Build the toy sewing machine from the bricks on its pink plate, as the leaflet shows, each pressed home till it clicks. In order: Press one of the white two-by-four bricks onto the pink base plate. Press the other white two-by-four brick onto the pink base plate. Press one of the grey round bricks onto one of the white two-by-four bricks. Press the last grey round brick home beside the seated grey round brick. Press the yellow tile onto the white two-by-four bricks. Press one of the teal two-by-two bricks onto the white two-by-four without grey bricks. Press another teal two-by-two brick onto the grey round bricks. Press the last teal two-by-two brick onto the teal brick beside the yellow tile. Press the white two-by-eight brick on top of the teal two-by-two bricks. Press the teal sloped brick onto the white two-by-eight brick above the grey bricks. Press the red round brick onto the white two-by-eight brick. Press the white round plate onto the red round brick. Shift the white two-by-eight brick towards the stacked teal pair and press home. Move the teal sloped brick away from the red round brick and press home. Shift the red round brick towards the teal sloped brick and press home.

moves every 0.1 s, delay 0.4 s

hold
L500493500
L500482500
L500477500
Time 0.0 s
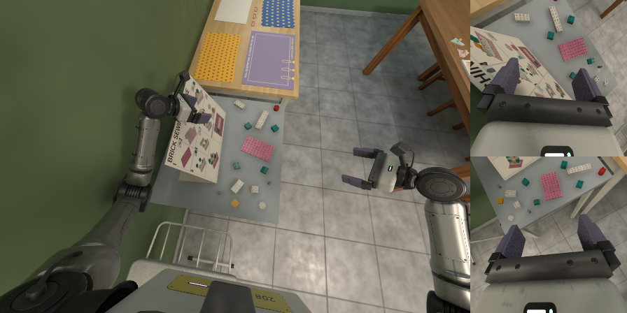C569 R592621289435560548555493583094e627619189 L469624349564567537556492418094e411640271

L500478501
L500486500
L500494500
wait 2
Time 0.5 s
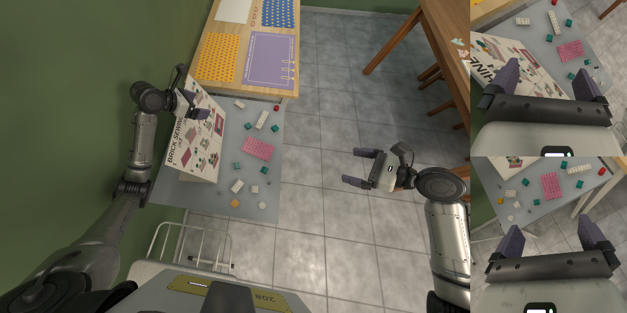C569 R592621289435560548555493583094e627619189 L469617349564567537556492418094e411638274

R500499500 L500500500
R500496500e500496500 L500496500e499496500
R500490500e500490500 L500490500e499490500
R500484500e500484500 L500484500e500484500
R500479500e501480500 L500479500e500480501
R500476500e501478501 L500475500e500478502
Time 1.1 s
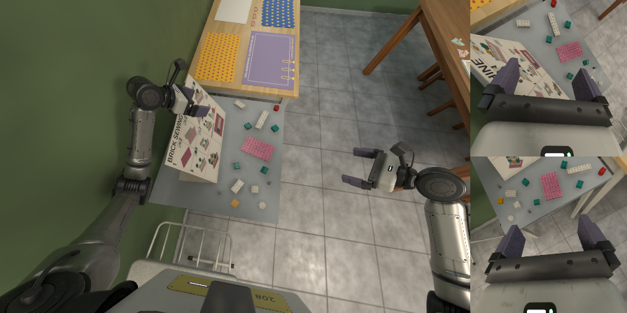C569 R592621289435560548555493583094e627618189 L469614349564567537556492418094e411636276

R500476500e501478501 L500476500e500478502
R500478500e500479501 L500479500e500479501
R500480500e500480500 L500480500e500480500
R500481500e500480500 L500480500e501480500
R500481500e500480500 L500480500e501480500
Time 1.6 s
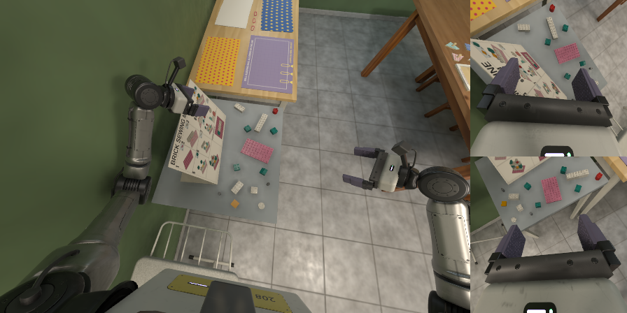C569 R593617290434560546553493585094e632614191 L469610346563567539558492419094e413632273

R500480500e500480500 L501480500e500480500
R500480500e500480500 L500481500e500480500
R500481500e499481500 L500481500e500481499
R500480500e500480500 L500480500e500480500
R500481500e500480500 L500481500e500480500
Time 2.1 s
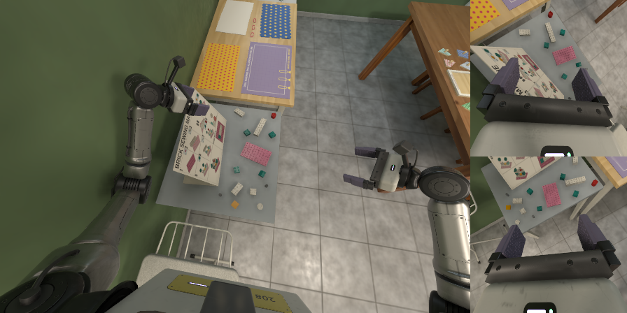C569 R590620290434560546553493585094e629618192 L466613346563567539558492419094e410636273

R500481500e500481500 L500481500e500480500
R500483500e499482500 L500483500e500481499
R500488500e498484499 L500487500e499483496
R500494500
R500499500
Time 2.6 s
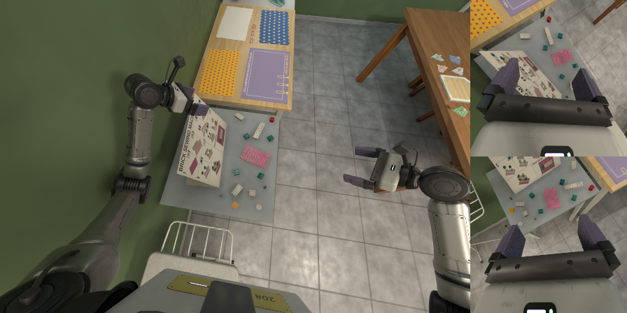C569 R592615293435560547553493584094e630613194 L468608350563567539558492419094e412631277

hold
L500498500
hold
hold
B504500496
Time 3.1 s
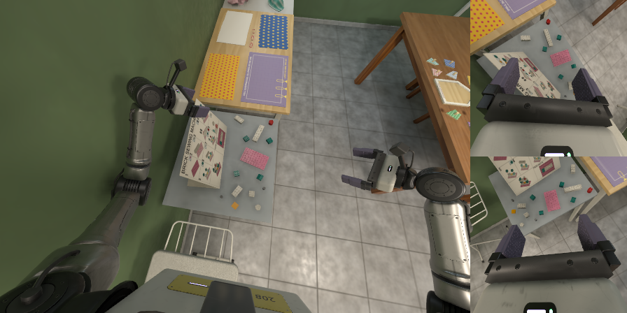C569 R594622288434560546553493584094e631619189 L470615345563567539558492419094e414637271

B514500488
B526500478
B537501469
B546502462
B554503456
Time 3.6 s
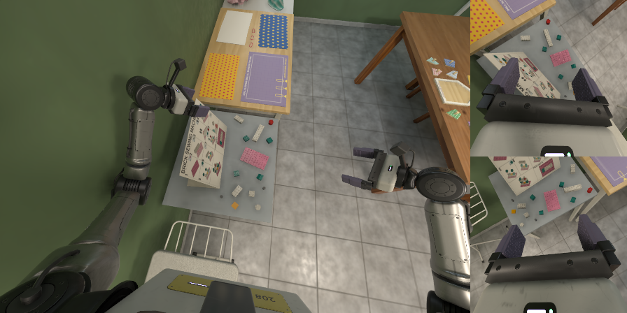C569 R595621288435560547554493584094e632619189 L471614346564567538557492418094e415636275

B559505451
B562508447
B563511446
B562513448
B557515451
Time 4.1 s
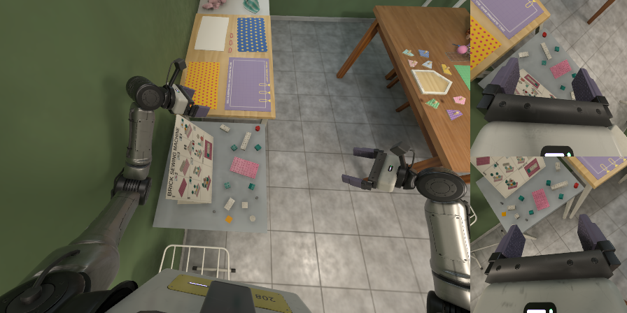C569 R591622293436559548555493583094e626619194 L469615353564567537556492417094e412637285

B551516455
B544515461
B534513469
B524510477
B513505487
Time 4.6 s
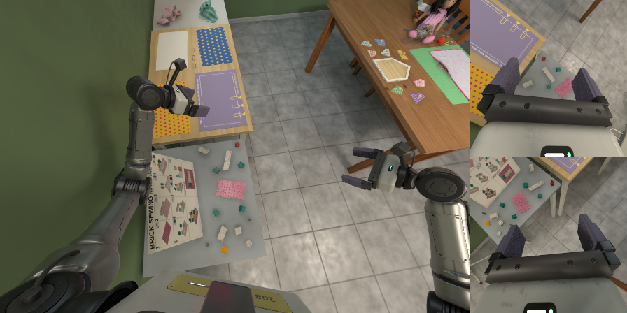C569 R597622292435559548554493584094e632619192 L473615351564567538557492418094e417637281

hold
hold
hold
hold
hold
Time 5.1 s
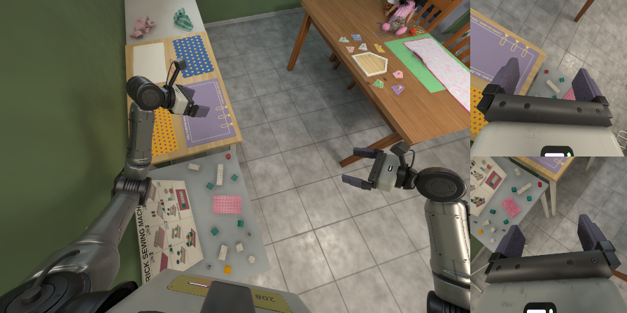C569 R594619292434559546553493584094e632616192 L470612349563567539558492419094e414634274

hold
L500500500509510506500
L500500500519521512500
L499500500526527516500
L500500500530531518500
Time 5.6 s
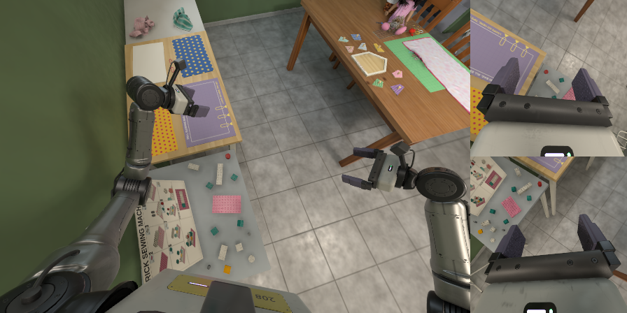C569 R594619292434560546553493585094e632616193 L469612348563567539558492419094e413634274

L500499500531534519500
L500499500531534519500
L500500500531533519500
L500500500531532519500
L499500500528530517500
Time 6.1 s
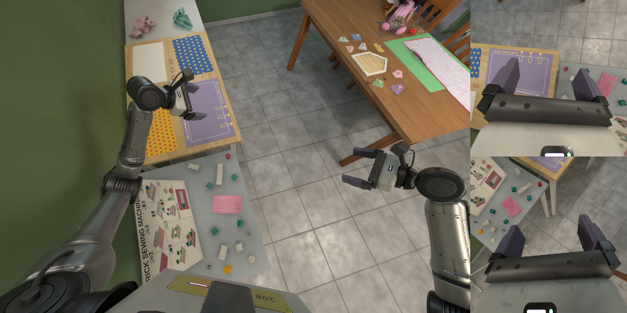C569 R594619292434560546553493585094e632616193 L469612348563567539521534408094e406630274

L499501500522525514460
L499505498512517509460
L498511496503512504460
L495518494498513504500
L494523493497516506500
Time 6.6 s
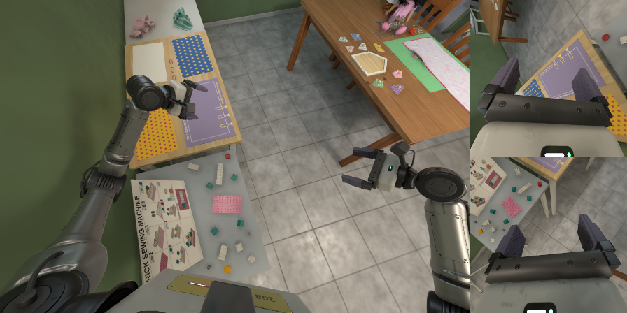C569 R594619292434560546553493585094e632616193 L469612348563567539453573450094e396623276

L493525493497517506464
L493525492497517506500
L493525492497517507500
L493525492497517507500
L492525492497517506500
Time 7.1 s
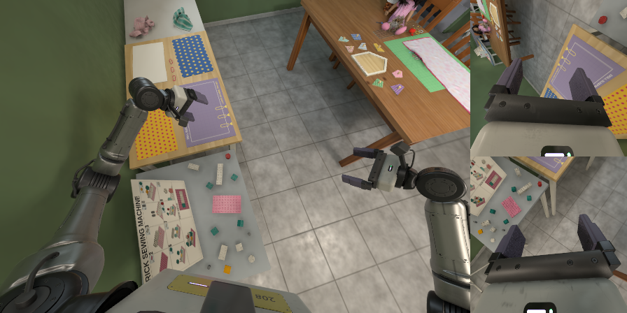C569 R594619292434560546553493585094e632616193 L467621345565573523431569476074e392621275

L492525492497518506500
L492525492497518506500
L493525493497517507500
L492525492498517507500
L492525492498517506500
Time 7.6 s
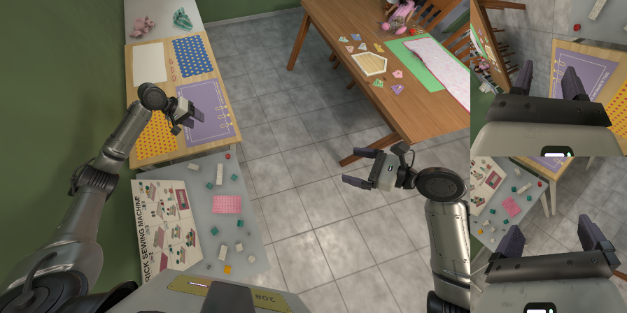C569 R594619292434560546553493585094e632616193 L463635341559581498419559498052e392619276

L491525493498517506500
L492525494499517507500
L491525493500518507500
L491525493500518507500
L491525494501517507500
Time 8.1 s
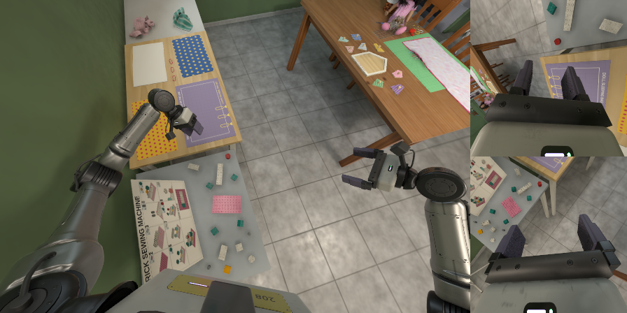C569 R594619292434560546553493585094e632616193 L459647337546586478416550521052e394619278

L491525494501517507500
L491525494501518506500
L491525494501518506500
L491525495502517506500
L490525495503517506500
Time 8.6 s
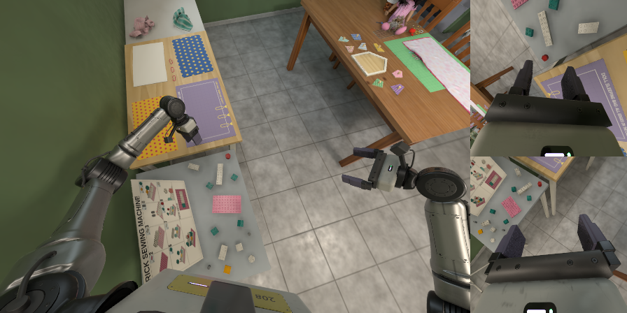C569 R594619292434560546553493585094e632616193 L454663333523591465423539551052e398619281

L490525495503517506500
L491525495503517506500
L492524496504518506500
L492524496504518506500
L491525496504517505500
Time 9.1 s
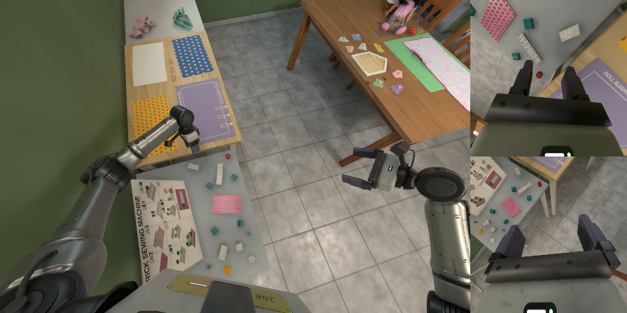C569 R594619292434560546553493585094e632616193 L449675330503593464438530573052e400620281

L492525496505517505500
L492524496505517505500
L492524496505517505500
L491524496505517505500
L492524497505518505500
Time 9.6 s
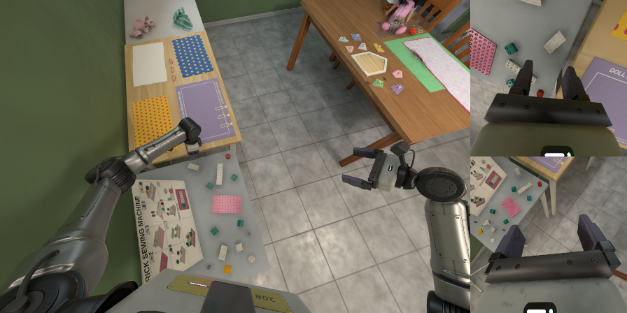C569 R594619292434560546553493585094e632616193 L444690328480595475467518593052e402623280

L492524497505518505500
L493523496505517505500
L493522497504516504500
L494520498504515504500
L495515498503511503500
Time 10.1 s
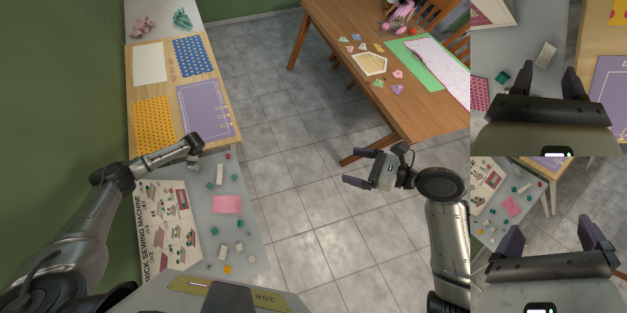C569 R594619292434560546553493585094e632616193 L439704326465593493498507600052e402626278

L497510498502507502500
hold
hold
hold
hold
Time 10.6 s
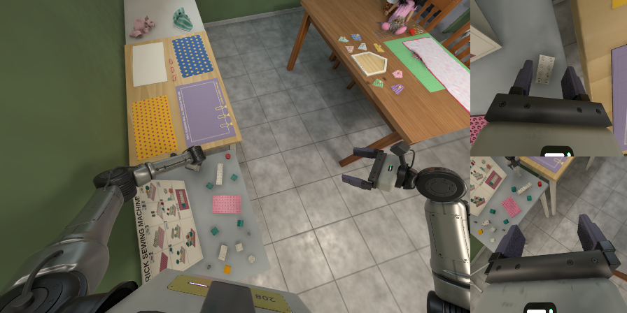C569 R594619291434560546553493585094e632616193 L436714324459591509524501597052e403628275

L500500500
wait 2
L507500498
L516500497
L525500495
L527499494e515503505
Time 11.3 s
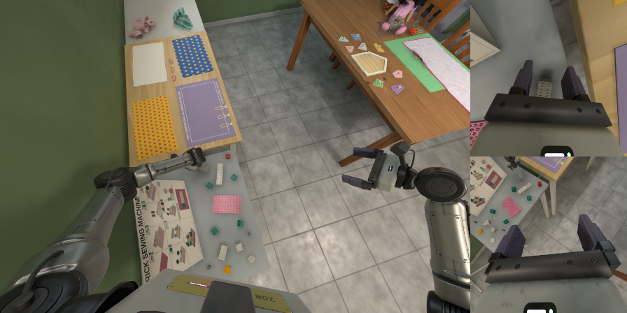C569 R594619292434560546553493585094e632616193 L436715324458590511525500597052e403628275

L522499495
L514499498500499500500
L507500498
hold
hold
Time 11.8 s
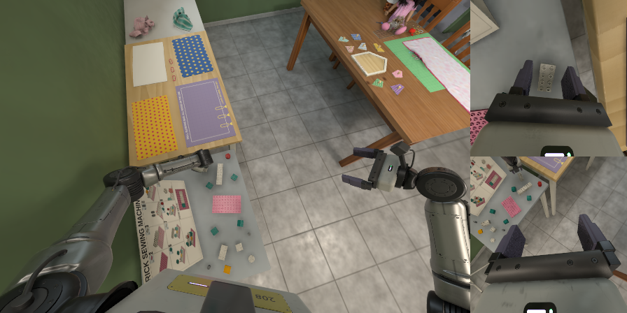C569 R594619292434560546553493585094e632616193 L447715322458590511525500597052e409630277

hold
L500506500
L500513500
L500518500
L500519500501500499477
L500516500
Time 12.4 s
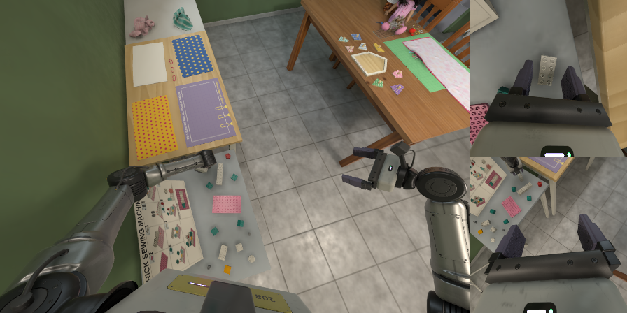C569 R594619292434560546553493585094e632616193 L449715321458590510525500597052e411631277

L500511500500500500500
hold
L500501500
L500500500500500500466
hold
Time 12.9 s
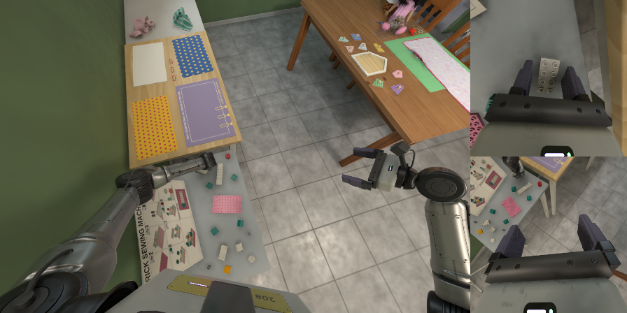C569 R594619292434560546553493585094e632616193 L449723321459591511524499597052e416634275

hold
hold
L501490499
L504480495500499500500
L515480483500497500500
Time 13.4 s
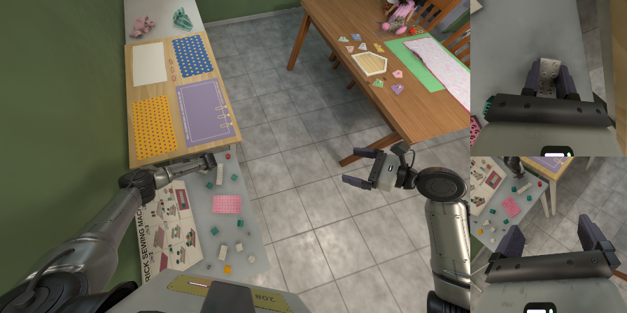C569 R594619292434560546553493585094e632616193 L449724321459590511525500597030e417634275

L528485469500496500500
L535492461500495500500
L536497460500495500500
L536498460499495500500
L536498460499495500500
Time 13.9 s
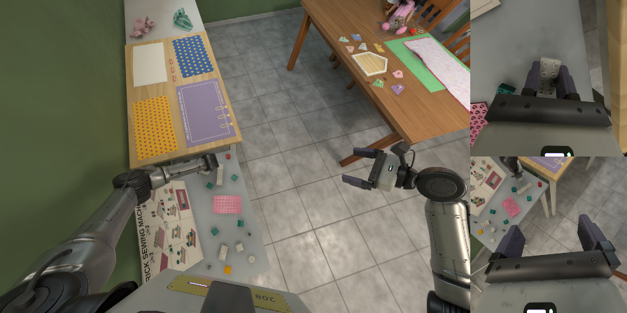C569 R594619292434559546553493585094e632616193 L456717314459591509521499598030e414634274

L536498460500495500500e522512490
L536498460500494500500
L536498460500494500500
L536499461500495500500
L533504464500495500500
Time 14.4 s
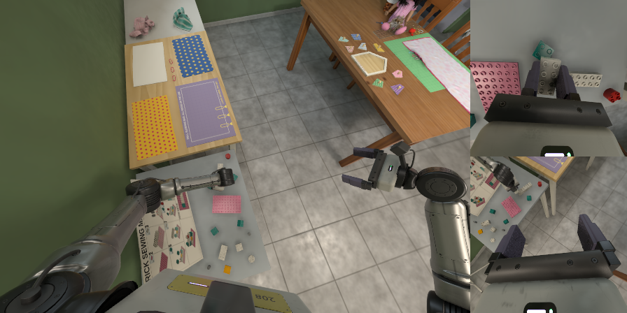C569 R594619292434560546553493585094e632616193 L473715294458591505512500599030e420640269

L528508469500496500500
L518512480500498500500
L508514491500499500500
L501509498
hold
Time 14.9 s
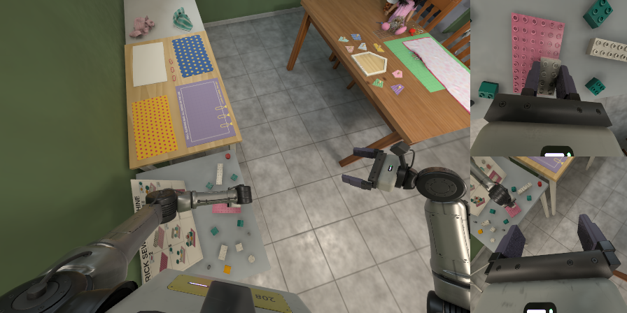C569 R594619292434560546553493585094e632616193 L494716271457590501502499600030e437647259

hold
hold
hold
hold
hold
L499500499
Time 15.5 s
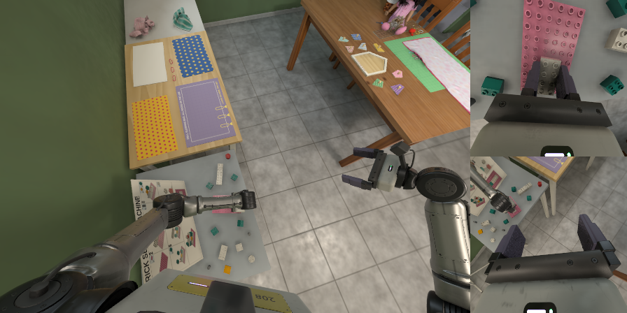C569 R594619292434560546553493585094e632616193 L496720269457591501501499600030e440649257

L498500498
hold
L500500499
hold
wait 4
L500502500
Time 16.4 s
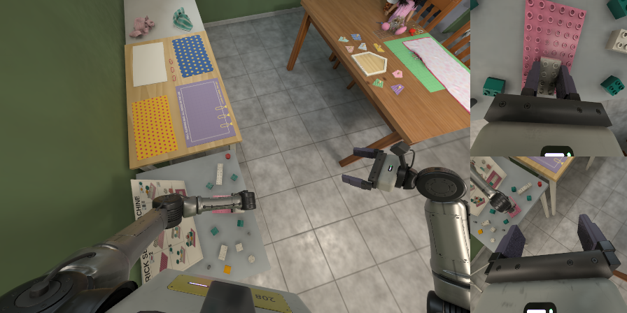C569 R594619292434560546553493585094e632616193 L495720269457590501501499600030e440649257

L499505500
L500505500
L500504500
L500506500
L500507500
L500510500
L500513500
L500511500
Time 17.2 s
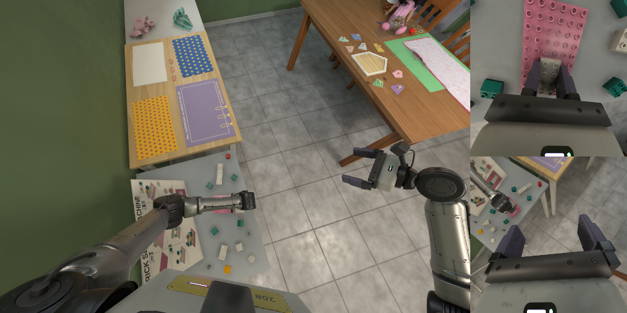C569 R594619292434560546553493585094e632616193 L495722269457590501501500600030e441649256

hold
hold
L500513500
L500514500
L500515500
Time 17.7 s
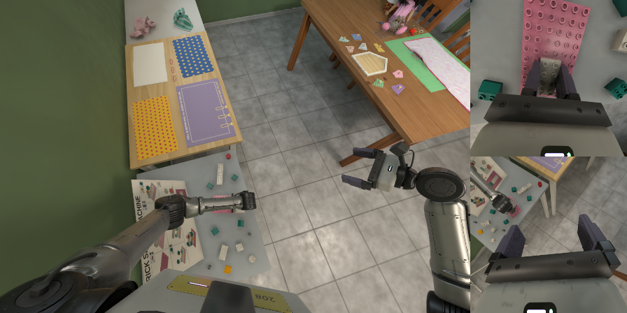C569 R594620292434559546553493585094e632617192 L495723269457590501501500600030e442649256

hold
hold
L500507500
L500502500500500500510
L500500500
hold
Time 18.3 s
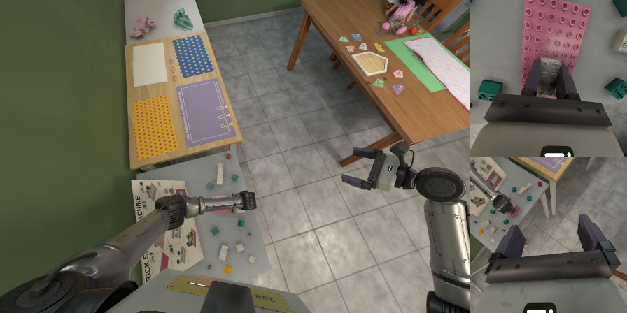C569 R594619292434559546553493585094e632617193 L495723269457590500501500600030e442649256

hold
hold
hold
L500499500
L500490499500501500500
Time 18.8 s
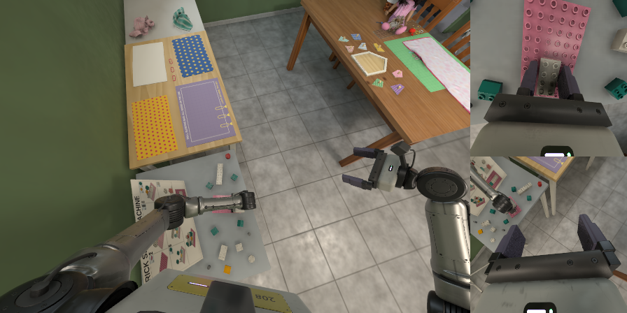C569 R594619292434560546553493585094e632616193 L495723269457590500501500600040e441649256

L499482497500503500500
L498483491500509500500
L497488485500515500511
L497493482499517500500
L496496482499518500500e493498503
L496499482500518500500e494498503
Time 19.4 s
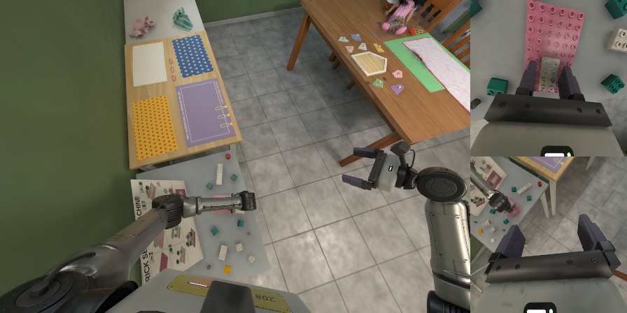C569 R594619292434559546553493585094e632616193 L495717267457590503507500600040e438649257

L497500482500518500500
L497500481499518500500
L497500482499517500500
L497501482500517500500
L498501481500518500500
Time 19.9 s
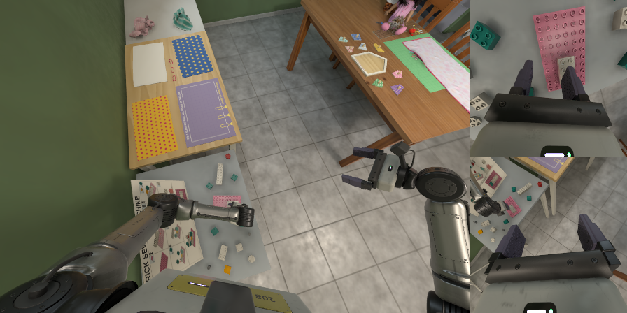C569 R594619292434559546553493585094e632616193 L493715258460590516537500593051e434648258

L498500481499518500500
L497500482499518499500
L497500482500517499500
L498500482500517500500
L499500481499518500500
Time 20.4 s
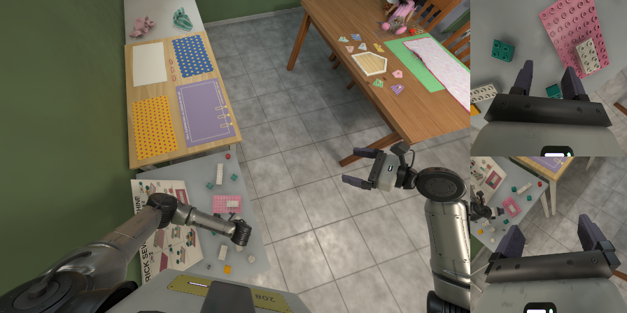C569 R594619292434560546553493585094e632616193 L492715246469591528569501572051e432648258

L498500481500518500500
L497500481500517500500
L498500481499517500500
L498500482499518500500e505499504
L498500481500518500500
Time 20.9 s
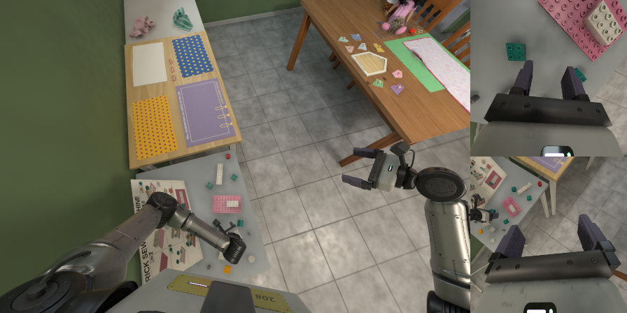C569 R594619292434560546553493585094e632616193 L490715236481591537589501545051e432648258

L498500481500518500500
L498500480499517499500e499501496
L498500481499517499500e493503491
L497500480500518500500e491505489
L498500481500517500500e490505488
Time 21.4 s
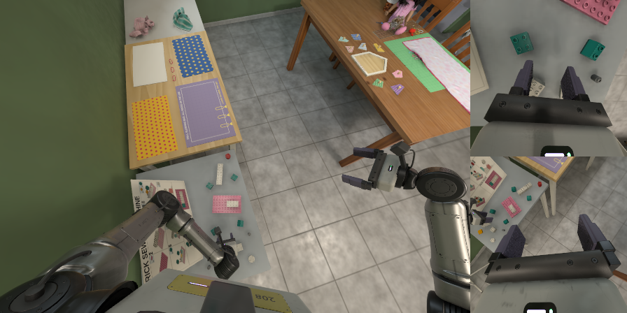C569 R594619292434560546553493585094e632616193 L489715225494591541599501512051e434648259

L498500484499514500500e490504489
L498500489499510500500e491503491
L499500493500507500500e494502494
L500500496e497501497
L500500498500501500500
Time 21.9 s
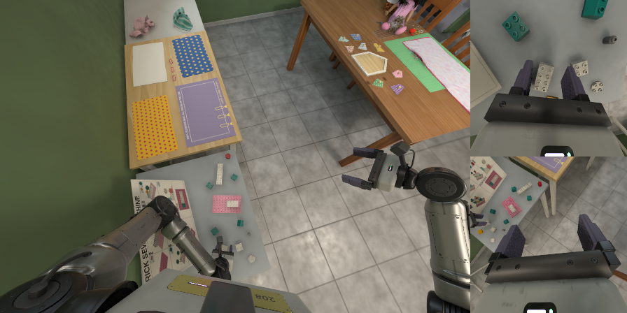C569 R594619292434560546553493585094e632616193 L488715215508592540598500481051e429650253

L500500500
hold
L500501500
L499506499e496501495
L498512498e493503490
L497517498e492504487
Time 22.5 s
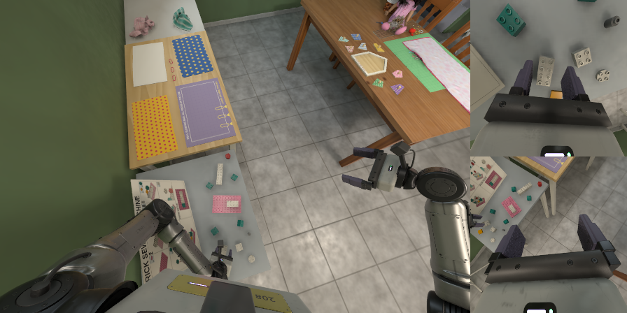C569 R594619292434560546553493585094e632616193 L488715213510592539597500474051e428650252

L498519499500500500477e496503488
L499516499e500502493
L500511499
L500505500
hold
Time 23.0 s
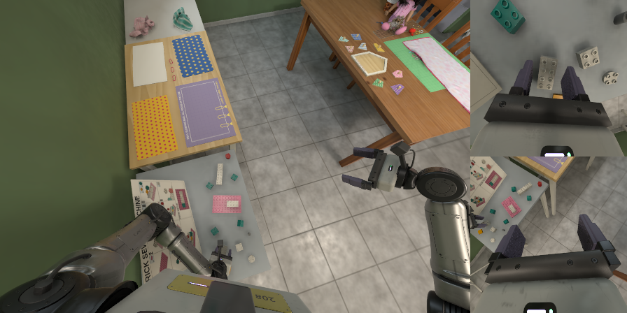C569 R594619292434560546553493585094e632616193 L487722213510592539597501474051e425652247

hold
L500500500500500500469
hold
hold
hold
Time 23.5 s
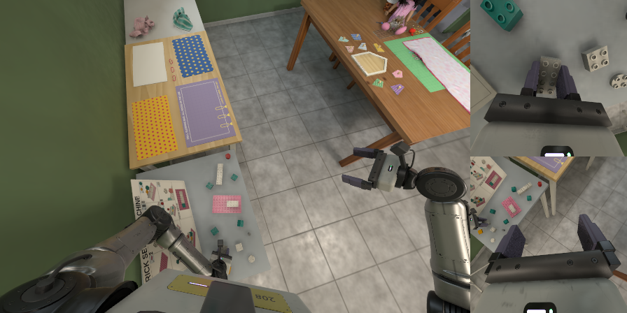C569 R594619292434560546553493585094e632616193 L487725213510592539597500474031e426652246

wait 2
L500490502500501500500e492499499
L500480505500503500500e485497501
L499480514500509500500e486493514
L499485524500515500500e491487529
L499492529500518500500e490485531
L500496529500519500500e485486524
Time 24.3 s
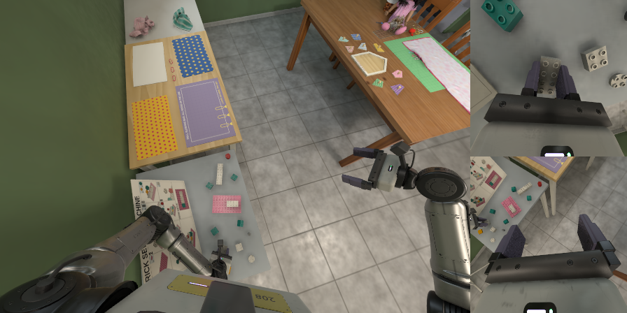C569 R594619292434560546553493585094e632616193 L487721213511592539596500473030e423651246

L499498527500519500500e486485523
L499498527500519499500e486484522
L499499528500518499500e486484520
L498499527500518500500e489482522
L499498527500518500500e488482519
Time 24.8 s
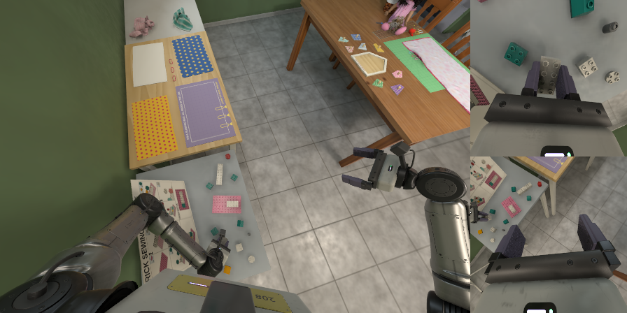C569 R594619292434559546553493585094e632617193 L486716225520592535586500449030e417646257

L499498528500518500500e489482519
L498498528500519500500e495480524
L499498528500519500500e496479523
L499498528500518500500e494480519
L498499527500518500500e494482516
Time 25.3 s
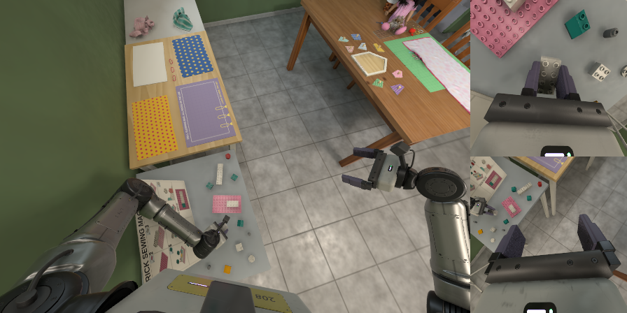C569 R594619292434560546553493585094e632616193 L486715241532591524560500420030e409634271

L498499527500518500500e497481517
L498499527500518500500e503478521
L498500525500518500500e507479521
L498502523500516501500e508483517
L499505516500511500500
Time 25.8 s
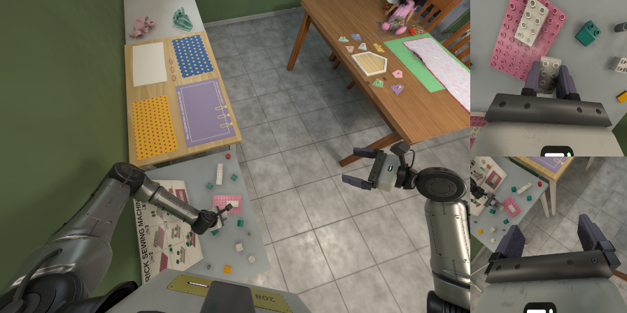C569 R594619292434560546553493585094e632616193 L485714257539591512528500404030e407624282

L500507509500506500500
L500505504500503500500
hold
hold
hold
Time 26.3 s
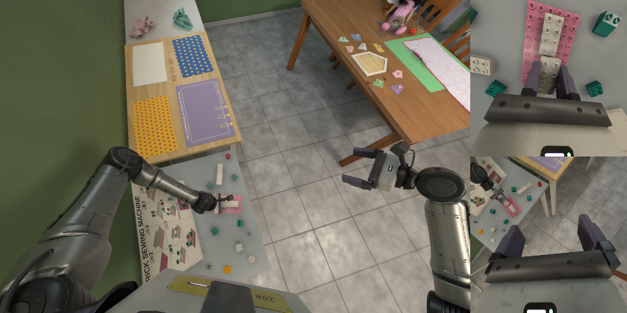C569 R594619292434560546553493585094e632616193 L484715268541591501501500400030e411616290

hold
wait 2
L499502500
L498504500
L498508500
L500510500
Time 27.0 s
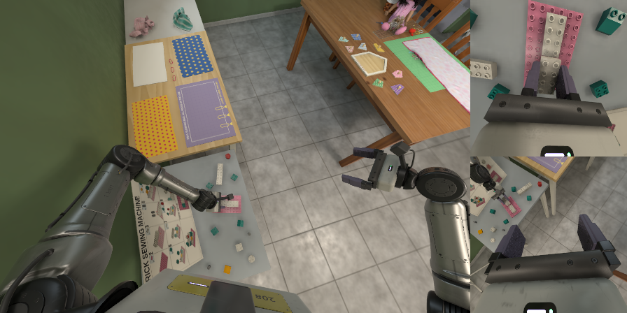C569 R594619292434560546553493585094e632616193 L484716269541591500499500400030e412616290

L501510499
L501508499
L501506500
L501504501
L500505500
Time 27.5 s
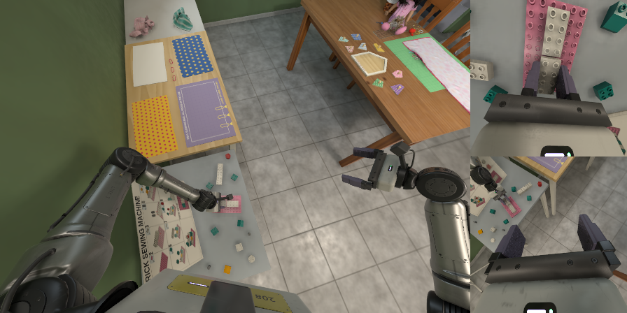C569 R594619292434560546553493585094e632616193 L484720269541591500499500400030e412618289

L499508500
L499512500
L499515500500500501500
L499513500
hold
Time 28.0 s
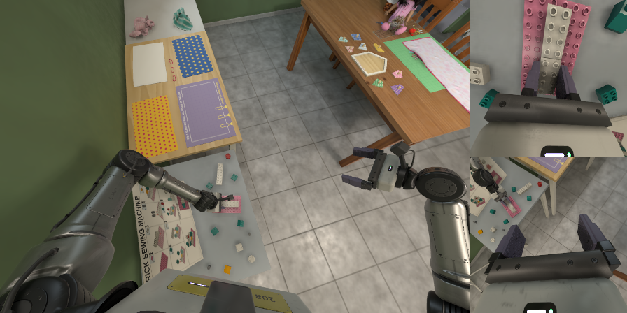C569 R594619292434559546553493585094e632616193 L484722269541591500499500400030e414620288

hold
L499507500
L500501500500500500510
L500500500
hold
hold
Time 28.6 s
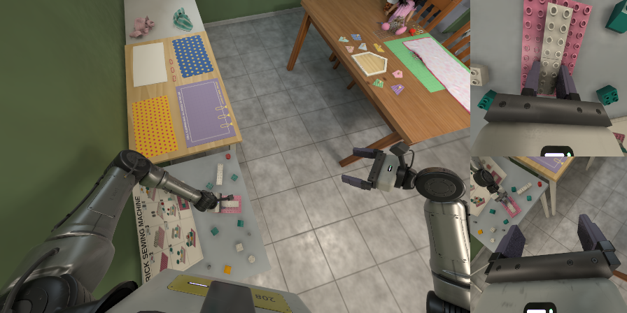C569 R594619292434560546553493585094e632617192 L484723269541591500499500400030e414620288

hold
hold
L500498500
L501490499
L503483497500499500500
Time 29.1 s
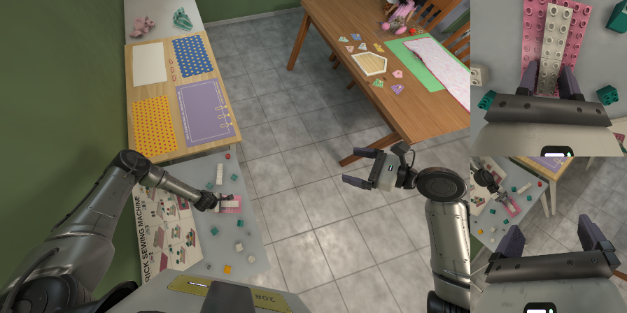C569 R594619292434560546553493585094e632616193 L484723269541591500499500400040e414620288

L514481488500494500500
L526483476500489500495e501517487
L534490467500487500500
L535495466500486500500
L536497467500486499500
L536497467500486499500
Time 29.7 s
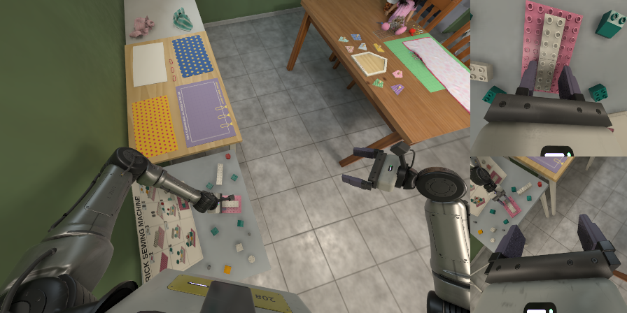C569 R594619292434559546553493585094e632616193 L487717267541591501503500400040e413619289

L536497466501485500500
L535497467501485500500
L532499469500487499500
L528501473500489499500
L519504482500492500500
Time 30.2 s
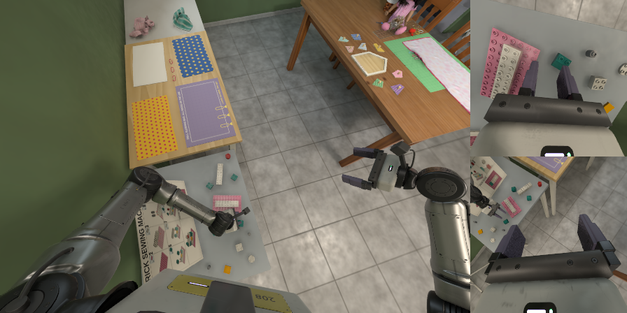C569 R594619292434560546553493585094e632616193 L506713248540591511529499404035e422635276

L510507490500496500500
L503506497
hold
hold
hold
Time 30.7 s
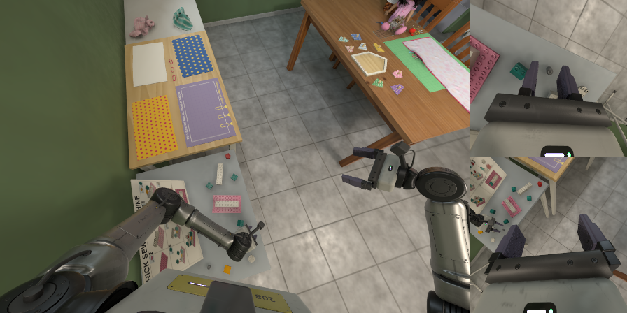C569 R594619291434560546553493585094e632616193 L522713233536591521551500414035e437647260

hold
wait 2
L500506500
L500512500
L500517500
L500520500500500500477
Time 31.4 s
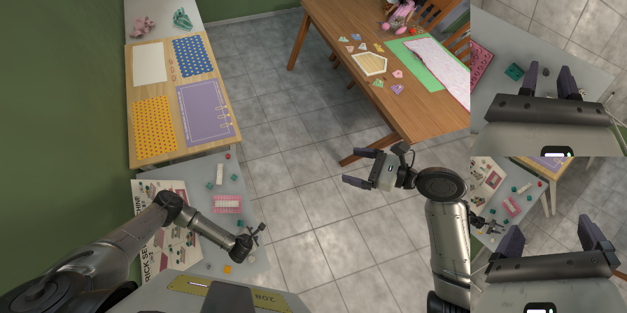C569 R594619292434560546553493585094e632616193 L523715232536591521551500414035e437647259

L499517500
L499511500
L500505500
hold
hold
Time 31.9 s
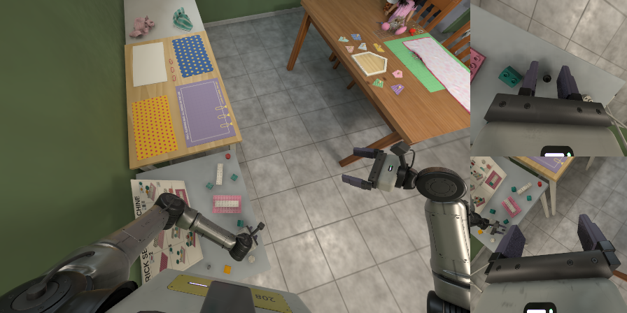C569 R594619292434560546553493585094e632616193 L523723233536591521551500414035e439649257

L500500500500500500484
hold
hold
hold
L499490501
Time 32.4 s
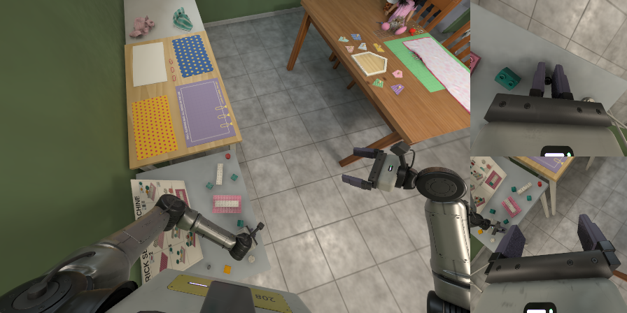C569 R594619292434560546553493585094e632616193 L523725232536591521551500414014e439649256

L496480504500501500500
L483479514500506500500
L470484524500511500500
L462490530500513500500
L461494531500514500500
L461496531500514500500
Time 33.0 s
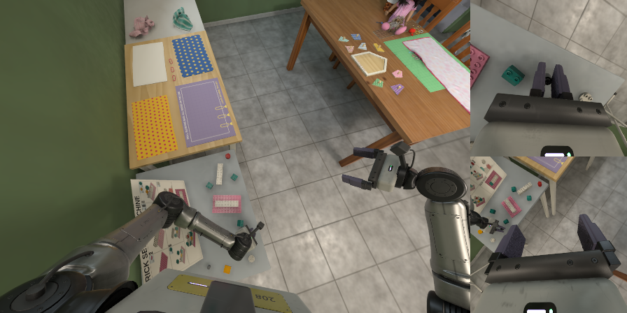C569 R594619292434560546553493585094e632616193 L521719234537591520549500413014e438648258

L461496531500514500500
L460496531500514500500
L461497531500514501500
L464498529499513501500
L468500526499512500500
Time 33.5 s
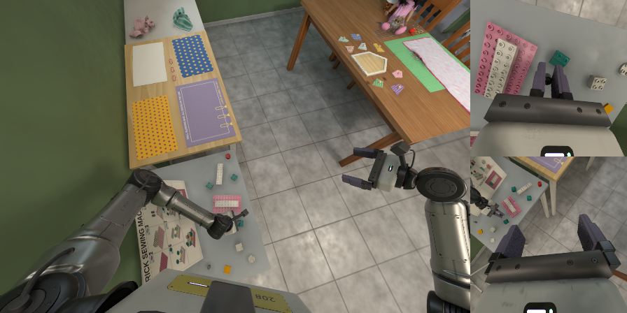C569 R594619292434559546553493585094e632616193 L498714252541591510523500403014e416631279

L477505518500508500500
L488508509500504500500
L497505503500502500500
hold
hold
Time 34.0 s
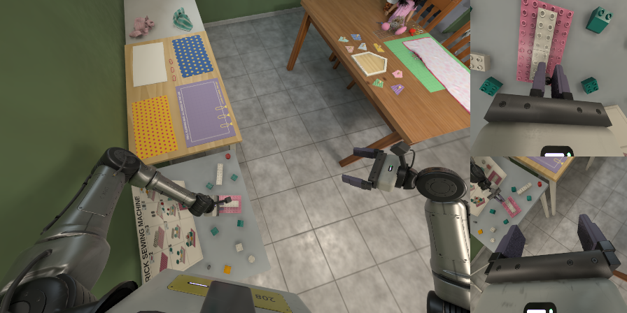C569 R594619292434559546553493585094e632616193 L481713266542591501502500400014e407616288

hold
hold
hold
hold
L500503499
L500505499
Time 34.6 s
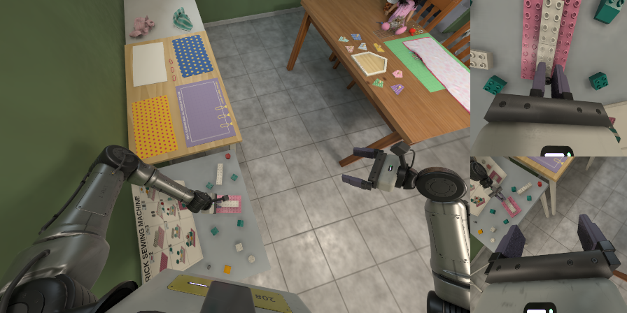C569 R594619292434560546553493585094e632616193 L479715267542591499499500400014e407615289

L500505499
L500505500
L500506501
L500507500
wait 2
L500504500
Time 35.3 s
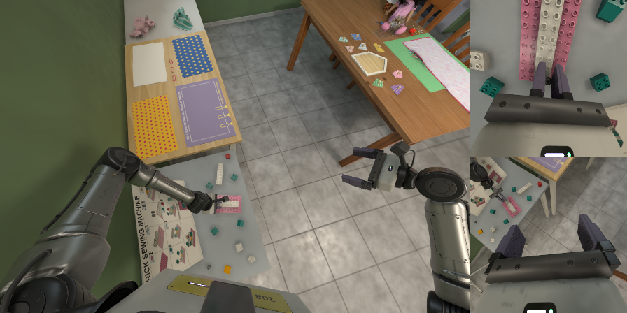C569 R594619292434560546553493585094e632616193 L479717267542591499499500400014e408616288

L500500500
L500498500
L500496500
hold
L500498500
L500499500
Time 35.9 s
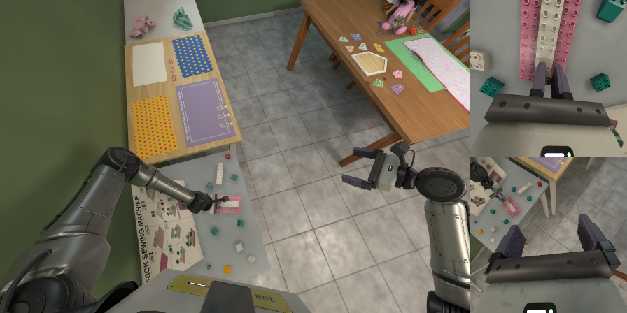C569 R594619292434560546553493585094e632616193 L479717267542591499499500400014e408616289

hold
hold
L500501501
L500502501
L500503500
L500504500
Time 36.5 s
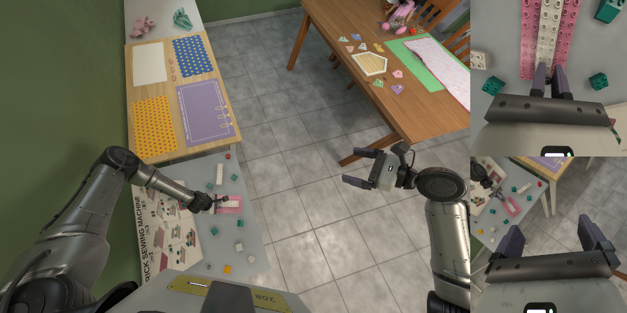C569 R594619292434560546553493585094e632616193 L479716267542591499499500400014e407615289

L500506500
L500507500
hold
hold
L500502500e497502497
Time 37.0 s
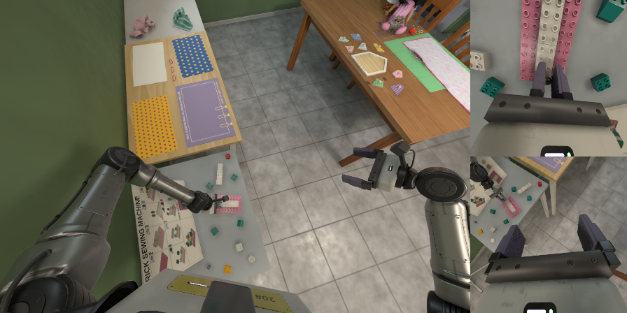C569 R594619292434560546553493585094e632616193 L479718267542591499499500400014e408616288

L500500500500500500510
hold
hold
hold
L500498500
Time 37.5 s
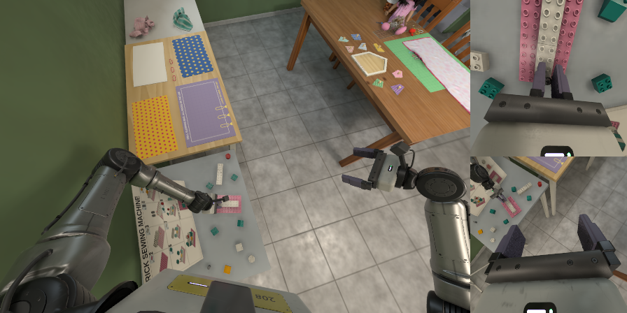C569 R594619292434560546553493585094e632616193 L479718267542591499499500400014e407617288

L500492500
L499485498500501500500
L495483486500505500500
L491486472500509501500
L489495466500510501500
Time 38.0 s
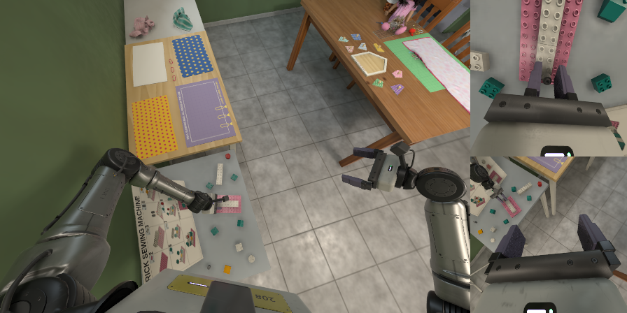C569 R594619292434560546553493585094e632616193 L479718267542591499499500400024e407617288

L490502469500509500500
L493507479500506500500
L496509490500504500500
L499507497
hold
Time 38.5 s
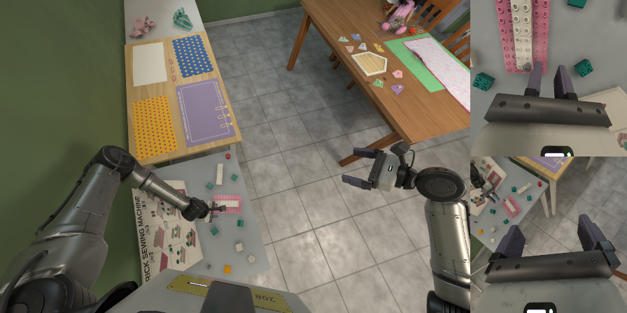C569 R594619292434560546553493585094e632616193 L475712254541591494485500401024e404615288

hold
hold
B496498500
B485493500
L501500498 B470486500
B459481500
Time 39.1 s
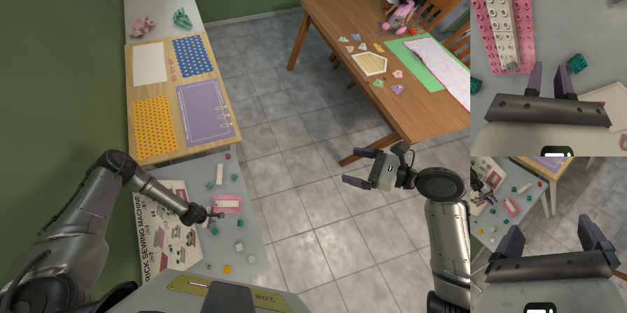C569 R594619292434560546553493585094e632616193 L474714251541591492481500402024e405617287

B454479500
B456480500
B465483500
B479490500
hold
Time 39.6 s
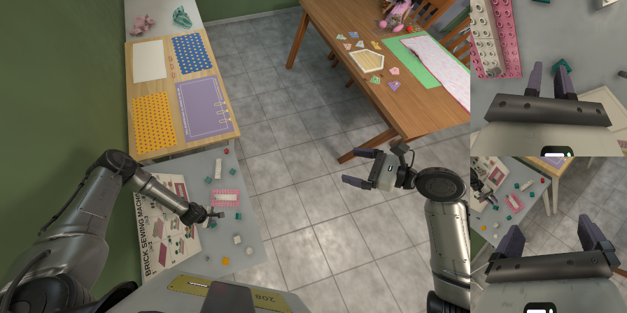C569 R594622288434560546553493585094e632619189 L474717247541591492482500402024e404619282

hold
hold
hold
hold
hold
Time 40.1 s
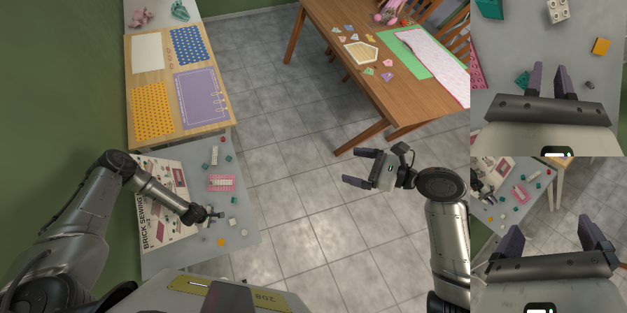C569 R585621289434559546552493585094e624618191 L466716248540591493482500402024e396618283

hold
hold
L497500489500503500511
L493500477500507500500
L488500463500511500500
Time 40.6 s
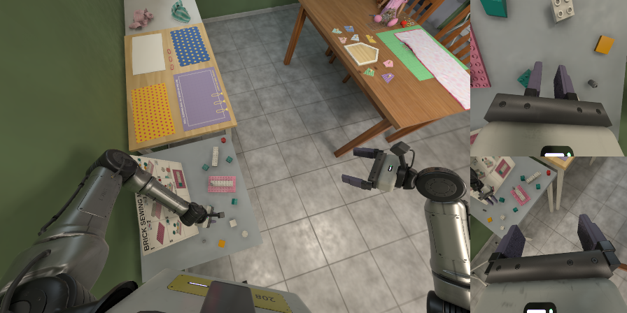C569 R586621289434560546552493585094e624618190 L466716248541591493482500402024e397618283

L485500454500514501500
L485501452500515501500
L487501457500514500500
L490500468500510500500
L493500479500506501500
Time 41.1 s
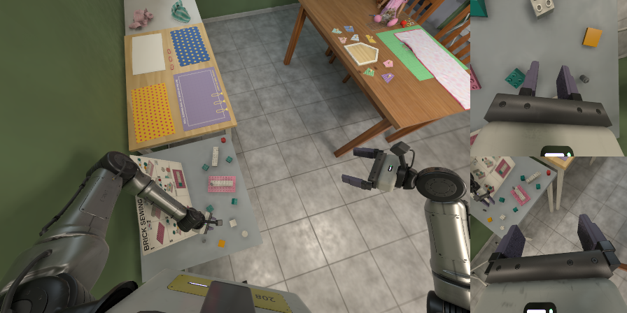C569 R586621289434560546552493585094e624618190 L462716236539591488470500405035e397621280

L496500490500503501500
hold
L500500501
hold
hold
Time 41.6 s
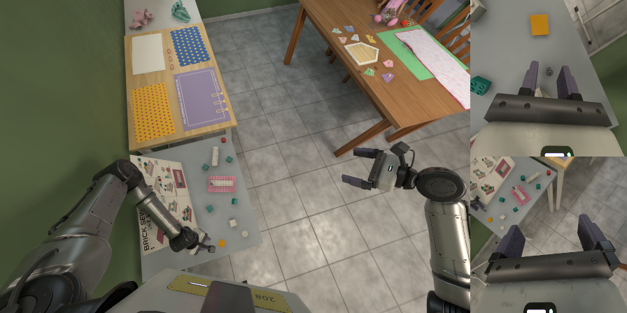C569 R586621289434560546552493585094e624618190 L457716218535592481453500412035e398626277

hold
hold
L500506500
L500513499e499507493
L501518499
L500520499500500500477
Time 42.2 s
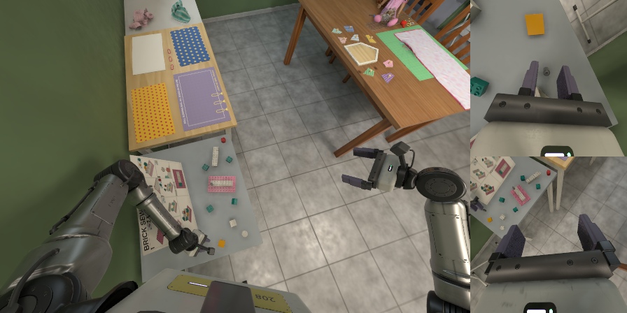C569 R586621289434560546552493585094e624618190 L457716217535592481452500412035e399626277

L501516500
L500511500
L499505500
hold
hold
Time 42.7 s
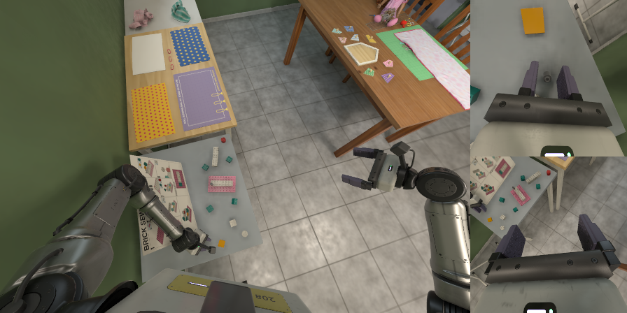C569 R586621289434560546552493585094e624618190 L457725217535592481452500412035e400630273

L500500500500501500485
hold
hold
hold
L501490504500498500500
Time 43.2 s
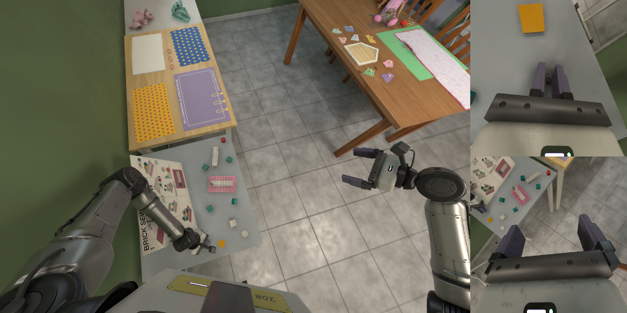C569 R586621289434560546552493585094e624618190 L457726217535592481451500413014e400631273

L502481512500496500500
L504478528500493500500
L506479543500489500500
L507480551500486500500
L507481551500486499500
L507481551500486499500e489475512
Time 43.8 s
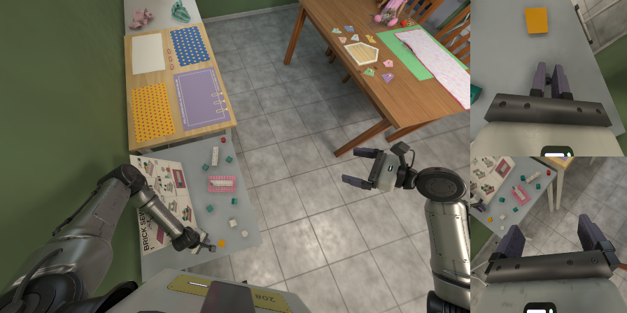C569 R586621289434560546552493585094e624618190 L457722219535592482454500411014e399628275

L508481551500486500500e492475512
L508482552500486500500
L507482552500486500500
L507482552500485500500
L507482552501485500500
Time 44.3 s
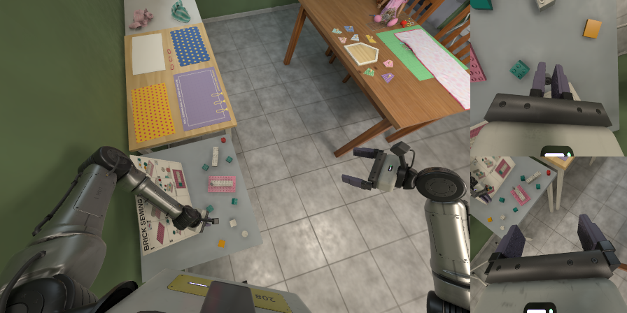C569 R586621289434559546552493585094e624618190 L461711245539591490477500403014e393614284

L507482551501486500500e496481507
L506485551500486500500e498485505
L505503545500488500500e507496505
L506523536500491500500e515512502
L504537521500494500500
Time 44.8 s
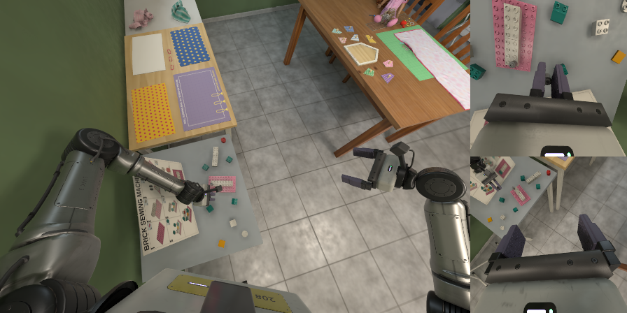C569 R586621289434560546552493585094e624618190 L465700277540591503507500400014e392598292

L501542509
L499535502501499500500
L500522500
L500510499
hold
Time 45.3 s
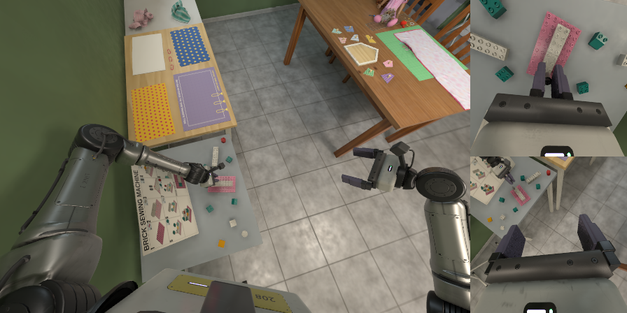C569 R586621289434560546552493585094e624618190 L467709296539592509524500403014e399605292

L499500500
L499500500
hold
hold
hold
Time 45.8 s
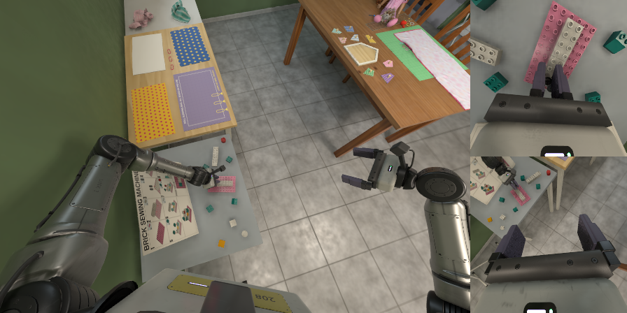C569 R586621289434560546552493585094e624618190 L467717297539591510525500403014e400609290

L500502500
L500505499
L500505499
L500505500
L500505501
L500507500
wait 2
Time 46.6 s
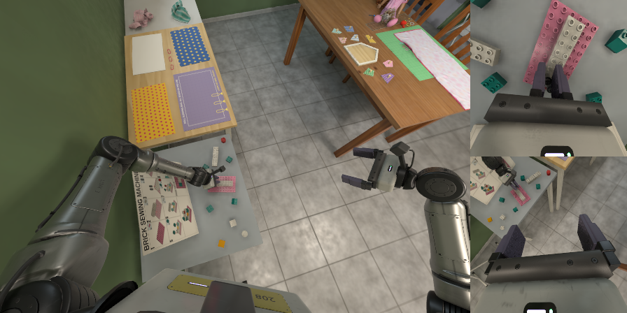C569 R586621289434560546552493585094e624618190 L467719296539591510525500403014e401610290

L500504500
L500500500
L500498500
L500496500
L500496501
hold
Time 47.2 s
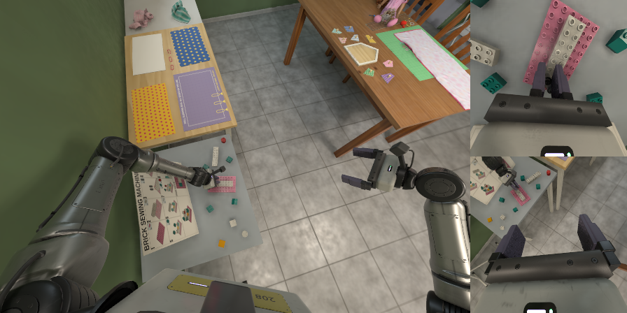C569 R586621289434560546552493585094e624618190 L467719296539591510525500403014e401611290

hold
hold
hold
L500501499
L500503499
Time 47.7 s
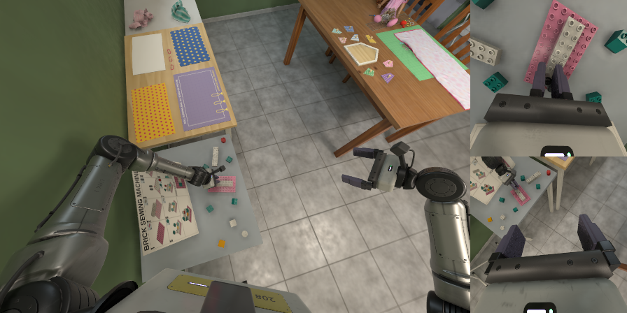C569 R586621289434560546552493585094e624618190 L467718296539591510525500403014e401610290

L500504500
L500504501
L500505501
L500507500
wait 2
L500504500
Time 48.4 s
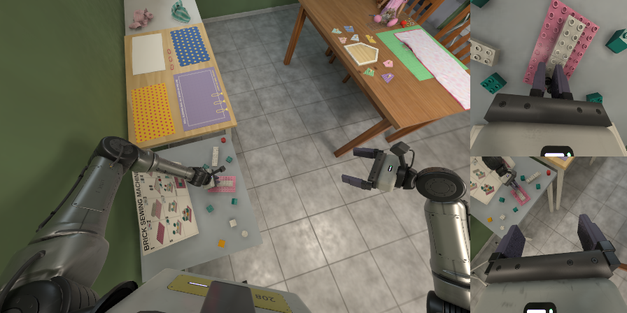C569 R586621289434560546552493585094e624618190 L467719296539591510525500403014e401611290

L500501500
L500498500
L500496500
L500496500
hold
hold
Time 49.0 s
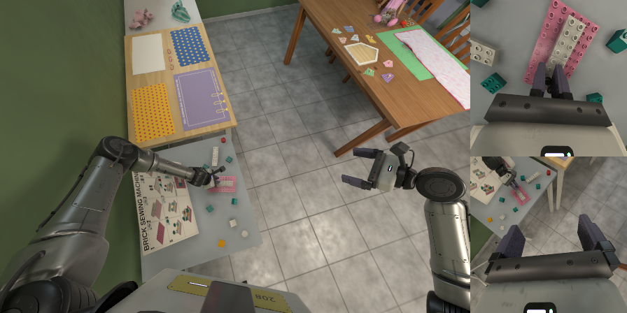C569 R586621289434560546552493585094e624618190 L467719296539591510525500403014e401610290

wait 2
L500501501
L500502501
L500504501
L499505500
L500505500
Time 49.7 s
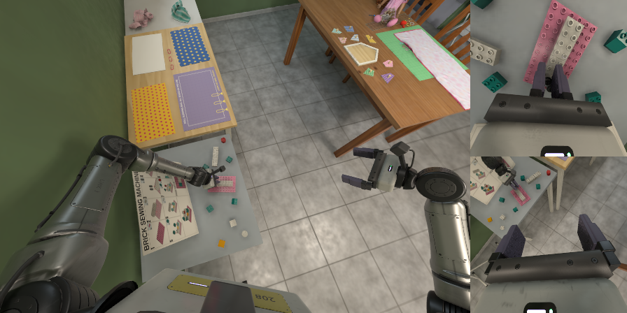C569 R586621289434560546552493585094e624618190 L467718296539591510525500403014e401610290

L500506500
hold
hold
L500502500
L500500500500500500510
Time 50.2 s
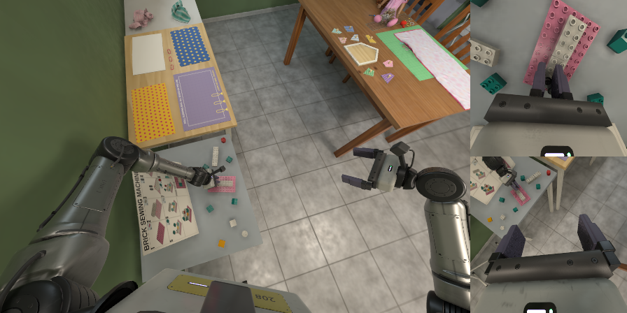C569 R586621289434560546552493585094e624618190 L467720297539591510525500403014e402611290

hold
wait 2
L501498500
L500489500
L500480497
L502477482500503500500
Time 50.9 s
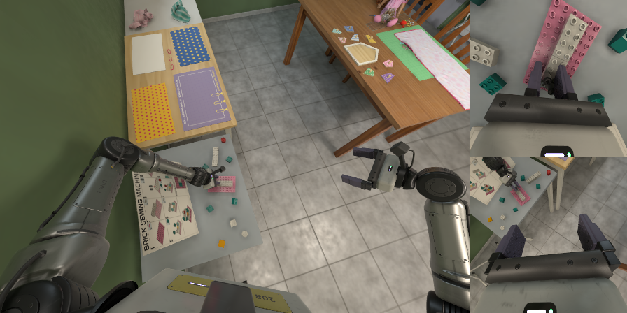C569 R586621289434560546552493585094e624618190 L467720296539591510525500403024e402611290

L506480465500507500527e486497496
L508491453500508500500
L508501448499509500500
L508505447499510500500
L508506448500510500500
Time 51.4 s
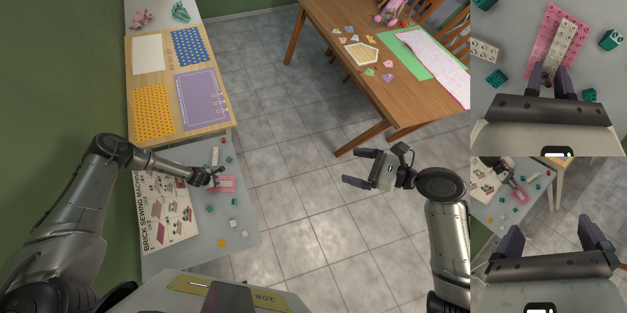C569 R586621289434559546552493585094e624618190 L468713293539591510523500403024e398607291

L508507447500509499500
L508506447500509499500
L508506447500509500500e507524484
L508506448500509500500e509524483
L508506447500510500500e512524484
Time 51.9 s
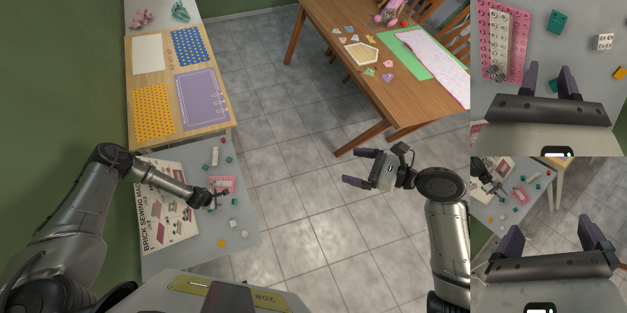C569 R586621289434560546552493585094e624618190 L473712263540591502504500400045e397617284

L507506448500510500500
L507505451499509500500
L506504456499508500500
L504504468500505500500
L503503479500503500500
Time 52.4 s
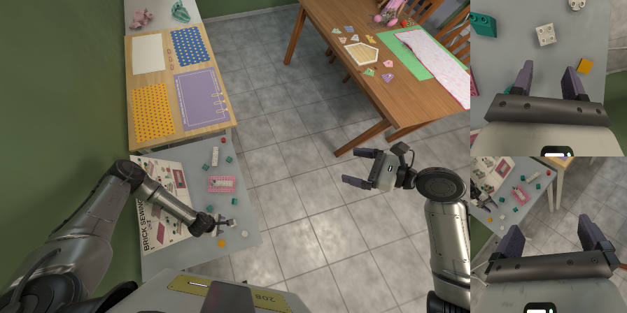C569 R586621289434560546552493585094e624618190 L477716237541591495488500401051e401628277

L501501491500502500500
L501500498
hold
hold
hold
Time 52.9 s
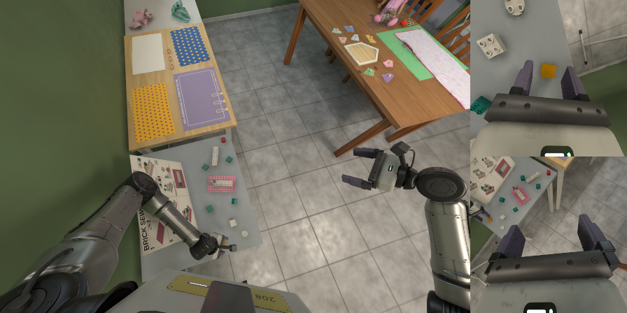C569 R586621289434560546552493585094e624618190 L480718215540591490475500403051e408637269

hold
L499500501
hold
L500500501
hold
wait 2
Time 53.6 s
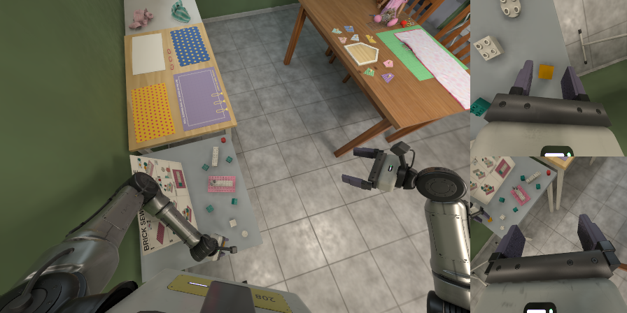C569 R586621289434560546552493585094e624618190 L480718215540591490475500403051e408637269

L500506500
L500512500
L500517499
L500520500500500500477
L500516500
L500510500
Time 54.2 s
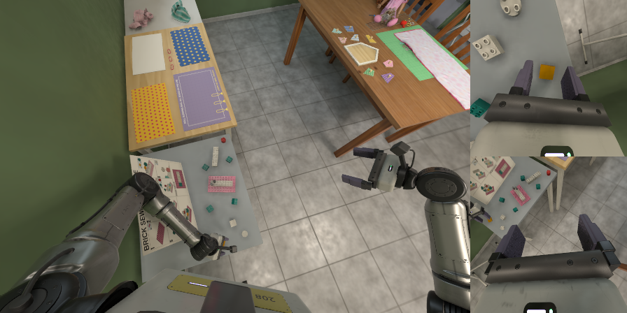C569 R586621289434560546552493585094e624618190 L480720216540591490475500403051e409638269

L500505500
L500502500
hold
L500500500500500500490
L500500500500500500490
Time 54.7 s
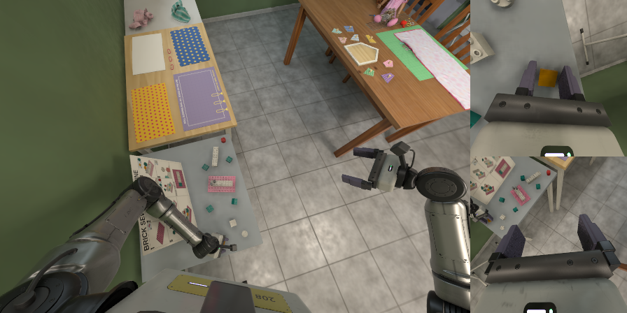C569 R586621289434560546552493585094e624618190 L480727216540591490475500403032e411640266

L500500500500500500490
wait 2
L500491506500499500500
L499483514500498500500
L499485532500497500500
L499490547500496500500
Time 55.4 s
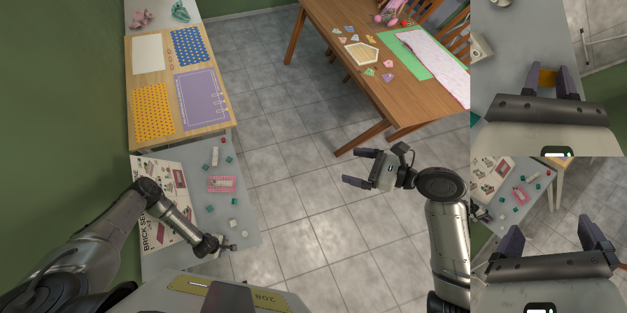C569 R586621289434560546552493585094e624618190 L480727216540591490475500403031e411640266

L499493556500495500500e492475524
L499494557500495500500
L498495556500495500500
L498495556500495500500
L498495555500495500500
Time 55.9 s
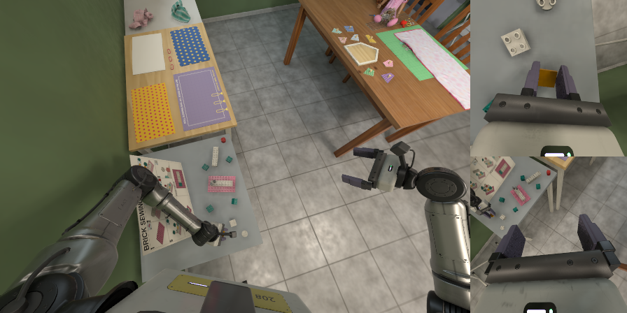C569 R586621289434559546552493585094e624618190 L479721235540591492481500402031e407630277

L499495556500495500500
L499494556500495500500
L499495556500495500500e510476517
L499496553500495500500e512479515
L499498547501496500500
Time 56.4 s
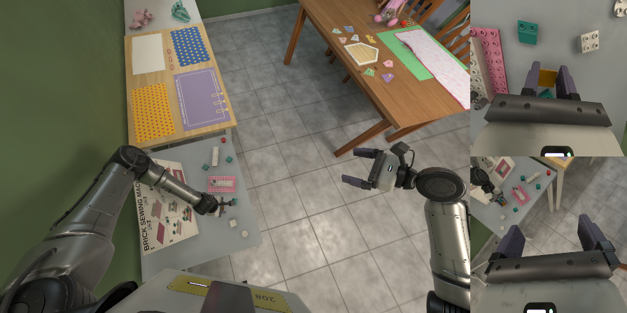C569 R586621289434559546552493585094e624618190 L478718262541591496490500401031e407619287

L499503533501497500500
L499507518
L500506506
L500502502
hold
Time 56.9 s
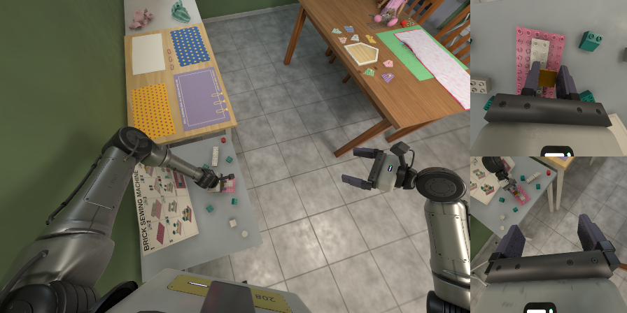C569 R586621289434560546552493585094e624618190 L477717292542591500499500400031e414606296

hold
hold
hold
hold
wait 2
L500500499
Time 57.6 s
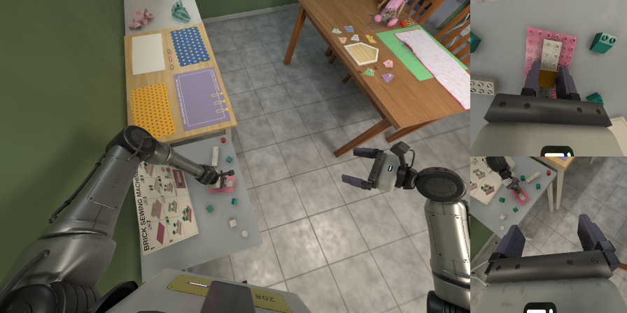C569 R586621289434560546552493585094e624618190 L477718294541591500499500400031e416606297

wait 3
L500503500
L500505499
L500505499
L500504500
L500505501
L500507500
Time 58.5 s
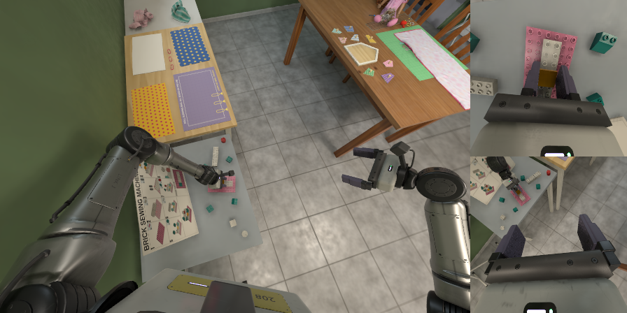C569 R586621289434560546552493585094e624618190 L477719293541591500499500400031e416606296

L500509500
L500510499
hold
hold
L500504500
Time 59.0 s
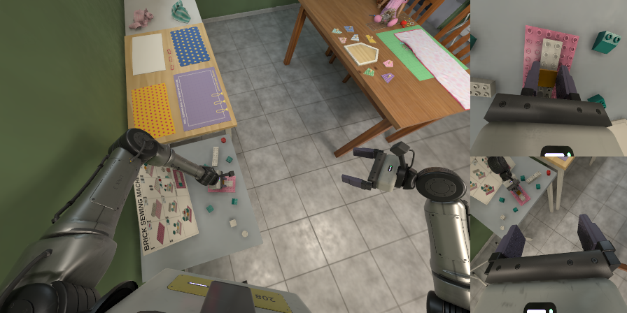C569 R586621289434560546552493585094e624618190 L477721294541591500499500400031e417608296

L500501500500500500510
L500500500
hold
hold
L500498500
L499491499500499500500
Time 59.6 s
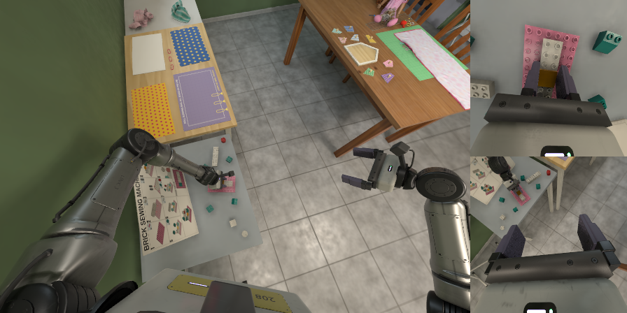C569 R586621289434560546552493585094e624618190 L477721294541591499499500400031e417608296

L498483496500498500500
L493483487500493500500
L489488477500487500511
L485496470500483500500e453524471
L485501470500483500500e457528466
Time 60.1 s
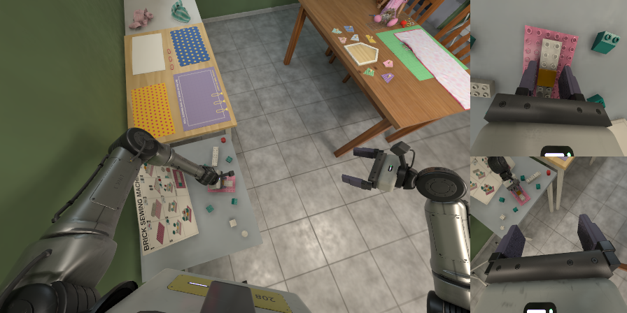C569 R586621289434560546552493585094e624618190 L477718293541591500500500400041e415606296

L485503471500483500500
L486503471500483500500
L485503471500483500500
L485503471500484500500
L486502473500485499500
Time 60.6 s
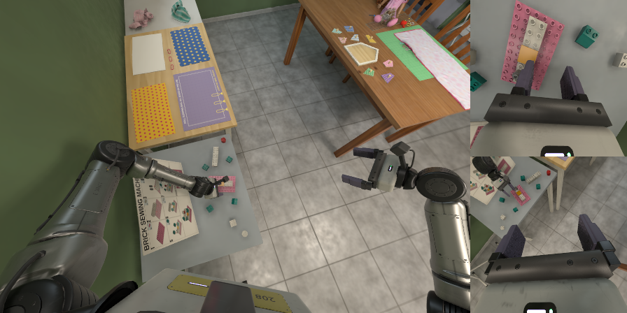C569 R586621289434559546552493585094e624618190 L471715281540591509523500403052e396614286

L489502477500486499500
L491502483500490500500
L495502489500494500500
L498501495
L499500498
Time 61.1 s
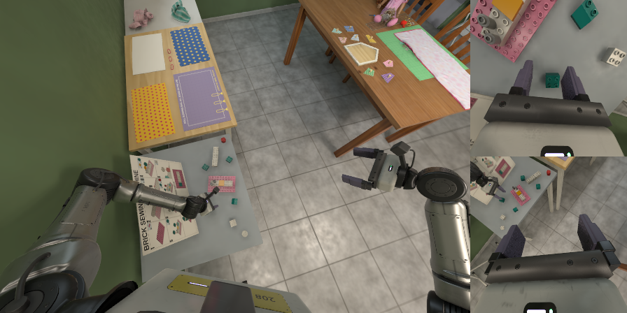C569 R586621289434560546552493585094e624618190 L463716266535591521552500415052e383624268

L500500500500500500500
hold
hold
hold
L500506500
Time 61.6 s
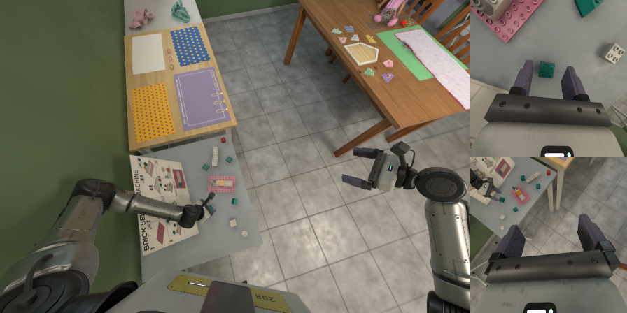C569 R586621289434560546552493585094e624618190 L460716260533591525561499421052e380627262

L500512500
L500518499
L500520500500500500477
L501516500
L500510500
L500505500
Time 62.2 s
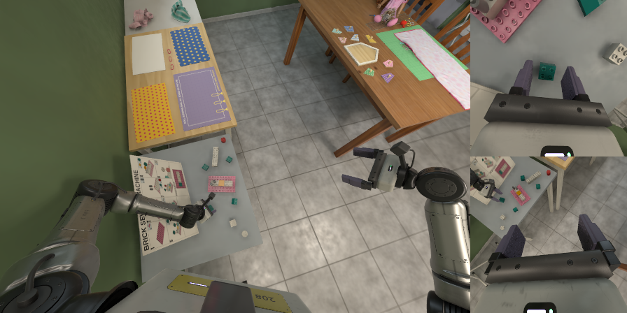C569 R586621289434560546552493585094e624618190 L460721260533591525561499421052e381629261

hold
hold
L500500500500500500490
L500500500500500500490
L500500500500500500490
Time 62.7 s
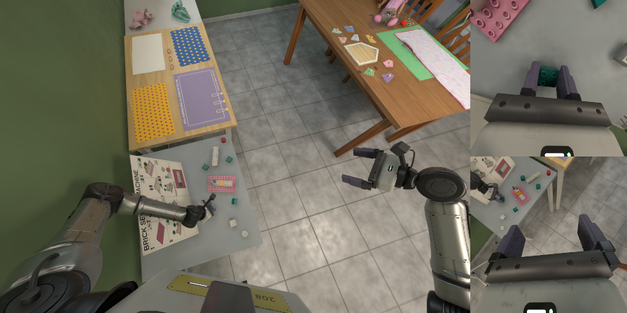C569 R586621289434560546552493585094e624618190 L461726260533591525561499421031e384632260

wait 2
L502492502500501500500
L505484506500503500500
L512484516500509500500
L520488525500514500500
L525491530500516500500
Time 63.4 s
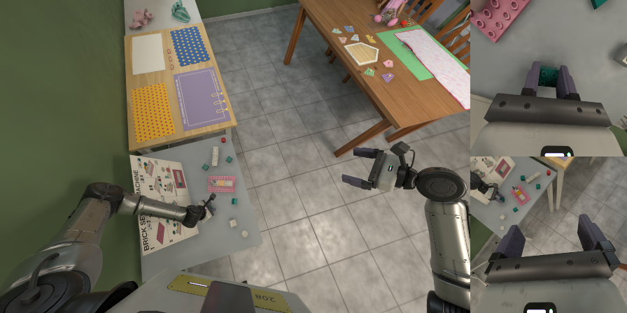C569 R586621289434560546552493585094e624618190 L461725260533591525561499421030e383631260

L525493529500517500500
L524493528500517500500
L524493529500517500500
L524494529500517500500
L523494529500516501500
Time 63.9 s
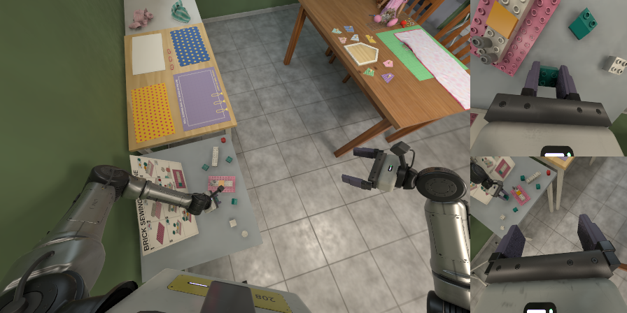C569 R586621289434560546552493585094e624618190 L471719273538591516539500408030e392623276

L521496526499515501500
L519498523499513500500
L513502516500509500500
L507506509500505500500
L502505503500502500500
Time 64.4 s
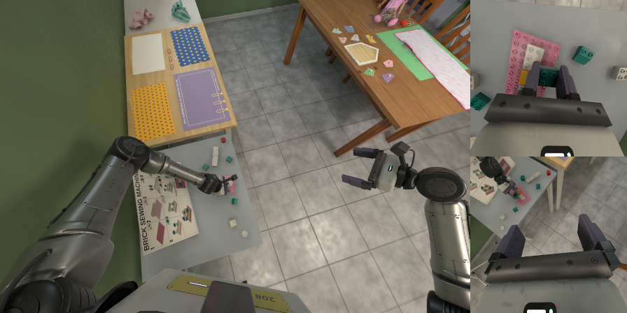C569 R586621289434560546552493585094e624618190 L484716288541591503509499400030e414610294

hold
hold
hold
hold
hold
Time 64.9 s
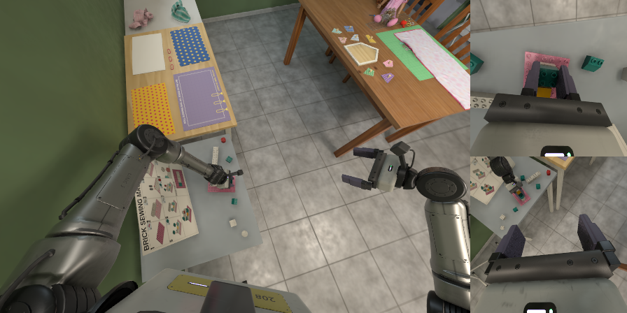C569 R586621289434560546552493585094e624618190 L488717294541591499500499400030e425606298

hold
L500502500
L500505500
L501505499
L500505499
L500505500
L500507501
L500510501
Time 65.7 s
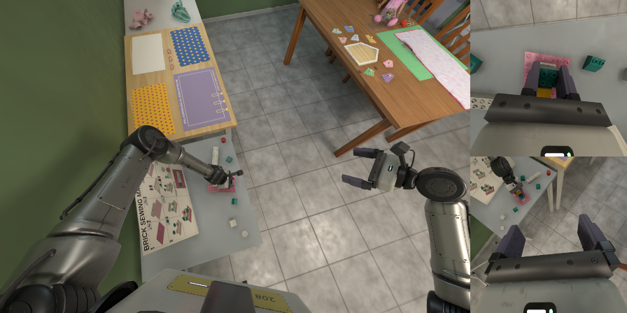C569 R586621289434560546552493585094e624618190 L488718293541591499500499400030e426607297

L499512500
L499513500
hold
hold
L500506500
L500501500
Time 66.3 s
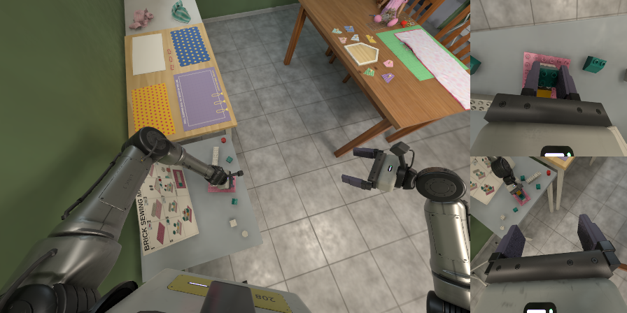C569 R586621289434559546552493585094e624618190 L488719293541591499500499400030e426608297

L500498500
L500496500
L500496500
hold
hold
hold
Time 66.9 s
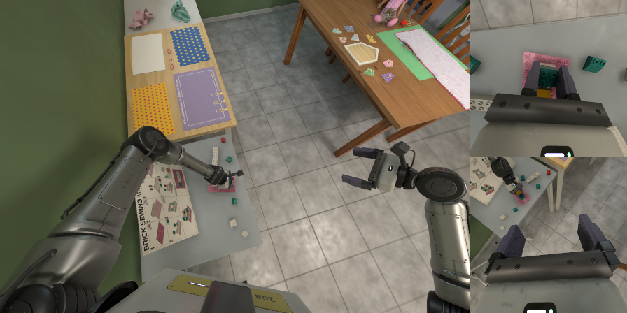C569 R586621289434560546552493585094e624618190 L488718293541591499500499400030e426607297

hold
L500501501
L500502501
L500503501
L499504500
L499506500
L500507500
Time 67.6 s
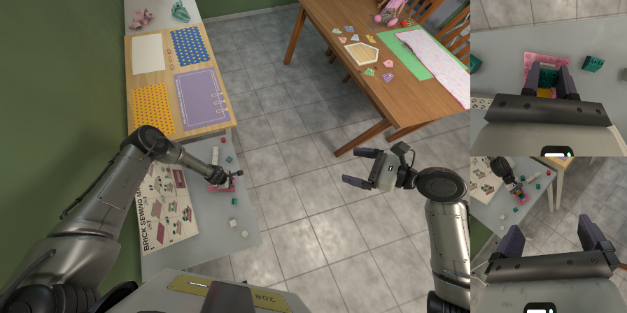C569 R586621289434560546552493585094e624618190 L488718293541591499500499400030e426607297

L500508500
L500509500
L500508500
hold
hold
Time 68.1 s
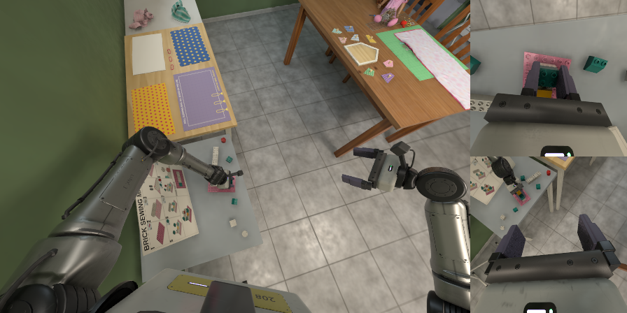C569 R586621289434559546552493585094e624618190 L488720294541591499500499400030e427608297

L500504500
L500501500500500500510
L500500500
hold
hold
L500498500
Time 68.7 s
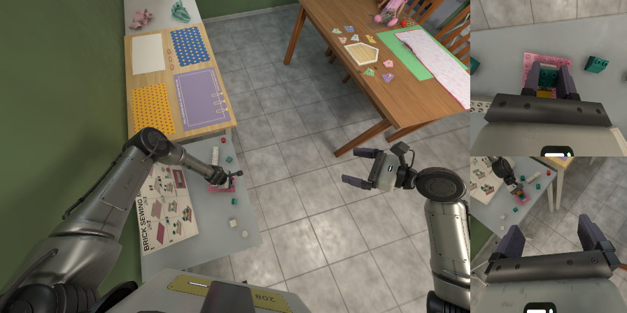C569 R586621289434560546552493585094e624618190 L488720294542591499499499400030e426608297

L500489500e493494502
L500480502500498500500
L499478511500492500500
L499482520500486500511
L500490525500484499500
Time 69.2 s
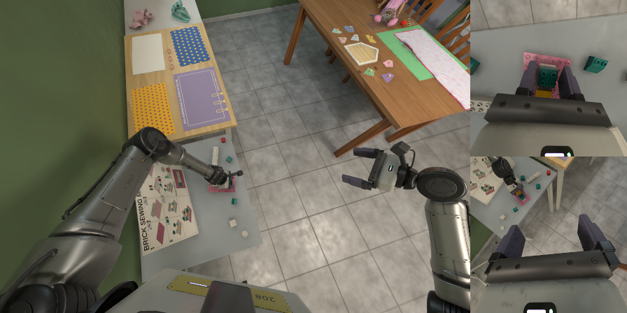C569 R586621289434560546552493585094e624618190 L488718293542591499499499400040e425607297

L500499525501483499500
L499504525501482500500
L498505525500482500500
L499504526501482499500
L499504526501482499500
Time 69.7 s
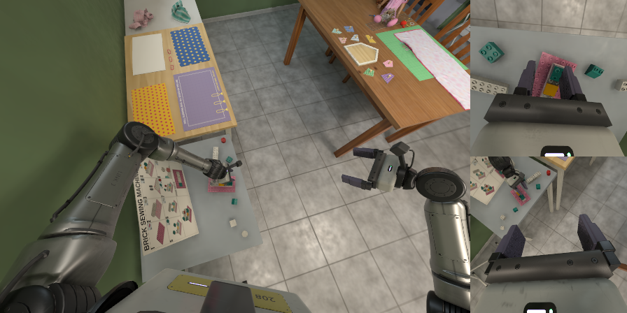C569 R586621289434559546552493585094e624618190 L488711302542591508520499402048e419604298

L498505525501482499500
L498505526501482500500
L498505526500482500500
L499504525500483499500
L499504523501484499500
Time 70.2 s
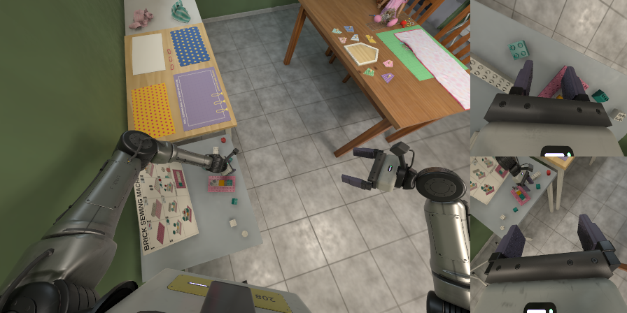C569 R586621289434560546552493585094e624618190 L487713318536590524555500417051e417611294

L498504521501485500500
L499503515501489500500
L500501510501493500500
L499501504
L499501501500499500500
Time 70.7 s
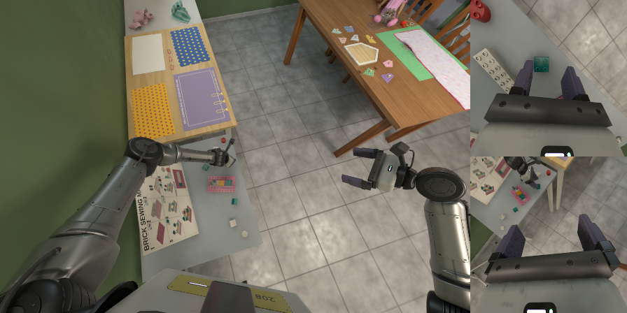C569 R586621289434560546552493585094e624618190 L486716330528590534577500436051e420615292

L500500500
hold
hold
hold
L500506500
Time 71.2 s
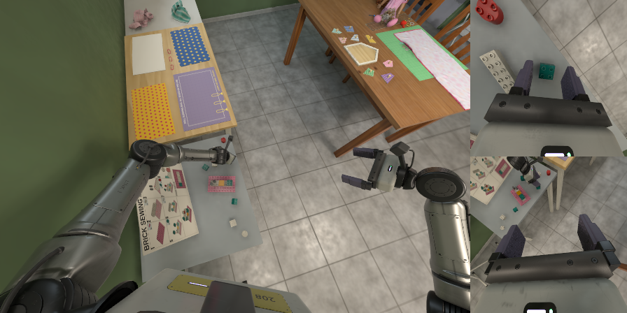C569 R586621289434560546552493585094e624618190 L485716334525590537583500444051e422617291

L500513500
L500518499
L500519499500500500477
L500516499
L501511500
hold
L500501500
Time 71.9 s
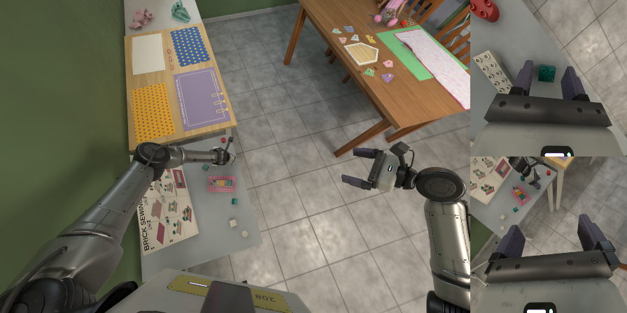C569 R586621289434560546552493585094e624618190 L486721334525590537583500444051e425620289

hold
L500500500500499500466
hold
L500500500500500500500
hold
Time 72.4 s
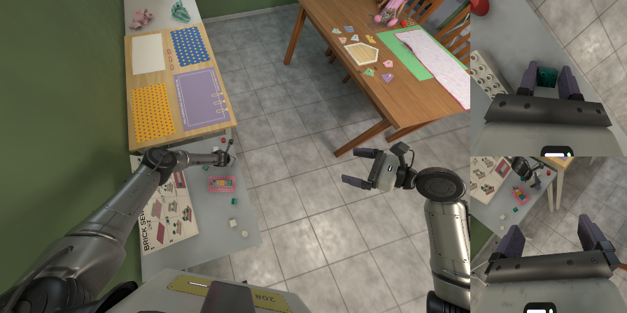C569 R586621289434560546552493585094e624618190 L486726334525590537583500444034e429623287

hold
L497492497500499500500
L494483491500496500500
L485481479500490500500
L479483467500485500500
L475485461500483500500
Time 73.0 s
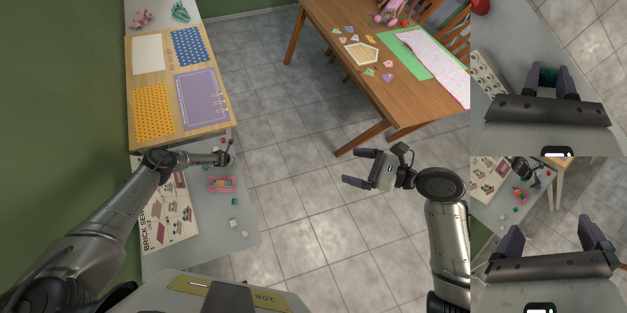C569 R586621289434560546552493585094e624618190 L486726333525590537583500444030e429624287

L474486461500482500500
L474487461500482500500
L475489460500482500500
L476491462500483500500
L479493466500484500500
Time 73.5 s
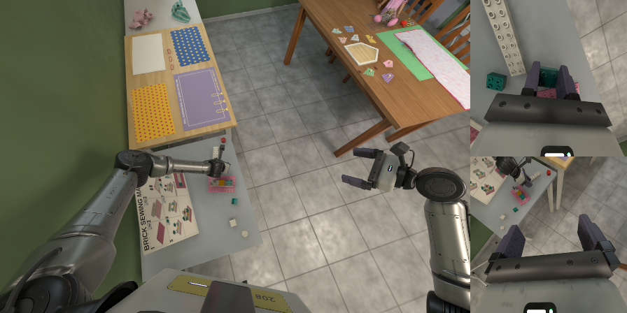C569 R586621289434559546552493585094e624618190 L474715316514589542595500469030e405623283

L485500476499489500500
L491506486499494500500
L496505494
L499502498500499501500
hold
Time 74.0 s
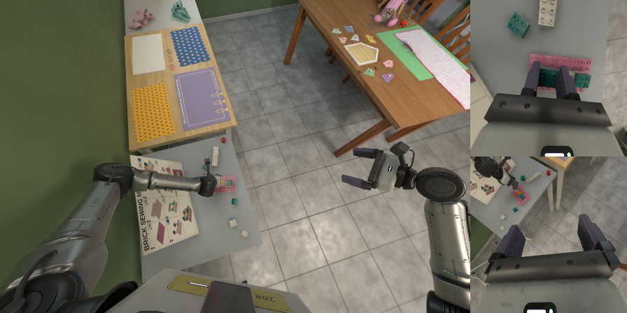C569 R586621289434560546552493585094e624618190 L463711298502590544600500497030e393626274

L500500500500500500500
hold
hold
hold
L500503500
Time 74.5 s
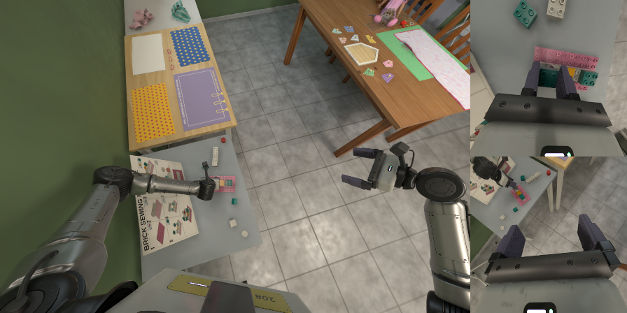C569 R586621289434560546552493585094e624618190 L462712296500590544600500499030e392627273

L500505500
L501505500
L501504500
L500505500
L500505500
L500506500
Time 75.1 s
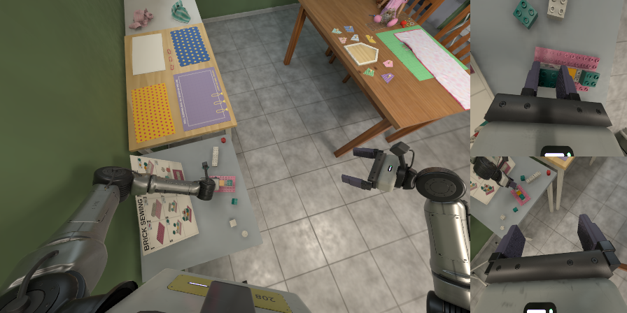C569 R586621289434560546552493585094e624618190 L462713296500590544600500499030e393628272

L500506500
hold
hold
L500503500
L500501500500500500510
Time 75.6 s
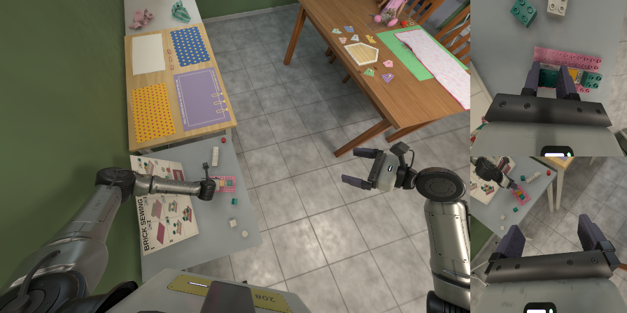C569 R586621289434560546552493585094e624618190 L462715296500590544600500499030e394628272

L500500500
hold
hold
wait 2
L500498500
L500490500
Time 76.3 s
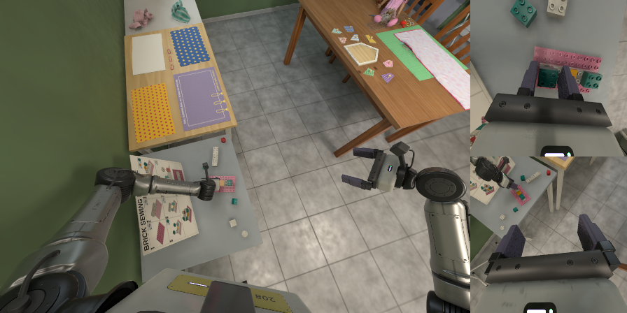C569 R586621289434560546552493585094e624618190 L462715296500590545600500499040e394628272

L499481502500501500500
L495481512500507500500
L489487521500513500511
L486498527500516500500
L486508528499517500500
L487513527499518500500
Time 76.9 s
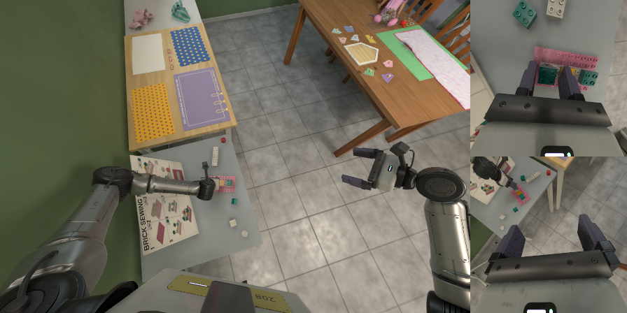C569 R586621289434560546552493585094e624618190 L462711297501589545600500499040e392626273

L486514527500517500500
L486513525500516500500
L488511522499515500500
L492508517499511500500
L495505511500507500500
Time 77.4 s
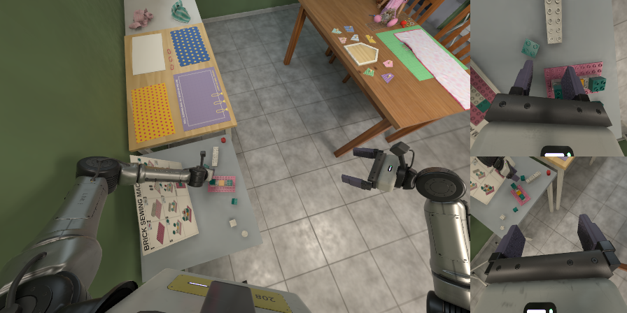C569 R586621289434560546552493585094e624618190 L454712312515590541594500466051e387616279

L497503504
hold
hold
hold
L501506500
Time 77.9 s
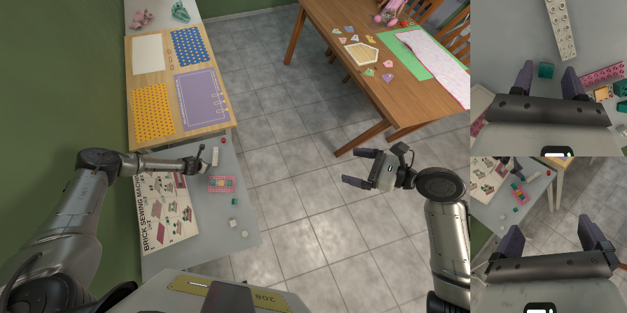C569 R586621289434560546552493585094e624618190 L449716321523590537585500447051e389613282

L501512499
L502518498500499500500
L500520500500499500477
L501516500
L500510500
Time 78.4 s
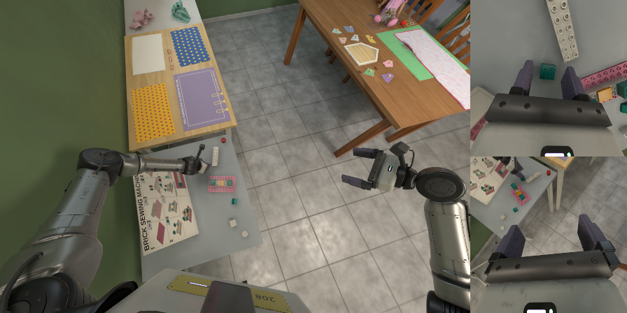C569 R586621289434560546552493585094e624618190 L449719321523590537585500447051e391615282

L500505500
hold
hold
L499500500500500500466
hold
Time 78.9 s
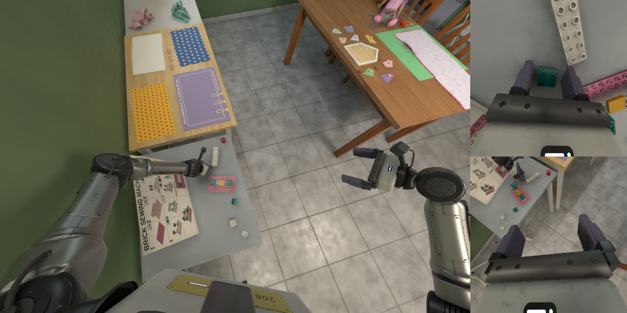C569 R586621289434560546552493585094e624618190 L450727321523590537585500448043e395620280

L500500500
hold
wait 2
L503491498500499500500
L508483495500497500500
L519481487500491500500
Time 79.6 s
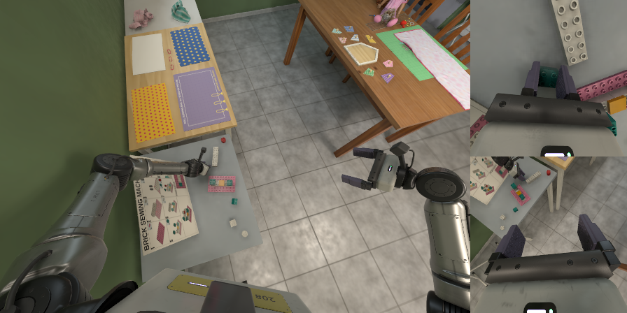C569 R586621289434560546552493585094e624618190 L450726321523590537585500448030e395620280

L531483478500486500500
L539485473500484500500
L540487473500484500500
L540487473500483500500
L539488473500483500500
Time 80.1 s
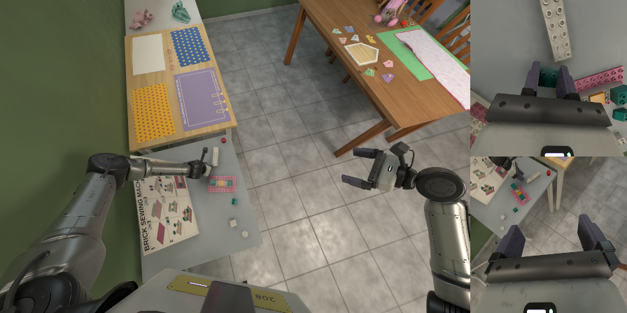C569 R586621289434559546552493585094e624618190 L458719315518590539591500459030e393620279

L537489475500485500500
L532492478500487500500
L522499485500490500500
L512505491500494500500
L505504496
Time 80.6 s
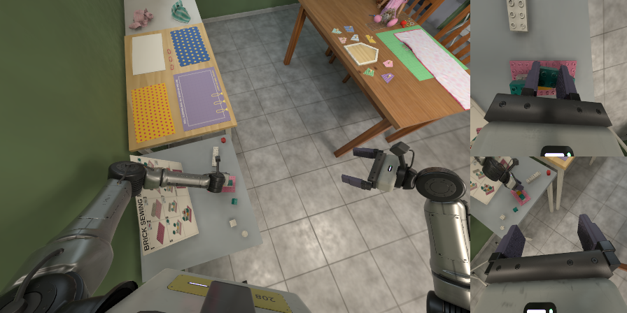C569 R586621289434560546552493585094e624618190 L479712301505590543599499489030e405630276

hold
L500500501
hold
hold
hold
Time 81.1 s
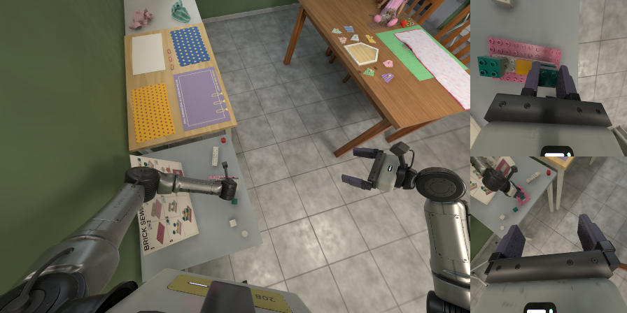C569 R586621289434560546552493585094e624618190 L486712296501590543600499500030e412634274

hold
L500502500
L500505500
L500506500
L500505500
L500505500
L500506499
L500508499
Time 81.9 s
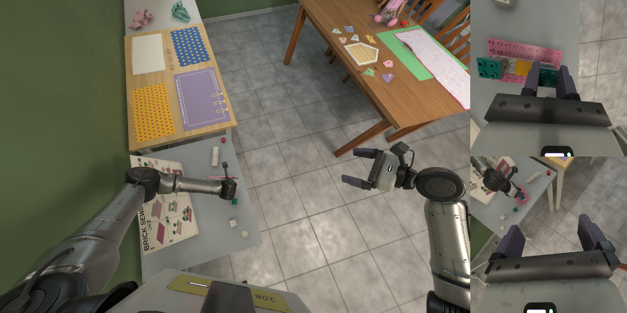C569 R586621289434560546552493585094e624618190 L486714296501590543600499499030e413635274

L500510499
hold
hold
L500504500500500500500
L500501500500500500510
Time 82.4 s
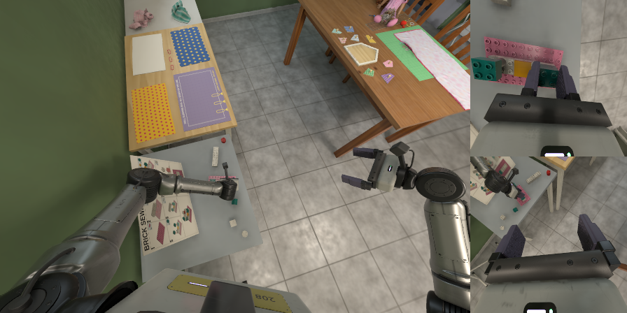C569 R586621289434559546552493585094e624618190 L486715296501590543600499499030e414635273

L500500500
hold
hold
L500498500
L500491500
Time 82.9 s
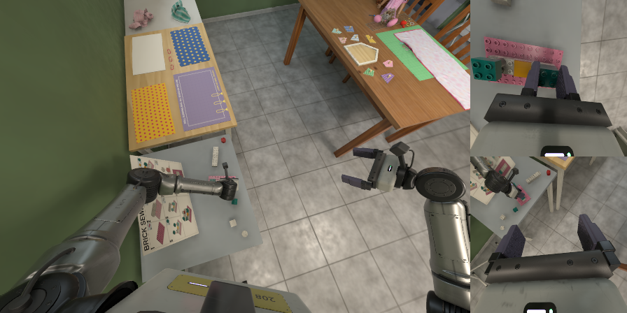C569 R586621289434560546552493585094e624618190 L486715296501590543600500500033e413635273

L498484502
L492481510
L485483518500501500500
L480495524
L479507524501501500500
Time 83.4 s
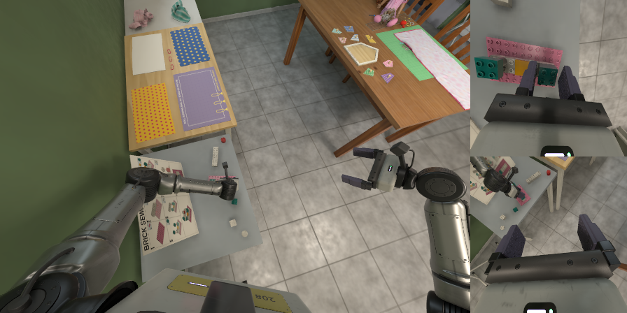C569 R586621289434560546552493585094e624618190 L485712296501590543600499499040e412634274

L484510518
L490507511
L496503505
L499501502
hold
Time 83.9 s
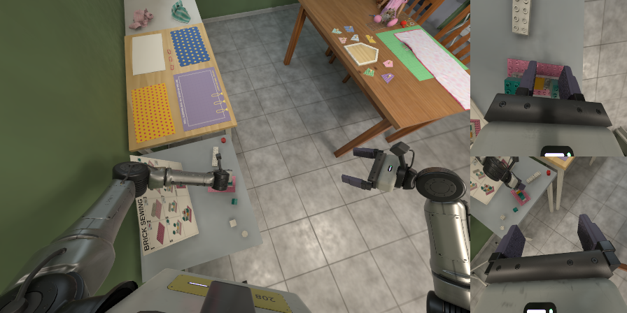C569 R586621289434560546552493585094e624618190 L476710307501590544600499498040e405629277

hold
B502500500
B509504500
B521511500
B535516499
B544520499
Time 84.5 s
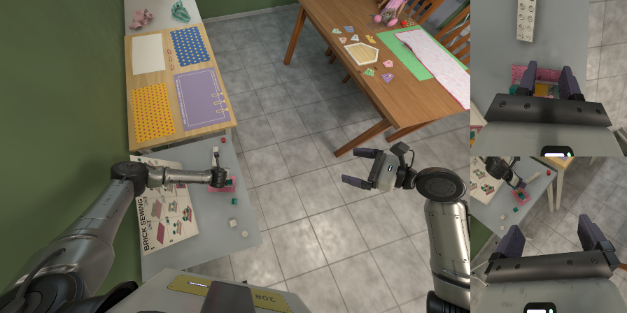C569 R586621289434560546552493585094e624618190 L475711309501590544600499498040e404629278

B546522499
B542519500
B531514500
B516508500
hold
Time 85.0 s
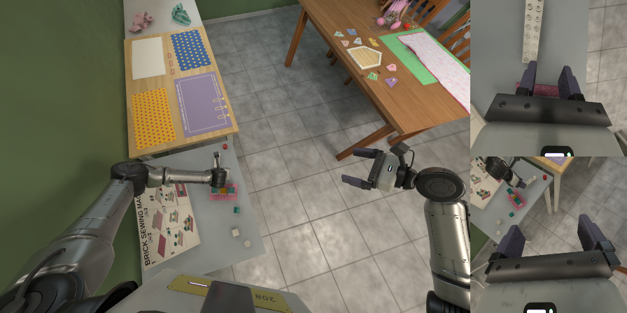C568 R595620292434560546553493585094e632617193 L484710313502590545600499498040e413628281

hold
hold
hold
hold
hold
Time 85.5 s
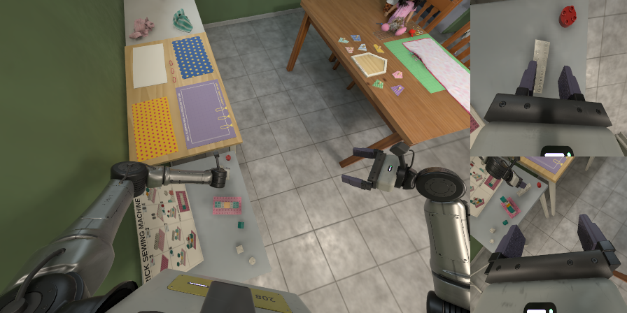C569 R594622291434559546553493585094e632619192 L483712312502590544600499498040e412629280

L495506506500500500511
L489512511
L488513511
L491511509500501500500
L495506506
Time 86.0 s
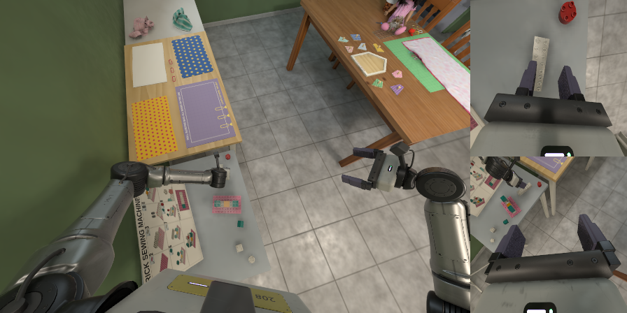C569 R594619292434560546553493585094e632616193 L483709312502590544600499497040e412627281

hold
hold
hold
hold
hold
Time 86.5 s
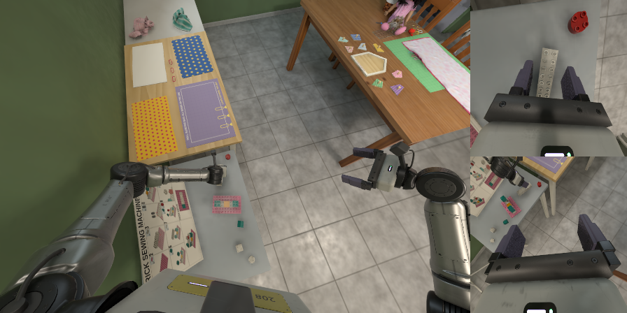C569 R594619292434560546553493585094e632616193 L478715318502590544600500497051e412627281

hold
hold
L500500499
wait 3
L501506500
L501513499
L502518498
L501519500501500501477
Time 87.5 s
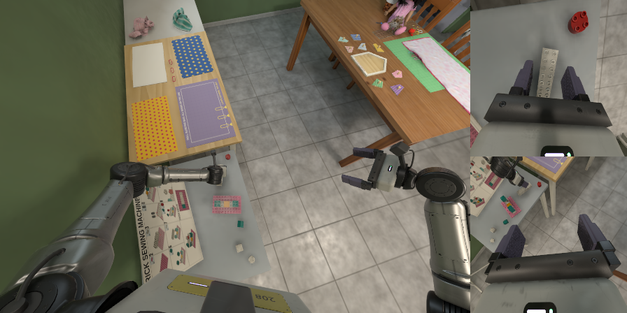C569 R594619292434560546553493585094e632617193 L478715317502590544600499497051e412627281

L500516500
L500511499500500500500
L500505500
L500501501
hold
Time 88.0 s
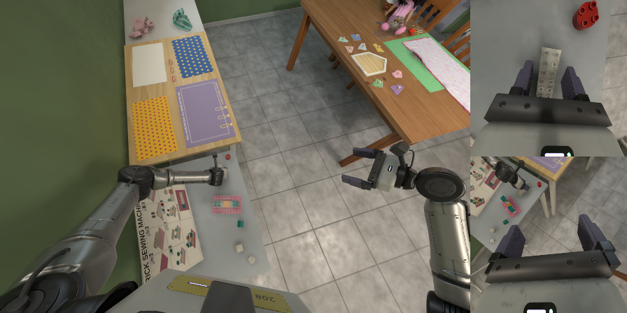C569 R594619292434560546553493585094e632617193 L479723317501589545600500497051e417631278

L500500500500500500465
hold
hold
hold
L500489499500501500500
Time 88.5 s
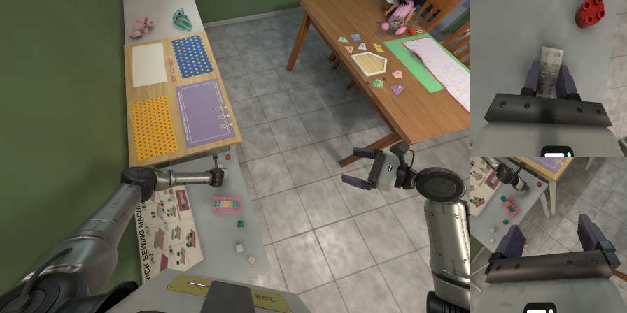C569 R594619292434560546553493585094e632616193 L479725317501589545600500497030e417632278

L501480497500503500500
L502478492500509500500
L505482484500515500500
L506486480500518500500
L506490481500518500500
L506492481500518500500
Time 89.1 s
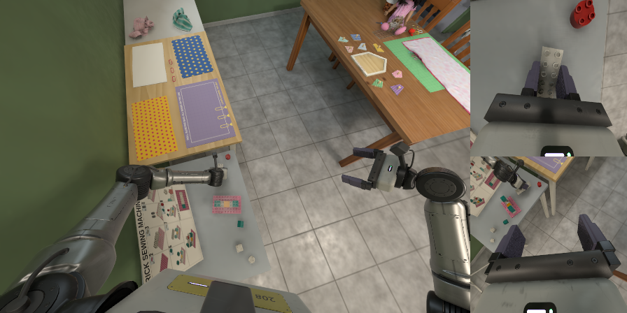C569 R594619292434559546553493585094e632616193 L479719316503589545600500493030e415630279

L506493481500518500500
L506494481499518500500
L506494480499518500500
L506493481500518500500
L505493481500518500500
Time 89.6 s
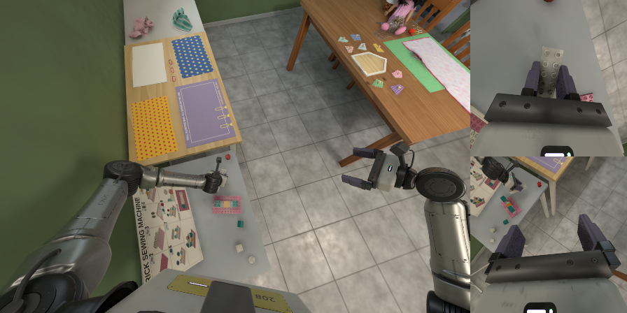C569 R594619292434560546553493585094e632617193 L483712304519589541590501457030e407624281

L505493480500518500500
L506493480500518500500
L506494480499518500500
L506493481499518500500
L506493480500518500500
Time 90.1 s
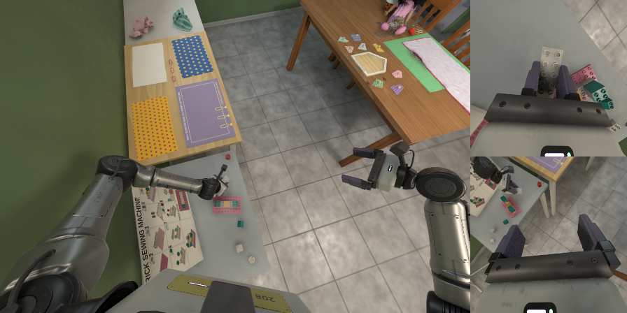C569 R594619292434560546553493585094e632617193 L486708294532589532570501429030e405620284

L505493480500518500500
L505493480500518500500
L505493480500518500500
L505495480500517500500
L505496480499517500500
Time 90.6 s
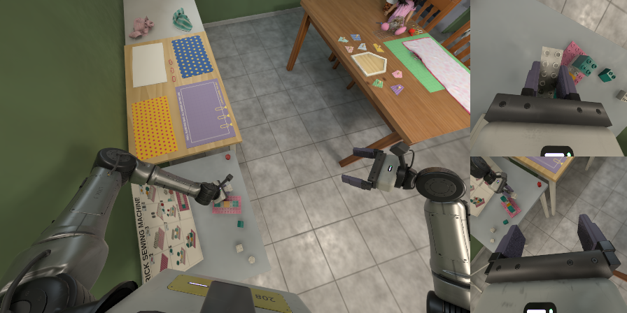C569 R594619292434560546553493585094e632617193 L489705283540589521545501411030e406616288

L504499481499517500500
L504503484500515500500
L503508488500510500500
L502511494500506500500
L500508498
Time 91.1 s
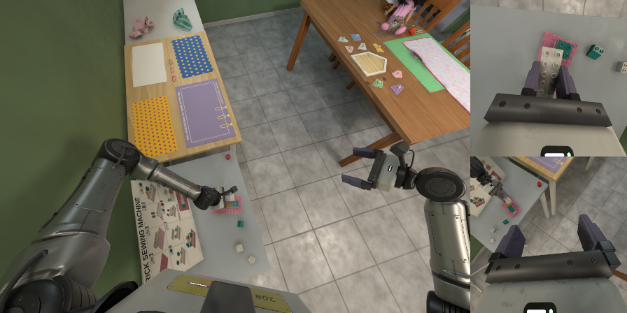C569 R594619292434560546553493585094e632617193 L491702272544589506513500401030e410611293

hold
hold
hold
hold
hold
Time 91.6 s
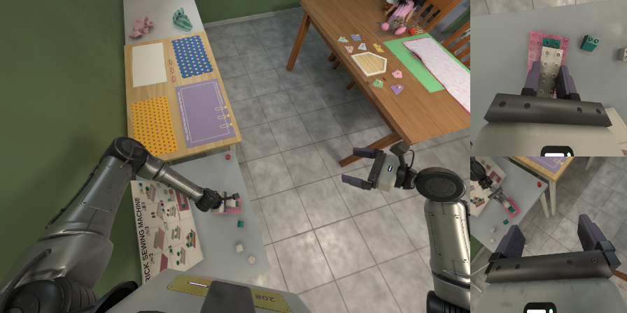C569 R594619292434560546553493585094e632616193 L492706268545589500499501400030e415611295

hold
L500502500
L500504501
L501505500
L500505500
L500506500
L500508500
L500511500
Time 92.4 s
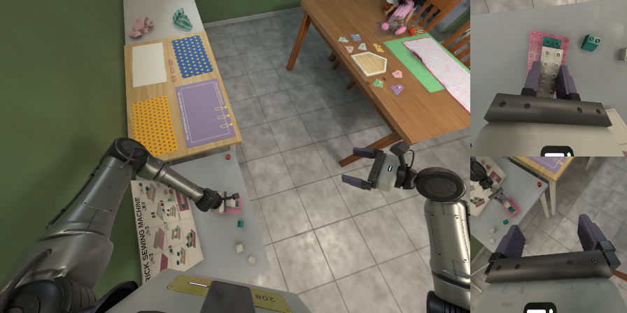C569 R594619292434560546553493585094e632617193 L492707268545589500499500400030e415612294

L500513500
L500513500
hold
hold
L500507500
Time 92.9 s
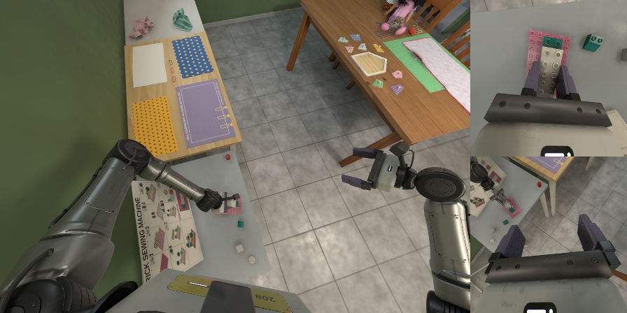C569 R592623290434559546553493585094e630620191 L491713267545589500499500400030e415617292

L500501500500500500510
L500500500
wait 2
L500498500
L500490500
L501481499
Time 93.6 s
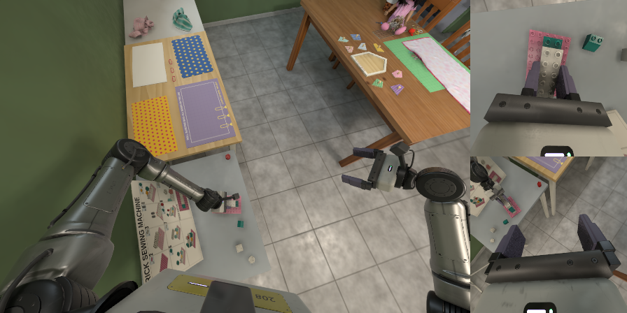C569 R594619292434560546553493585094e632616193 L492709268545589499499500400032e416613294

L506474492500501500500e499490506
L513474483500502501511e501499501
L520491472500503501500e512514495
L525511466500504501500e526526490
L527521463500504501500e533530486
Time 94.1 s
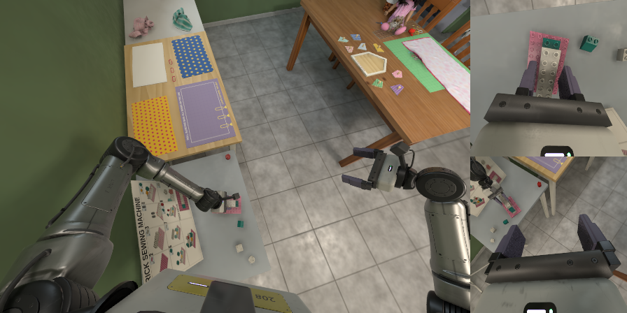C569 R594619292434560546553493585094e632617193 L493703268545589500499500400040e416609296

L526523465500504502500e533529484
L521525470500504502500e529526483
L517525477e523522484
L509521487500501500500e514515487
L503516495e506509492
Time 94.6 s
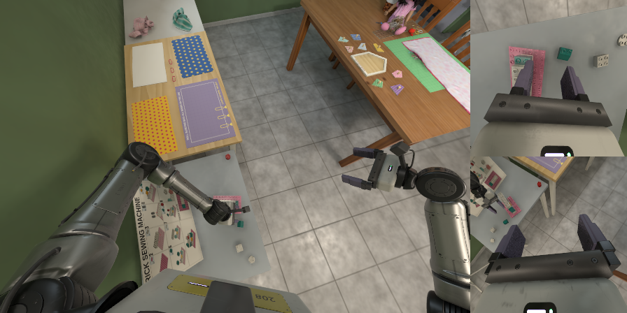C569 R594619292434560546553493585094e632616193 L505704251543590497492500400051e429621290

L500508499e502504496
Le500502499
hold
L500500501
hold
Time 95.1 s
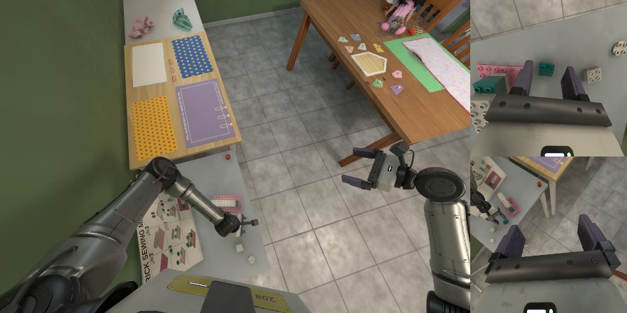C569 R592623290434560546553493585094e630620191 L510719241541591495489500401051e435633283

hold
L500506500
L500513500
L500518500
L500520500500501500477
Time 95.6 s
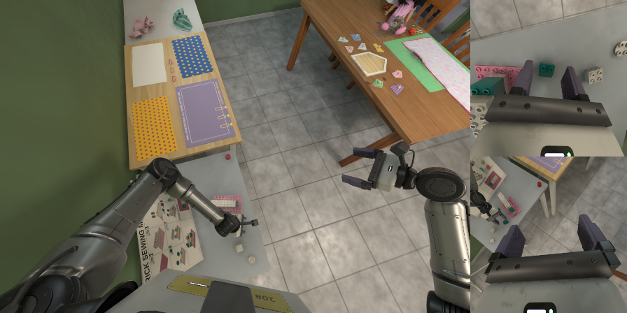C569 R594619292434560546553493585094e632616193 L511715242541591495489500401051e436629284

L500516500
L500510500500500500500
L499505500
L499502500
hold
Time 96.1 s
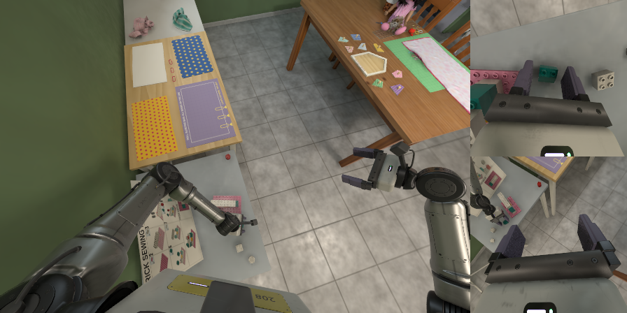C569 R594619292434560546553493585094e632616193 L511724243541591495488500401051e437632281

L500500500500500500490
L500500500500500500490
L500500500500500500490
hold
hold
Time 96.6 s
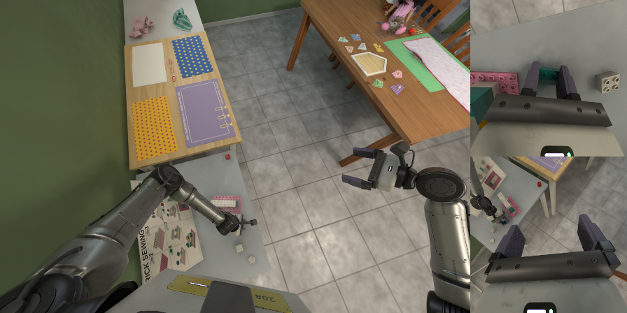C569 R594619292434560546553493585094e632616193 L511725243541591495488500401031e438633280

L500491500
L500481501
L498469502
L495460504500499500500e488481517
L486461512e479478518
L477468520500498500500
L470479526500497500500
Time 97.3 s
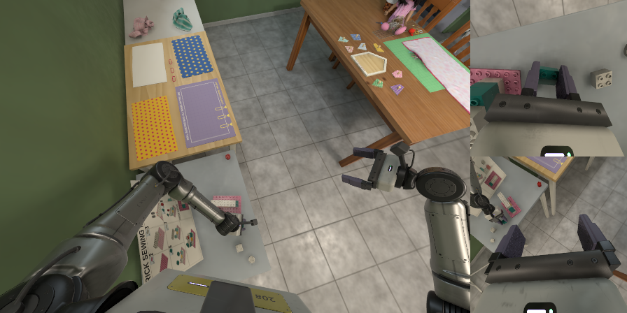C569 R594619292434560546553493585094e632616193 L511717243541591495488500401031e436629284

L466488529500497500500
L464492530500497500500
L463493530500496500500
L467495528500497500500
L472498524500497500500
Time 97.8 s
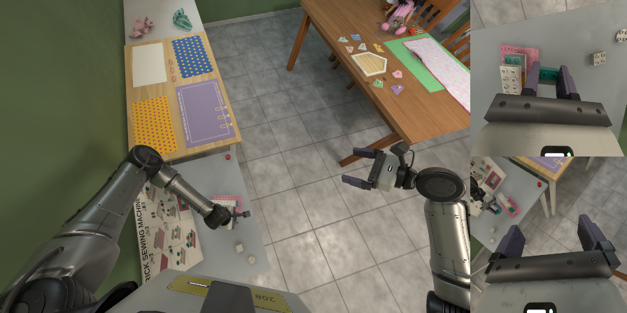C569 R594619292434559546553493585094e632617192 L498702254542591497493500400031e421616293

L481502516
L489506509
L496505504
hold
hold
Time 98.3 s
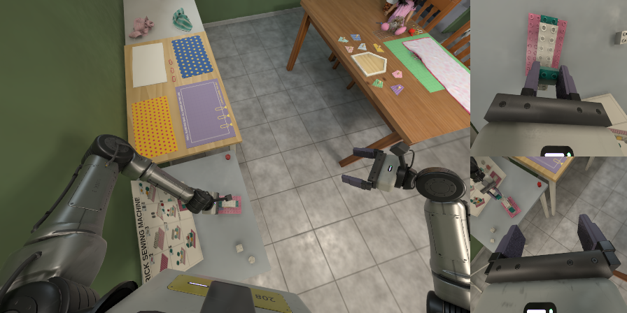C569 R594619292434559546553493585094e632617192 L482700267542591499498500400031e407607294

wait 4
L500502500
L500505500
L500505500
L500504500
L500505500
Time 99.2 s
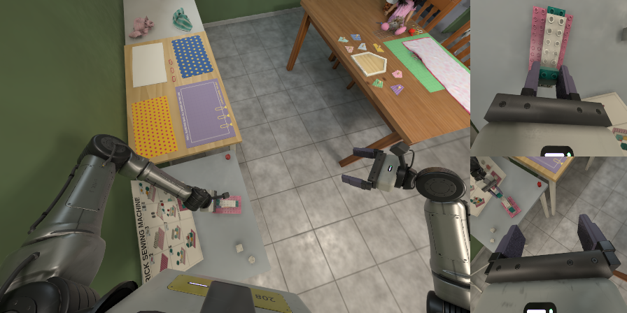C569 R594619292434560546553493585094e632616193 L480702269542591499498500400031e405606294

L500506500
L500507500
L500509500
hold
hold
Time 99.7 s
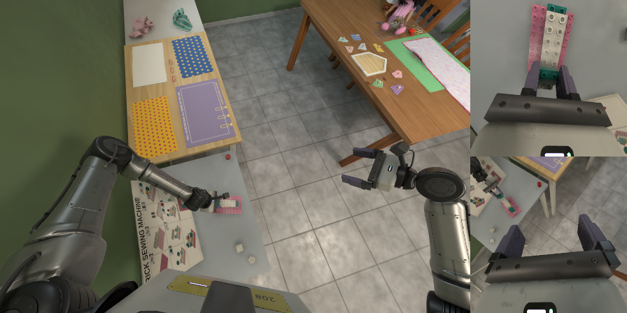C569 R594619292434560546553493585094e632616193 L480704268542591499498500400031e406607293

L500504500
L500501500500500500510
L500500500
hold
hold
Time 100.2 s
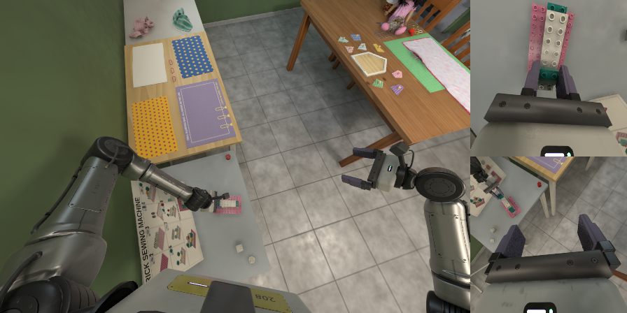C569 R594620292434559546553493585094e632617192 L480705268542591499498500400031e406608293

hold
hold
L500498500
L500488500e496494501
L500477501e493486504
L501465508500498500500e492476509
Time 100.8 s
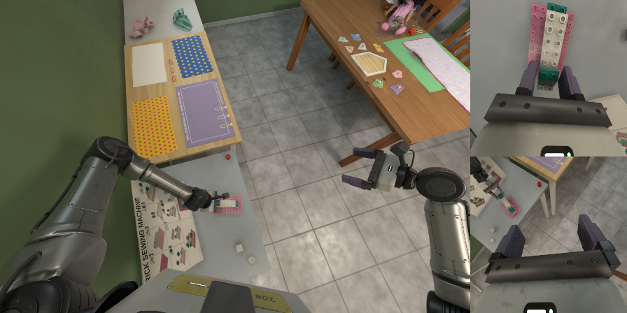C569 R594619292434560546553493585094e632616193 L480705268542591499498500400041e406608293

L503460517500494500511
L506478532500489500500
L509502545500485500500
L510516551500484499500
L509520551500484499500
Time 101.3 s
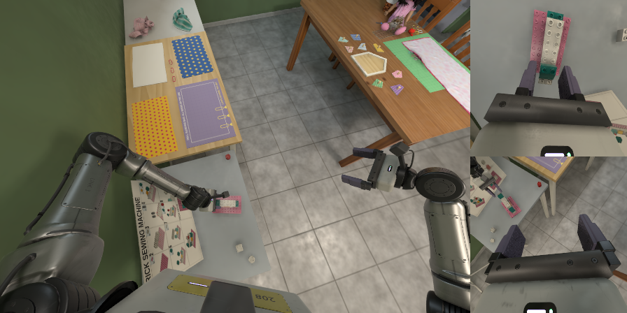C569 R592623290434560546553493585094e630620191 L479699268542591500499500400041e402606294

L508522551500483500500
L509522551500483500500
L508521550501483500500
L508521551501483500500e521516499
L508521550501484499500
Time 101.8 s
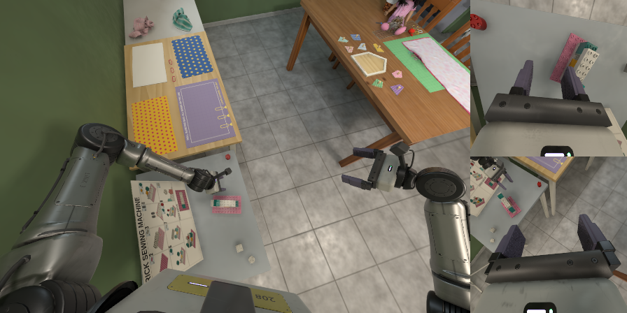C569 R594619292434560546553493585094e632616193 L485695293541590511525500403052e406598298

L508521550501484499500
L508520547500484500500
L507518542500486500500
L505513532501490500500e526513496
L503508520501493500500e514513494
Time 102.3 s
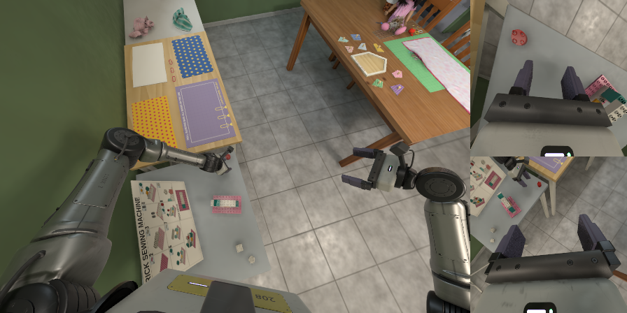C569 R594619292434560546553493585094e632616193 L490707321536590523555500416052e418605299

L500505509e506508495
L500502503e502503498
Le500501500
hold
L500501500
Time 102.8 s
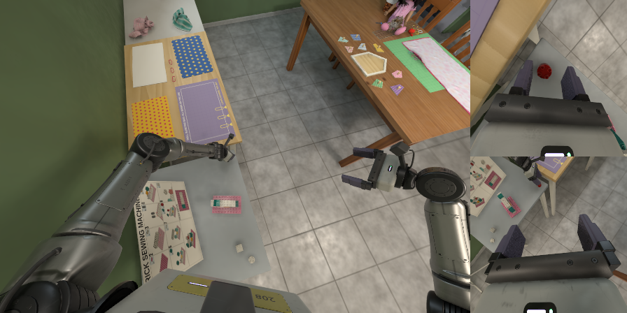C569 R594619292434560546553493585094e632616193 L493715341531590531572499431052e434611298

L500506500
L500512499
L500517499e511514491
L499520500500500501477e512518487
L500517500
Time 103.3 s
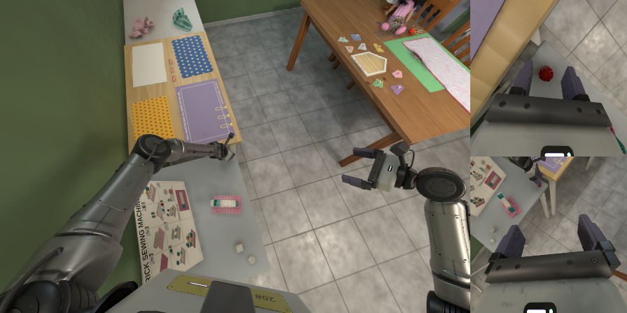C569 R594619292434560546553493585094e632616193 L493716342531590532573500431052e435613297

L500511500
L500505500
hold
hold
L500500501500500500490
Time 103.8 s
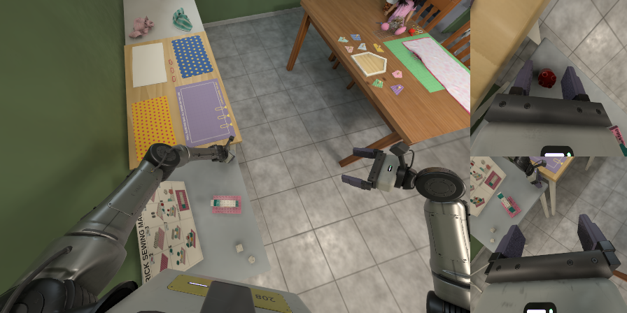C569 R594619291434560546553493585094e632617193 L493725342530590532573500431050e441620292

L500500501500500500490
L500500500500500500490
hold
hold
L501491495
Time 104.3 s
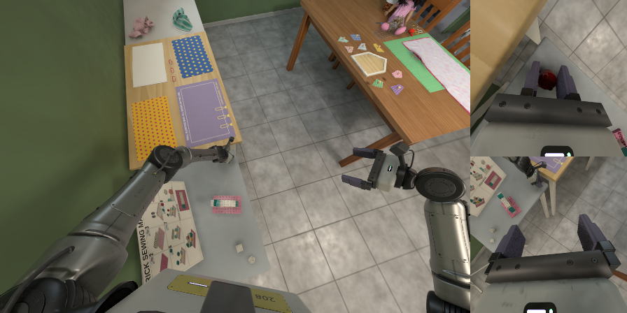C569 R594619292434560546553493585094e632617193 L493726342530590532573500431031e442620292

L501482488500502500500
L502479473500506500500
L505481457499510500500
L507482448500512499500
L507483447500512499500
L506485447499512500500
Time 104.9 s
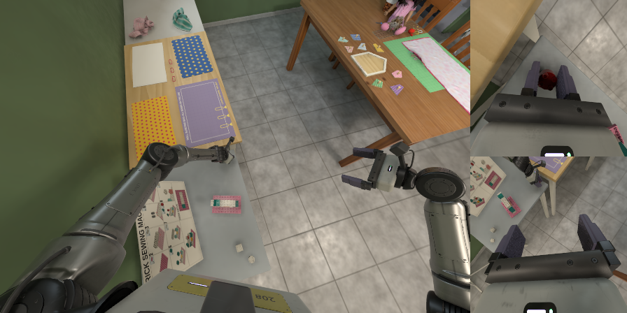C569 R594619292434560546553493585094e631617193 L493722339530590532572501430031e437617294

L506486447499513500500e482501495
L506486447500513500500
L506485447500512500500
L507485447499512500500
L506486448499512500500
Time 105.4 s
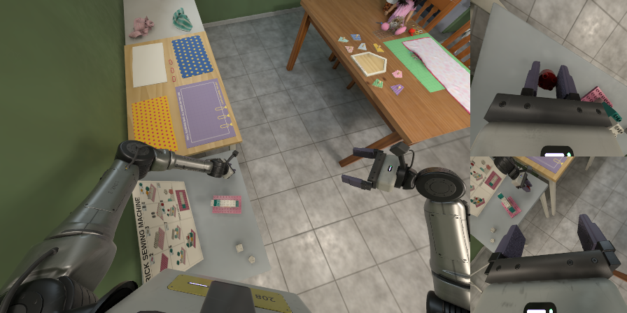C569 R594619292434559546553493585094e632617193 L497711310537590524554500416031e418615293

L505487450500511500500
L505490455500510500500
L504497468500507500500
L502504482500504500500
L501504492500502500500
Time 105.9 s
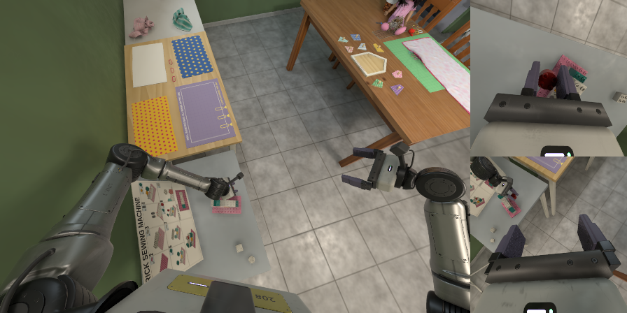C569 R594619292434560546553493585094e632617193 L500703284541590515535500406031e414616291

hold
hold
hold
hold
hold
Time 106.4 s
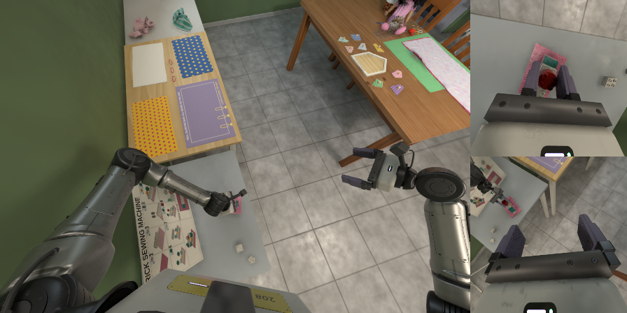C569 R594619292434560546553493585094e632617193 L501702269543590511524501403031e416619289

hold
L500502500
L500505500
L500505500
L500505500
L500505500
L500506500
L500508500
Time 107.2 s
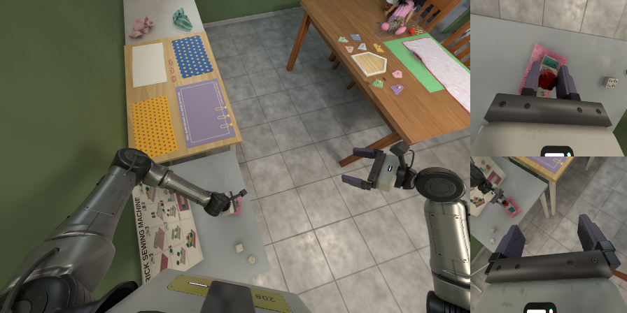C569 R594619292434560546553493585094e632617193 L501703269543590511524501403031e416620289

L500509500
hold
hold
L500504500
L500501500500500500510
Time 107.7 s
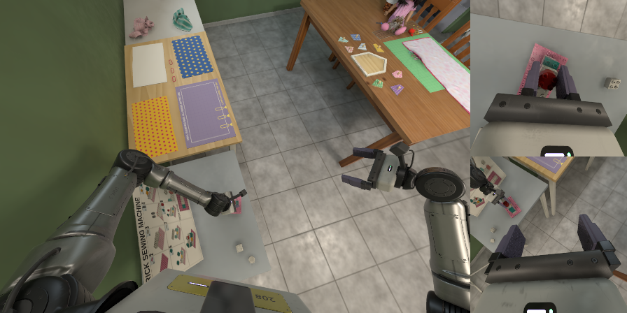C569 R592623290434560546553493585094e630620191 L500709268543590511524500403031e415624287

L500500500
hold
hold
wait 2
L500498500
L500489500
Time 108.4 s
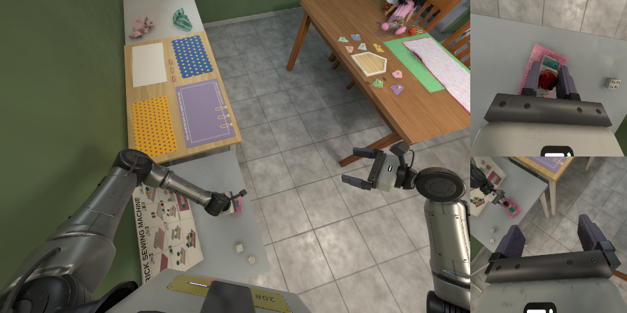C569 R594619292434560546553493585094e632616193 L501705269543590511524500403033e416620288

L500477500
L502465495
L505460487500499500511e498490506
L511478472e507509496
L515502458499498501500e518527485
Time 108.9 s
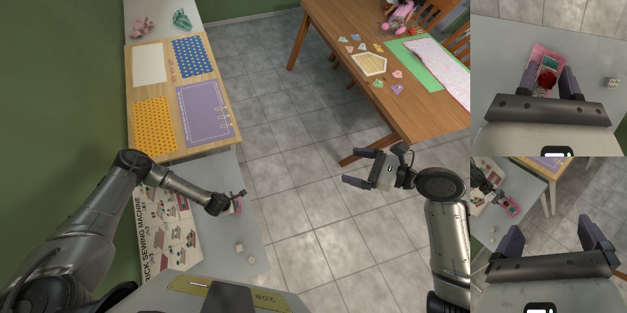C569 R594619292434560546553493585094e632616193 L501703269543590511524500403041e416619289

L518516452
L518521453500498500500
L517522454500498500500
L517522453500498501500
L517522454500498501500
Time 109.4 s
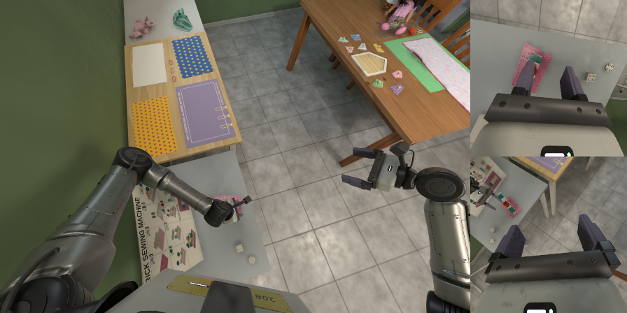C569 R594619291434560546553493585094e632616192 L506691255542590511526500403052e421624286

L517522454
L516521454500498500500
L516521454
L515520457499499500500
L514518462499499500500
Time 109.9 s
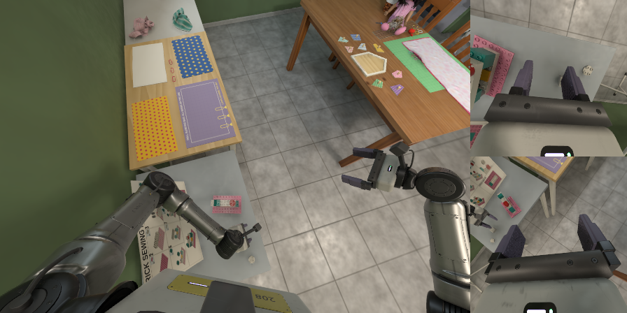C569 R594619292434560546553493585094e632617193 L515703232541591513529500404052e432639272

L510513472
L506508482500499501500
L502504492
hold
hold
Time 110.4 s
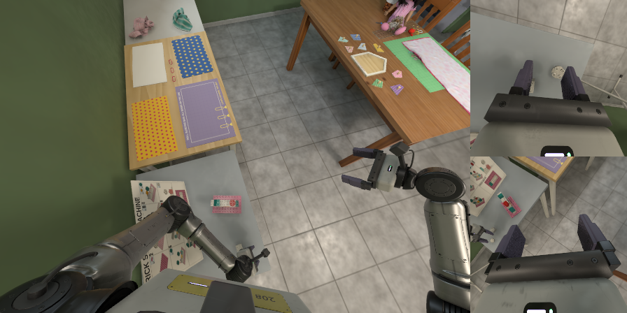C569 R594619292434560546553493585094e632617193 L524715206540591513532500405052e446651250

hold
hold
L500506500
L500513500
L500518499
L500519500500500499477
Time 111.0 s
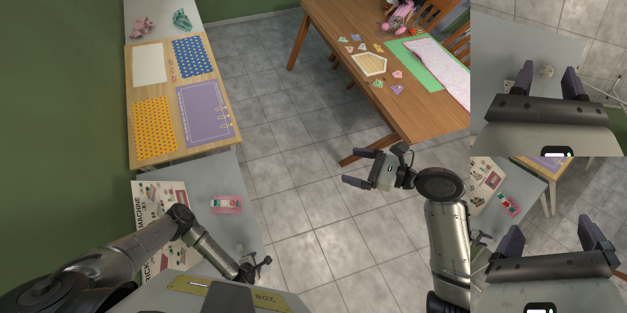C569 R592623290434560546553493585094e630620191 L524720202539591514533500406052e446656246

L500516500
L500511500500500500500
L500505500
hold
hold
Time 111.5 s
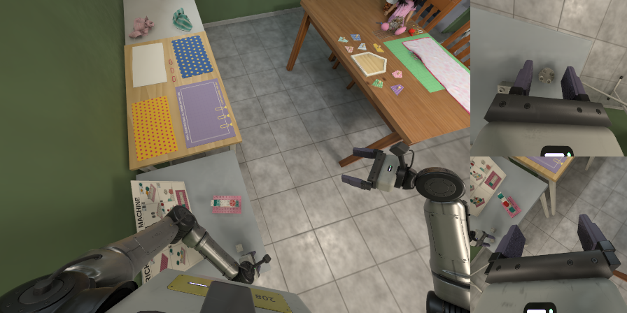C569 R594619292434560546553493585094e632617193 L525724203540591514533500406052e448653245

L500500500500500500490
L500500500500500500490
L500500500500500500490
hold
hold
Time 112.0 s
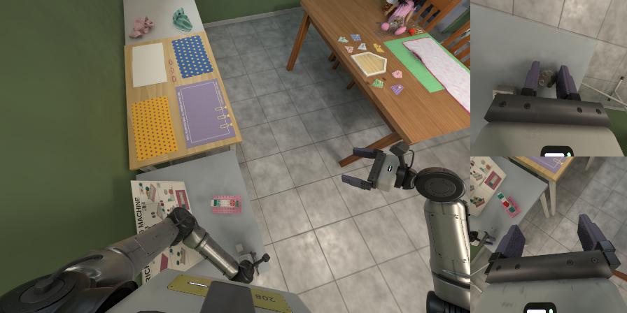C569 R592623290434560546553493585094e630620191 L524730202540591514533500406031e447657243

hold
L499491503
L497483508
L492479521500501500500
L488478534
L485479542500501500500
L485481543500502500500
L485481542500502500500
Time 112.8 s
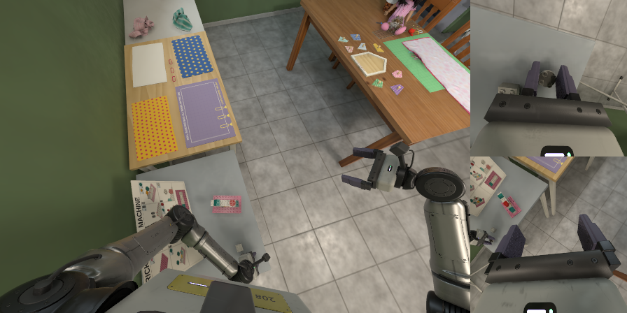C569 R594619292434560546553493585094e631617193 L524721206540591513533500406031e445651250

L485481543500502500500
L485481543
L485481543500501500500
L484482542500502500500
L484482543
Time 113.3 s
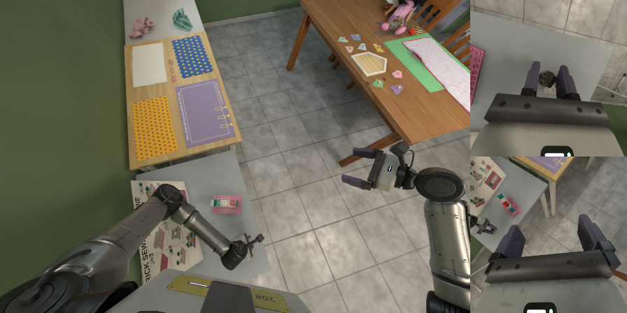C569 R594619292434559546553493585094e632617192 L516710228540591512530499405031e434641270

L485481543500502500500
L485482542
L486488540500501500500
L487495534500501500500e485479512
L492504521e491490505
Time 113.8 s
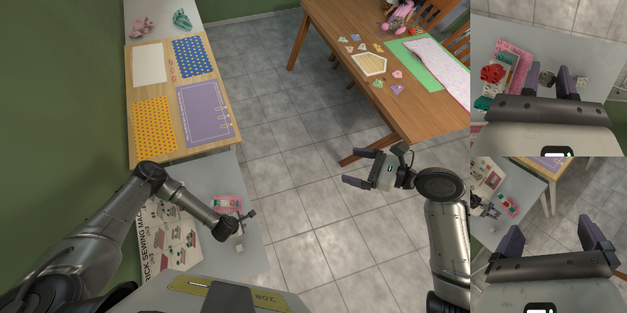C569 R594619292434559546553493585094e632617193 L508699252541591511527500404031e422625286

L497510509e498500499
L500508502e501503498
Le501502499
hold
hold
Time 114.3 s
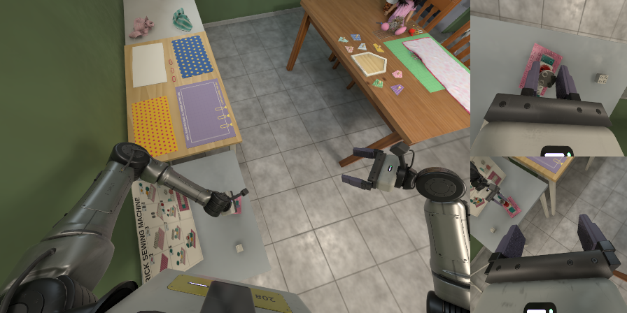C569 R594619292434559546553493585094e632616192 L501696269541591510525499403031e416615292

hold
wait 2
L500502500
L500505500
L500505500
L500505500
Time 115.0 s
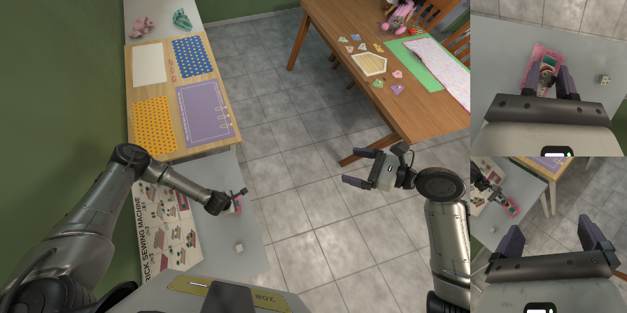C569 R594619292434560546553493585094e632617193 L501697269541591510525500403031e416616292

L500505500
L500506500
L500508500
L500509500
hold
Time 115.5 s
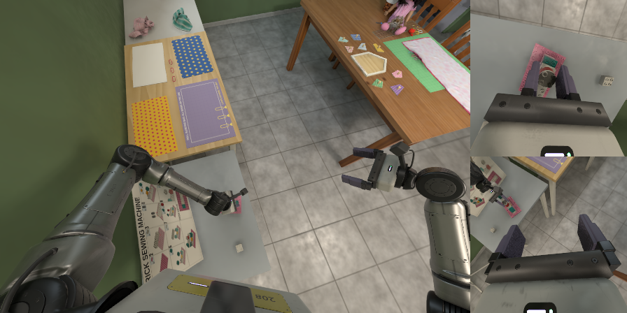C569 R594619292434560546553493585094e632616193 L501700269541591510525500403031e417617291

L500508500
hold
hold
L500504500
L500501500500500500510
L500500500
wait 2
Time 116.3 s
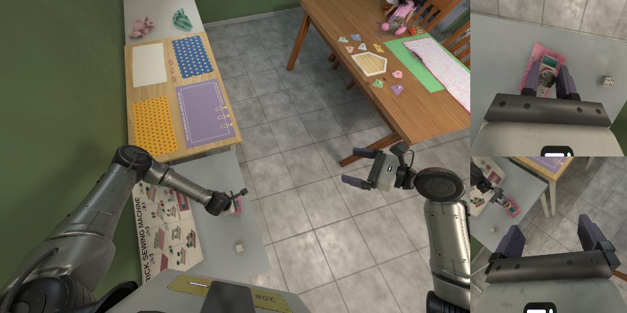C569 R594620292434560546553493585094e632617192 L501700269541591510525499403031e417617291

hold
hold
L500498500
L500492500
L500484498
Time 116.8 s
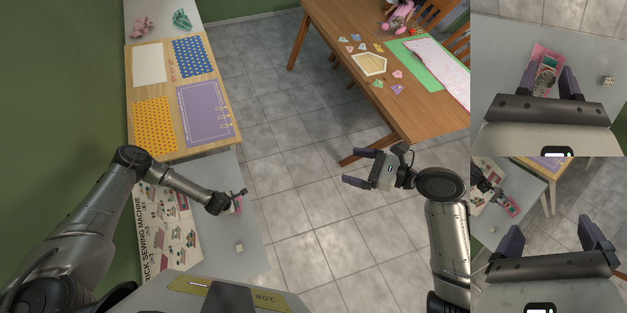C569 R594619292434560546553493585094e632616193 L501700269541591510525500403041e417617291

L498480487
L495480473500500500519
L494485461
L494490458
L494493460
L494495466
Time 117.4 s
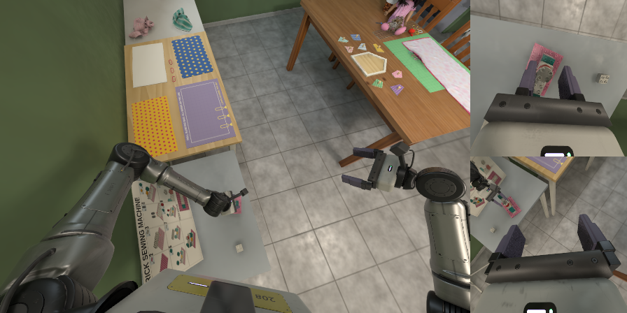C569 R594619292434559546553493585094e632617193 L501693265541591510525500403041e415616291

L496496476e498513488
L498498485
L499499493
hold
hold
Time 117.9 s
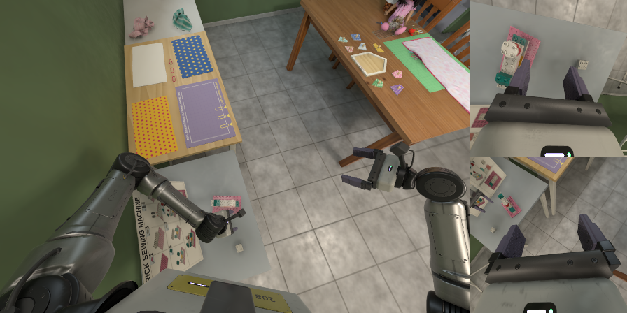C569 R594619292434560546553493585094e632616193 L497688245541591510525500403060e414624284

hold
R500498500 L500498500
R500492500e500492500 L500492500e500492500
R500484500e500483500 L500484501e500483500
R500477500e500478500 L500478501e500478501
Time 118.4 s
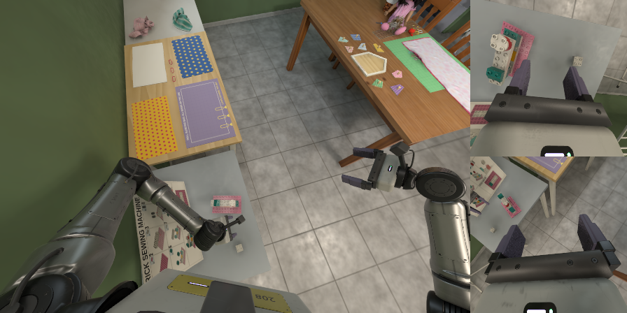C569 R594619292434560546553493585094e632616193 L497688242541591510525500403060e414625283

R500474500e501477501 L500475500e500478501
R500476500e501478501 L500476500e500479501
R500480500e500480500 L501480500e500480500
R500481500e500480500 L500481500e500480500
R500482500e499481500 L500482500e500480500
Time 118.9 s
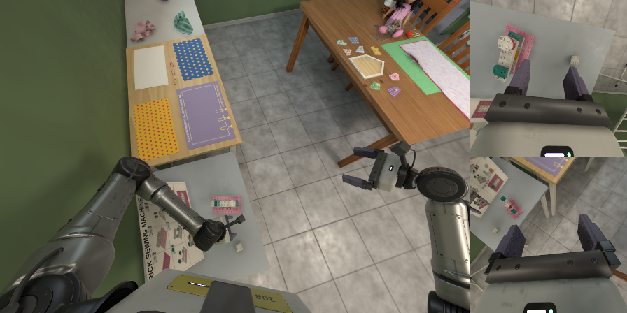C569 R591616293435560547553493584094e629614194 L494684245541591510524500403060e411623287

R500487500e498483499 L500487500e500482498
R500495500
hold
hold
hold
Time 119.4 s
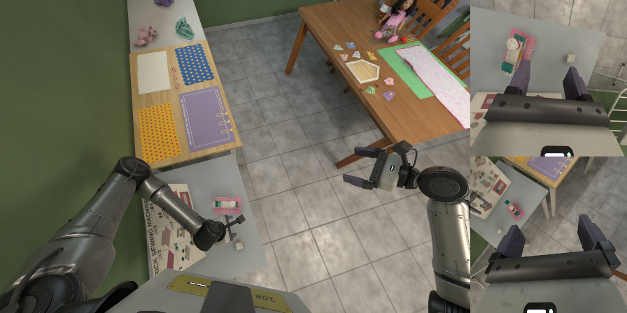C569 R593620292434560546552493585094e632618194 L497689242541591510526500403060e413627283

L500499501
R498501500500500500460 L500500501500499500480
R491507498500499499460 L499504502501496499500
R481516496499497498460 L497510503503493498500
R470526493498496497460 L494516504505489497500
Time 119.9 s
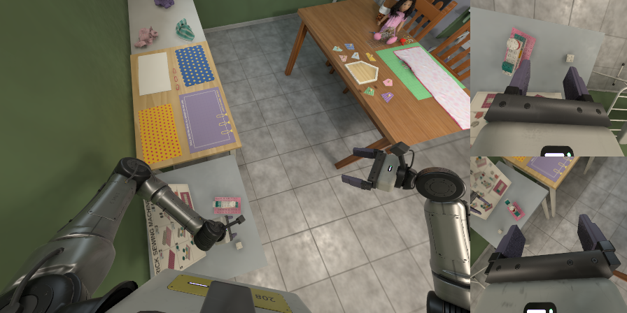C568 R589623290435560547554493584094e626620190 L492691241541591510524500403060e409628283

R463531492498495496462 L493519506506486495500
R460534491498495495500 L493521507506485495500
R459534492498495495500 L493521508506485495500
R459534491498494496500 L493521507507485495500
R459534491498494496500 L491521506507484495500
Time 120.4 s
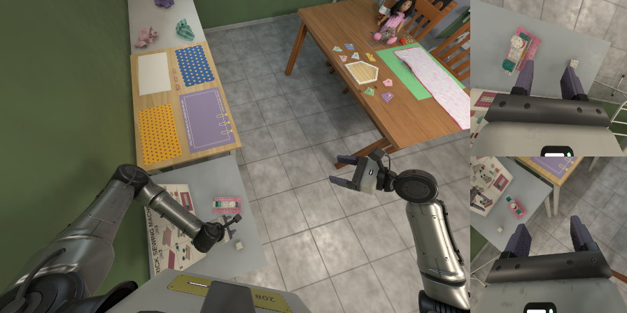C568 R579631288435563543550492587065e624622190 L490696243543588520537503407044e406632278

R460534491498495495500 L492521507507484495500
R460534492498495495500 L492521508506485495500
R460534491498494496500 L492521507506485495500
R459534491497494496500 L491521507507484495500
R459534491497494495500 L492521506507484495500
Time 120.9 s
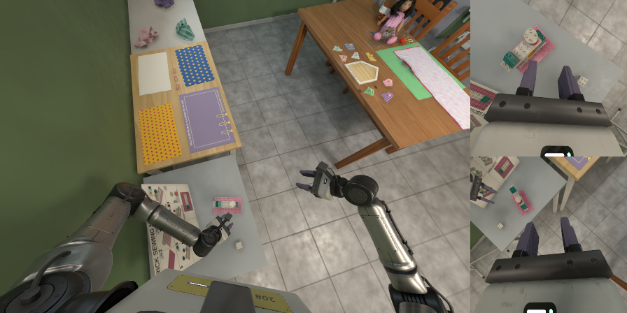C568 R556650283437570533539492592041e616632193 L486708247541580543563509423040e400641265

R460534492498495495500 L492520507506484495500
R460534491498495496500 L491520507506485496500
R459534491498495496500 L491521506507485496500
R459534491498494495500 L492521506507484495500
R460534491498494495500 L491521506506484495500
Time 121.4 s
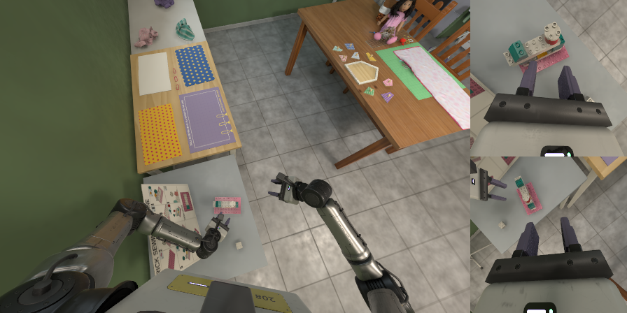C568 R532671278441577523528493596041e600646198 L481721252532569565585509449040e402649250

R460534492498495496500 L491521506506485495500
R460534492498495496500 L491520506506485495500
R460534492498495495500 L492519505506486496500
R460533492498495495500 L493516504505488497500
R460533491498494495500 L494512503503491497500
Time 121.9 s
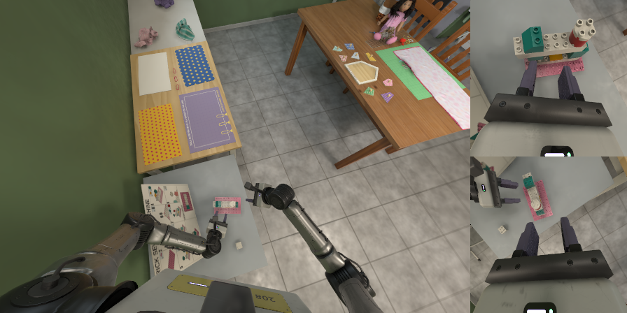C568 R511689274445582514518495598041e586653200 L477732255517559579596506474040e407654241

R461534491498494496500 L496508502502494498500
R465534493498495496500 L498503501
R472532494499497497500 L500500500500499500500
R483525496500498498500e483500508
R493517498
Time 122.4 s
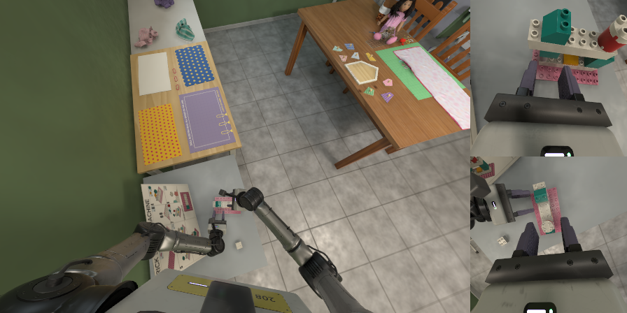C568 R487710269452587504506499600041e562659206 L473741257502550586600500497040e417658232

R500508500
R500502500
hold
hold
hold
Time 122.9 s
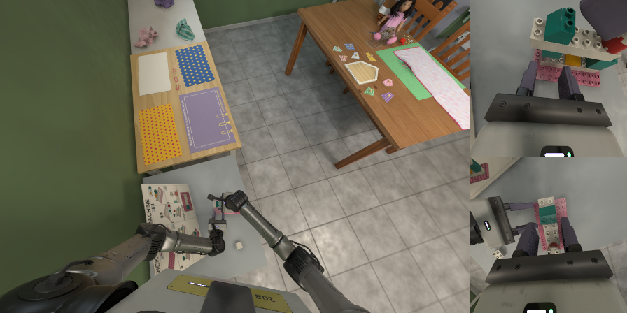C568 R478722268455589501502499600041e554660210 L473741257502550586600500498040e418658231

R500501500 L500501501
R500507499499500500500 L500503505
R500513499 L501504510
R500516500 L500503513
R500517501 L500501513
R500515500 L500501511e502499509
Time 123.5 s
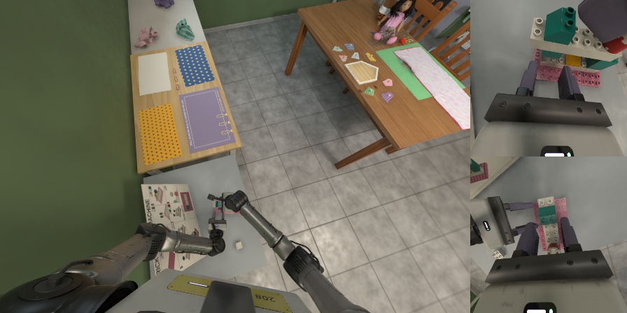C568 R478722268455589501502500600041e553660210 L473741258502550586600500498040e418658232

R500512500 L500501509
R501506500 L501500505
hold
R500500500 L500500500
R500500500500500500460 L500500500500500500460
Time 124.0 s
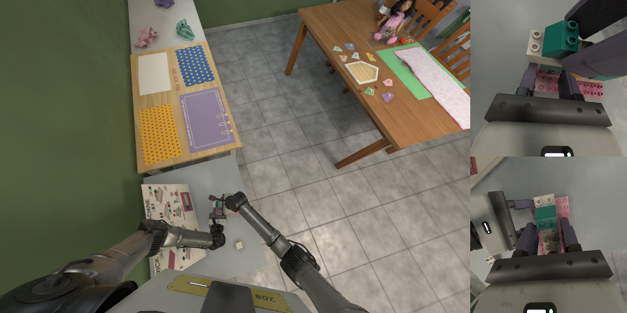C568 R478731267455589501502500600041e550660211 L473743265502550586600500498040e420658236

hold
R500500500
hold
hold
hold
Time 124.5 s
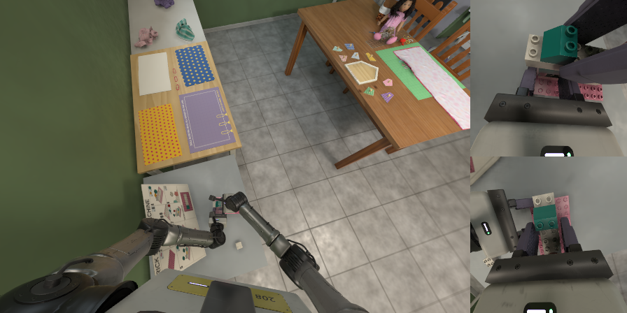C568 R478732268455589501502500600041e550660211 L473743265502550586600500498040e419658236

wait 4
R500499500 L500501500
R500498500 L500502500
R500497500
R500495500 L500503500
R499494500
R499493501 L499504500
R499492501
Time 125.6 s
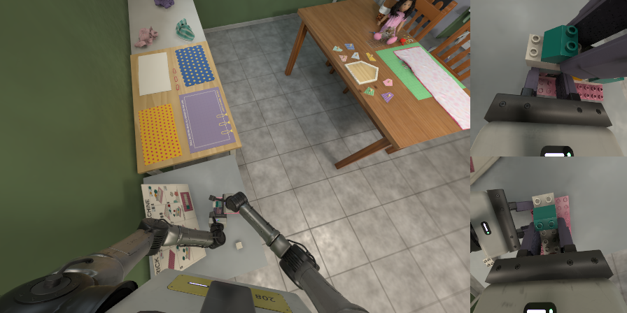C568 R479732267455589501502500600031e550660211 L473743265502550587600500498031e420658236

R500492501
R500495500
hold
R501501499
hold
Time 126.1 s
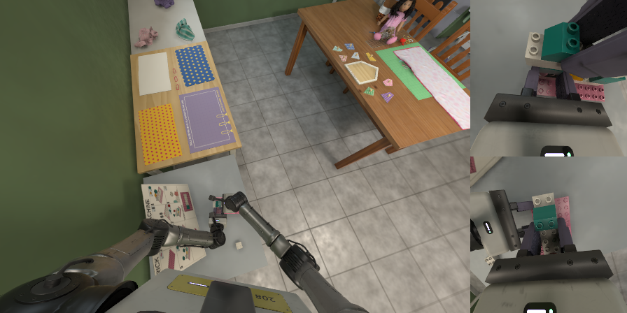C568 R478729268454589501502500600031e551660211 L473743265502549587600500498031e420658235

hold
hold
hold
R501500499
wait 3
R505500499
R509501499
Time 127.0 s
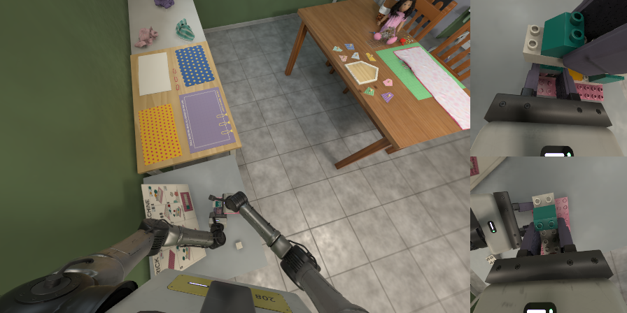C568 R479729267455589501502500600031e551660210 L473743265502549587600500498031e420658235

R510501500
R508501500
hold
hold
hold
hold
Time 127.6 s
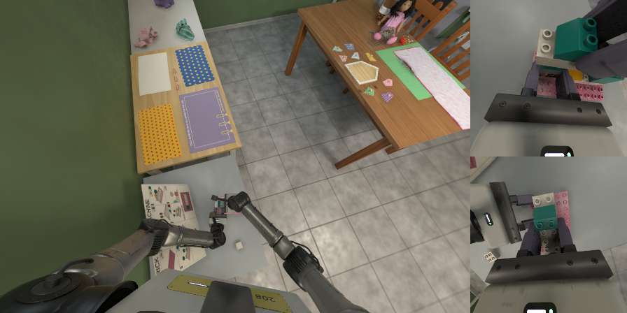C568 R482729267455589501502500600031e553660210 L473743265502549587600500498031e420658235

R501500500
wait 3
R500501499
R500502499
R500503499
R500504500
R500506500
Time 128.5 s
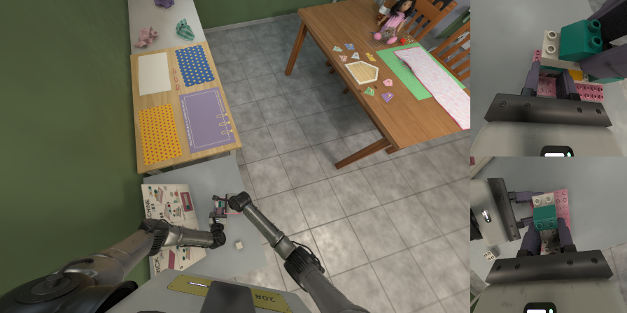C568 R483730267455589501502500600031e554660209 L473743265502549587600500498031e420658235

R500508500
R500512499
R500515499e497500505
R500513499
hold
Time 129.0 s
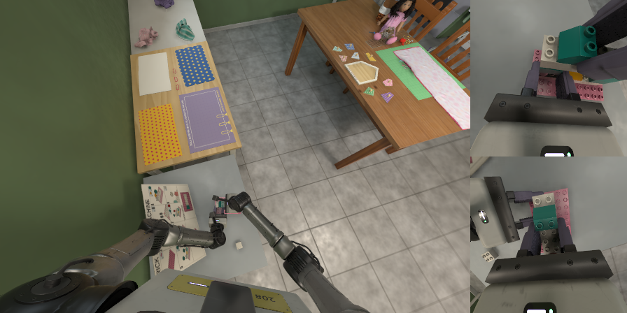C568 R483731267455589500502500600031e553660210 L473743265502549587600500498031e420658235

hold
R500507499
R500501499500500499510
R500500499
hold
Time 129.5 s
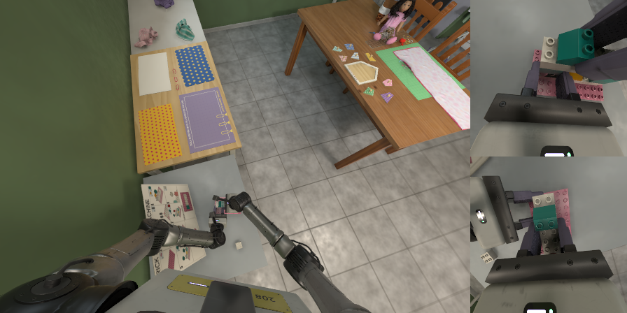C568 R488733269454589500501500600031e560661213 L478744266501549587600500499031e425659236

hold
hold
hold
R499499500
R492495500500500501500
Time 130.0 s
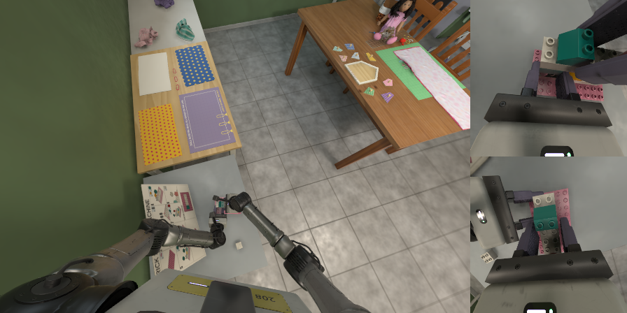C568 R483732267454589500502500600041e554660210 L473742265502549587600500498031e420658235

R485492500500500503500
R483491500500500504500
R486493500500500503500
R492496500
R497499499
hold
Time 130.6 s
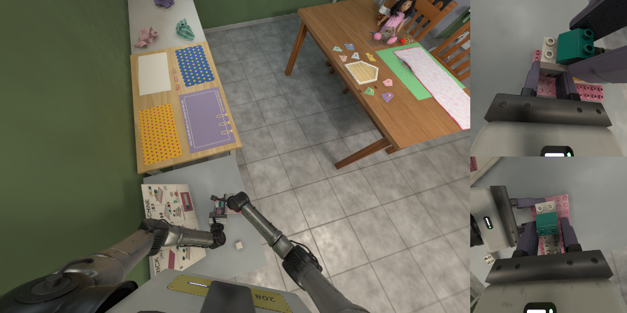C568 R478729267452588501502500600041e551660210 L473743265502549587600500498031e420658235

R500500500500500500460
hold
hold
hold
hold
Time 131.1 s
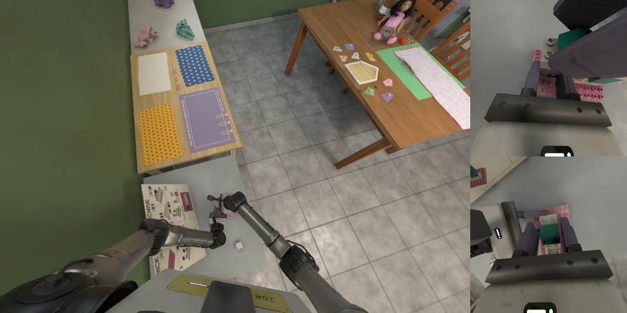C568 R475728267450587501502500600041e550660210 L473743265502549587600500498031e420658235

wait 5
R501499499
R501498499
R500496499
R500494500
R500493500
R500494500
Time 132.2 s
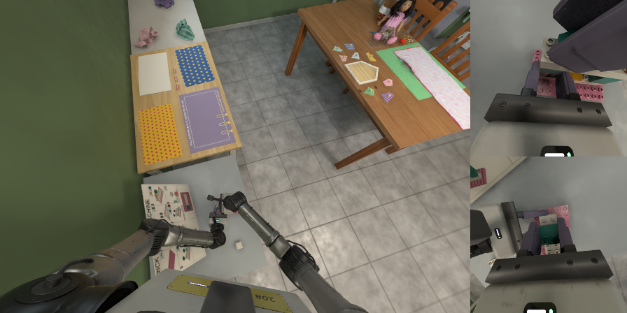C568 R475728267450587501502500600030e550660210 L473743265502549587600500498031e420658235

hold
hold
hold
L500502500
L500501500499500500510
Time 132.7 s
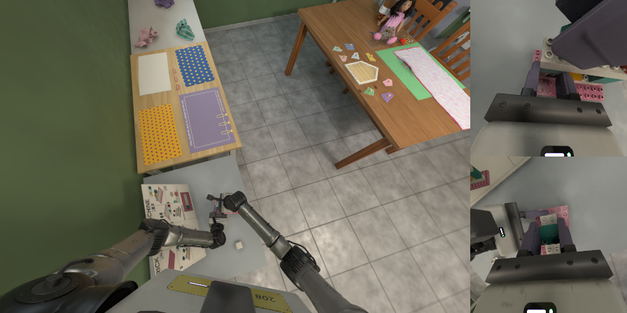C568 R475725268450587501502500600030e550660210 L473743265502549587600500498031e420658235

L500500500499500500509
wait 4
L500500498
L500500490
L500500481
R496500499 L500499479
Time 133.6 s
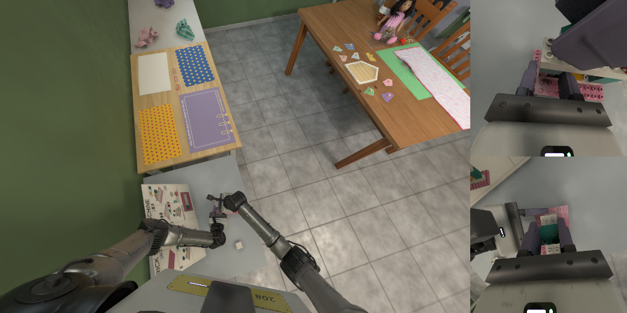C568 R475725267450587501502500600030e550660210 L473742265502550587600500498040e420658236

R492500499 L500499483
R490500500 L499500490
R492501500 L500500497
hold
hold
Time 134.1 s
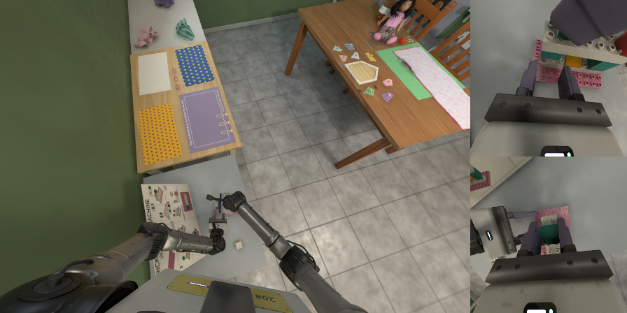C568 R473725267450587501502500600030e549660210 L473742257502550587600500498040e419659231

R500500500
hold
L500500500
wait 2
R499501500
R499502500
R500503500
R501504500
R500505500
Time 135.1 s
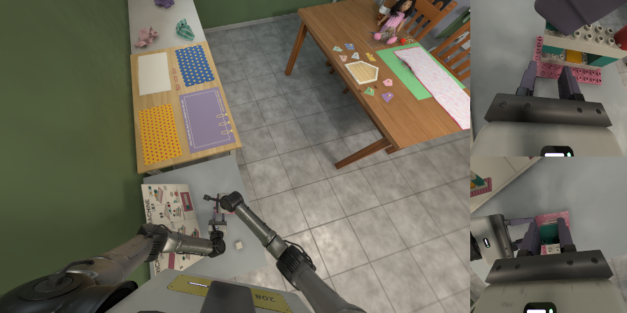C568 R471725267450587501502500600030e547660210 L473742256502550587600500498040e419659231

R500506500
R500509500e500499505
R500511500
R500511499
hold
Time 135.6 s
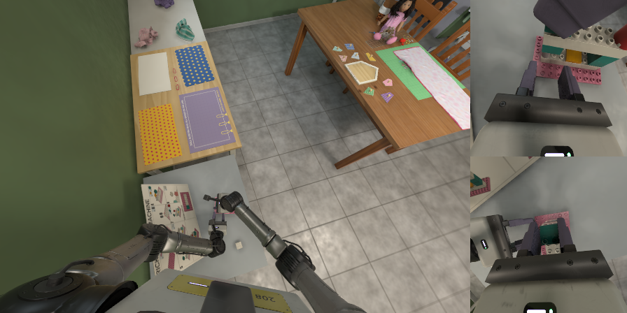C568 R471727268450587501502500600030e546660211 L473742256502550587600500498040e419659231

hold
R500504499
R500501499500500500513
R500500499
hold
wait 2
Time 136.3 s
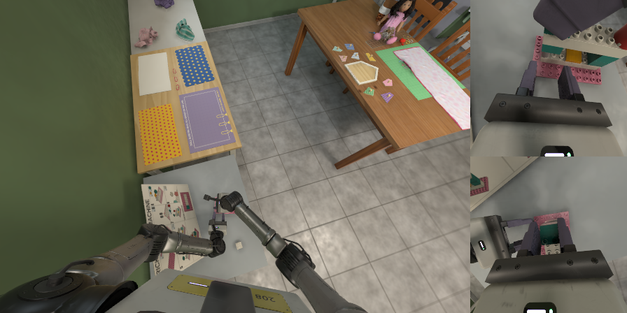C568 R476729269450587500501500600030e553661214 L478744257501550587600500499040e425660231

hold
R502499500500500501500
R510498500500500503500
R520497500500500506500 L500498500500500500504
R529497500500500509500 L501490500
R534497500500500511500 L501479500
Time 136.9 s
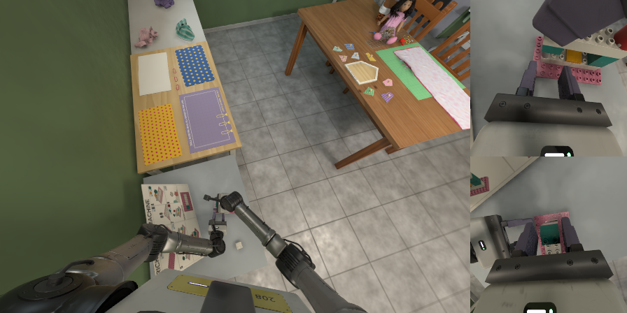C568 R471728267450587501502500600043e547660212 L473742256502550587600500498040e419659231

R534499500500500512500 L501466502500504500500
R531501500500500511500 L501459503500508500500e469489520
R524502500500500508500 L502465505499512501500
R517502500500500505500 L504476506499516501500
R509501500 L505486506500518501500
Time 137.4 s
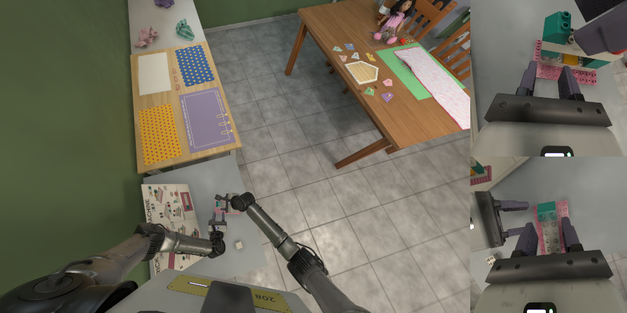C568 R485726267438578501502501600043e562659207 L473736256502550586600500497043e412657234

R502501500500500501500 L504491506500518501500
L505494505499518501500
L505496505499518501500
L505498505499518501500
L504499505499518501500
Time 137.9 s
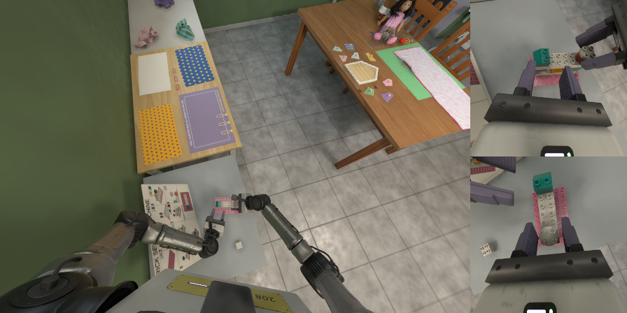C568 R495727267430571501502500600043e568658205 L475721259525552582596501471044e400650245

L504499505499517501500e494487522
L504498505499517501500
L505498505499518501500
L505498504498518501500
L505498505498517501500
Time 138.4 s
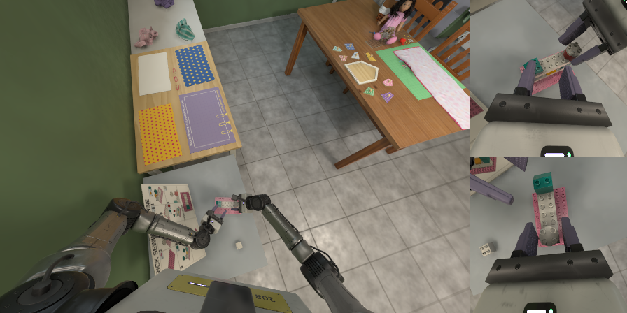C568 R494727267429571501502500600043e568658205 L478719261549554568580502440044e396644256

L504499505499517501500
L503499504499518501500
L503498503499518501500
L504498504499518501500
L504499504499518501500
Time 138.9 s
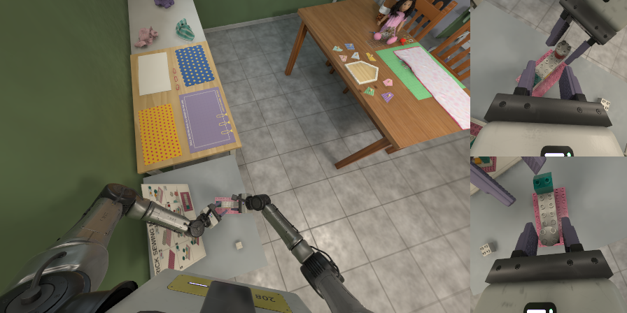C568 R495727267429571501502500600043e568658205 L481718264568556547556502417044e394636266

L503500504499517501500e498492508
Re503499502 L502500503498517501500e498493505
L502501503498516501500
L502502504499515501500
L501505502500511501500
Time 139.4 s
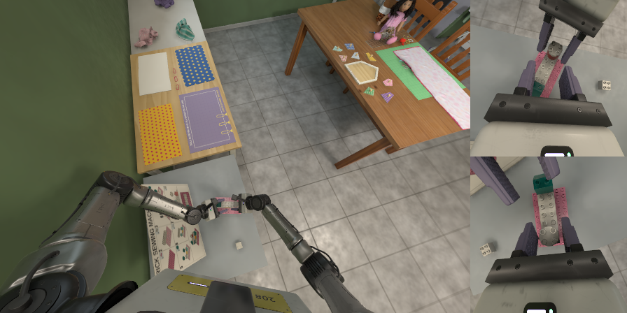C568 R495727267429571501502500600043e568658205 L483717266578558521525502403044e394630274

L500506501500506501500
hold
L500501501500501500500
hold
hold
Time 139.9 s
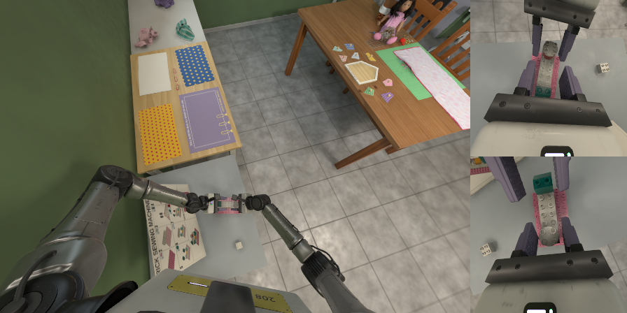C568 R494727267429571501502501600043e568658206 L483719267580560500500500400044e395628277

hold
L500506499
L499513500
L499519500e513509498
L499522500e513512495
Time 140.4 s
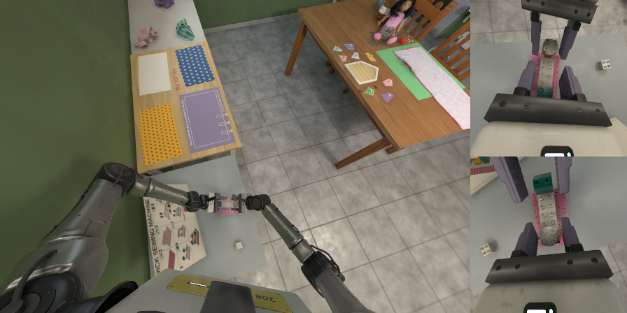C568 R495727267429571501502501600043e568658206 L483720268580560498498500400044e397627278

R500500499 L499518499e511510496
L499512500e509506498
L499506501500500500500e505503499
hold
L500500500
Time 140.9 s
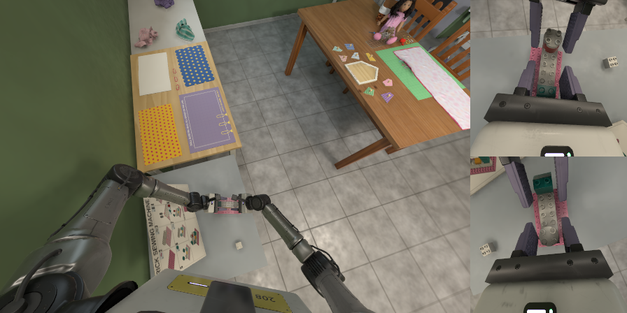C568 R494727267429571501502501600043e568658206 L483728267580560498498500400044e403632277

R500500500500500500460 L500499500500500500460
R500500500500500500460 L500499500500500500460
R500500500500500500460 L500500500500500500460
L500500500500500500461
hold
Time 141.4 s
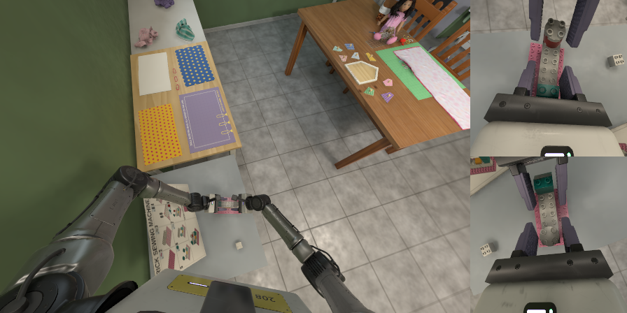C568 R495727267429571501502501600043e568658206 L483730267580560498497500400044e404633277

R500500500500500500463
hold
hold
hold
hold
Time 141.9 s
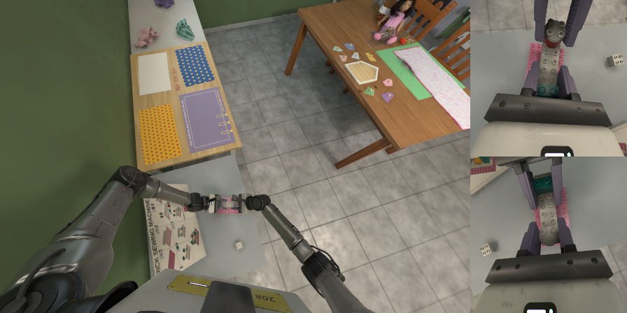C568 R495727267429571501502501600031e568658206 L483730267580560498497500400031e404633277

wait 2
R500499500 L500502500
R500498500 L500503500
R500496500 L500505500
R500495500 L500506500
R500494500
R500494500 Le502505496
R500496500
R502498499 L500507500
hold
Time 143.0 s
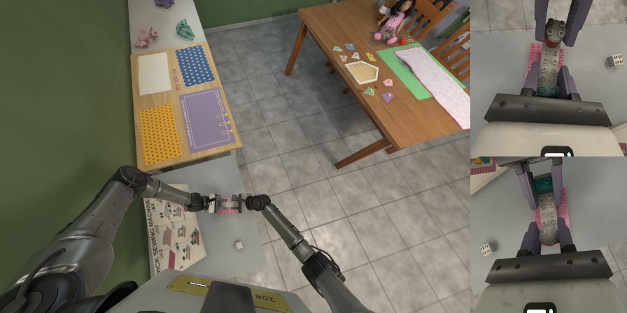C568 R495726267430571501502500600031e569658205 L483730267580560498497500400031e405633277

hold
hold
R497500500 L500505500
R492500500 L500504500
R490500501 L500503500
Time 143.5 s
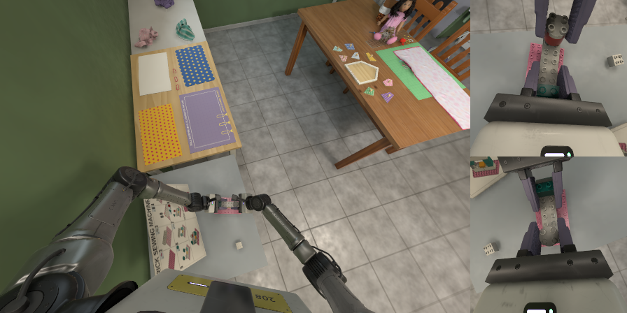C568 R494724267429571501502501600031e569658205 L483731267580560498497500400031e404633277

R492500501 L500502500
hold
hold
hold
hold
hold
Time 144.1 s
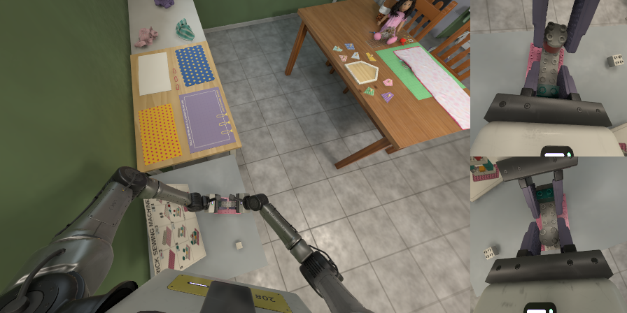C568 R491724267429571501502500600031e567659206 L483730267580560498497500400031e404633277

R500502500
R500503500
R500503500
R500503500
R500505500
R500506500
R500507500
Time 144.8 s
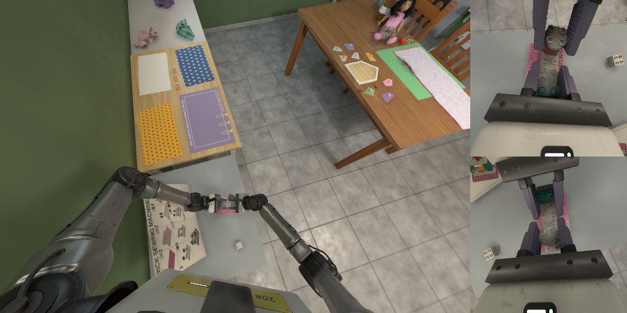C568 R491725267429571501502501600031e566659206 L483730268580560498497500400031e404633277

R500509500
hold
hold
R500504500 L500501500
R501501500500500499513 L501500500500500500513
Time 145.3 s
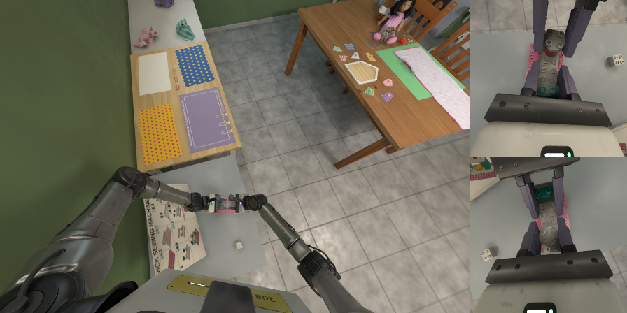C568 R491727267429570501502501600031e565659207 L483731268580560498497500400031e404633277

R501500500
hold
hold
hold
hold
hold
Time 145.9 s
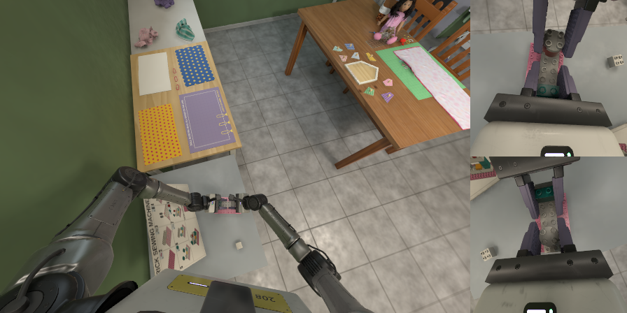C568 R491727267429571501502501600031e566659206 L483730268580560498498500400031e404633277

hold
R501499500 L500499499
R507492500 L499490499
R514486499500500500516 L499481500500500500516
R516486498501501500500 L499479499500499500500
R514489496500502501500 L499483496500498500500
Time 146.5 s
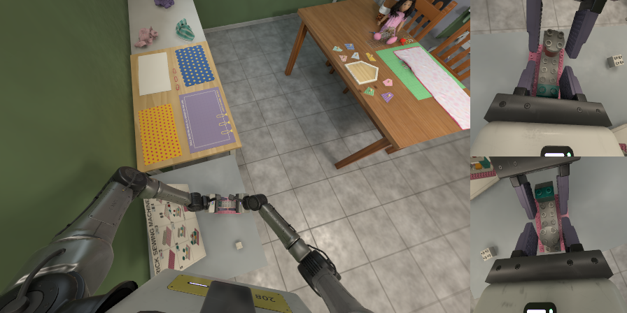C568 R491727267430571501502501600044e566659206 L483730268580560498497500400044e404633276

R512491495 L498485493500497500500
R513491496500502500500 L499485494
R513490496 L499485496500498499500e481501482
R516490491500503500500 L499486490500495499500e489497494
R522491482500508500500 L496490476500490499500e495496501
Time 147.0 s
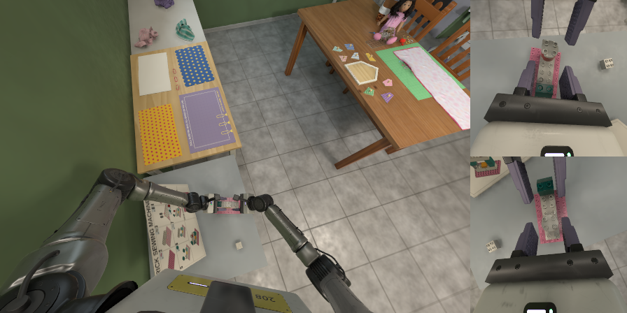C568 R498720266429571502503501600051e574657202 L482721266580561499500500400049e391631271

R524494476500510500500 L492496466500485500500
R519497478500508500500 L491499463500484501500
R511498487500505500500 L491499468500485501500
R505499496500503500500 L494499478500489500500
R501500499 L497500486500494500500
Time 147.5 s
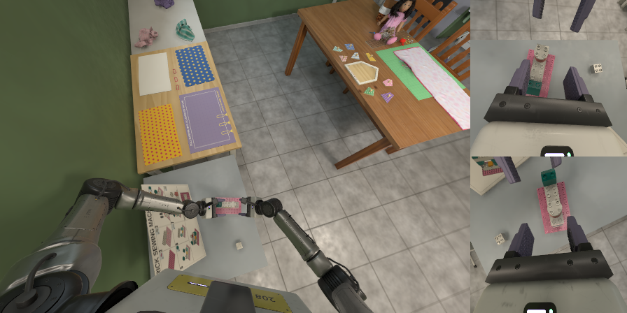C568 R506715261430571507511500599060e581655193 L481715261580559507509500400060e386631267

L499500494
L500500500500499500500
hold
hold
hold
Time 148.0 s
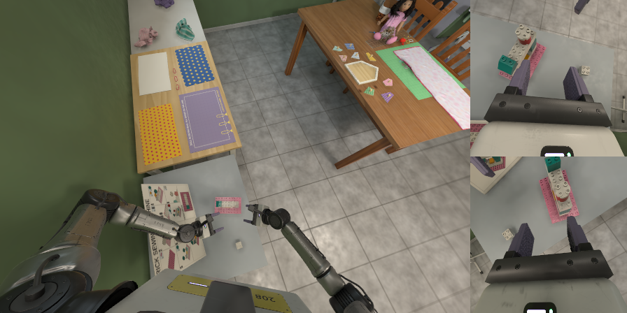C568 R512714255431571514520500598060e585652184 L477714245576560525532500405060e383635258

hold
hold
hold
hold
hold
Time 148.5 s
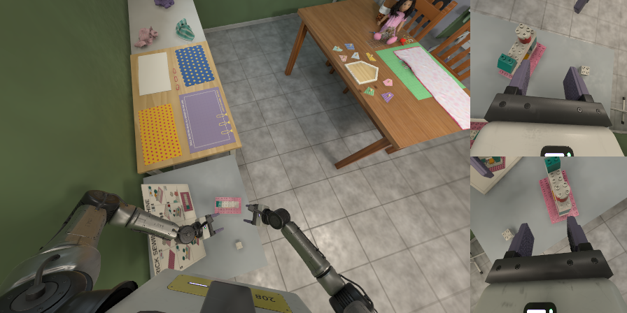C568 R512714255431571514519500598060e585653184 L477714246575560525532500405060e383635258

hold
hold
hold
hold
hold
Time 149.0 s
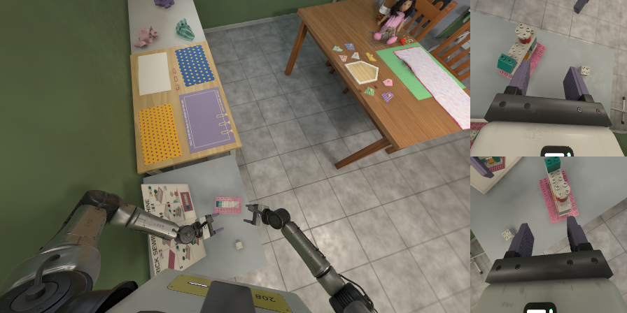C568 R512714255431571514519500598060e585653184 L477714246576560525532500405060e383635258

done
